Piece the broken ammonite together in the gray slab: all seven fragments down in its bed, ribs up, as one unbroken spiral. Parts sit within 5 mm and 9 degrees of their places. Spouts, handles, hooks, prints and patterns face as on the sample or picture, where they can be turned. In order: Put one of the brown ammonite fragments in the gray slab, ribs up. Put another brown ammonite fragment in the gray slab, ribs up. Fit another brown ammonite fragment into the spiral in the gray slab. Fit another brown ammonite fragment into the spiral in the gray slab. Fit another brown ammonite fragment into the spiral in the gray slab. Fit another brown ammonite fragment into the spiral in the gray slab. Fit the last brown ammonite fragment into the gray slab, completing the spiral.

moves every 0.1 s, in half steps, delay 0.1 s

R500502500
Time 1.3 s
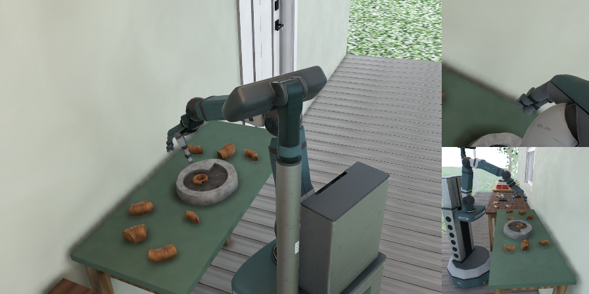C531 R448702581500600500432500573096t515488623i521606624m504606625e529630499

Rm500498500
Ri498500500m500481499
Ri496500500m500456485
Ri495500500m501444462
Rm502457456
Ri498500500m502480467
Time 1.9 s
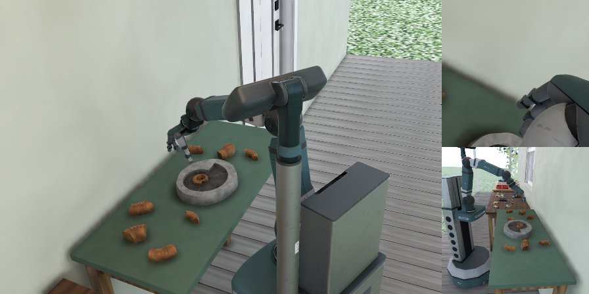C531 R448702581500600500432500573077t515488623i517605624m505554601e529630499

hold
Rm501498493
Rt500501500i499500500m500500495
R500508498t500504501i499496501
R499514496500498500500t500509502i500491502m500500497
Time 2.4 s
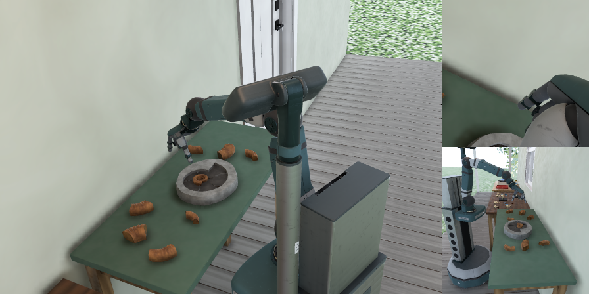C531 R448702581500600500432500573071t515489623i515605624m506543575e529630499

R492524485502492498500t500499500i500501500m500500499
R482532469505486497500t500497499i500504499
R475538452507478497500m500500501
R469538435509472495500
R467538422511466496500
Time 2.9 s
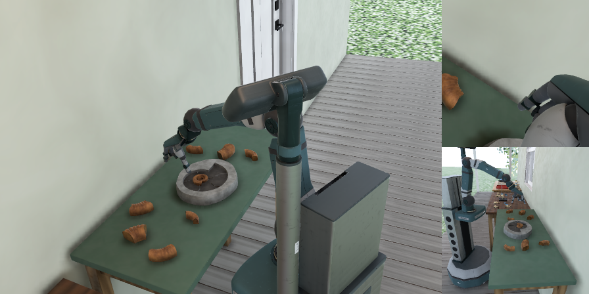C531 R444709573502600504423499564070t515489623i515605624m506543574e529630498

R466538416511464496500
R468538414511464496500
R472540415511464496500
R476540414511464496500
R478538414513462496500
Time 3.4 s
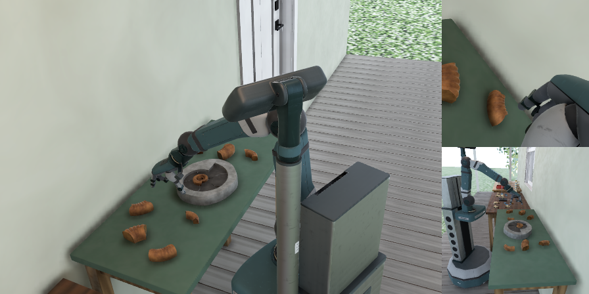C531 R437720549503598517405498531071t515488623i515605624m506543574e531630494

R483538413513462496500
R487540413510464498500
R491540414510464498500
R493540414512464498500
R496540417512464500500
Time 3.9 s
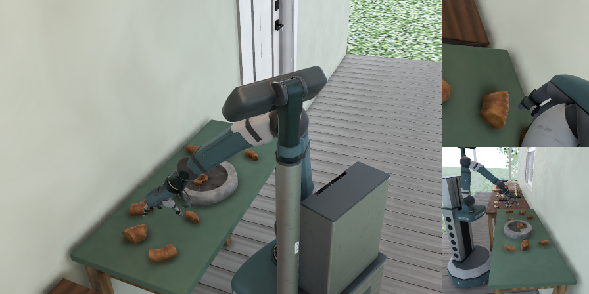C531 R434729530499596529400499500071t515488623i515605624m506543574e532630493

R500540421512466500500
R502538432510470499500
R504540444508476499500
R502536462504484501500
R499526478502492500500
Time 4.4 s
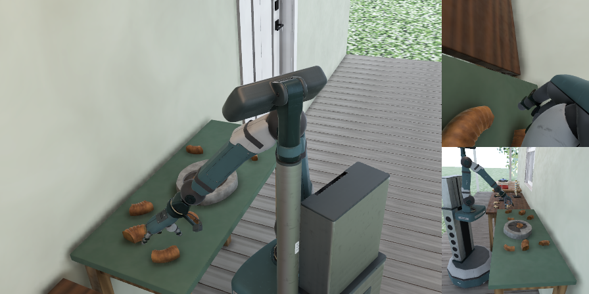C531 R435739514490592537404500473071t515488623i515605624m506543574e531630492

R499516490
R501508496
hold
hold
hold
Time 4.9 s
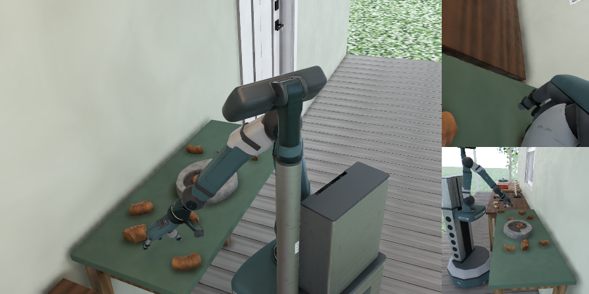C531 R434742512489592537404500471071t515488623i515605624m506543574e528630493

R500500500t500501501i500499501
R500498498498502500500
R502498498492506497500
R503496496489512494500
R503496494485516492500
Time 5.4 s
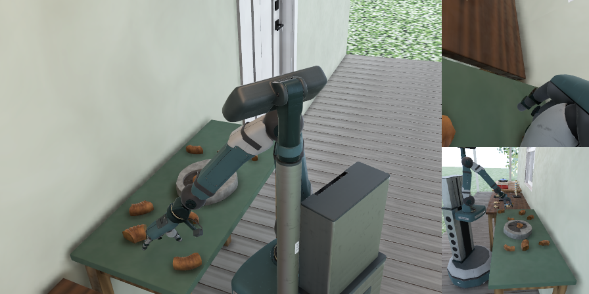C531 R435741511492594534403501474069t515489623i515603624m506543574e529630493

R505494493481522491500
R505494493477526491500
R505496491477528489500
R505496491478528487500
R505496491480528487500
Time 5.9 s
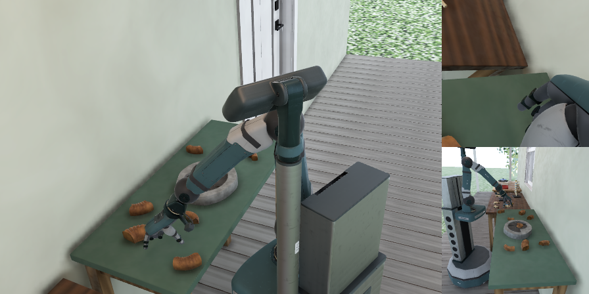C531 R437739508507598516400507495069t515490624i515603624m506543574e529630492

R505496493479528489500
R505496493481530489500
R505496493482530487500
R507496493482530487500
R505496493484530487500
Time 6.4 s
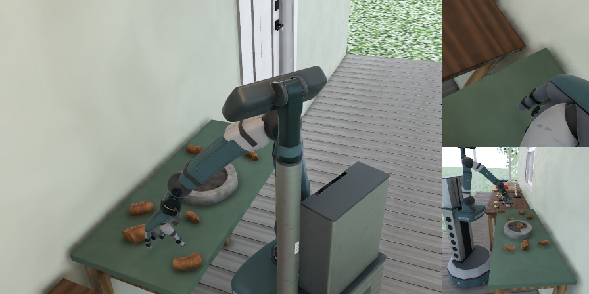C531 R439738505520598495404520520069t515490624i515603624m506543574e528630493

R505496493484532487500
R503496494486532488500
R505498495486532486500
R505498495488532486500
R505498495488532486500
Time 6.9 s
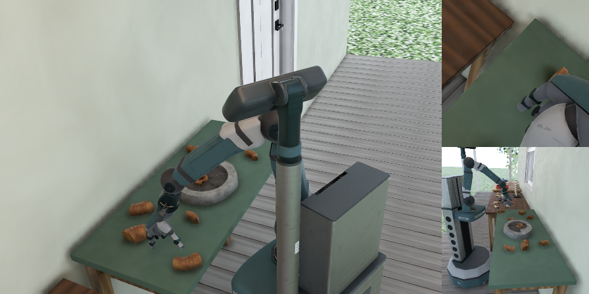C531 R440736503527593474417536543069t515490624i515603624m506543574e526630493

R503496494490532486500
R505496497490532486500
R505498497492532487500
R505498497492534485500
R503498496492534485500
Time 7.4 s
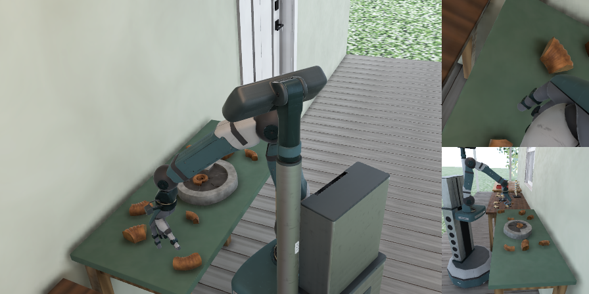C531 R442735501528586457439550562069t515490624i515603624m506543574e523631494

R502498498494532485500
R504500499494532485500
R504500501496534485500
R504500501496534485500
R504500501498534484500
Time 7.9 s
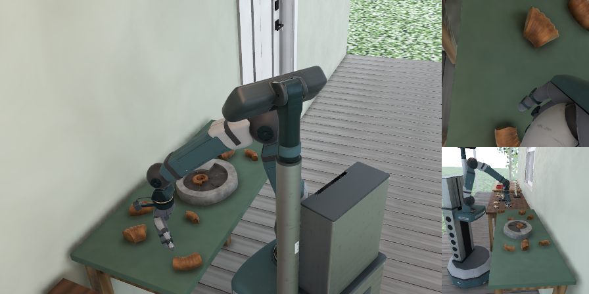C531 R442733500523580445469560574069t515490624i515603624m506543574e519632494

R504502499498532484500
R504502501500532484500
R504502501500534484500
R504504503500534484500
R504504503502532484500
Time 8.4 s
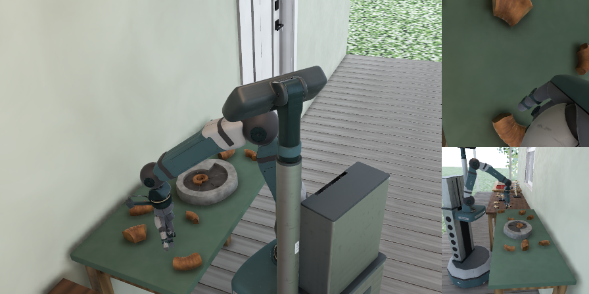C531 R443733500516577438503563578069t515490624i515603624m506543574e515633495

R506504501503532482500
R506504501505532482500
R506504503505532482500
R505504505507532483500
R505506505507532483500
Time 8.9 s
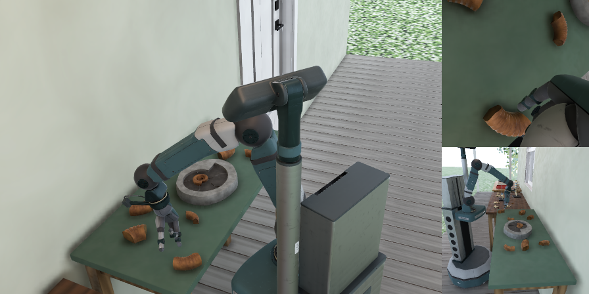C531 R444734501509577437536556574069t515490624i515603624m506543574e510634496

R508508503509532483500
R507508505509530483500
R507508505509530481500
R507508505511530481500
R507510505511530481500
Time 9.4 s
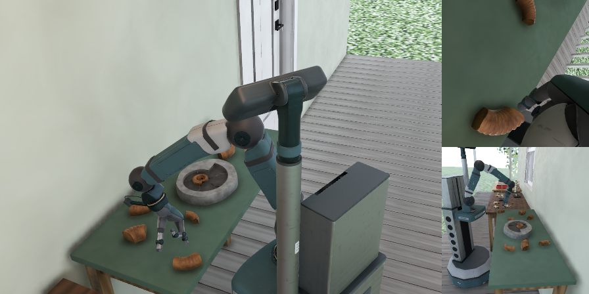C531 R446735502504581442565542563069t515490624i515603624m506543574e505636497

R507510505513530482500
R507512505513528482500
R507512505513528482500
R507512505513526480500
R507512505513524482500
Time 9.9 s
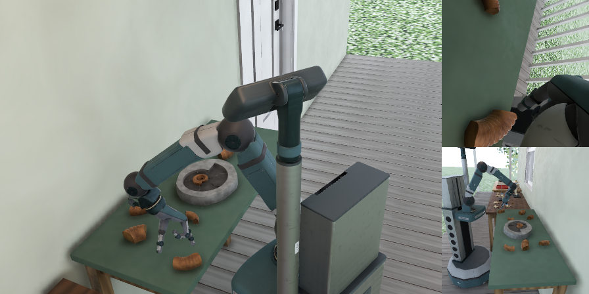C531 R448738504504587452586522546069t515490624i515603624m506543574e499639498

R507512505512520486500
R505512505510514489500
R504512503505508495500
R502510500503504496500
hold
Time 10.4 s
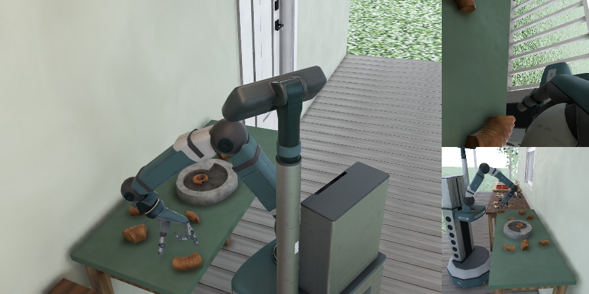C531 R449741506507591458593509535069t515490624i515603624m506543574e494641499

hold
hold
hold
hold
hold
R500504500
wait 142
R500500500t500515501i500484501
R498498502500500502500
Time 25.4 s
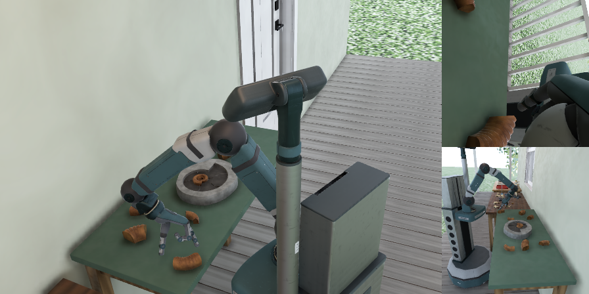C531 R449741505507591459593509535069t515490624i515603624m506543574e494642500

R493494505497496506500i500486500
R489492508494494511500t500509500i500490500
R482492513493490517500t500504500i500494500
R475494517491486523500t500505499i500495500
R468494522490482527500t500503500
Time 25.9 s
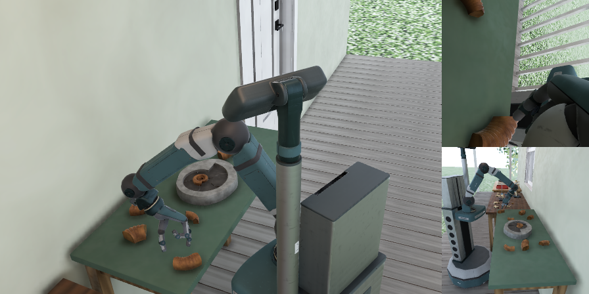C531 R446739508501589455590519540040t516508625i515582625m506543574e497640500

R466494525492480529500t500503500
R466492525494478529500i500497500
R466492527496478530500t500507500i500492500m500500498
R465492529498476530500t500502500i500497500m500501500
R465492531498476530500i500503500
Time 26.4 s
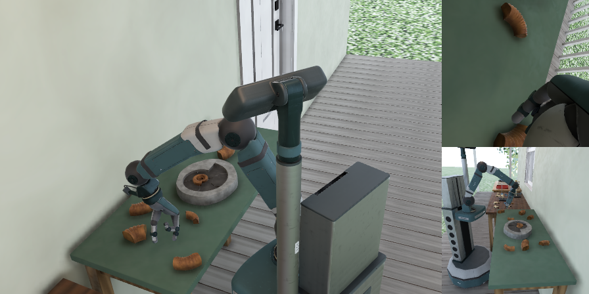C531 R437737513489585448574542552034t515512625i515578625m506543574e500639501

R467492532500476528500i500505500m500500501
R467494533502476529500
R467494533504476529500
R468492536506474527500
R470494538508474526500
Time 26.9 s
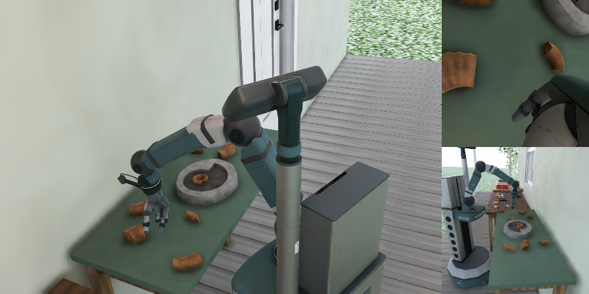C531 R427734522480581444546558567034t515513625i515581625m506544574e503637503

R472496538510474526500
R474498539512474526500
R476500541515476524500
R475504543515476522500
R477506545517476523500
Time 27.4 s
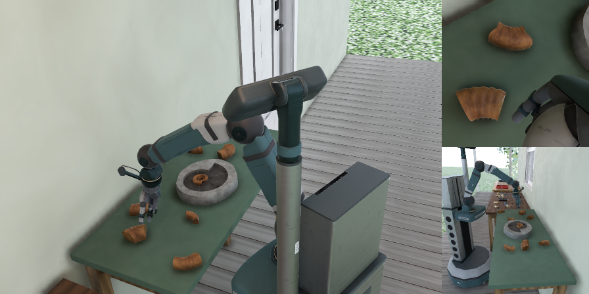C531 R419733533475580446514558580035t515513625i515581625m506543574e506637505

R479508543519476521500
R483508546521476521500
R483510548523476520500
R485510548524478518500
R487510549526478516500
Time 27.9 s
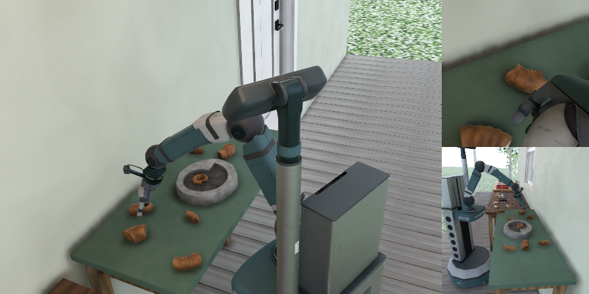C531 R413734545471584455484542589035t515513625i515581625m506543574e506637507

R489510549528478516500
R493512549528480514500
R493512549528482514500
R495512550530482513500
R497512548533482511500
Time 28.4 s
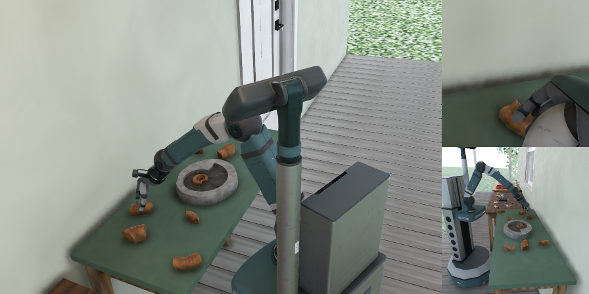C531 R409737558466589470461516591035t515513625i515581625m506543574e504638511

R499512548531484511500
R499512544529486508500
R503512537525490506500
R504510527519494505500
R502508516512496504500
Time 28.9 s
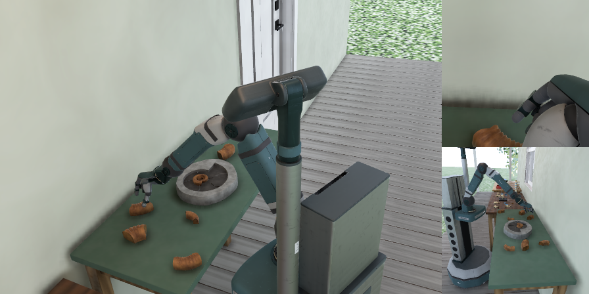C531 R409740571461592490449488585035t515513625i515581625m506543574e502641515

R501508508506498501500
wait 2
R500502500
hold
R500504500
R502514500497504504500
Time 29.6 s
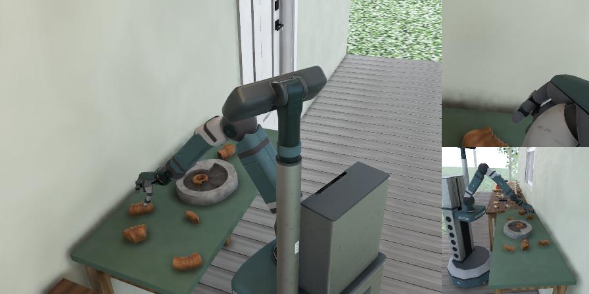C531 R409741573460592494447482583035t515513625i515581625m506543574e502641516

R504524501495506507500
R504534501497506506500
R502538500
R500534502
R500526500
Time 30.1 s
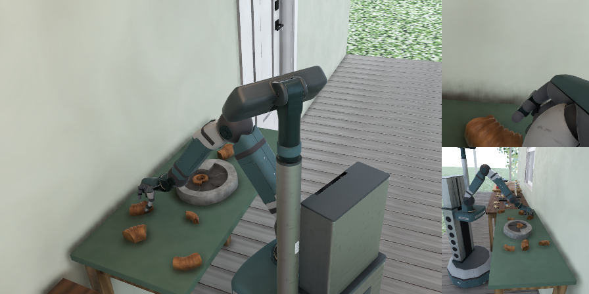C531 R409748573457590494450482585035t515513625i515581625m506543574e499644518

R502514500
R500506500
hold
R500502500t500506500i500495500
hold
Ri500495500
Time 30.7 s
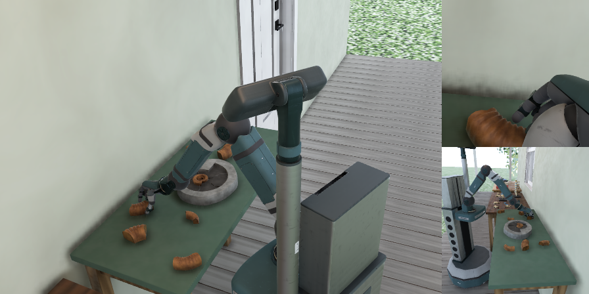C531 R409750573457590494450482585033t515513625i515580625m506543574e497645520

Rt500505500i500495500
Ri500495500
Rt500504500i500499500
Rt500503499i500498499
Rt500507499i501494499m500500497
Ri501492499
R498502500503494494500t500507499m500500497
R496502501508488487500i500492499m500500497
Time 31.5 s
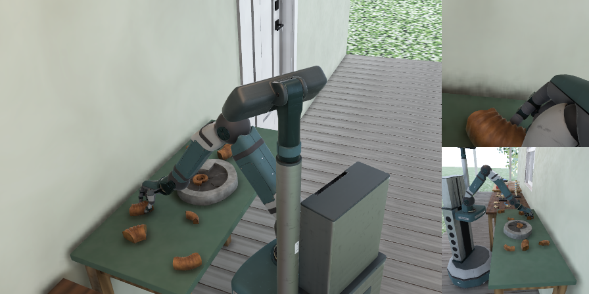C531 R409750573457590494451482585024t515520625i515574625m506543572e497645520

R496502501513482482500m500500497
R494502501515478478500m500500497
R494502501517476478500m500500497
R494502499519474479500
R494502499519474481500m500500497
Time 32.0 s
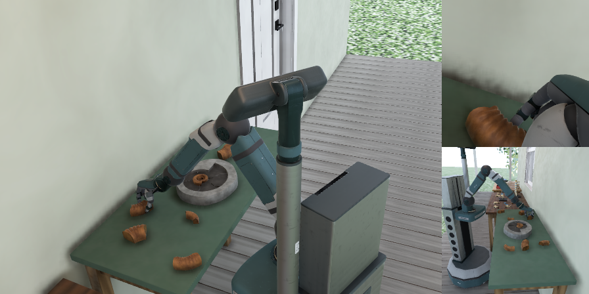C531 R408750574475597500432482571024t516520625i515573625m506544567e496645519

R494504499519474483500
R494504499521474483500
R494504497520474485500m500501498
R496504497520478489500
R498504498515482492500
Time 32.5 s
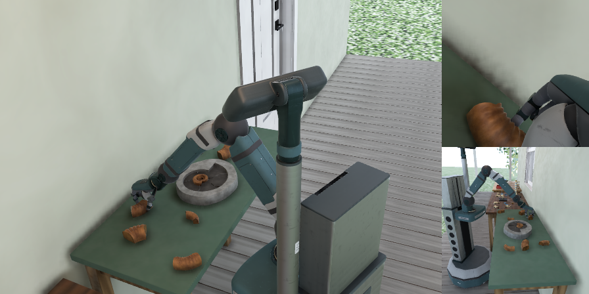C531 R408750574487598513416482551024t516520625i514573625m506544565e495646519

R498504498509490495500
hold
hold
hold
Rt499513497i502487497m500500501
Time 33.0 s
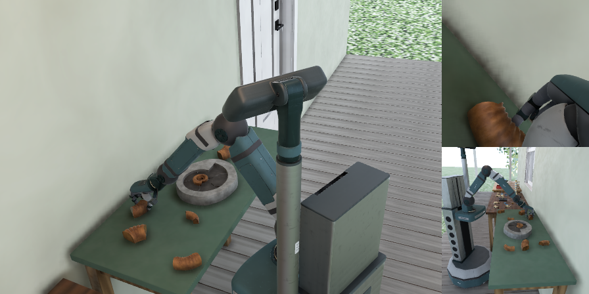C531 R407750574489597520411482542024t515520624i514574625m506545564e495646519

Rt500521495i503479495
R500498502t501524494i504476494m500501500
R500492502t501517496i503483496m500500499
R500482502t501515497i502486497
R504472503t501511498i500490498m500500499
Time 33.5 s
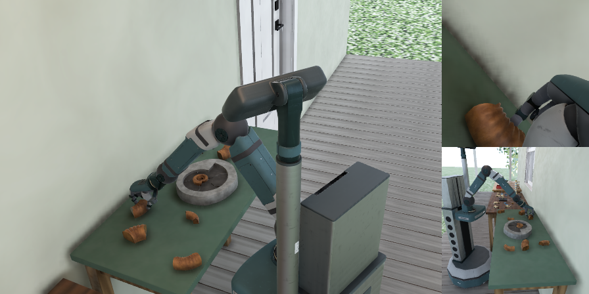C531 R407749574490598519411482542023t514521624i516572625m506545564e496645519

R515466508500504500500t501512498i500489498
R530466515498508502500t502515497i501486497
R551468526498512502500t502516497i502485497
R570472533496516501500t502518496i502482496
R587478539495522503500t502521495i502480495
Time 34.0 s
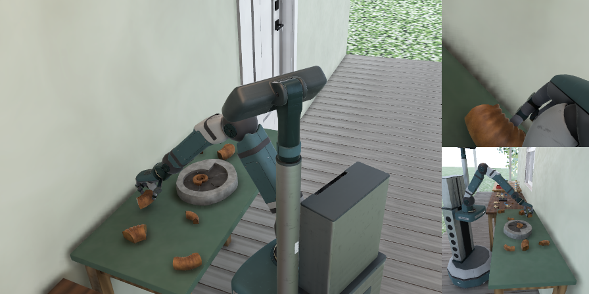C531 R416741579490598519415482549023t515521624i515573625m506545563e502641516

R597482541495524503500t502523494i502478494
R604486538495526503500t502524494i503477494
R606488534495526503500
R609490528495526503500
R610494524495526503500
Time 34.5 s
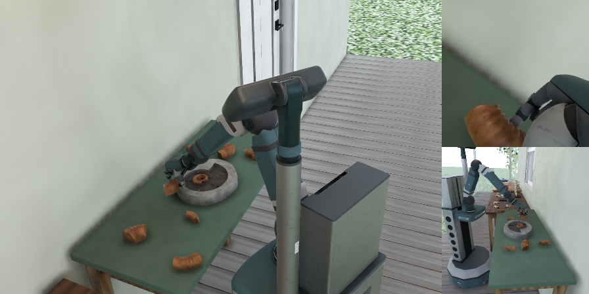C531 R442736588490598517429481568023t515521624i515572625m506545563e516635513

R608496520495526503500
R603500515495526503500
R588502509497522504500
R568504504498516502500
R544506502498510500500
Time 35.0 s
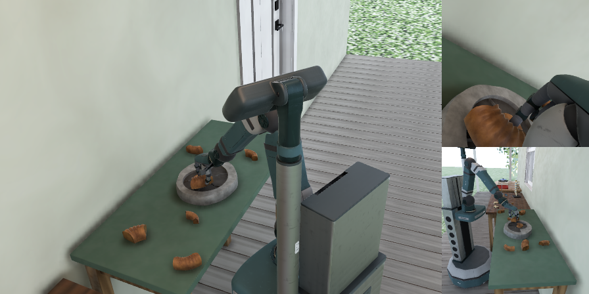C531 R467735591490598515446482582023t514521624i516572625m506545563e526632507

R524506504
R510502503500502500500t503524494
hold
hold
R500502500
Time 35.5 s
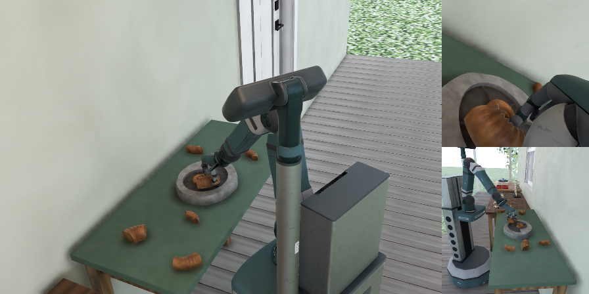C531 R471736592491598515449482584023t515521624i516572625m506545563e528631505

hold
R500510500501504506500
R502516500501510510500
R502520502501508508500
R500518502
R500518502t504524494
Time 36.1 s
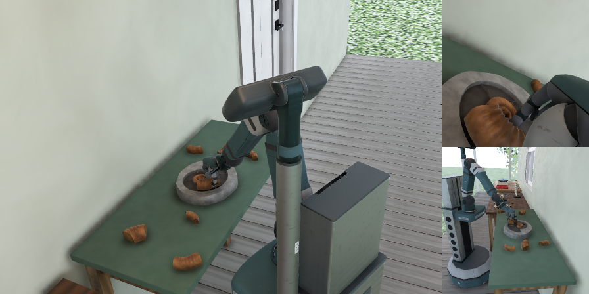C531 R471739592486598516454479586023t515521624i516572625m506545563e527632507

R500514502
R502508502
R504504501
R502504500
R500508500t502519496i502483496
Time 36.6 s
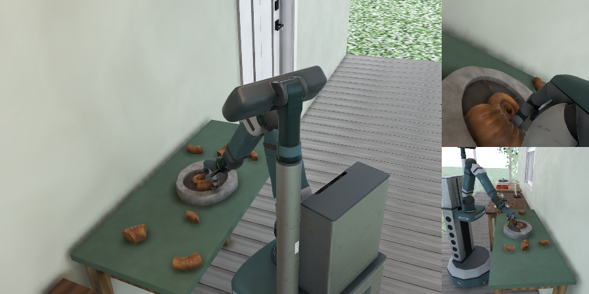C531 R472742593486598516454479586023t516521625i516572625m506545563e526632509

Rt500506499i500494499
Rt500499500i500501500
Rt500496500i500503500
Rt500495500i500504500
hold
Rt500495500i500501500
hold
R500506498t500495500
Rt500495501
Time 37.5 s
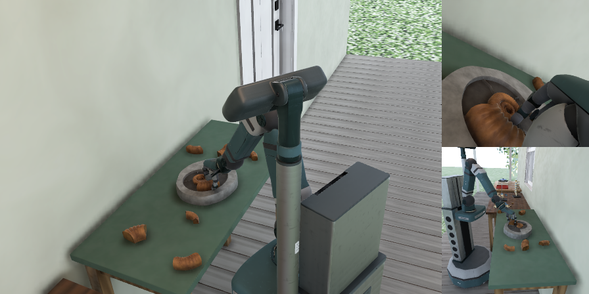C531 R471742593486598516454479586029t516518624i516577626m506545563e526633510

Rt500494501
hold
Rt500493500
R500504498
R500490498t500493500
R500474498t499501500i500497500m500498511
R502458500t499508499i500494499
R501452504t500518498i501486498m500499506
R504468515498506502500t500501500i500499500m500501503
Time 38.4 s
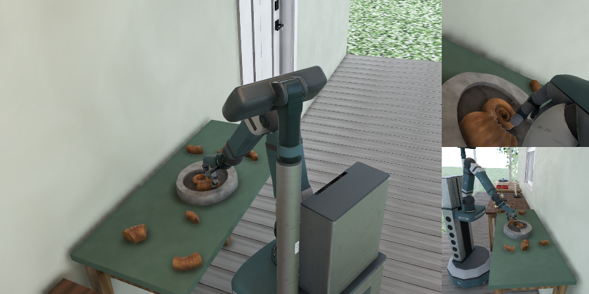C531 R471737593486598516454479586029t516515624i516574625m506543571e528631506

R508488527495510505500t500507499i500494499m500501500
R513498546493518507500t499496501i499506501m500500502
R519502561490524511500
R527504575490528513500
R534506584490532515500m500500501
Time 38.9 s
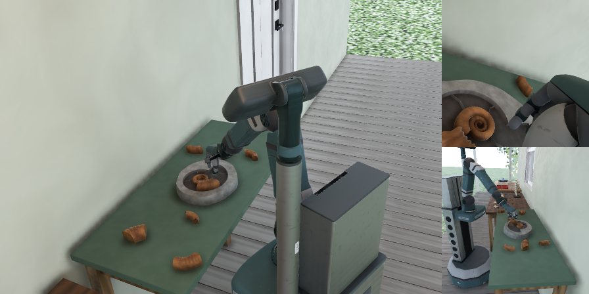C531 R474732602483598513467482592021t515521624i515571625m506543573e528632508

R542510585490532515500i500501500
R546514586490532515500
R550516586490532515500
R554518585492534515500
R560520584492534515500
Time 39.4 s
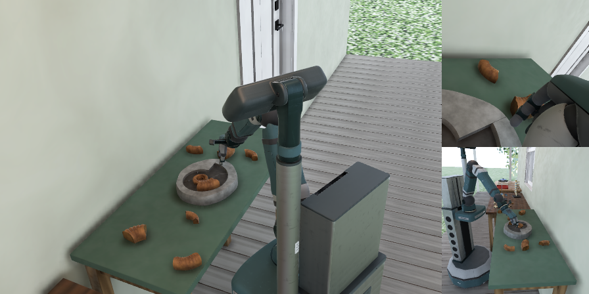C531 R483734624473596509497490599024t515520624i515574625m506543574e525637523

R563520582492534515500
R567520581494534515500
R571520577494534515500
R572522573494532513500
R571522567496530514500
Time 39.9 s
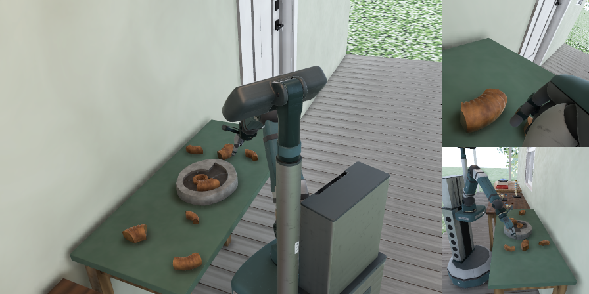C531 R498739647462592511529500596024t515520624i515574625m506543574e527645539

R561520553498524512500
R547518539499518508500
R529514522499510504500
R515512510500504502500
R508506503
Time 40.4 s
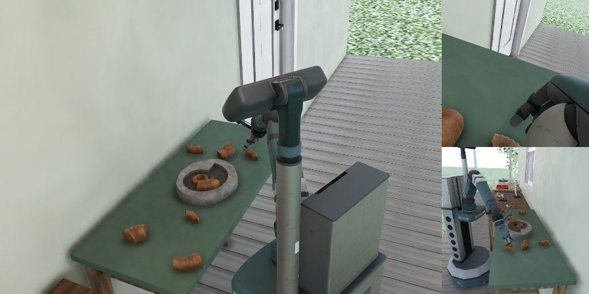C531 R511743660456588516547507588024t515520624i515574625m506543574e531652549

R504504501
R502504500500500500500
hold
R500504500
R500518498
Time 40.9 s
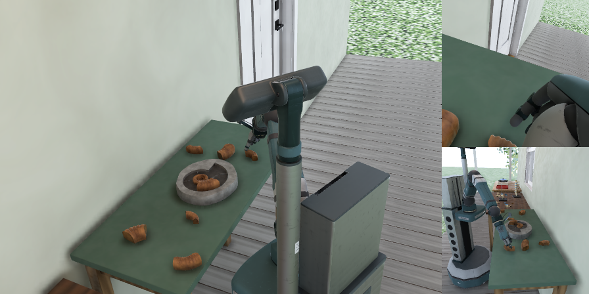C531 R512744660456588517548507588024t515520624i515574625m506543574e531653549

R500532498502502502500t500501500
R500538498t500505499i500496499m500500499
R500534500t500503500i500497500m500501500
R500522500t500503500i500497500m500500499
Rt500500501m500500501
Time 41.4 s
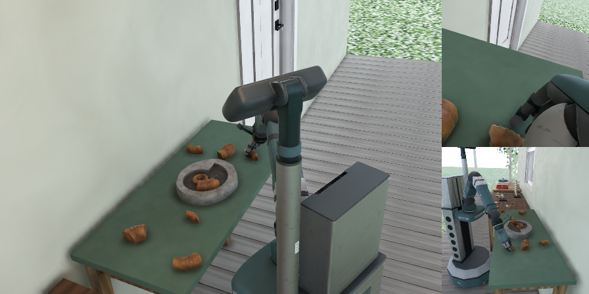C531 R512752660456588518549507587019t515523624i515571625m506544574e531655552

Rt500503500i500497500m500500499
Rt500504500i500496500m500500501
R500502500t500505500i500496500
Rt500505500i500496500
Rt500501500i500499500
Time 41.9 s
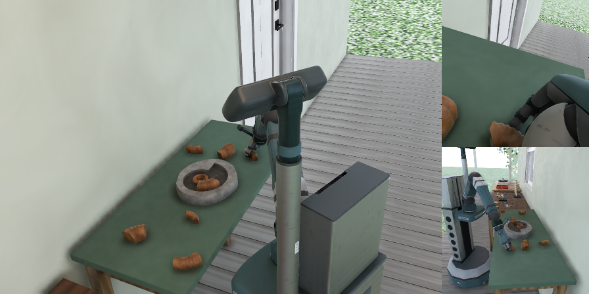C531 R512752660456588518549507587015t515526624i515568625m506543574e531655552

Rt500504499i500496499m500500499
Rt500505498i500494498m500500497
Rt500506499i500493499
Ri501494499m500500497
R500502500500502502500m500500497
R502504498505510509500m500500497
R505506497512518516500m500500497
R505506495515520520500
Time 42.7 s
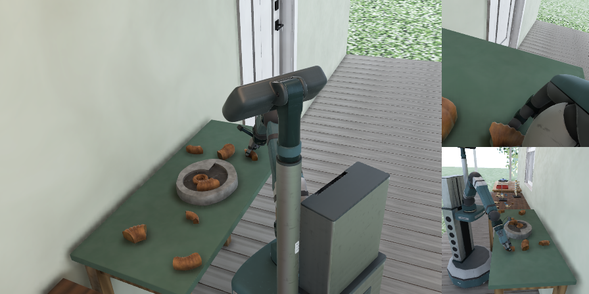C531 R512752660453585522552507585013t515527625i516566625m507544569e531655551

R503506496513518520500m500500497
R502506498508512513500
hold
hold
hold
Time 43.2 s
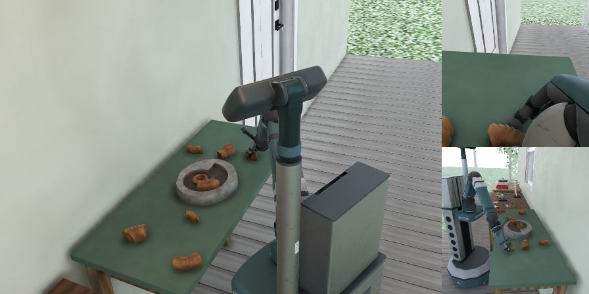C531 R513752660446577534561507579013t515527625i516566625m507544566e532654551

Rt501511497i501490497m500501500
R500502500t502517495i502484495m500501499
R500498500t502519494i502482494m500501498
R500492500t502519494
R500482500i503482494m500500498
R496474499
R487468494500496498500
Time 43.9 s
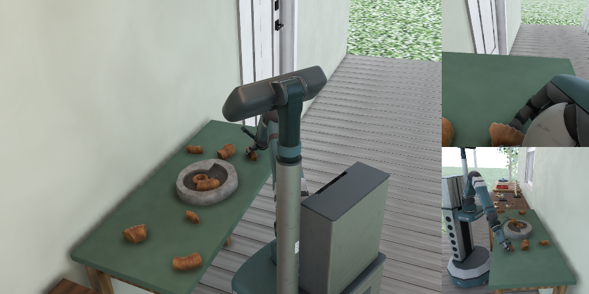C531 R513750660446577534561508579012t515528624i515566625m507545564e532654550

R474466486500494498500
R455466475500490498500
R439470465499486496500
R422474454499482496500
R415480445499480496500
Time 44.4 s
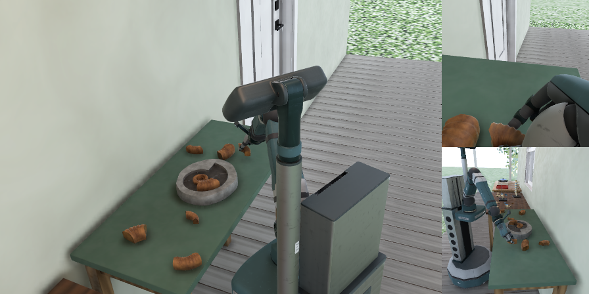C531 R504741655445578530555506584012t515528624i516566625m507545563e529648543

R412486438499478496500
R412494436497478493500
R415498433497478493500
R418498429499478494500
R422498428499478496500
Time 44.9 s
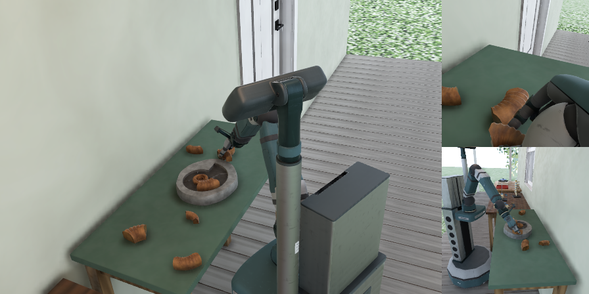C531 R482738638445581518537505593012t515528624i516566625m507545563e524642534

R429500431499478496500
R442502441501482496500
R456502453500486498500
R472500472498492498500
R484500485498496498500
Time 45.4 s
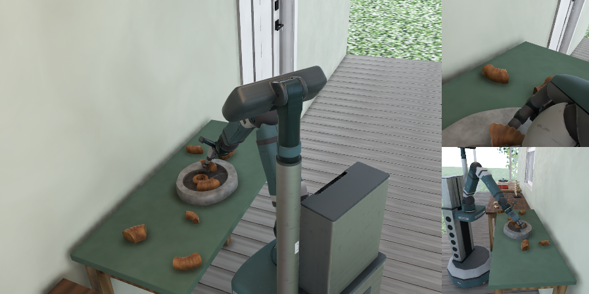C531 R466738621446584509521504598012t515528624i516566625m507545563e520639526

hold
R496502497500500500500
hold
R500502500500500500500
R500502500
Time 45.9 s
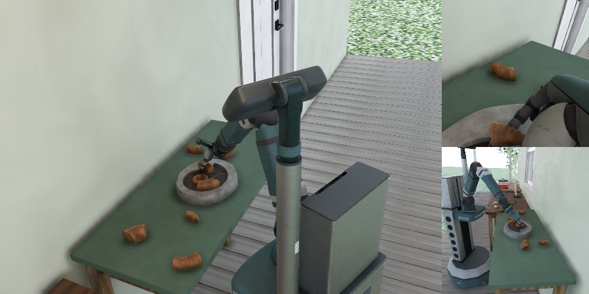C531 R464738619446584507519504598012t515528624i516566625m507545563e520639525

R500510498
R501520496
R501524496498500498500
R500522498
R500516500500500500500
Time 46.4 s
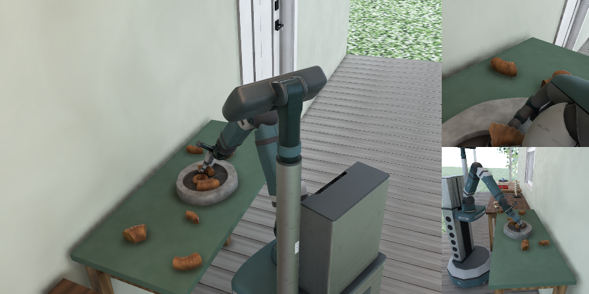C531 R464741618447584506519505598012t515528624i516566625m507545563e519639527

R498512500
R498508502
R498506502
R498508500
R500512500t502514496i502486496
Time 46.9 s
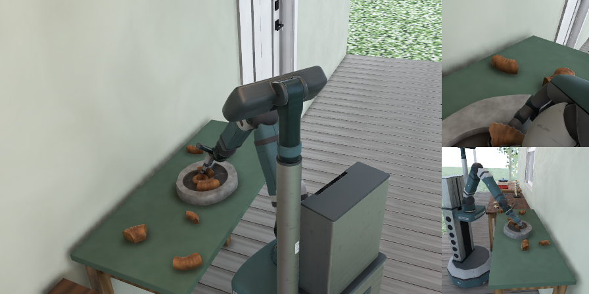C531 R464743618446584506519505598012t515529624i516566625m507545563e518640528

Rt500504499i500495499
Rt500498500i500501500
Rt499496500i500502500
R500510500i501502500
hold
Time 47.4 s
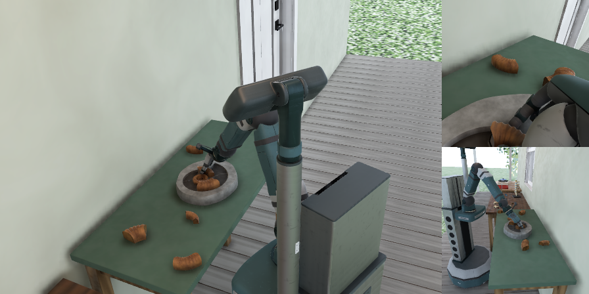C531 R464743618446584506519505598013t516529623i515569626m507545563e518640528

Rt499495501
hold
Rt500494502
Rt500493502
Rt500492502i500499500
R500508500t499491501
R500496500
R500478500t499490501
R502450500t500498500
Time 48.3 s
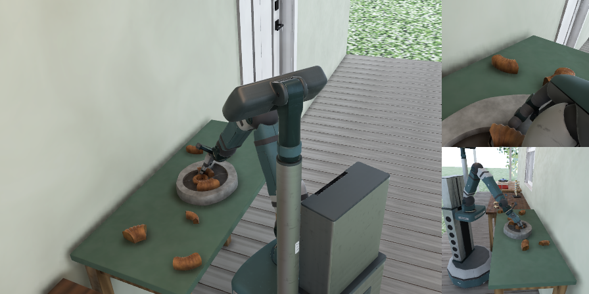C531 R464743618446584506519505598018t515524624i516569626m507545563e518640528

R502432500t500502500i499500500m500499504
R500442498i499501500m500499507
R500460500t500503500m500499509
R500480500
Rm500500502
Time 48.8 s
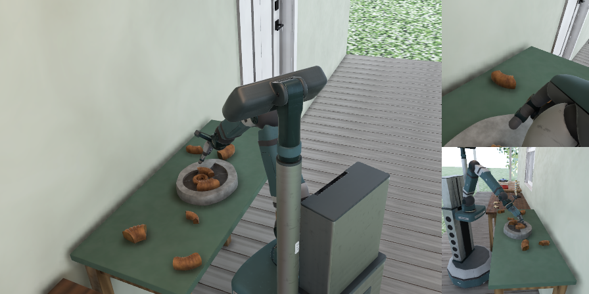C531 R464729618446584506519505598019t515522625i515570626m507543569e522636521

Rm499500502
hold
B499500499
Rm500501501 B495500492
R500502500 B486500478
R502502500 B476501462
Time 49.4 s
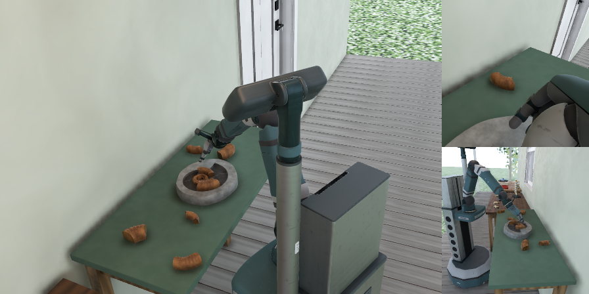C531 R465728618447584506519505598018t515523625i515570626m506543573e523636520

R504500499 B467502449
R502500500 B461502440
B457503435
B455503430
R502502500 B456503431
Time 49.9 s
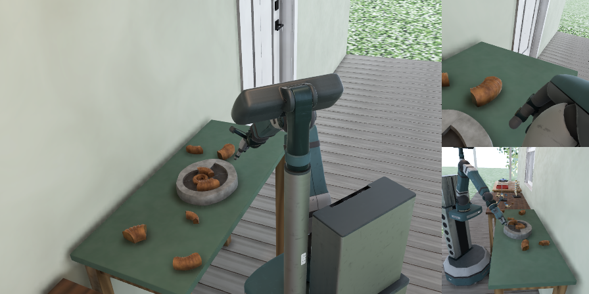C531 R511728617449584518541505591019t515523625i515570626m506544574e547636506

B459502437
B464502445
B471501455
R500502500 B481501469
R498504502 B491501485
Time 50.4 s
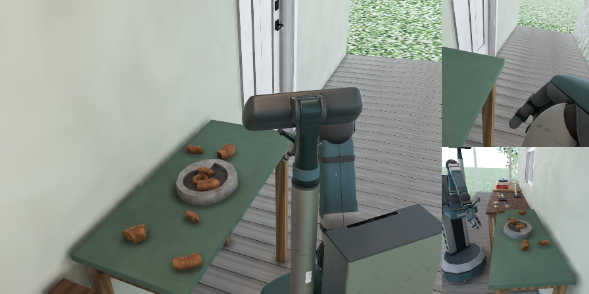C531 R552728606454584529559505581019t515523625i515570626m506544574e563636491

R498504502 B502500491
R498504502 B515500484
R500504502 B529500469
B541499454
R502504502 B551498441
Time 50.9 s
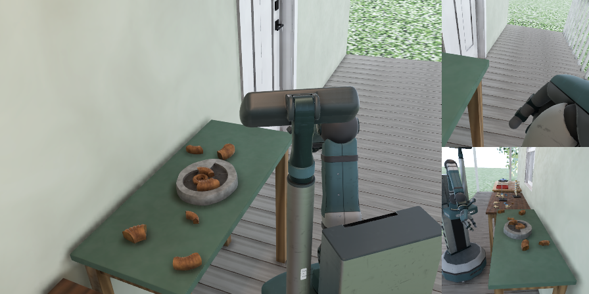C531 R558728611456584531563505578019t515523625i515570626m506544574e563636497

B558497434
R502504502 B562496431
B563496430
B560496434
B556496439
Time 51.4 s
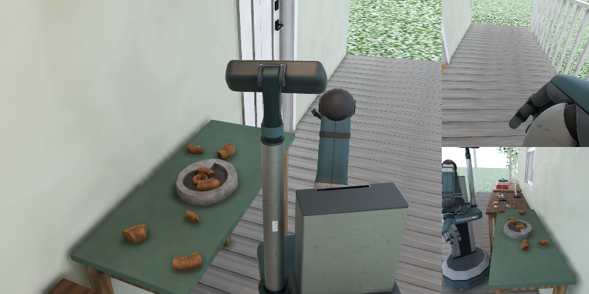C531 R592728639464584540579505561019t515523625i515570626m506544574e570636527

B548497448
B537498461
R498500498 B525498474
B512499489
R496500497 B508499507
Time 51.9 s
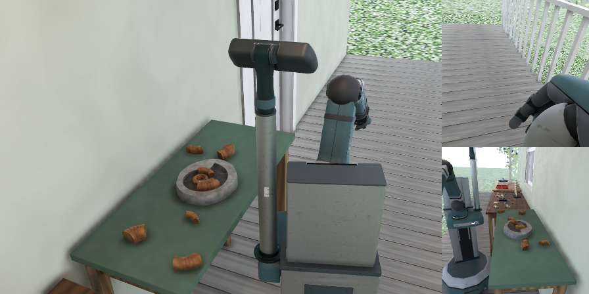C531 R621728654472584546589505546019t515523625i515570626m506544574e580636548

B513499527
B523500543
R499504504 B528500552
B526500549
B517500535
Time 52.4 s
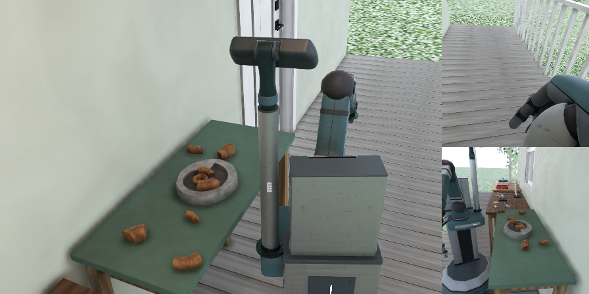C531 R607728669467584543584505554019t515523625i515570626m506544574e576636558

hold
R502502498 B501499503
B500499500
B502499502
B503499504
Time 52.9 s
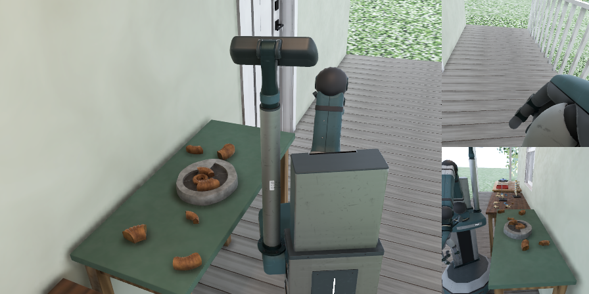C531 R597728675465584541580505560019t515523625i515570626m506544574e574636564

B504499507
B505499509
B506499511
B507499512
B507499513
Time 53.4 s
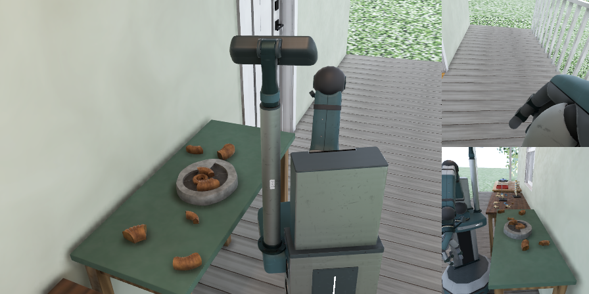C531 R593728678464584540579505562019t515523625i515570626m506544574e572636566

B507499515
B508499516
B509499516
B509499517
B510499519
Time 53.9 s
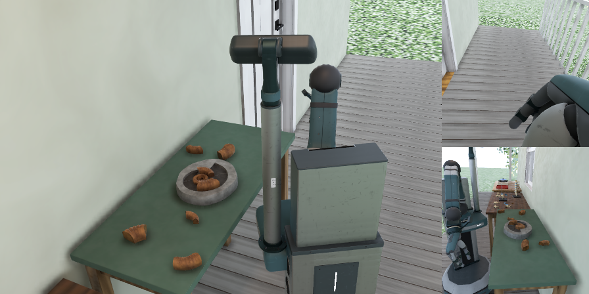C531 R585728684462584538576505565019t515523625i515570626m506544574e570636571

B510499519
B510499521
B510500521
B510500521
B510500520
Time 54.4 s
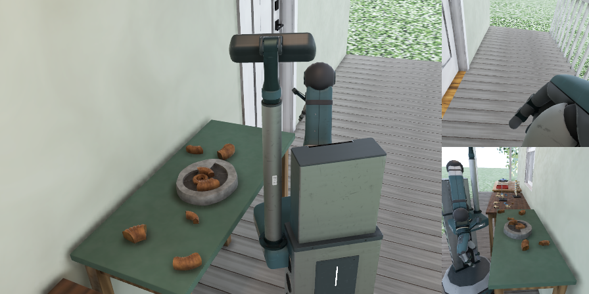C531 R574728690459584536571505570019t515523625i515570626m506544574e566636576

B510500520
B510500520
B510500520
B509500519
B509500517
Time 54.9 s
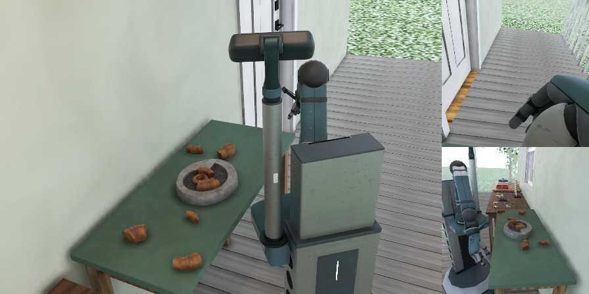C531 R562728696457584533566505575019t515523625i515570626m506544574e562636581

B509500516
B508500516
B507500515
B507500512
B506500510
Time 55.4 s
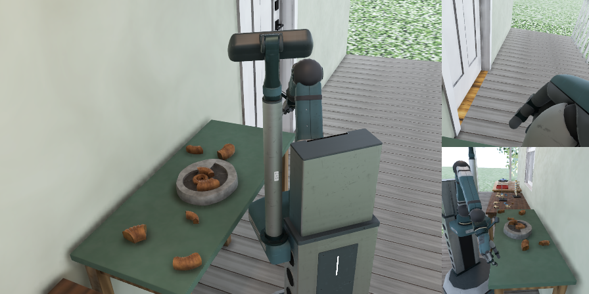C531 R552728700455584530562505578019t515523625i515570626m506544574e559636586

R500502500 B505500510
B504500508
B504500506
B503500504
hold
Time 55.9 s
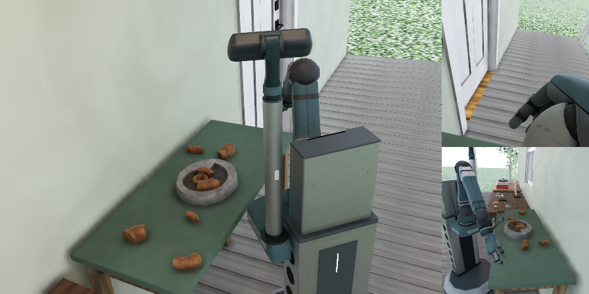C531 R546728702454584529559505580019t515523625i515570626m506544574e556636588

B501500500
hold
hold
hold
B500500500
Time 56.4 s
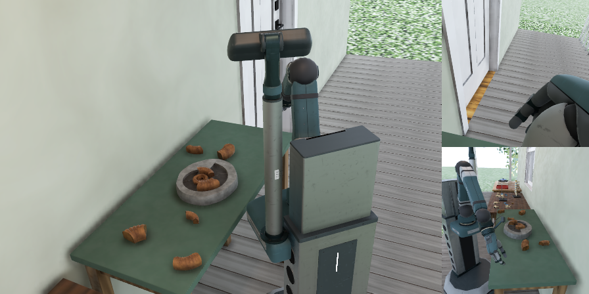C531 R545728702454584528559505581019t515523625i515570626m506544574e556636588

hold
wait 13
Rt500499500
R496502499500498500500t500492500i500508500
R490504499500496498500
R473506494501490496500
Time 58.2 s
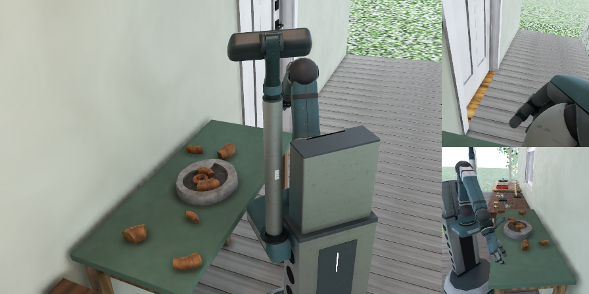C531 R544728702454584528558504581027t515518625i515576626m506544574e556636588

R453506489501484494500
R430504484501478490500
R412504479502470488500
R401506473502466486500
R398508467502466486500
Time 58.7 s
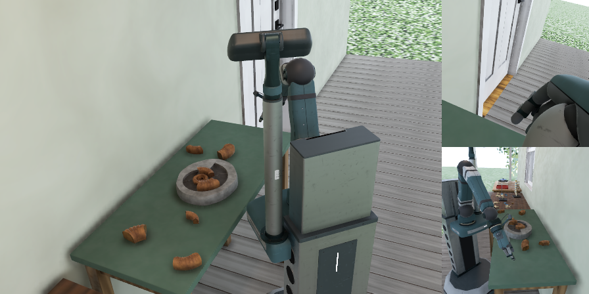C531 R528729697457588520541499591030t515516625i515578626m506544574e553636587

R398506463504466486500
R399506459504464486500
R402506455504464486500
R402506451506464489500
R405504447506466489500
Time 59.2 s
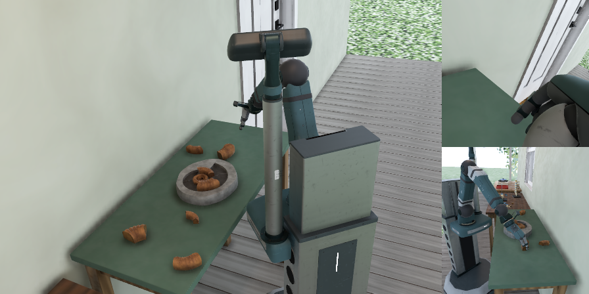C531 R503731686464593510508492599031t515516625i515578626m506544574e547635584

R409504446506466489500
R411506442506464487500
R414508437508464487500
R417506435508464489500
R419504433508466489500
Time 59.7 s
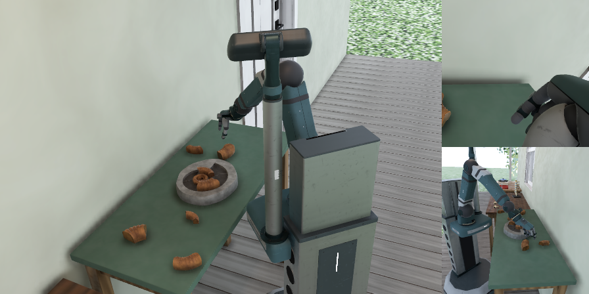C531 R481732671473596507474486596031t515516625i515578626m506544574e543634580

R421506430508464489500
R426506426510464489500
R430506425510464489500
R433506423509466491500
R435506420509466491500
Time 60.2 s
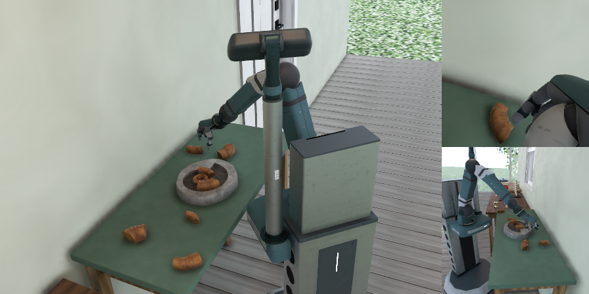C531 R462733652481598508443483580031t515516625i515578626m506544574e539634576

R439508418511464492500
R444508417511464492500
R446506415511466492500
R450506414511466492500
R454506412511464492500
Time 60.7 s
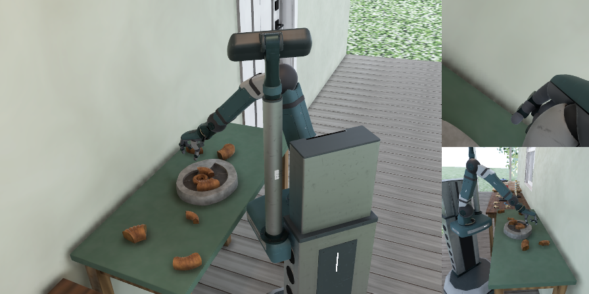C531 R448734631486598513419481555031t515516625i515578626m506544574e537633571

R457506411513464494500
R461506409513464494500
R465508410513466494500
R467508408513466494500
R471508407513466496500
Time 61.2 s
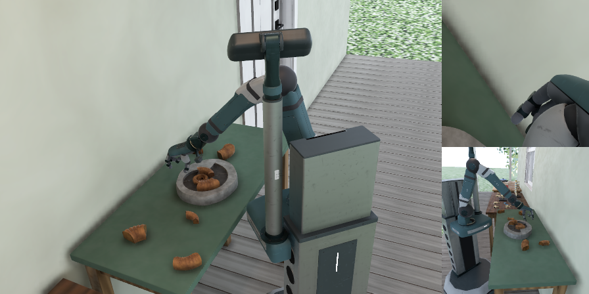C531 R439736608487597522404482523031t515516625i515578626m506544574e535633566

R475508407513464496500
R479508408515464496500
R482508406515466496500
R486506405514466498500
R490506405514466498500
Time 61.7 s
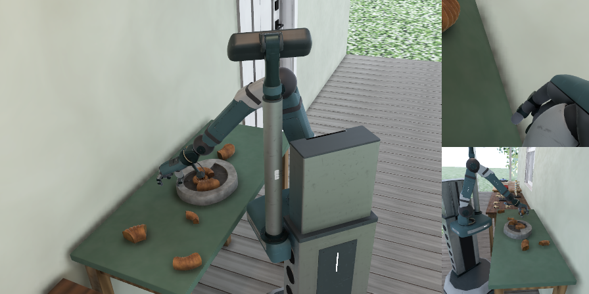C531 R433737585482594530402485488031t515516625i515578626m506544574e535633561

R494508406514466498500
R496508406514466498500
R500508407514464500500
R504508408514464500500
R508508408514466500500
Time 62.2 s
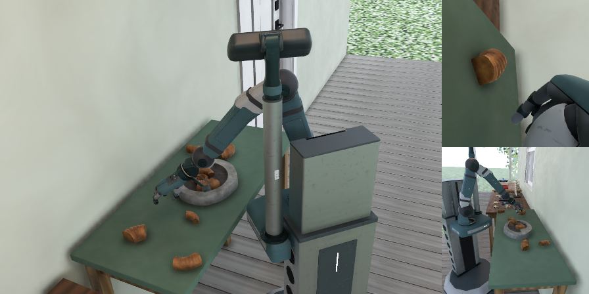C531 R432738561471589536411489455031t515516625i515578626m506544574e535632557

R512508409514466502500
R513508409514466502500
R515508409516464502500
R521510410516464504500
R525510413514466504500
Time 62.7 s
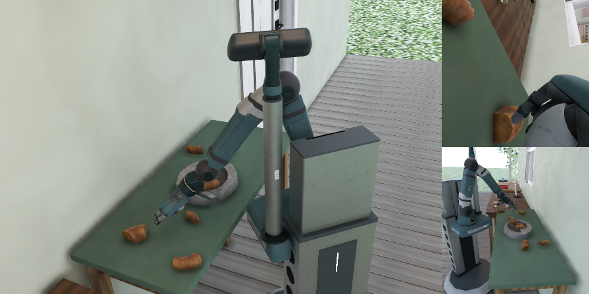C531 R435739538458583537431497428031t515516625i515578626m506544574e536632553

R527508415514466504500
R529508415514466504500
R533508416513464506500
R537508416513464506500
R538508421513466506500
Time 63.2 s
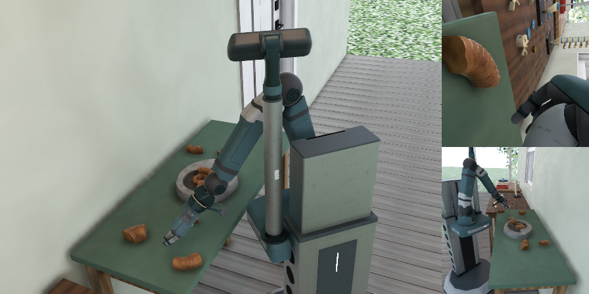C531 R444741514441574531460506409031t515516625i515578626m506544574e538632548

R537508427511468506500
R533508440509474505500
R527508455507480505500
R516506472504488503500
R508506485
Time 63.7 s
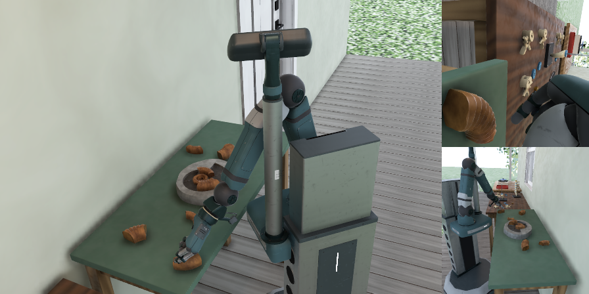C531 R450742501431569524479513403031t515516625i515578626m506544574e538632546

R503504494500498500500
hold
hold
R502512500501496508500
R502524500502492514500t500501500i500499500
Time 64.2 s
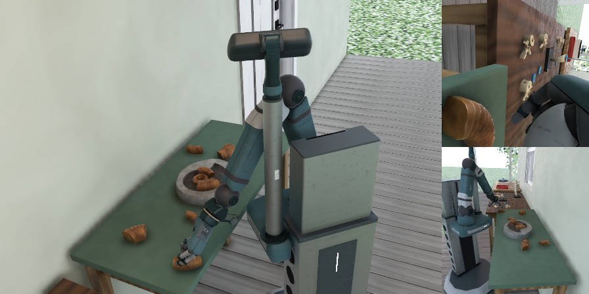C531 R451742500430568523481513403031t515516625i515578626m506544574e538632545

R502534500502494512500t500506499i500495499m500500499
R500538500501496506500t500503500i500496500m500500501
R500536500502498502500t500504500i500496500m500499500
R500528500t500499500i500501500m500500501
R502516500t500499500i500501500
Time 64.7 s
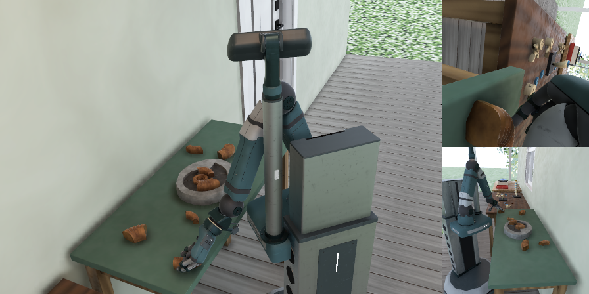C531 R451751500425562521484513402024t515520624i515574625m506543574e531635540

Rt500499500i500501500
hold
Rt500505500i500495500
hold
Rt500501500i500495500
R498504500i500495500
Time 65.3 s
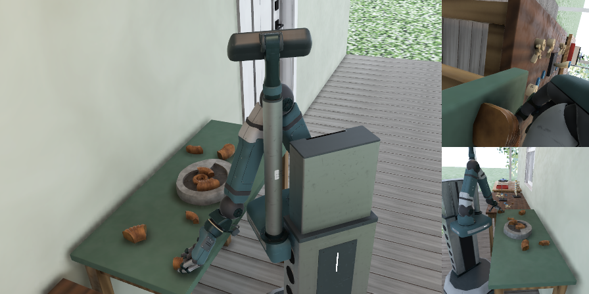C531 R451752500425562521484513402022t515521624i515572625m506544575e530636540

Rt501502500i500498500
R500502500t501505499i500497499m500500497
Rt501506499
Rt500506499i500497499m500500497
Rm500500497
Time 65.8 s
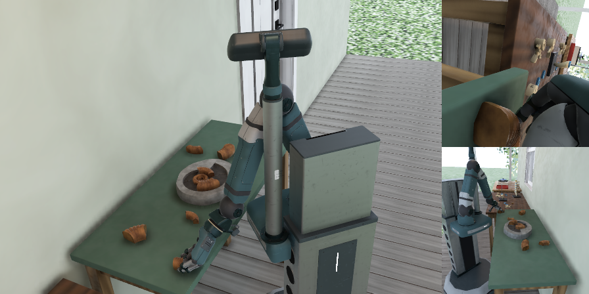C531 R451752500425562521484513402020t515522624i515570625m506544572e529636540

R498502500499504496500i500496500m500500497
R498500500498508488500
R498498502497512481500
R496498501495514477500
R494498501493516477500
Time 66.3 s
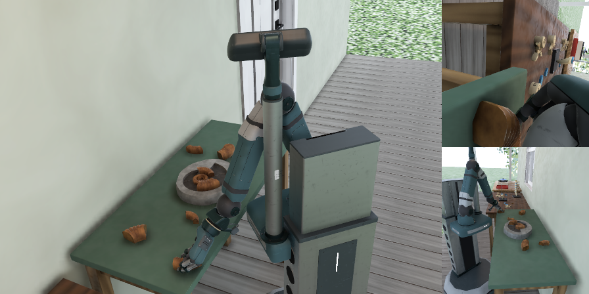C531 R451752500431569523480513403020t515522624i515571626m506544569e531635540

R494498501493518477500
R496500501495516481500i501495499m500500499
R498500500496512487500
R500502500497506493500t501505500i501494499
Rt501506499m500500499
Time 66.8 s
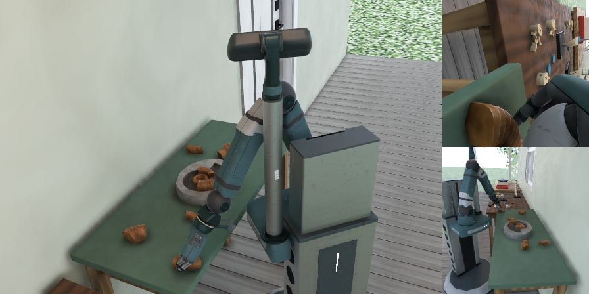C531 R450752500449581528469513406020t515522624i515570626m506544568e531635541

R500502500
Rm500500499
Rt501508499i501492498
Rt501513498i501487497m500500499
Rt501519495i502481494m500501498
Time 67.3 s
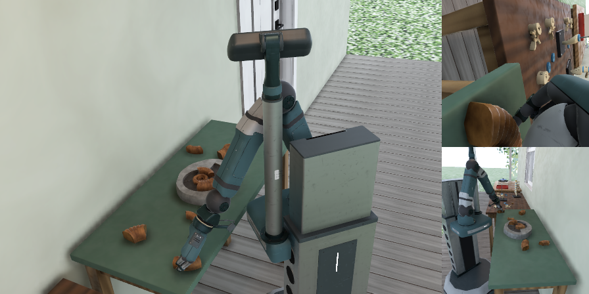C531 R451752500449582528468512406019t515523624i515570625m506544567e531635541

R500498500t502520495m500501497
R500494500t502520495i503480494
R500486500i503479494m500500498
R500480502t501521494
R497476510500502500500t501523493i504478493
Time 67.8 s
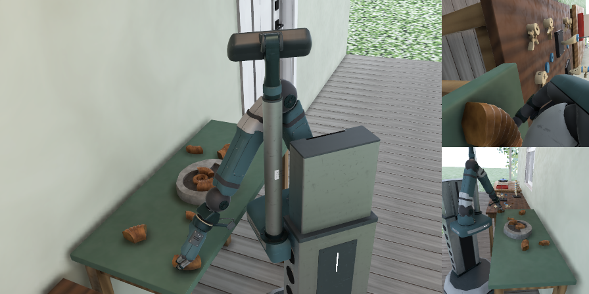C531 R450749500449582528468513406018t515524624i515569625m506545564e532634542

R491474519500506500500t501525493i504476493
R484476538500510498500t501524493
R475480557500516500500i503476492
R473484575500520500500
R471482589500524500500
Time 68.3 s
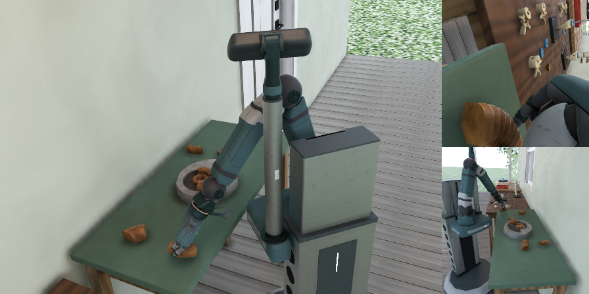C531 R446743510452582532460512409018t515524624i515569625m506545563e536633546

R471482597500526500500
R475482601500526500500
R481482602500526500500
R484482605500528500500
R488482607500528500500
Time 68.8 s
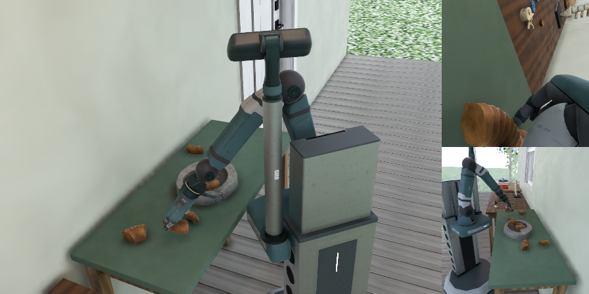C531 R440738535462583541440512421018t515524624i515569625m506545563e539631552

R494484606500526500500
R500484607500526500500
R505482606500526500500
R508482606500528500500
R514484607500528500500
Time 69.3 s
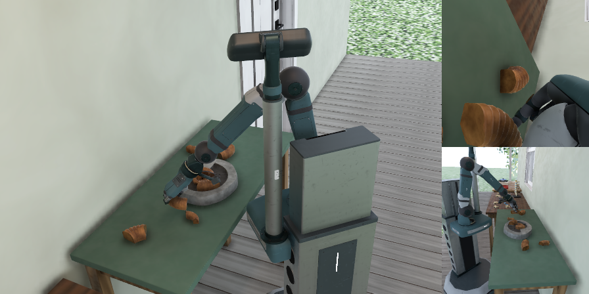C531 R440733563473583549422511438018t515524624i515569625m506545563e543631556

R519486606500526500500
R523488603500526500500
R528494599500526500500
R529498591500524500500
R527502575500520500500
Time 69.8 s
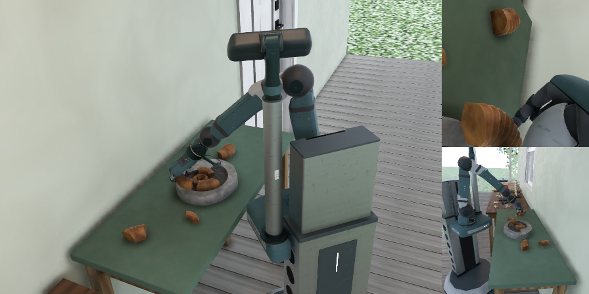C531 R445730589485584553410510458018t515524624i515569625m506545563e547630558

R522504556500514500500t500524493
R515506535500508498500
R508504517500504498500
R503502509
hold
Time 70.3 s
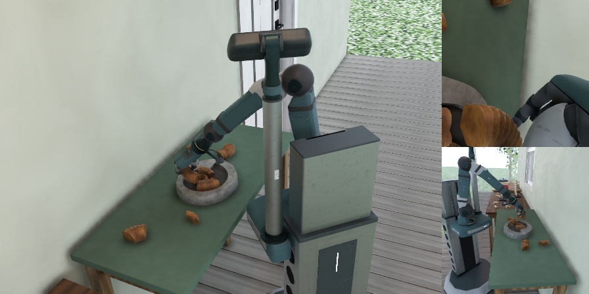C531 R449731599490584554406511467018t514524624i515569625m506545563e547630559

hold
hold
R498510502499500496500
R498520502497500491500
R498530502497500491500
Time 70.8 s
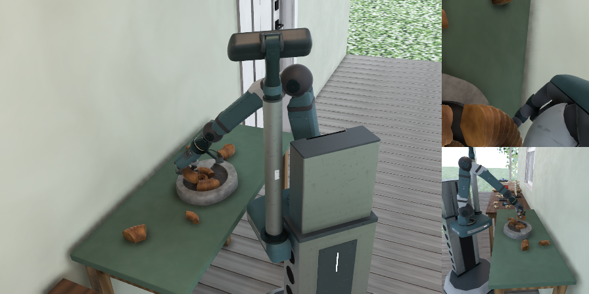C531 R449732599492584553406512467018t514524624i515569625m506545563e546630560

R500534498
R503536496
R503532496
R502524498
R502516500
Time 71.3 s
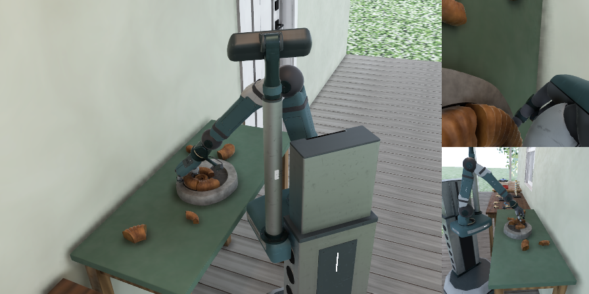C531 R450741599494585553407515467018t514524624i515569625m506545563e540631562

R500510502
R498506502
R500506500
R500508500t501518495i503482494
Rt500506499i501494499
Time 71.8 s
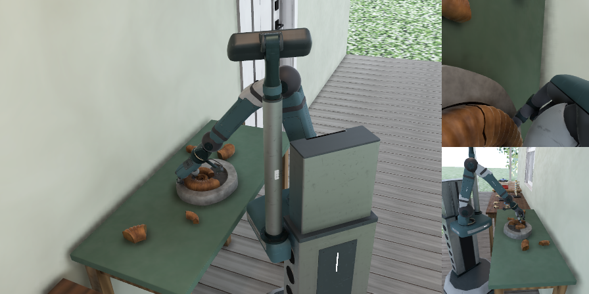C531 R449743600494585553407514467018t514524624i515569625m506545563e538632563

R502506500t500499500i500501500
Rt500498500i500504501
Rt500496499i500506500
hold
R500506500t500498500i500506500
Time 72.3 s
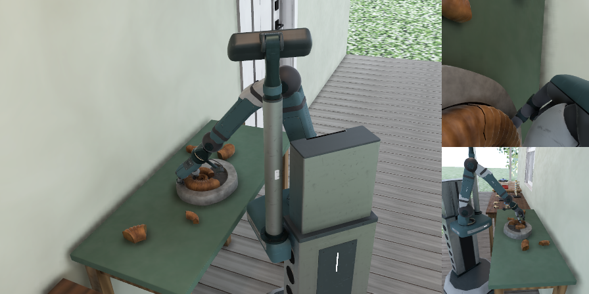C531 R449743600494585553407514467023t514520624i515570625m506545563e538632563

Ri500506501
Ri501507501
Ri501507501
Ri501508501
Ri501508501
Ri501508501
R500504500i501508501
R500492500i500509501
R500476500t501494500i501514501m500499503
R500462500t501491500i500510500m500500506
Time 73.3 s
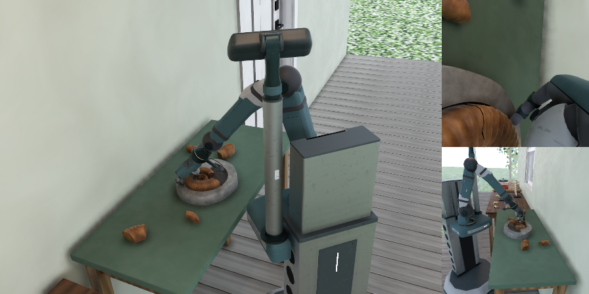C531 R449741600494585553407514467029t514518624i516580626m506545563e540632562

R499456496i499503499m500498507
R486472488500498502500m500500506
R471492476500494502500i499497500m500500505
R456506459497492504500i500499500
R444508443497488506500m500500502
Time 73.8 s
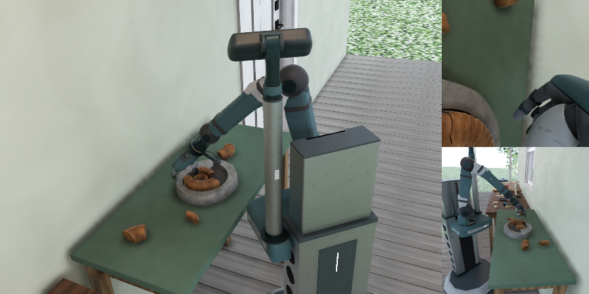C531 R446734597492585552407513465040t515510624i515585625m506543572e543631560

R436510430497486506500m500500501
R433510419495484505500m500500501
R434510411495484505500
R439510408495486507500
R443512405495486507500
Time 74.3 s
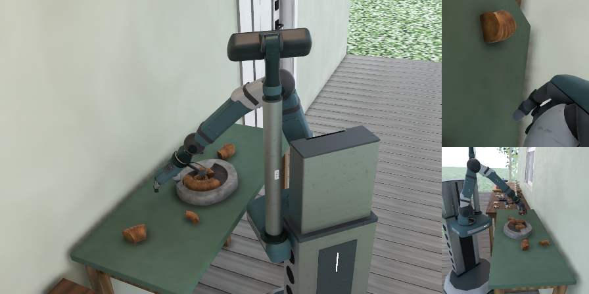C531 R430736578483586548412508453040t515509624i515584625m506544574e532633560

R448512403495486507500
R452510400495484505500
R457510397493484505500
R462512399493486505500
R468512404493488505500
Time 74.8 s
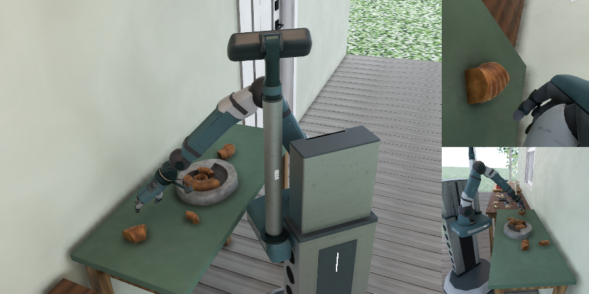C531 R415738551471587540420501440040t515509624i515584625m506544574e520638553

R476510420495490503500
R483510439495492503500
R491508462497494504500
R497506479
hold
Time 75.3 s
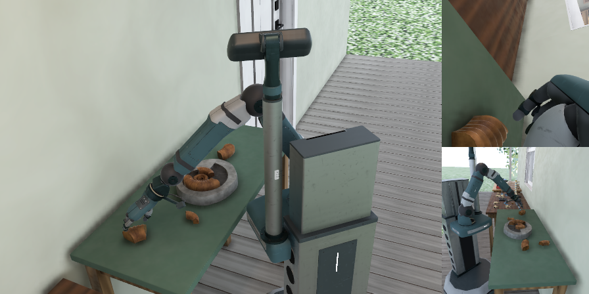C531 R410740535466587535425497434040t515509624i515584625m506544574e516640549

R501504496
hold
hold
R500518500
R500534500t500504500i500497500
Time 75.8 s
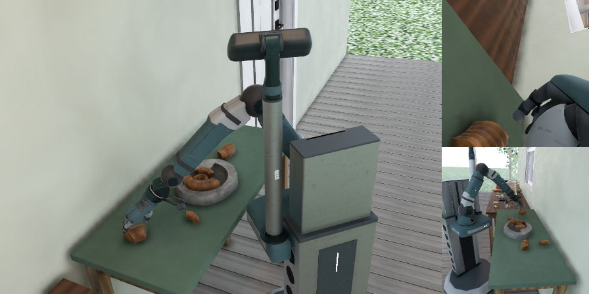C531 R410741534466587534425496434040t515509624i515584625m506544574e516640549

R500542500500500498500i500496500m500500499
R500536500i500497500m499500500
R500522500i500497500m500500499
R500510500t501506500i501494500m500500498
Rt500501500i500500501m500500501
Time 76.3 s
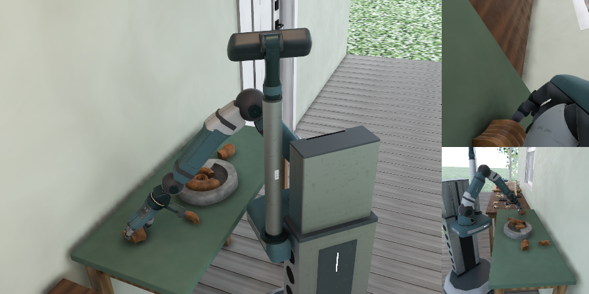C531 R410749534466588534425497434035t515512624i515581625m506544574e511643548

Rt500499500i500495500m500500501
Rt500501500i500497500
Rt500507500i500492499m500500498
Rt501510499i501491498m500500497
R500502500m500500497
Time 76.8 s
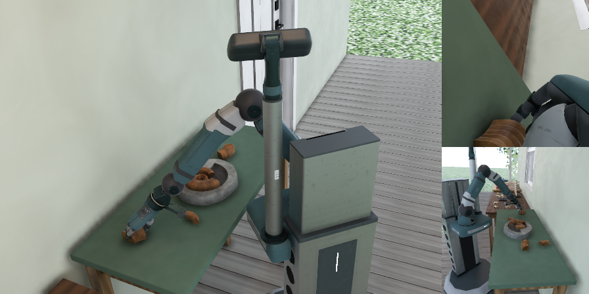C531 R410749534466588534425497434031t515514625i515576626m506544573e511643548

Rt501510499i501490499m500500497
Rm500500497
Rm500500497
R500502500498502500500m500500497
R498502500494508497500
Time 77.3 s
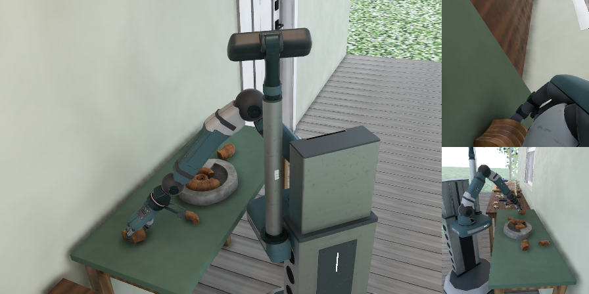C531 R410749534466588534425497434030t515515624i516576626m506544568e511643548

R496502499489512492500m500500497
R496500501484518487500
R494500501480524487500m500500497
R493500503478526487500
R491500503479528489500
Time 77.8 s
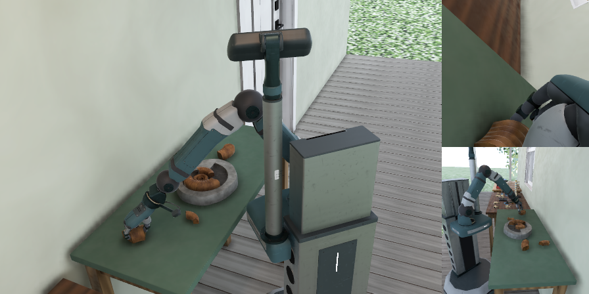C531 R409749534480594526415496448030t515515624i516576626m506544564e510644549

R493502503479528491500m500501499
R493502503479528491500
R493502503479528493500
R493502503479528495500
R495502503479530495500
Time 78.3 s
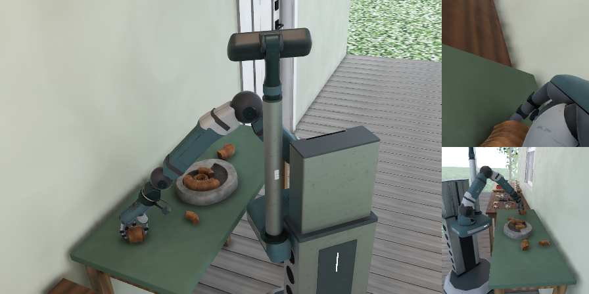C531 R408749534493599510404496472030t514515624i516576626m506545563e508645549

R495502505479530495500
R495502505478528497500
R497502506478528499500
R497504506478530501500
R497504508480528501500
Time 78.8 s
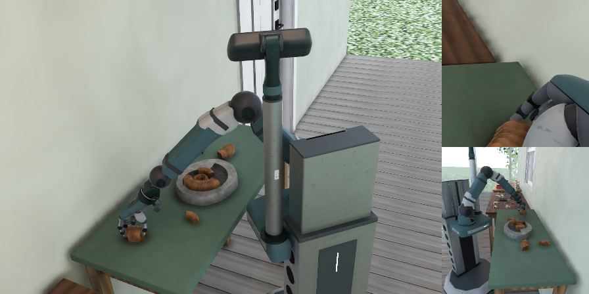C531 R407749534497600491400497500030t514516624i516575626m506545563e507645550

R497504506482524501500
R499504504486518502500
R500502502491510503500
R500502502
R500502502500500500500
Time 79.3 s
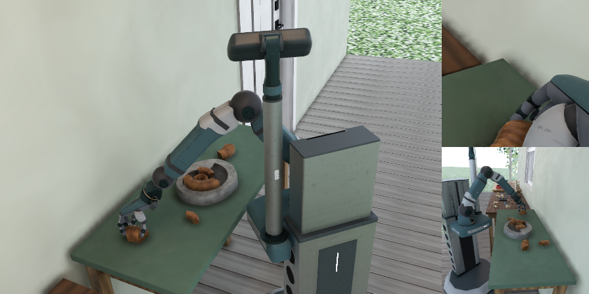C531 R406749534493597479402496517030t515516624i516575626m506545563e508645551

hold
Rt502512499i501489498
Rt502521496i501480495m500500501
Rt503529493i503472492
R500498500
R500492500t502530492i504471491m500500499
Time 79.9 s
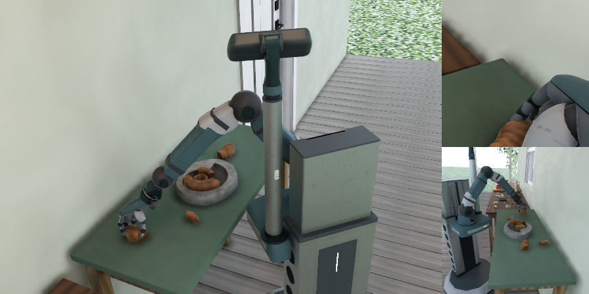C531 R406749534493598479401497517028t516517624i515575625m506545564e508645551

R500480500
R502472500i503470491
R503466509500502500500
R507464523
R512468542502506500500
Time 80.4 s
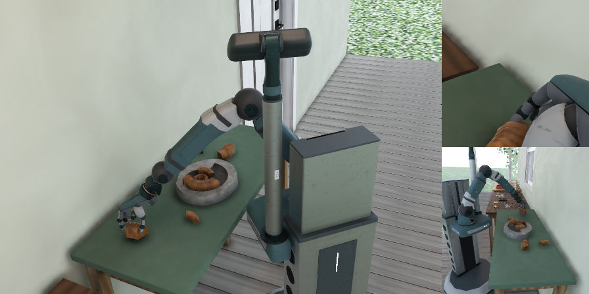C531 R406744535493598479402497517028t516517624i515575625m506545563e510643552

R519474560502508500500
R527478577504510499500
R533478590504512499500
R539478595504514499500
R542476595504516499500
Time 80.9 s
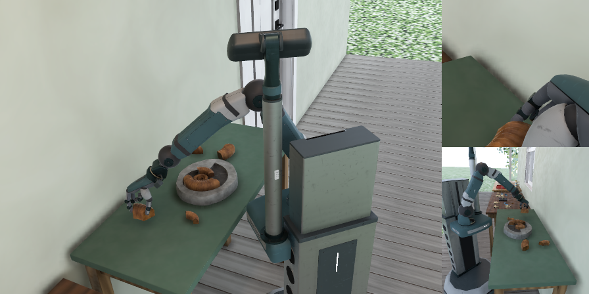C531 R412736552492598482403496525028t516517624i514575625m506545563e519638556

R547476594504516499500
R551478592504514499500t500530492
R555478591505514497500
R560480588505516497500
R562484586504516499500
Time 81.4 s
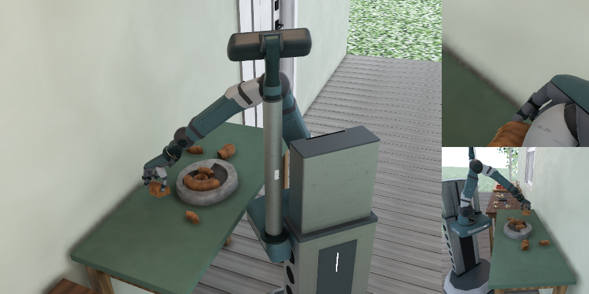C531 R424730576490599486408496539028t515517624i514575625m506545563e531634561

R567490583505516497500
R571496579505516497500
R573500578505516497500
R578500574505516497500
R581502571505516497500
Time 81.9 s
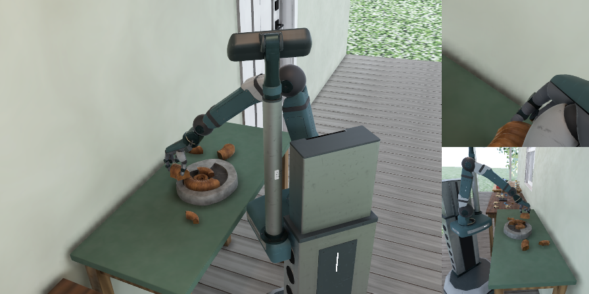C531 R441728597490599491415496552028t515517624i514575625m506545563e543631561

R583504565505516497500
R586506561505516497500
R587506557505516495500
R583506551503516494500
R569508539503514496500
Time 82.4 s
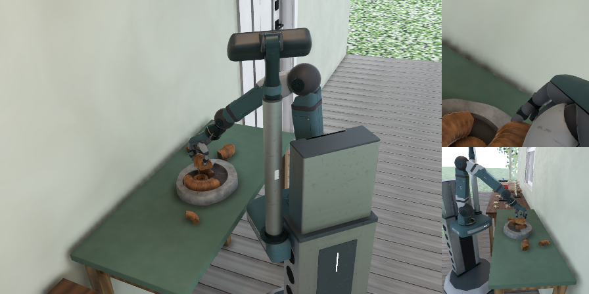C531 R463729613492600496423496564028t515517624i514575625m506545563e553630558

R552508528502510498500
R534508517502506498500
R519506511
hold
R504502503500500498500
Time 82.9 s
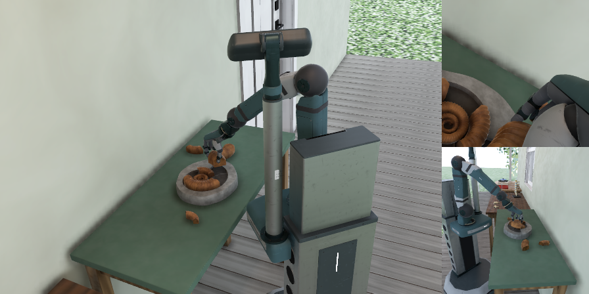C531 R475730619493600498429496570028t515517624i514575625m506545563e557630556

hold
hold
hold
Rt500530492
R500504500
R498514500
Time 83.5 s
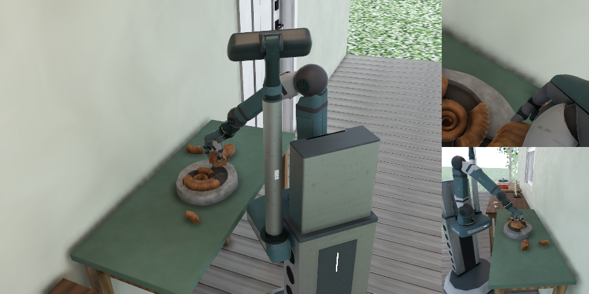C531 R475731619494600498429497570028t515517624i514575625m506545563e557630556

R498524502500498498500
R498532502
R498532500
R498526500
R498518500
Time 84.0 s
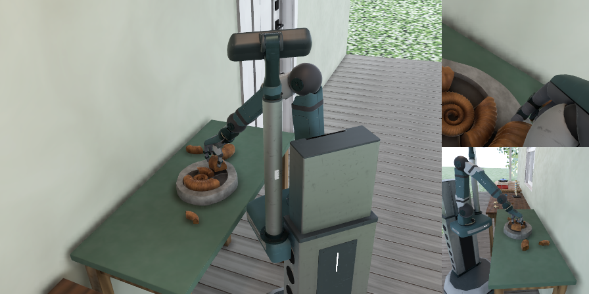C531 R474737619494600498428498570027t513517624i515575625m506545563e553630559

R500514498
R502510498
R503506496
R503504496500500500500
R502506500
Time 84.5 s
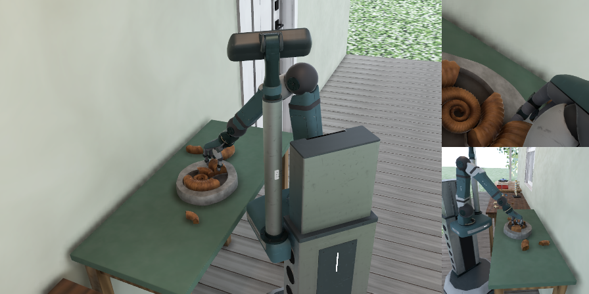C531 R474740619494600498428497569027t513518624i515575625m506545563e551630561

R502508502t501515497i502484497
Rt499500500i500499500
Rt499498500i500502500
Rt500496500i500504500
Rt500495500i500506500m500499503
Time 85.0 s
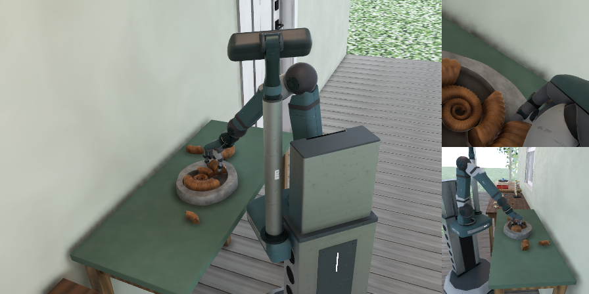C531 R474741619494600498428497569031t513515624i515577626m506545563e550630561

Rt501496500m500499506
Rt501499500i500502500
Rt501501500m500500506
Ri500499500m500500506
Rt501501500
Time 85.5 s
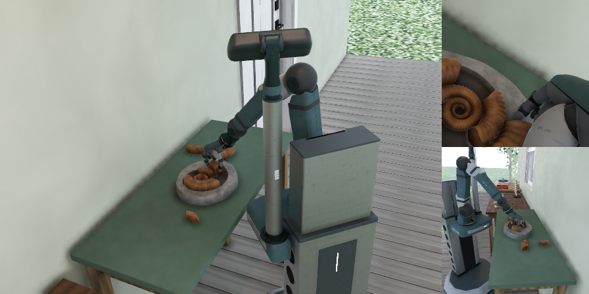C531 R474741619494600498428497570036t514512624i515582626m506544569e550630561

Rm500500503
hold
hold
R500486500
R500468498t500506500i500494500
R501458496t500503500i500497500
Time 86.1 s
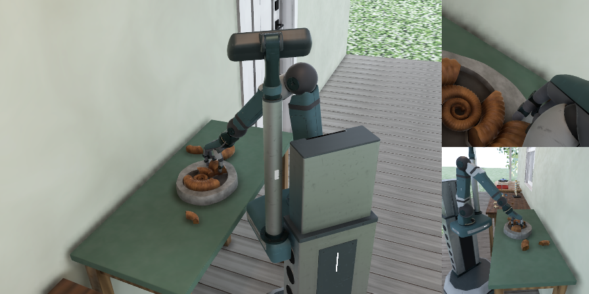C531 R474740619494600498428497570035t515512624i515581626m506543574e551630561

R497460495500498500500t500512499i501488499m500500498
R492476489502492498500t500504500i500494500m500500501
R485494478505486497500t500504500i500495500m500500501
R477502462505478495500t500499500
R473502451507472493500t501510498i502489497m500500499
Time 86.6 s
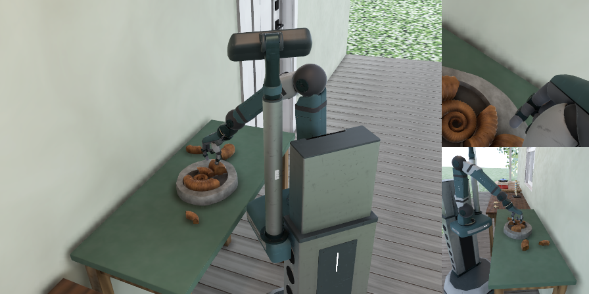C531 R472732616495600499424497565022t515521624i515572625m506543574e556630556

R470504445507468493500t500502500i500499500m500501500
R470506441507466493500t501507499i501492499m500500499
R471506439509466493500t500497501i499504501m500500501
R473504435509466493500i499503501
R473504433509466493500t499497501i499505501
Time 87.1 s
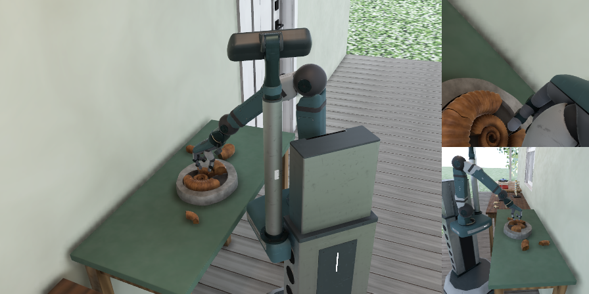C531 R466732603501600507409499540013t516526624i516565625m506543574e556630556

R475506434509466493500
R479506434509466495500
R481506435509466495500
R484506433511466496500
R484510433511464496500
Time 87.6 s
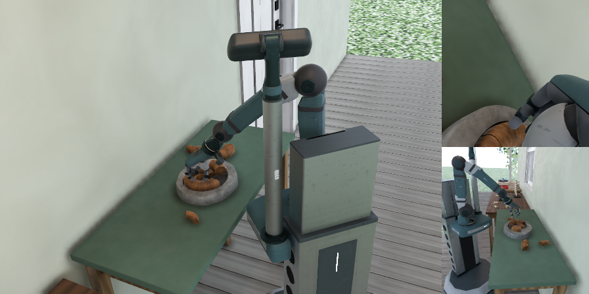C531 R461733586503599517400502509019t515523625i515570626m506543574e556630556

R488514433511466496500
R490518434509466495500
R492522432509466497500
R494524432510466498500
R496524435510466498500
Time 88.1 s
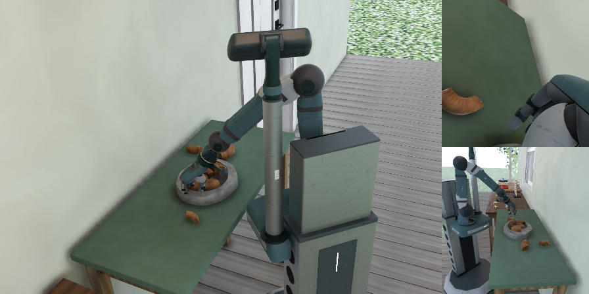C531 R458737570500596527403506477019t515523625i515570626m506543574e554630556

R499524439509470497500
R499524449506476499500
R500524462504482501500
R502518476502488500500
R502514488
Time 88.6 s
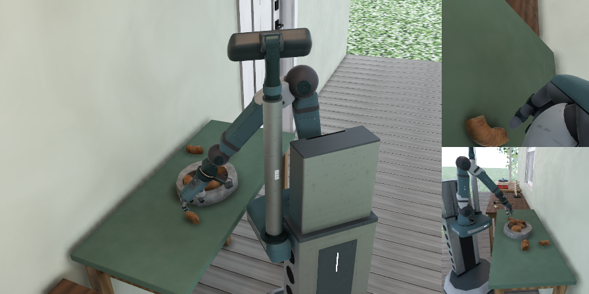C531 R457743556493594534412510453019t515523625i515570626m506543574e549630556

R501508494500498500500
hold
hold
hold
R500520500
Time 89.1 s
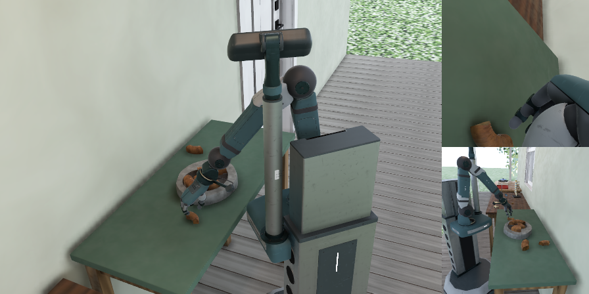C531 R457744555492593535413511452019t515523625i515570626m506543574e548630556

R500536500t500502500i500498500
R498540500t500506499i500494499m500500498
R500536500t500502500i500498500m500501500
R500524500t500505499i500495499m500500499
Rt500499500i500501500m500500501
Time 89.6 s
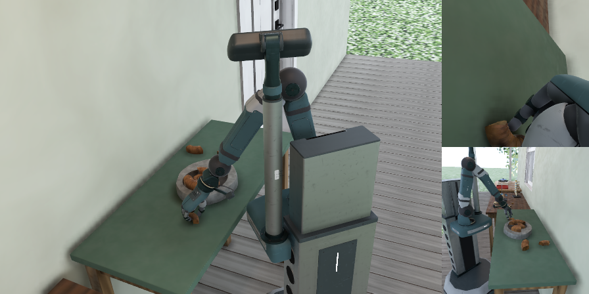C531 R457752556492593535413511452014t515527624i515567625m506544573e541631556

hold
Rt500503500i500496500
Ri500496500
Ri500496500
Rt500499500i500498500
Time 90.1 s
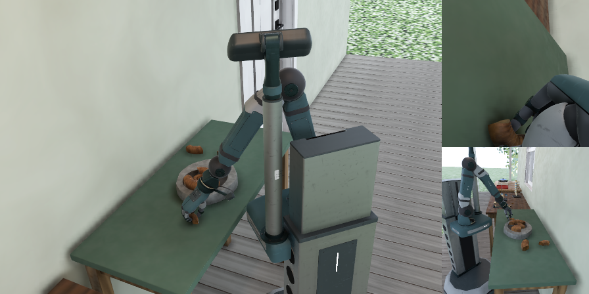C531 R457752555492593535413511452010t515529624i515564625m506543574e540631556

Rt500502499i500496499m500500499
Rt500503499m500500497
Rt500505499i500496499
Rm500500497
Rm500500497
R500502500496506497500m500500497
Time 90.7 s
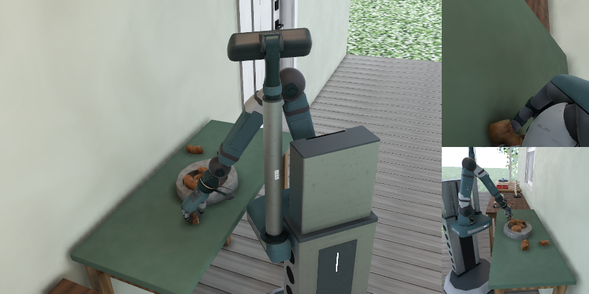C531 R457752555492593535413511452009t515529624i515563625m506544571e540631556

R498502500491516495500m500500497
R496502501485524494500
R494502501483528493500
R496502501483530493500
R495502503482532495500
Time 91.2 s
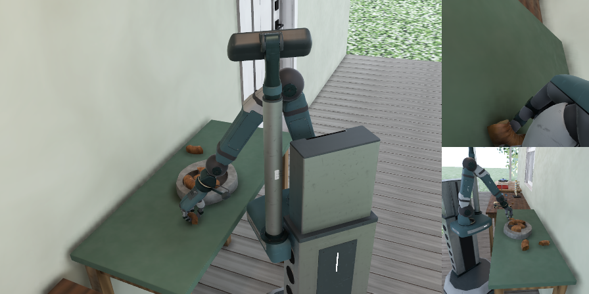C531 R457752555501597526407511465009t515529624i515563625m507544568e539631556

R495502503482532495500
R495502503482532497500
R495502503482532497500
R497502504482532499500
R497504504482532501500
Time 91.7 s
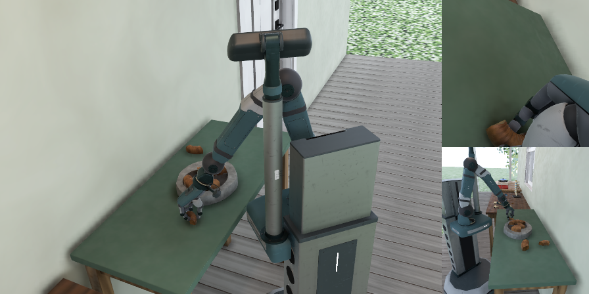C531 R456752555510599507401511492009t514529624i515563625m507544568e538632556

R497504504482532501500
R497504506484532502500
R499504506483530504500
R499502504485526504500
R500504502488520502500t501503499i500497499
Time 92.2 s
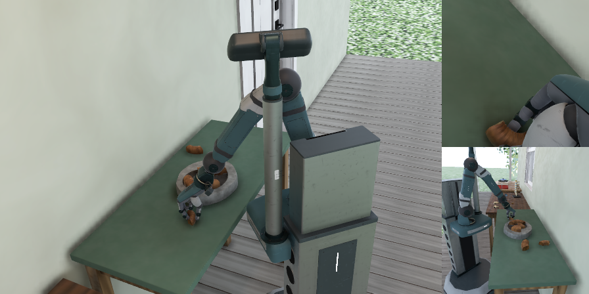C531 R455753555508599488403510520009t514529624i515563625m507544568e537632557

R500504502494512501500t500501500i500499500
Rt500499500i500501500
Rt500497500i500503500
Rt500497500i500504500
Rt500497500i500503500
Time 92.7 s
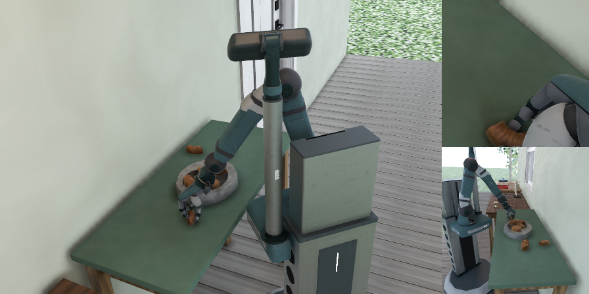C531 R455753555506598482405511529011t514528624i515564625m507544568e538632557

Rt500499500i500503500m500500502
Rm500499503
Rt501500500m500499504
Rm500499503
Rm500500502
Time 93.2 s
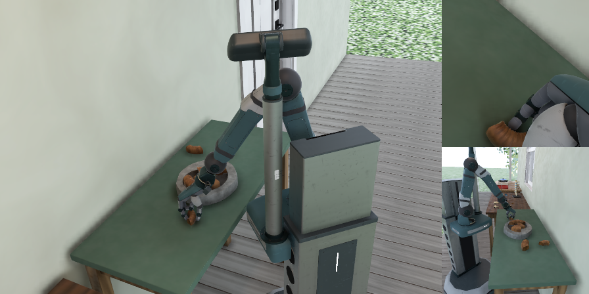C531 R455753555506598482405511529015t515526624i515568625m507542572e538632557

Rm500500502
hold
R500498500m500501502
R500484500
R500470500t500497500i500503500
R502462500
R502464500502498500500
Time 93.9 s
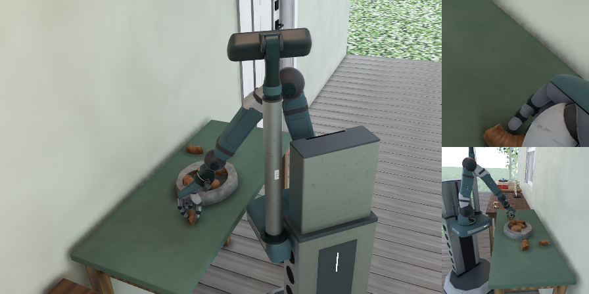C531 R455749555505598482405511529016t515525624i515569625m507543574e541631557

R500478500506492501500
R500494500510486501500
R502502500514478504500
R502502500518474505500
R502502502519472505500
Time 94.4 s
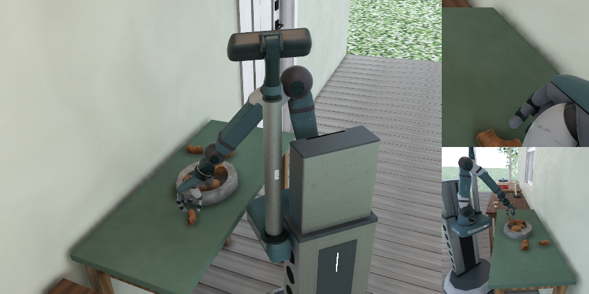C531 R455744556505599489402507520020t515523624i515571625m507543574e546630556

R502504502521470505500
R502504502521468505500
R501504504521470505500
R499504504521472505500
R501504504519474505500
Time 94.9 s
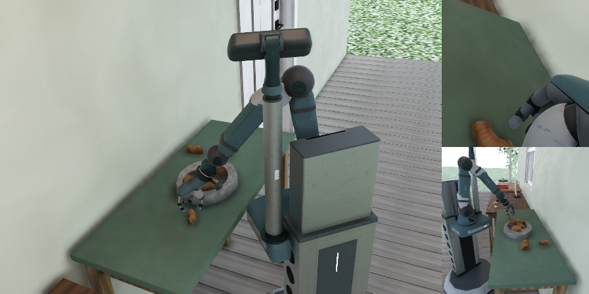C531 R455744558500600509400501492020t515523624i515571625m507543574e547630556

R502504502516478504500
R500506502512484502500
R498504502508490501500
R500504502504494501500
hold
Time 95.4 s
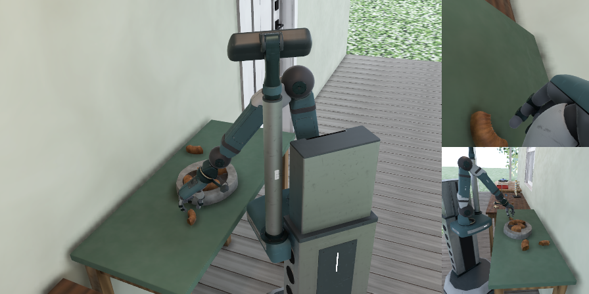C531 R455745559494597522403500475020t515523624i515571625m507543574e547630556

R500502500
hold
hold
R498516500
R496530499502498500500t500503500i500496500
R498534500m500500499
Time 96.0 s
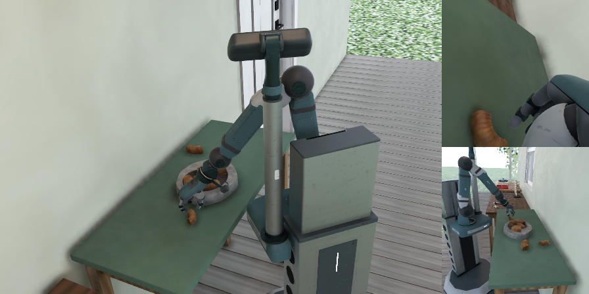C531 R455746559494597523404500474020t515523624i515571625m507543574e546630556

R500530500m499500500
R502518500t500503500i500497499
R500508500t500501500i499500500m500500501
Rt500502500i500497500m500500499
Rt500503500m500500501
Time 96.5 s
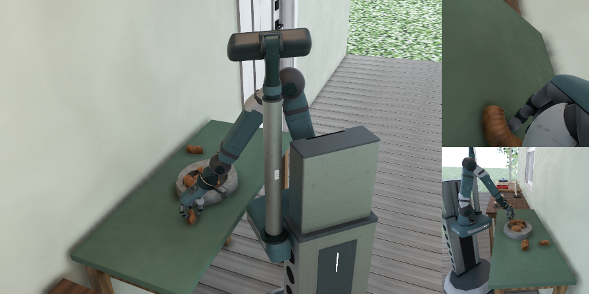C531 R455751559494597523404500473014t515527624i515567625m506543574e540631556

Ri500496500
Rt500503500i500496500m500500501
R500504500t500503500i500496500
Rt500499500i500499500
Rt500503499i500496498m500500498
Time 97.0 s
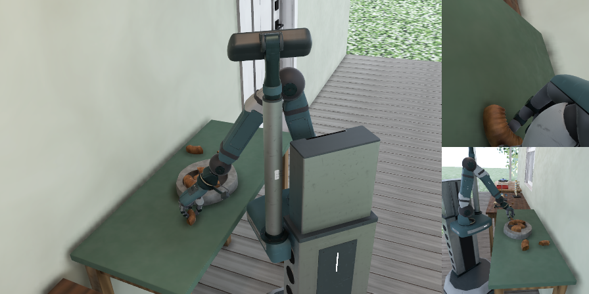C531 R455752559494597523404500473010t515529624i515564626m506543574e540631556

Rm500500497
Rt501505499i501495499m500500497
Rm500500497
R500502500494508499500m500500497
R500502502488516498500i500496499m500500497
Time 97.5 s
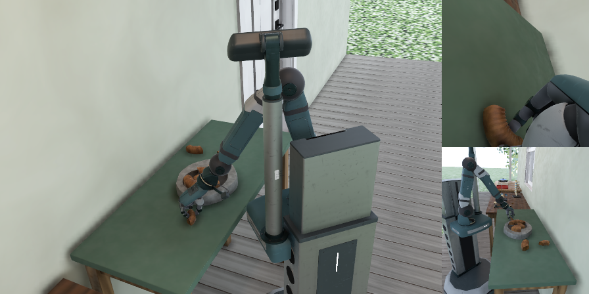C531 R455752559494597523404500473009t515529624i516563625m506543571e540631556

R499502504484522498500
R499502504482526497500m500501498
R500502502482526497500
R502502502486520498500
R502502502492512499500
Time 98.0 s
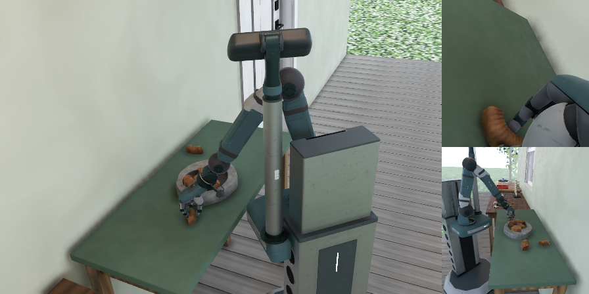C531 R455752559499600510400500492010t515529624i515562625m506544568e540631557

hold
hold
Rt500506499i501495499
Rt501511497i502490497m500500499
R500498500t501516495i502485495m500500498
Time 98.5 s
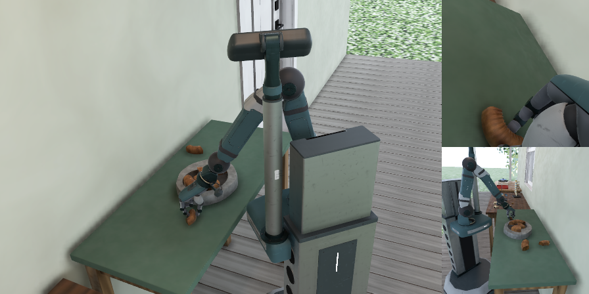C531 R455751559500600506400501498009t515529624i515562625m506544568e540631557

R500492500i502485495m500500497
R500480500m500500497
R499466504m500500497
R502446514500504502500
R505434531500508502500
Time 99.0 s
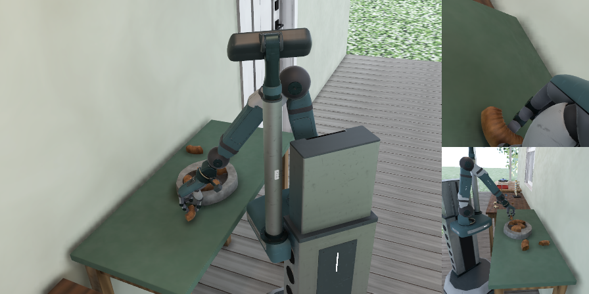C531 R455745560500600507400500498008t515531624i515562625m506545564e544631557

R509436550500514502500
R512448569500520500500
R518466584500524500500
R525484593502526502500
R530494595502528502500
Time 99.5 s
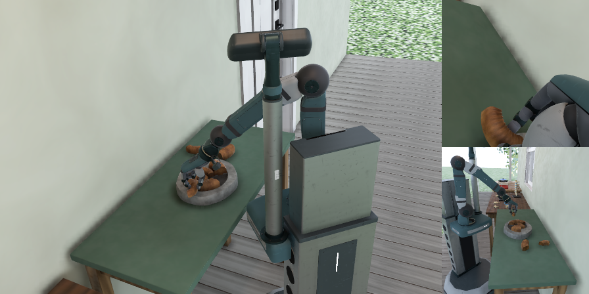C531 R458732576500600506401499515008t515531624i515562625m506545563e558630556

R537500594502528502500
R541502589502526502500
R542502583502524502500
R536502568502520500500
R529504551502516500500
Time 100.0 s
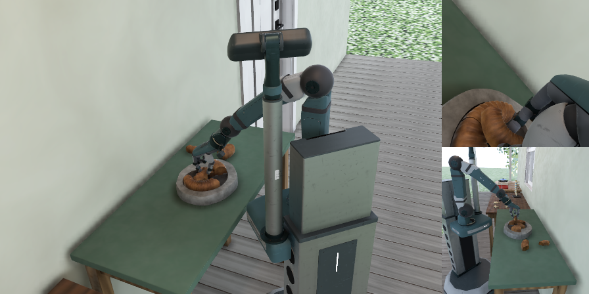C531 R467731598499600507408496538008t515531624i515562625m506545563e561630554

R519504533502510500500
R510502518
R505502509
hold
hold
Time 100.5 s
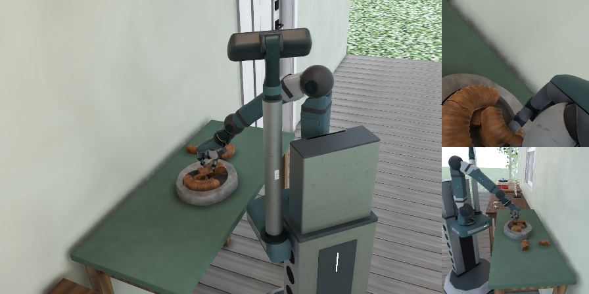C531 R470731604499600508410496544008t515531624i515562625m506545563e561630553

hold
R500512500498502498500
R500524498496502497500
R498530500
R500534500
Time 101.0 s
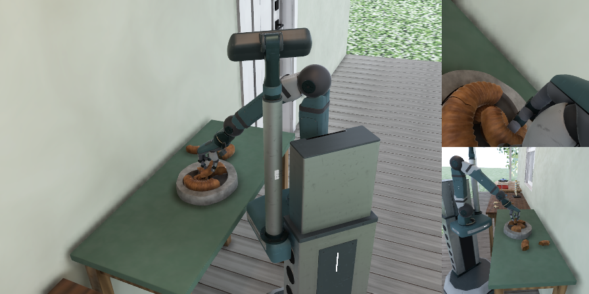C531 R470734604501600506411498545008t515531624i515562625m506545563e559630554

R502536502
R503534505500500498500
R502528502
R500520500
R498512498
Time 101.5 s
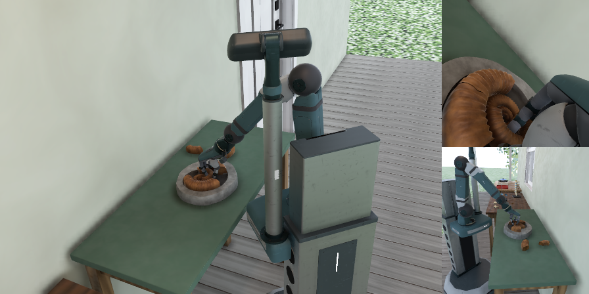C531 R471742605502600506411499545008t515531624i515562625m506545563e552630559

R496506497
R498506500
R500508500t501511497i502489496
Rt500504499i500496499
Rt500499500i500501500
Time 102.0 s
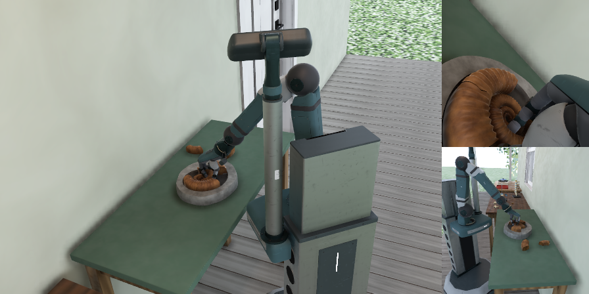C531 R470743604501600506410498545008t515530624i515562625m506545563e551630559

Rt500497500i500504500
hold
hold
hold
hold
R500488500i499504502
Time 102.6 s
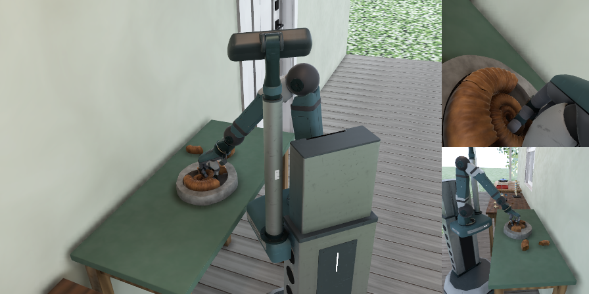C531 R470743604501600506410498545012t515527624i516563624m506545563e551630559

R500470500t500494500i499512501m500500502
R500456500t500491500i500511500m500499506
R498452502500502502500
R492466511497508504500m500500506
R489484523495514505500m500500506
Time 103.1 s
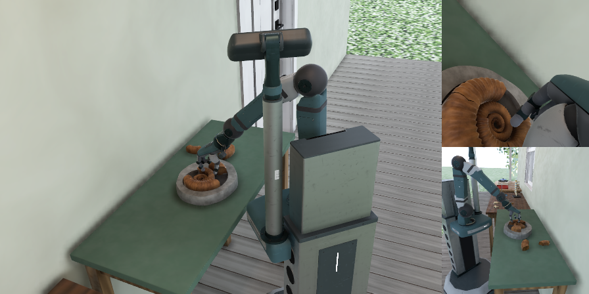C531 R470735605501600506411498545024t515520624i515575625m506544568e557630555

R482494538493520509500t500499501
R477498547490526511500
R475498557490530515500
R474500563489532517500m500500501
R478500567489532517500
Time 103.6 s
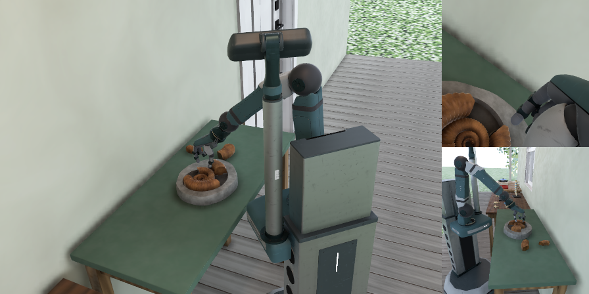C531 R464732614493600499422495562027t515518625i515576625m506544573e552630559

R480502570489534517500
R481502572489534519500
R485504575489532519500
R487508575491532519500
R489514577491532519500
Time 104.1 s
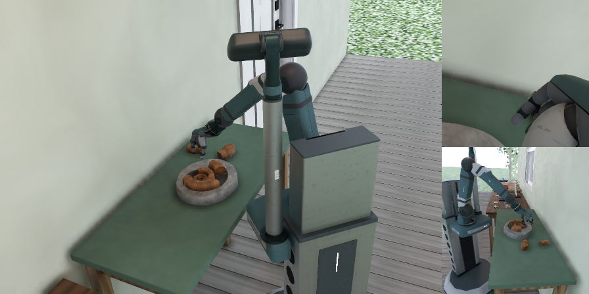C531 R458732633476597493446493584027t515518625i515576625m506544574e542632568

R492520580491532519500
R496524580491532519500
R498526581491532521500
R502526581491532521500
R506526582491532521500
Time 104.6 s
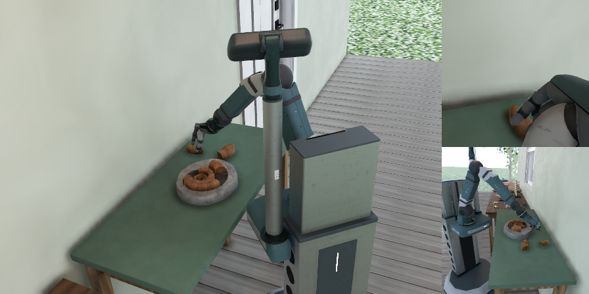C531 R454736653457590494475495597027t515518625i515576625m506544574e534636580

R507524578493528519500
R508524566495524518500
R509524550496518514500
R506520529497510508500
R504514515499504504500
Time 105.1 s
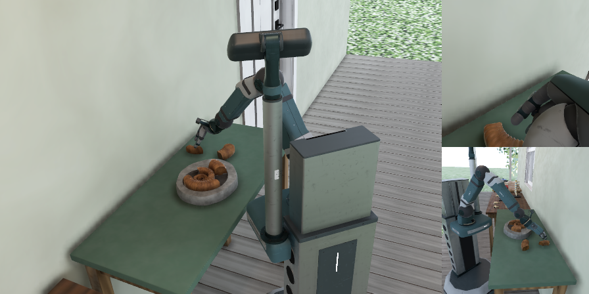C531 R454742673441581500500500600027t515518625i515576625m506544574e528644593

R503508507
R504504503500500500500
hold
hold
R502516498501504506500
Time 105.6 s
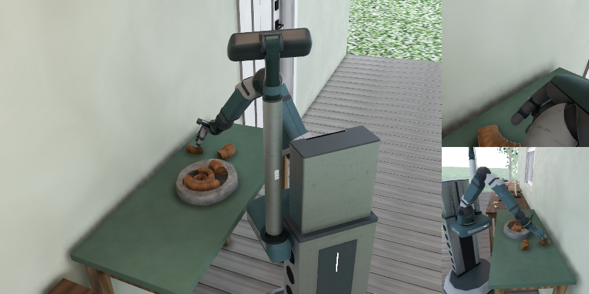C531 R454744674441580501501500600027t515518625i515576625m506544574e528644593

R502532498501506510500t501503500i500496501
R500538498t500505499i500497500m500500499
R500532500500502502500t500503500i500497500m499500500
R500520500t500505499i500497499m500500499
Rt500499500i500499500m500500501
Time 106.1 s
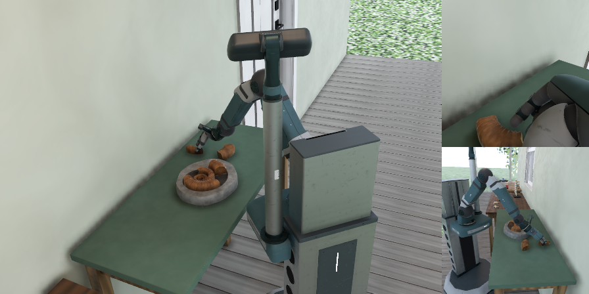C531 R454750674437578502504500600022t515521624i515573625m506544574e525647596

Rt500499500
Rt500503500i500497500
Ri500496500
hold
Rt500499500i500496500
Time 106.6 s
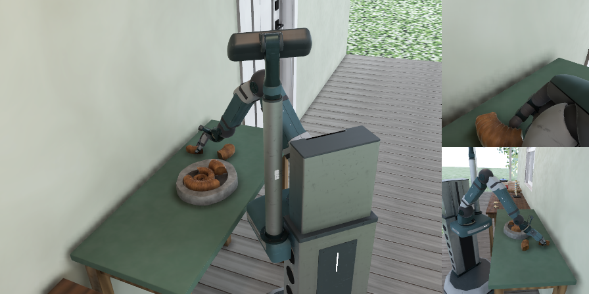C531 R454751674437578502504500600018t515524624i516570625m506543575e525647597

Rt500502500i500498500m500500499
Rt500503499i500497499m500500497
Rt500505499
Rt500505499m500500497
Ri500497500m500500497
R500502502501494492500m500500497
R497500504501488482500
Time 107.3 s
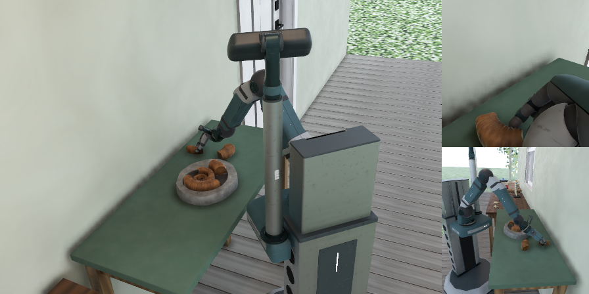C531 R454751674437578502504500600016t515525624i515569625m506543571e525647597

R495500503500482476500
R495500503500478472500
R495500503502476470500
R495500505502474470500
R495502505504472472500
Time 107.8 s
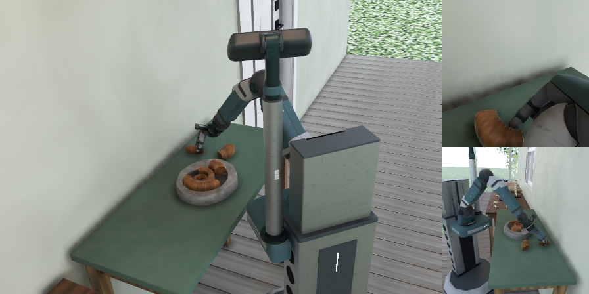C531 R454751674456590495487500599016t515525624i515569625m506543569e525647597

R495502505506472475500
R495502503507472477500
R493502503507470477500
R493502503509470477500m500500499
R493502503511468479500
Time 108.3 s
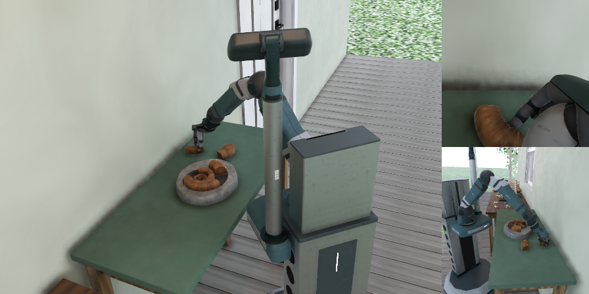C531 R454751675481598492461500592016t516525624i515569625m506543569e523649598

R494502501511468479500
R494504501511468481500
R494504501513468482500
R494504501515468484500
R494504501515468484500
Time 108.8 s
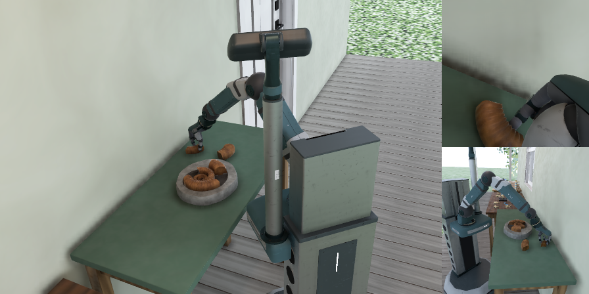C531 R453751676501600500436500577016t516525624i515569625m506543568e521650599

R494504499516470484500
R494504499518470487500
R496504497518470487500
R496504497516474488500
R496504499513480492500t499503500i501496499
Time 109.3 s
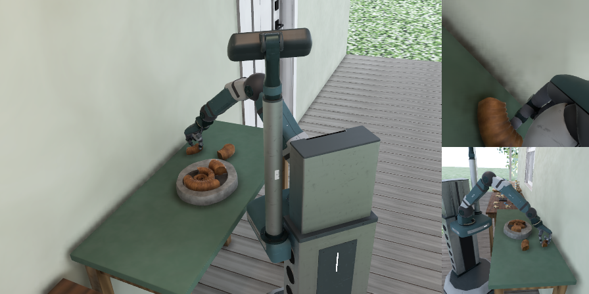C531 R452751677512598518417500555016t516525624i515569625m506543568e520651599

R496504499507488495500
R498504500502496498500
hold
hold
Rt501506499i501495499
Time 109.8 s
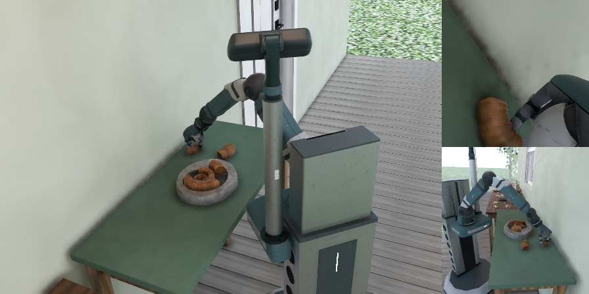C531 R452751677514596526412500547017t514525624i516568625m506543568e520650598

Rt501510498i501491498
R500500500t502516496i502486496m500501498
R500494500t502519495i502482495m500500497
R500482500t502516496i502485496m500500497
R500474498t501509498i500491498m500500497
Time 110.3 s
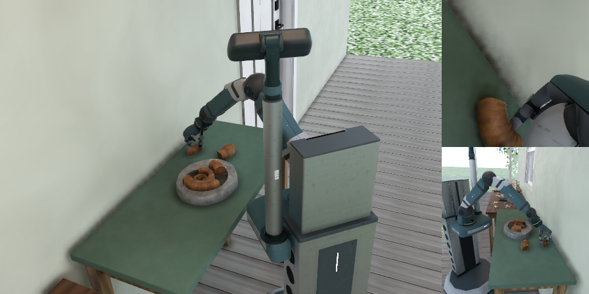C531 R452750677514596526412500547015t514526624i516568625m506544566e520650598

R499474494496504501500t501508498i500493498m500501498
R496480489491508503500i501492498
R492486483487512504500t501508498i501493498
R491490476483516506500t501505499i501495499
R488494470477522505500t500497502i499504502m500499511
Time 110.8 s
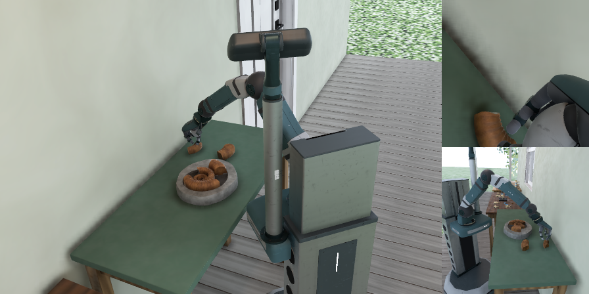C531 R451744675513597519414501551003t516534622i517560623m506545563e521648595

R487494466475526506500t499497503i498504503
R487494464473528506500t499498502i499503502
R489494466477526505500t500503501i500498501
R493498481486516502500t500506500i501495500
hold
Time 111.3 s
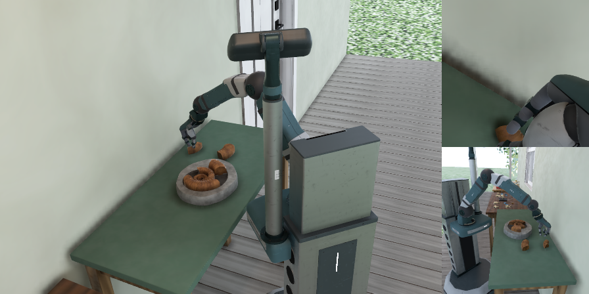C531 R448742665510599495428511568004t515534624i516562625m507543574e521647593

Rt500505500i501494500
Rt500505500i500495500
Rt500497500i499502500
R501502504t500480500i499518500
R502504510502500502500t500478500i499520500
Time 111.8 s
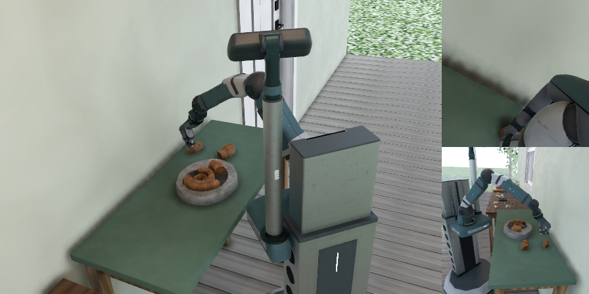C531 R448742664510599492430512570000t515540625i516555626m507544574e520647593

R504504525507500505500
R506506539511500506500
R509506546515500506500
R509506546515498506500
R509506534512500504500
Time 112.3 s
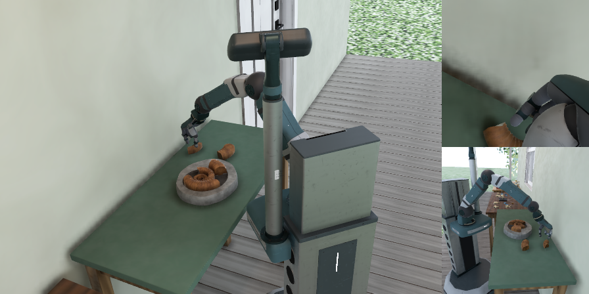C531 R449743672506600500429504571026t515519625i515575626m507544574e521648596

R505506519506500503500
hold
R502504502
hold
hold
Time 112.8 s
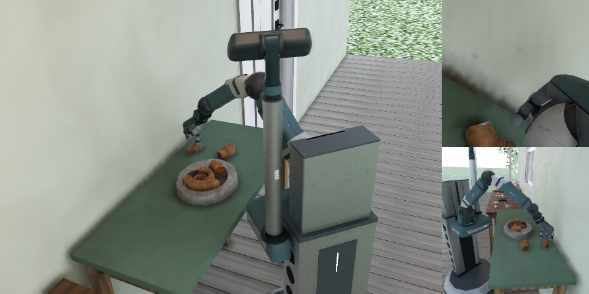C531 R450743677504600505429499570026t515518625i515575626m507544574e521649597

R500516500497506504500
R500534500495512507500t500502500i500498500
R500540500495510505500t500507499i500494499m500500499
R500536498t500502500i500498500m499500500
R500522500t500501500i500499500
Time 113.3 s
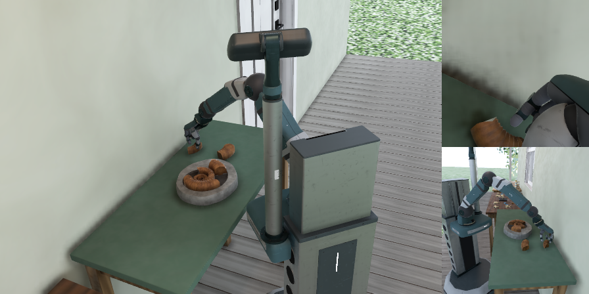C531 R450749677501600502433499575023t515520625i515573626m507544574e520651599

R500510500m500500501
R500502500
Rt500505500i500494500
hold
R500502500t500505500i500494500
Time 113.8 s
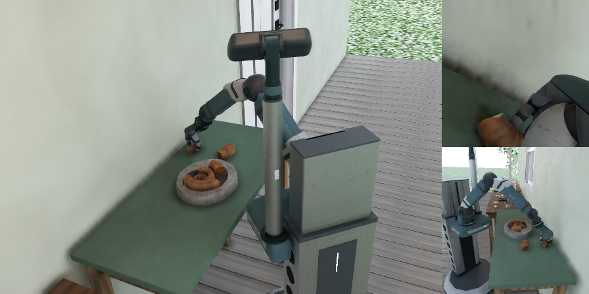C531 R450752677501600502434499575017t515524625i515569626m506543574e519652600

Rt500501500i500498500
Rt500505499i500494499m500500499
Rt500506498i500493498m500500497
Rt500508498i501492498
Rm500500497
R500502500500502502500m500500497
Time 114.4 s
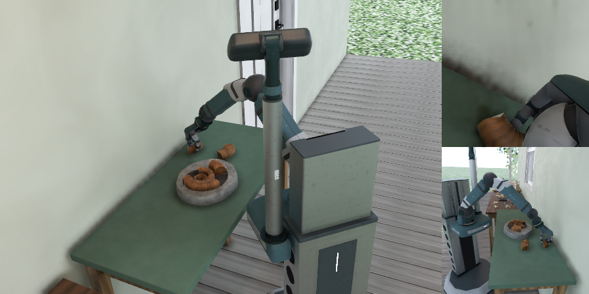C531 R450752677501600502434499575016t515524624i515567625m506544572e519652600

R500502500497508506500m500500497
R502502502493516509500
R504502503490524515500m500500497
R504502503489528519500
R504502503489530519500
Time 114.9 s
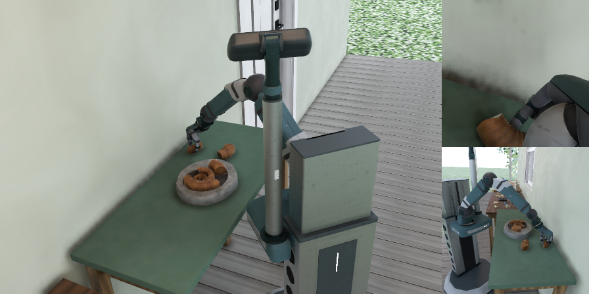C531 R449752677492600497445498583016t514525624i515567626m507544568e520652600

R504502503489530521500t502508499m500501498
R504502501491526519500
R504504501494520515500
R502504500497510508500
hold
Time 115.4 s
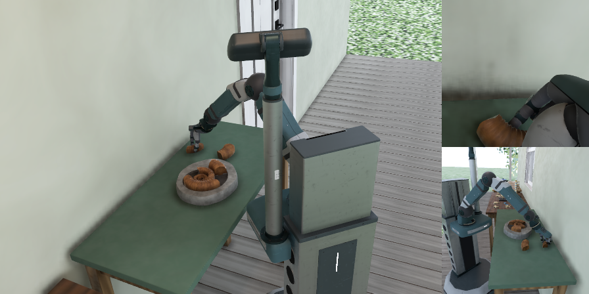C531 R450752677475597492466498594016t515525625i515567626m507545565e521651600

hold
Rt500512497i501488497
R500502500t501519495i502481495
R500498500t502521494i503479493m500500499
R500492500t502521494m500500498
R500488500
R500484500
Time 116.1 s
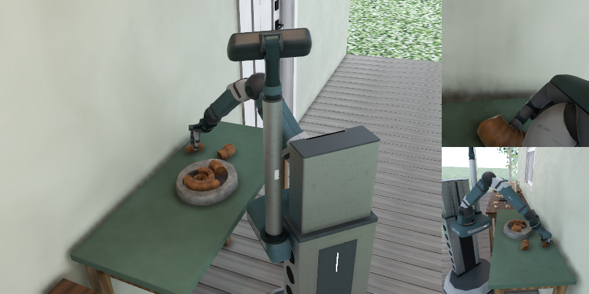C531 R450751677475597492466499594015t515525624i515566625m507545564e521651600

R501484496500498498500
R499484492499494494500
R498486488500486488500
R498488484500480484500
R499492478501476480500
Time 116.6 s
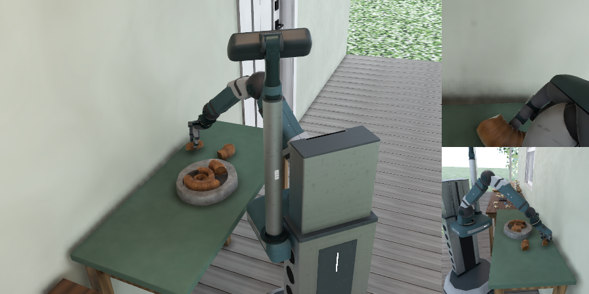C531 R450747676480598491461500592015t515525624i515566625m507545563e522649598

R498492473501472478500
R498490473501470478500
R498490473501470478500
R500490474499470478500
R500492474499468478500
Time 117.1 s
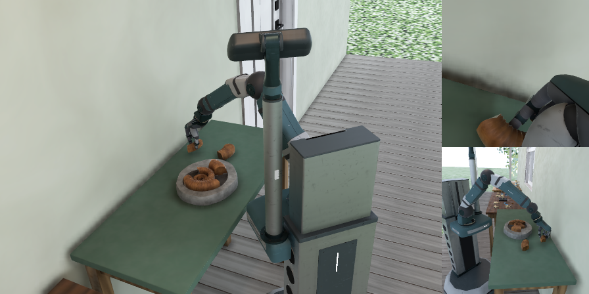C531 R450744669502600490439509579015t515525624i515566625m507545563e521648596

R500492474499468480500
R500492474499468482500
R502492474499468482500
R502492476499468482500
R502492476497468481500
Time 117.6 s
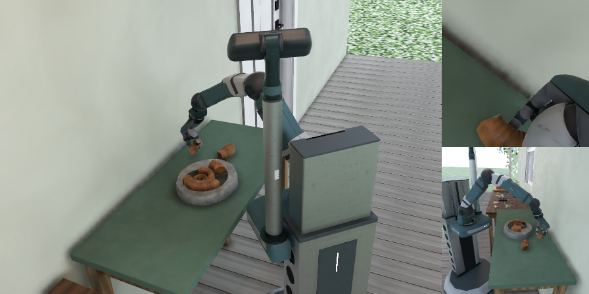C531 R452742663523597494421522558015t515525624i515566625m507545563e520648594

R502492474497466481500
R502492476496466483500
R504492476496466483500
R503494478496466483500
R501492478496466485500
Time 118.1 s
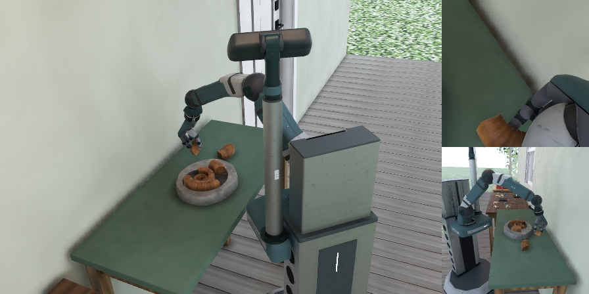C531 R453739656540592502412538530015t515525624i515566625m507545563e518648593

R501492478496466485500
R503494478494466485500
R503496478494466485500
R503494480494466487500
R503494480494466487500
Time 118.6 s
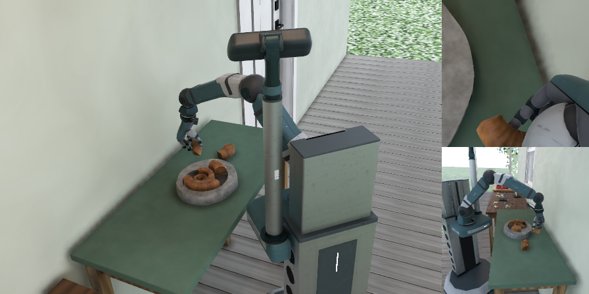C531 R454737651550586514414550500015t515525624i515566625m507545563e516649592

R503498480492464487500
R501500480492464487500
R501500480492466489500
R501500480492466489500
R501500482492466489500
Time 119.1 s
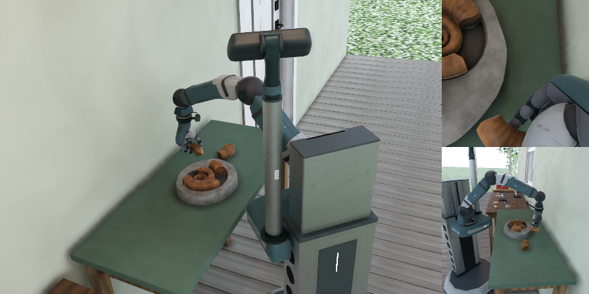C531 R455735646553581526425559469015t515525624i515566625m507545563e513650591

R501500482489466490500
R501500482489464490500
R501500482489464490500
R501500482489466490500
R499500482489466492500
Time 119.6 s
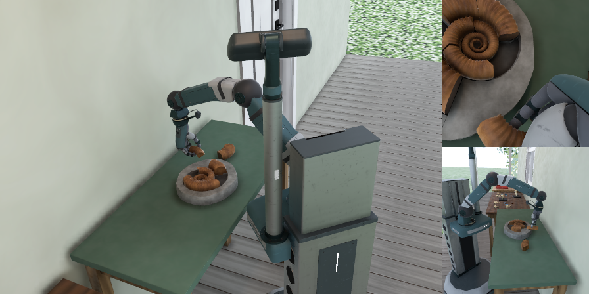C531 R455735642551578536446561442015t515525624i515566625m507545563e510652591

R499498482487466492500
R499498482487466492500
R499500482487466492500
R499500482485466492500
R497498481485466492500
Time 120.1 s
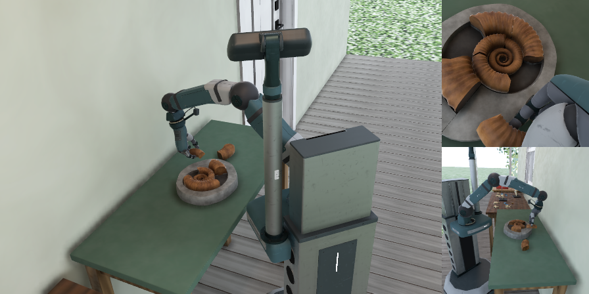C531 R455734637544579542473557422015t515525624i515566625m507545563e507654590

R497498481485466494500
R497498481485466494500t501521494
R497498481485468494500
R497500481483468493500
R497500481482466495500
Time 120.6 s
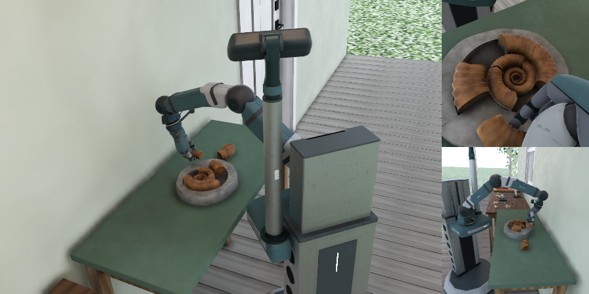C531 R454734632535583543503545411015t515525624i515566625m507545563e504657589

R497498481482468495500
R497498479481468495500
R497500479481468495500
R495500479481468495500
R495498479481470495500
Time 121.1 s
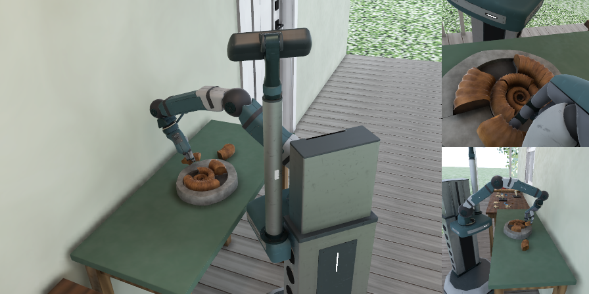C531 R452733627526589538534528410015t515525624i515566625m507545563e501659588

R495498479479470495500
R497498479478470497500
R497500477478470497500
R497500477476470496500
R495500477476472496500
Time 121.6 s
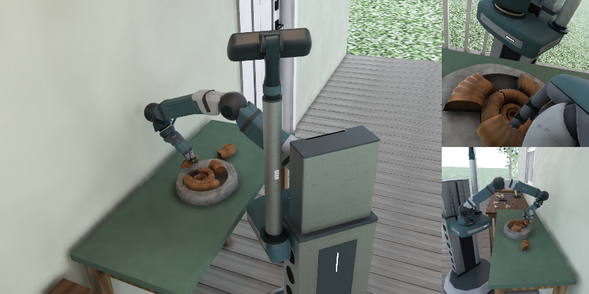C531 R451733620520595525561507421015t515525624i515566625m507545563e497662587

R495500479478474497500
R498502484482480497500
R498502488486486498500
R499502492492492499500
R499502496496496499500
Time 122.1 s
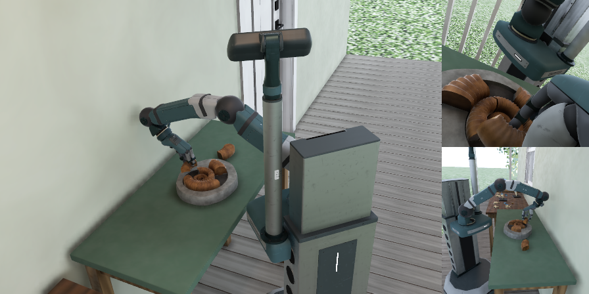C531 R450733615519597513575494434015t515525624i515566625m507545563e495665586

hold
hold
R502502500
hold
R502502500
R504510503502502500500
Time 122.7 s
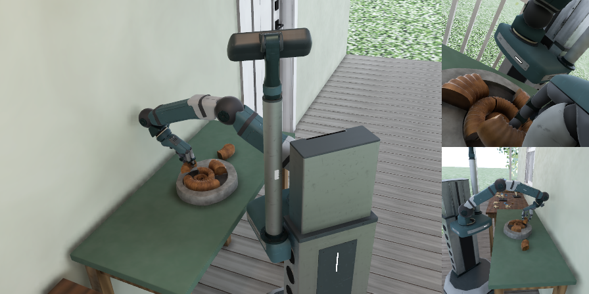C531 R450733614519597511576493436015t515525624i515566625m507545563e494665586

R506518503504504503500
R504526503
R502530500
R500530500
R502524500
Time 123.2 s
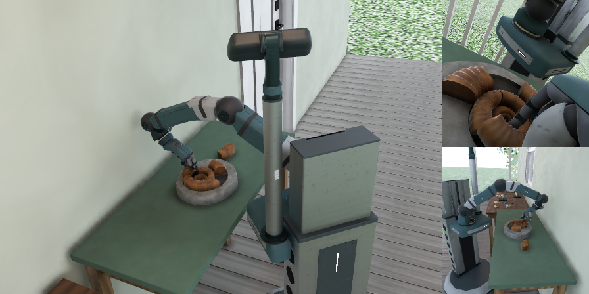C531 R451740615519597513575494434015t515525624i515566625m507545563e494665587

R502518500
R502514498
R499510496
R497506495
R498506498
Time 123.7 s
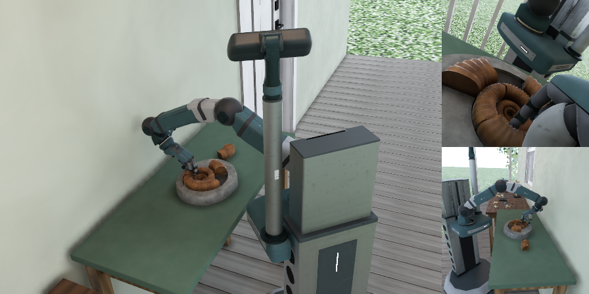C531 R451743614519597513575494434015t515525624i515566625m507545563e494666587

R500506500500500500500
hold
Rt502516496i502485496
R500502500t501505499i501495499
R500500500t500499500i500501500
Rt500497500i500503500
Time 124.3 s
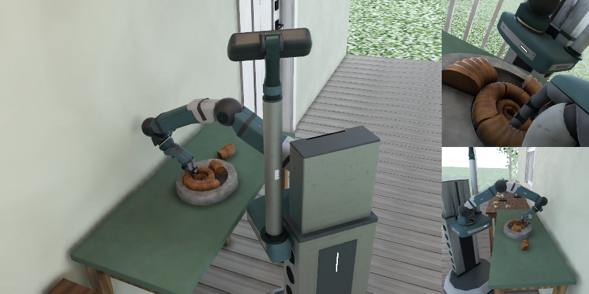C531 R451743614519597513575494434016t515525624i515567625m507545563e493666587

R502500500t500496500i500504500
hold
Rt500498500i500503500m500500502
Rm500499505
Ri500501500m500499506
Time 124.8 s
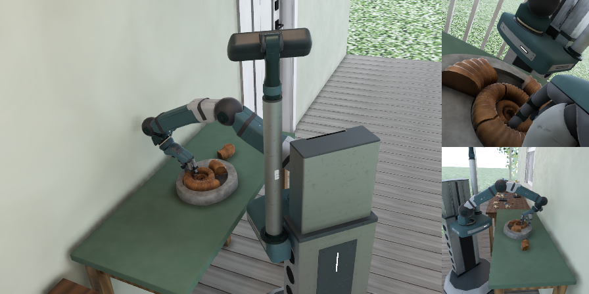C531 R451743614519597513575494434022t515521625i515571625m507545564e494666587

R500500500
R500486500t500501500
R500472500t500495500i500506500m500500502
R500464500502502500500t500490500i500511500m500500503
R502464502502504498500m500500504
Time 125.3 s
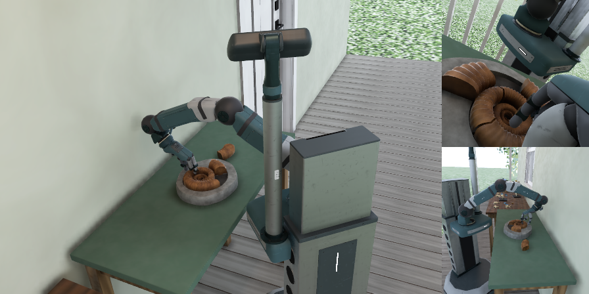C531 R451739614519597513575494434023t515520625i515573626m507544570e494665586

R503476505505508497500
R507490507509512495500
R509496509515520494500i500501500
R512498512519526493500m500500501
R514498512520528491500
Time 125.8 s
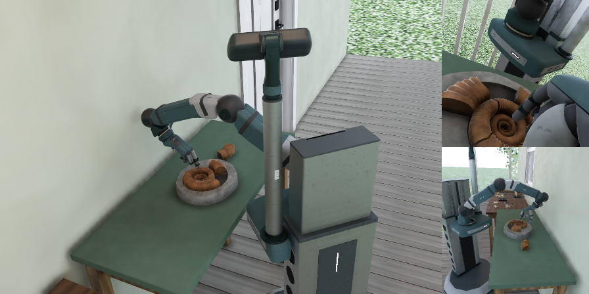C531 R452733616523596518568497427037t515511625i515583625m507544574e496663586

R514498514520530489500
R514498512522530489500
R512498512522530491500
R515496510522530491500
R515498510520530489500
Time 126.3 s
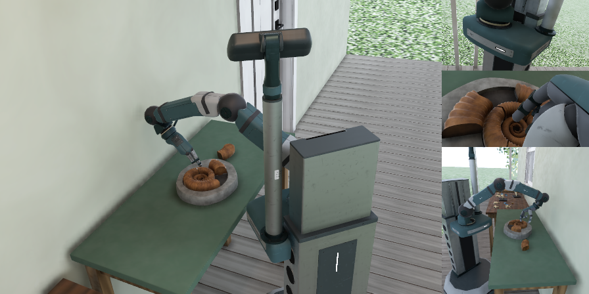C531 R457732620538588528546509411038t515510625i515583625m507543574e497663588

R515498510520530489500
R513498510520530489500
R513498508522530489500
R513498508522530489500
R513498508520530491500
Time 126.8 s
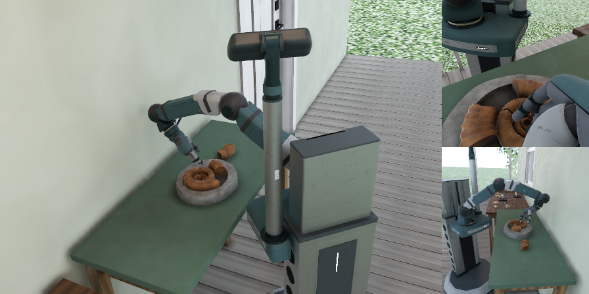C531 R461730623554578531520523405038t515510625i515583625m507543574e498663590

R513498508520530489500
R511498506520530489500
R511498506520530489500
R511498506520530489500
R511498506520532489500
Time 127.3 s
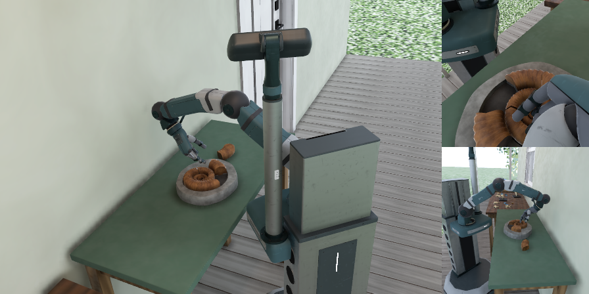C531 R465729624570566526496540409038t515510625i515583625m507543574e500662592

R510498503520532489500
R510500503520530489500
R510500503518530488500
R509498505518530488500
R507498505520530489500
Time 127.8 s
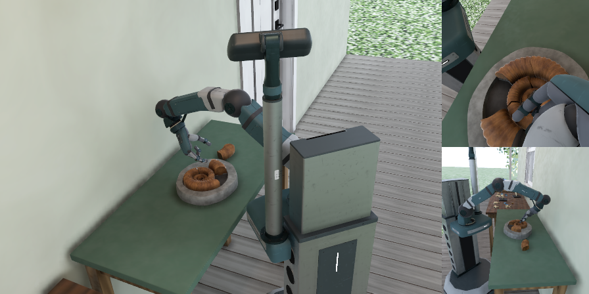C531 R468728625583554515476558422038t515510625i515583625m507543574e501662594

R508500503520532489500
R508500503520532489500
R508500503518530488500
R506500503518530488500
R506500503518532488500
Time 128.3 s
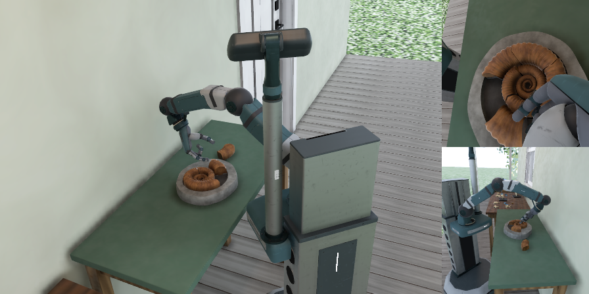C531 R470727626590544498463573443038t515510625i515583625m507543574e503661595

R506500503518532488500
R506500503518530488500
R503500505518530488500
R503500505518532488500
R503500505518532488500
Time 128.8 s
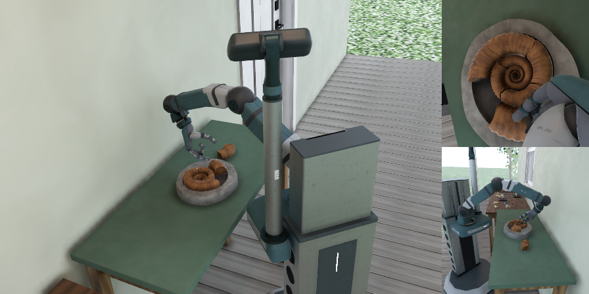C531 R472726626590536478458585468038t515510625i515583625m507543574e505661597

R503500505516532488500
R501502504516532488500
R501502504516532488500
R501502504516532488500
R501502506516532488500
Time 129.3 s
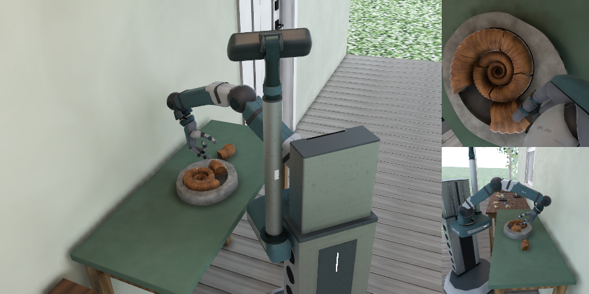C531 R472725626584532456463593495038t515510625i515583625m507543574e506660598

R501502506516532488500
R501500506516532488500
R501500506516532488500
R501502508516532488500
R501502508516532486500
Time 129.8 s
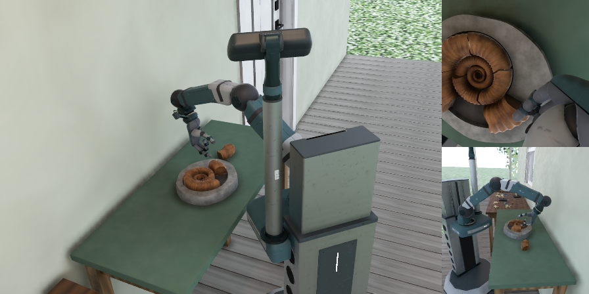C531 R472725627572531437476595519038t515510625i515583625m507543574e508660599

R501502508516532486500
R501502510516532488500
R501502510516532488500
R501502510514532488500
R501502510514532486500
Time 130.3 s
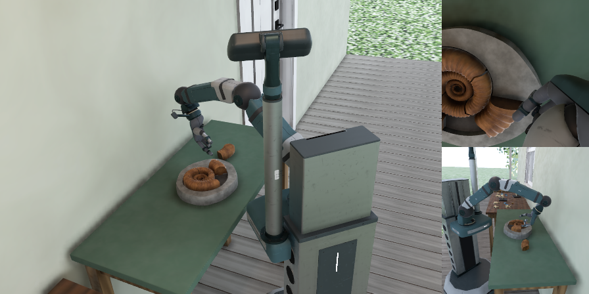C531 R471725629554534423496592538038t515510625i515583625m507543574e510659601

R502502512514532486500
R502502512514532488500
R502502512516532488500
R502504512516534486500
R502504514514534486500
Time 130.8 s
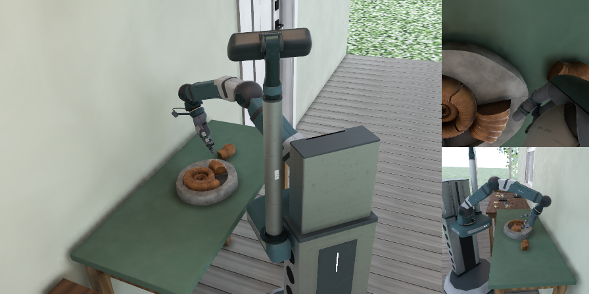C531 R471726633530541414523585548038t515510625i515583625m507543574e513658602

R502504514514532488500
R504506515514532488500
R504508515514532488500
R504508515514532486500
R504508515512532486500
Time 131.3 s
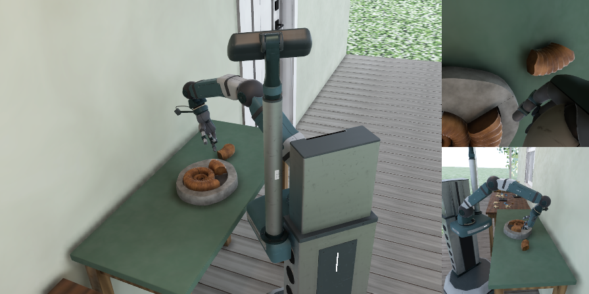C531 R471727637511549414545575548038t515510625i515583625m507543574e514658603

R506508515512534486500
R506510517514534488500
R508510517514532488500
R508508517512532488500
R508508517512534486500
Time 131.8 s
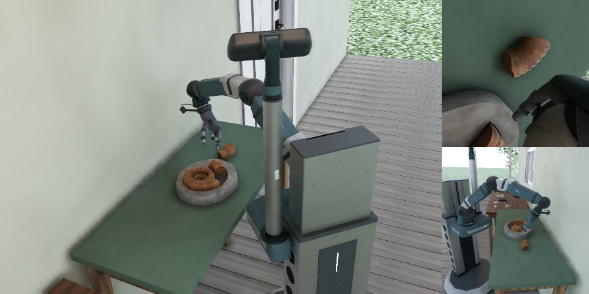C531 R472729642491560420568562539038t515510625i515583625m507543574e516657604

R508510517514534486500
R510510518514534488500
R508508515512530488500
R505506509507518493500
R500504502503506496500
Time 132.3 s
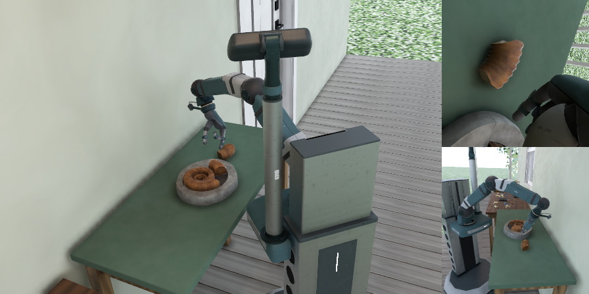C531 R474731647476570433584549522038t515510625i515583625m507543574e518657605

hold
hold
R505504507505514495500
R512508516510528489500
R515510520512534488500
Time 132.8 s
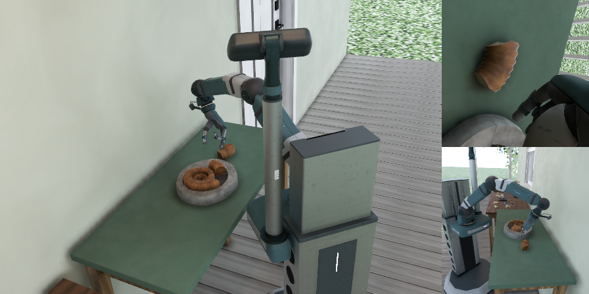C531 R474732648474573437587546517038t515510625i515583625m507543574e518657605

R513510518512534486500
R512508516512534486500
R514510516512534488500
R516510516512534488500
R516510516510534485500
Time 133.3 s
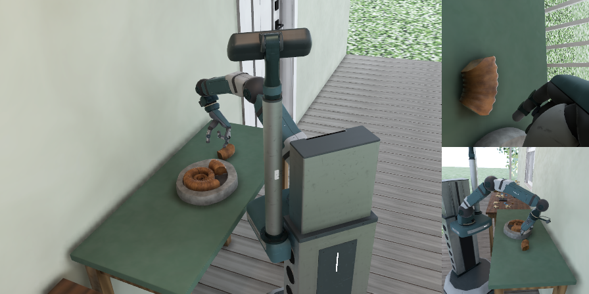C531 R478734654466583455594535493038t515510625i515583625m507543574e520657606

R514510516510534485500
R516510516510534487500
R518508515512534488500
R518508515510534487500
R516510513510532487500
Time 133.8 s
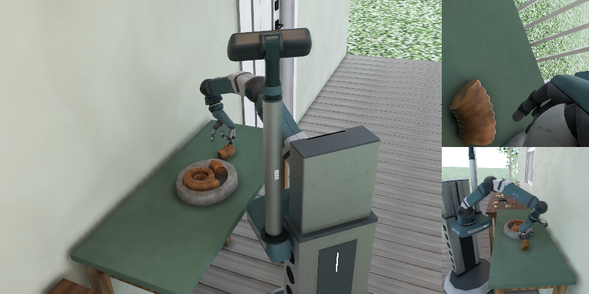C531 R482737660466591476591525466038t515510625i515583625m507543574e521657608

R514512512510530487500
R513510510507526491500
R511510508505518493500
R506508503503512494500
R502506500
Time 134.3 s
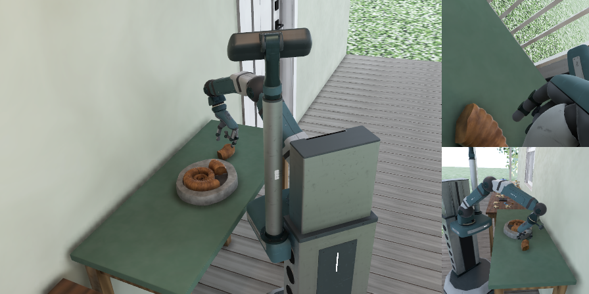C531 R487739664471595492581520445038t515510625i515583625m507543574e523657609

R500506500
hold
hold
hold
R500512498
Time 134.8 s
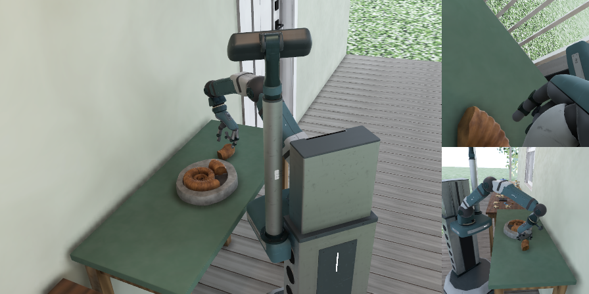C531 R487740664472596492580519444038t515510625i515583625m507543574e522658609

R500526498
R500536500t500504500i500496500m500500499
R500538500t500503500i500497500m499500500
R500534500t500504500i500496500m500500499
R500526500t500499500i500499500m500500501
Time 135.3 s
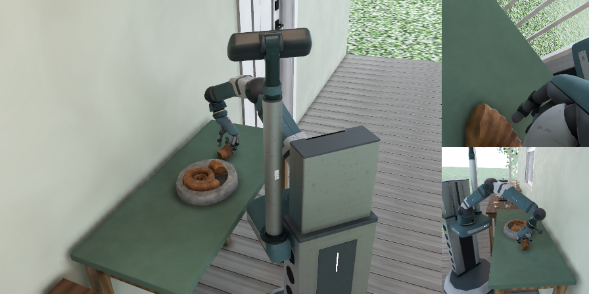C531 R487747664472596492580519444034t515513625i515580625m506543574e522659610

R500516500t500501500
hold
hold
Rt501505500i500495500
hold
R500504500t500505500i500495500
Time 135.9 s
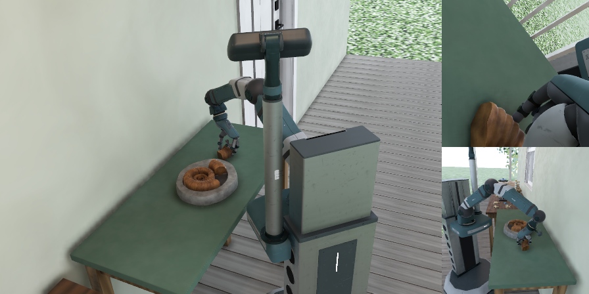C531 R487750664472596492580519444032t515515625i515579626m506543575e521660611

Rt500501500i500499500
Rt500505499i500495499m500500498
Rt501509499i501491499m500500497
Rt501510498i501490498
Rt501510499i501490499m500500497
Rm500500497
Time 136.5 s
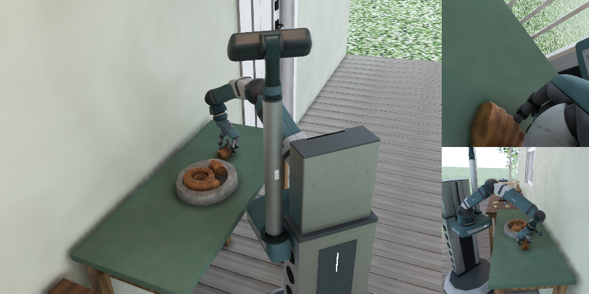C531 R487750664472596492580519444027t515517624i515575625m506544572e521660611

R500502498502506498500t501510499m500500497
R498502498507510497500m500500497
R498502498507512495500
R498502498505512495500m500500497
hold
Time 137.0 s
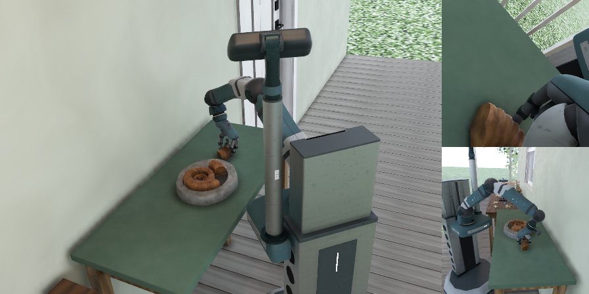C531 R487750664474596498577519439027t515517624i515575626m506544568e521660610

R500502500502502500500m500500497
hold
Rm500501497
Rt501514498i501488498
Rt502523495i503479495m500501500
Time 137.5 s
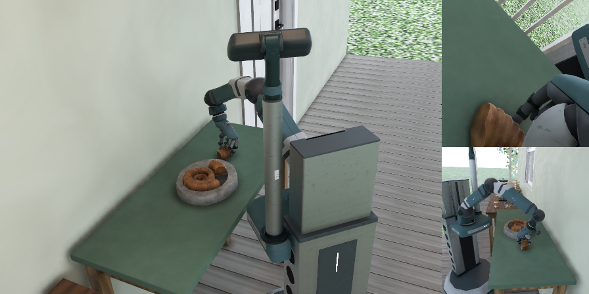C531 R487750664474597499576520438027t515517625i515575626m506544564e521659610

Rt502530492i503472492
R500498500m500501500
R500492498t503531491i504471491m500500499
R500478498t502531492
R499464496
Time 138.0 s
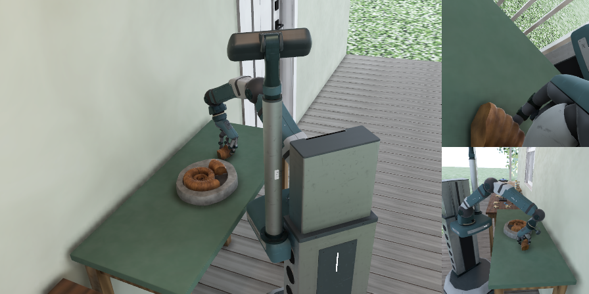C531 R487749663474597499576520438026t515519624i515574625m506545563e521659610

R496444485500498500500
R490430470500494500500
R483428449500490500500
R480438432500486502500
R480458418500482502500
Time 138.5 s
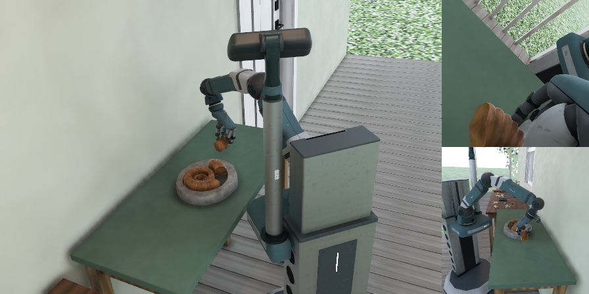C531 R483731653474597498580520443026t515519625i517574626m506545563e524649599

R483478409500480502500
R486492405500480502500
R490498405500480502500
R498500407500478502500t504530492
R503502410500478502500
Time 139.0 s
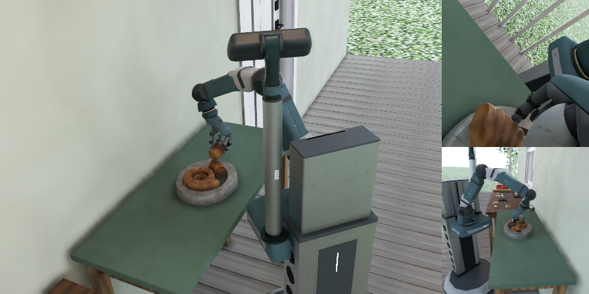C531 R480728627473596494589522460026t515519625i517574626m506545563e528639582

R507502412500480502500
R510502419500480502500
R512502435500482502500
R511504453498488500500
R508504473498492500500
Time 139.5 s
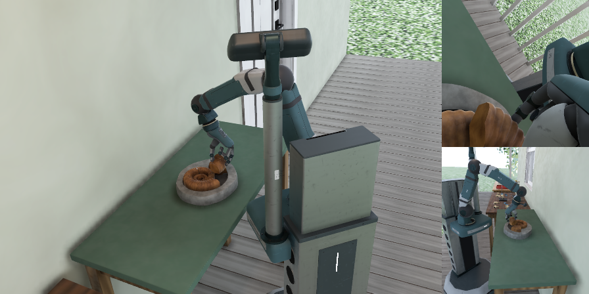C531 R482729608473596490594524474026t516519625i517574626m506545563e534634572

R506504489
hold
hold
hold
hold
R498510498500502498500
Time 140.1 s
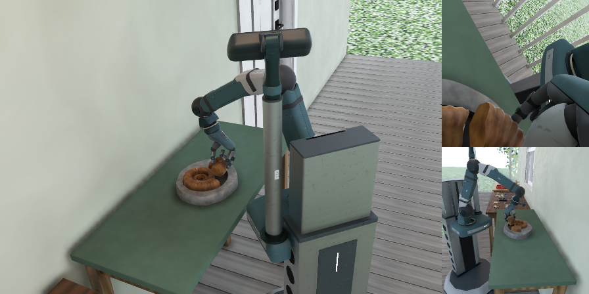C531 R483730605473596488594523476026t516519625i517574626m506545563e535634570

R499522496502504498500
R498532498
R500536500500502500500
R499534504
R497530504
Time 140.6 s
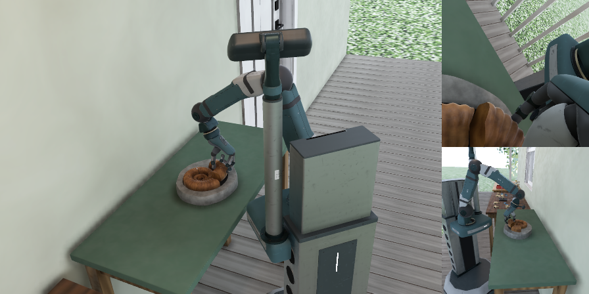C531 R482736605474596490594523475026t516519625i517574626m506545563e533635571

R498522502500500500500
R498516498
R499510496
R499506496
R500506498
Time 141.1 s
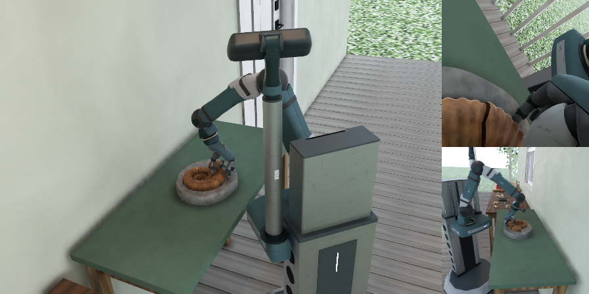C531 R482741605474596490594522475026t516519625i517574626m506545563e530636573

R500506500t504530491
R500506500
R500508500t503523494i501478494
R498504500t501508499i500492499
R498502500t500499500i500501500
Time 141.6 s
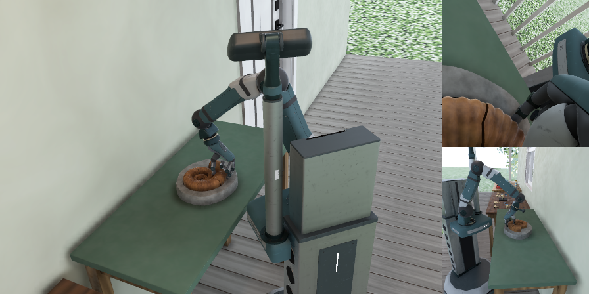C531 R482742605474596490594523475026t515518624i516574626m506545563e530636573

Rt500497500i501503500
Rt501495500i501504500
Rt501494500i500505500m500499505
Rm500499506
Ri499504500m500500507
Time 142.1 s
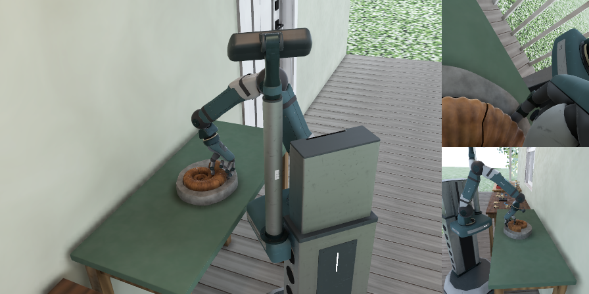C531 R481741605474596490594523475032t515515624i517578626m506545564e530636573

Ri498503500m500500506
R500500500t500499500m500500505
R500490500i499502499
R500478500t500501500i500499499m500500502
R500458500t500502500
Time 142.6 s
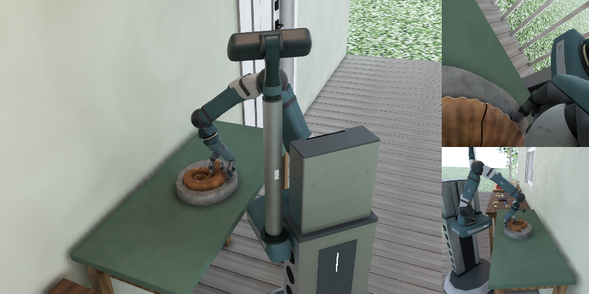C531 R481740605474596490594522475036t515512624i515582626m506544573e530636573

R501444492500498500500t500494500i501506500
R504444460500490500500t500494500
R509450427500480500500
R515454409500474500500
R522456406498472500500
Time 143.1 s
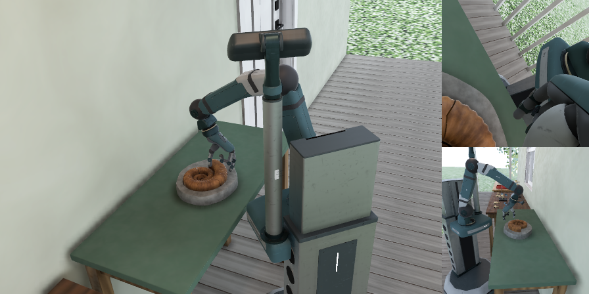C531 R482727596475596488596523482043t515507624i516587625m506544574e538632566

R530458409498472498500
R534460418498472498500
R531468442498478500500
R521480465498486500500
R512492486498492500500
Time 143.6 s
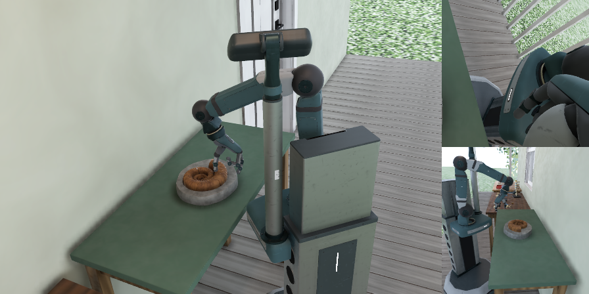C531 R490715573479596483597523505044t515507624i516587625m506544574e555630556

hold
hold
R500502502
hold
hold
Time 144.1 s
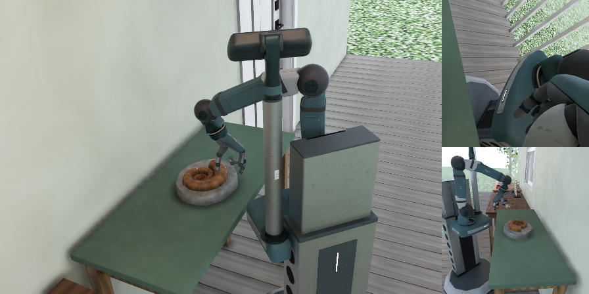C531 R491714571479596482597522509044t515507624i516587625m506544574e557630556

hold
hold
hold
hold
hold
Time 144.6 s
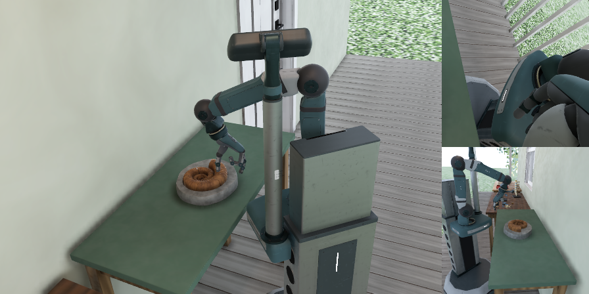C531 R491714571479596482597522509044t515507624i516587625m506544574e557630556

hold
hold
hold
hold
hold
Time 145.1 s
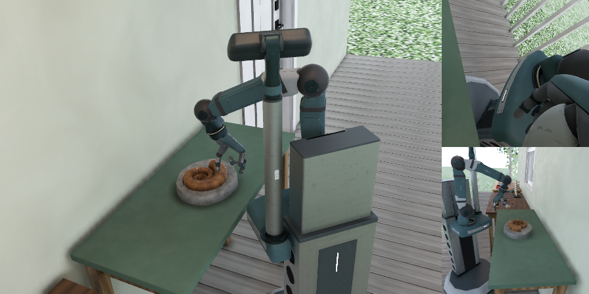C531 R491714571479596482597522509044t515507624i516587625m506544574e557630556

done
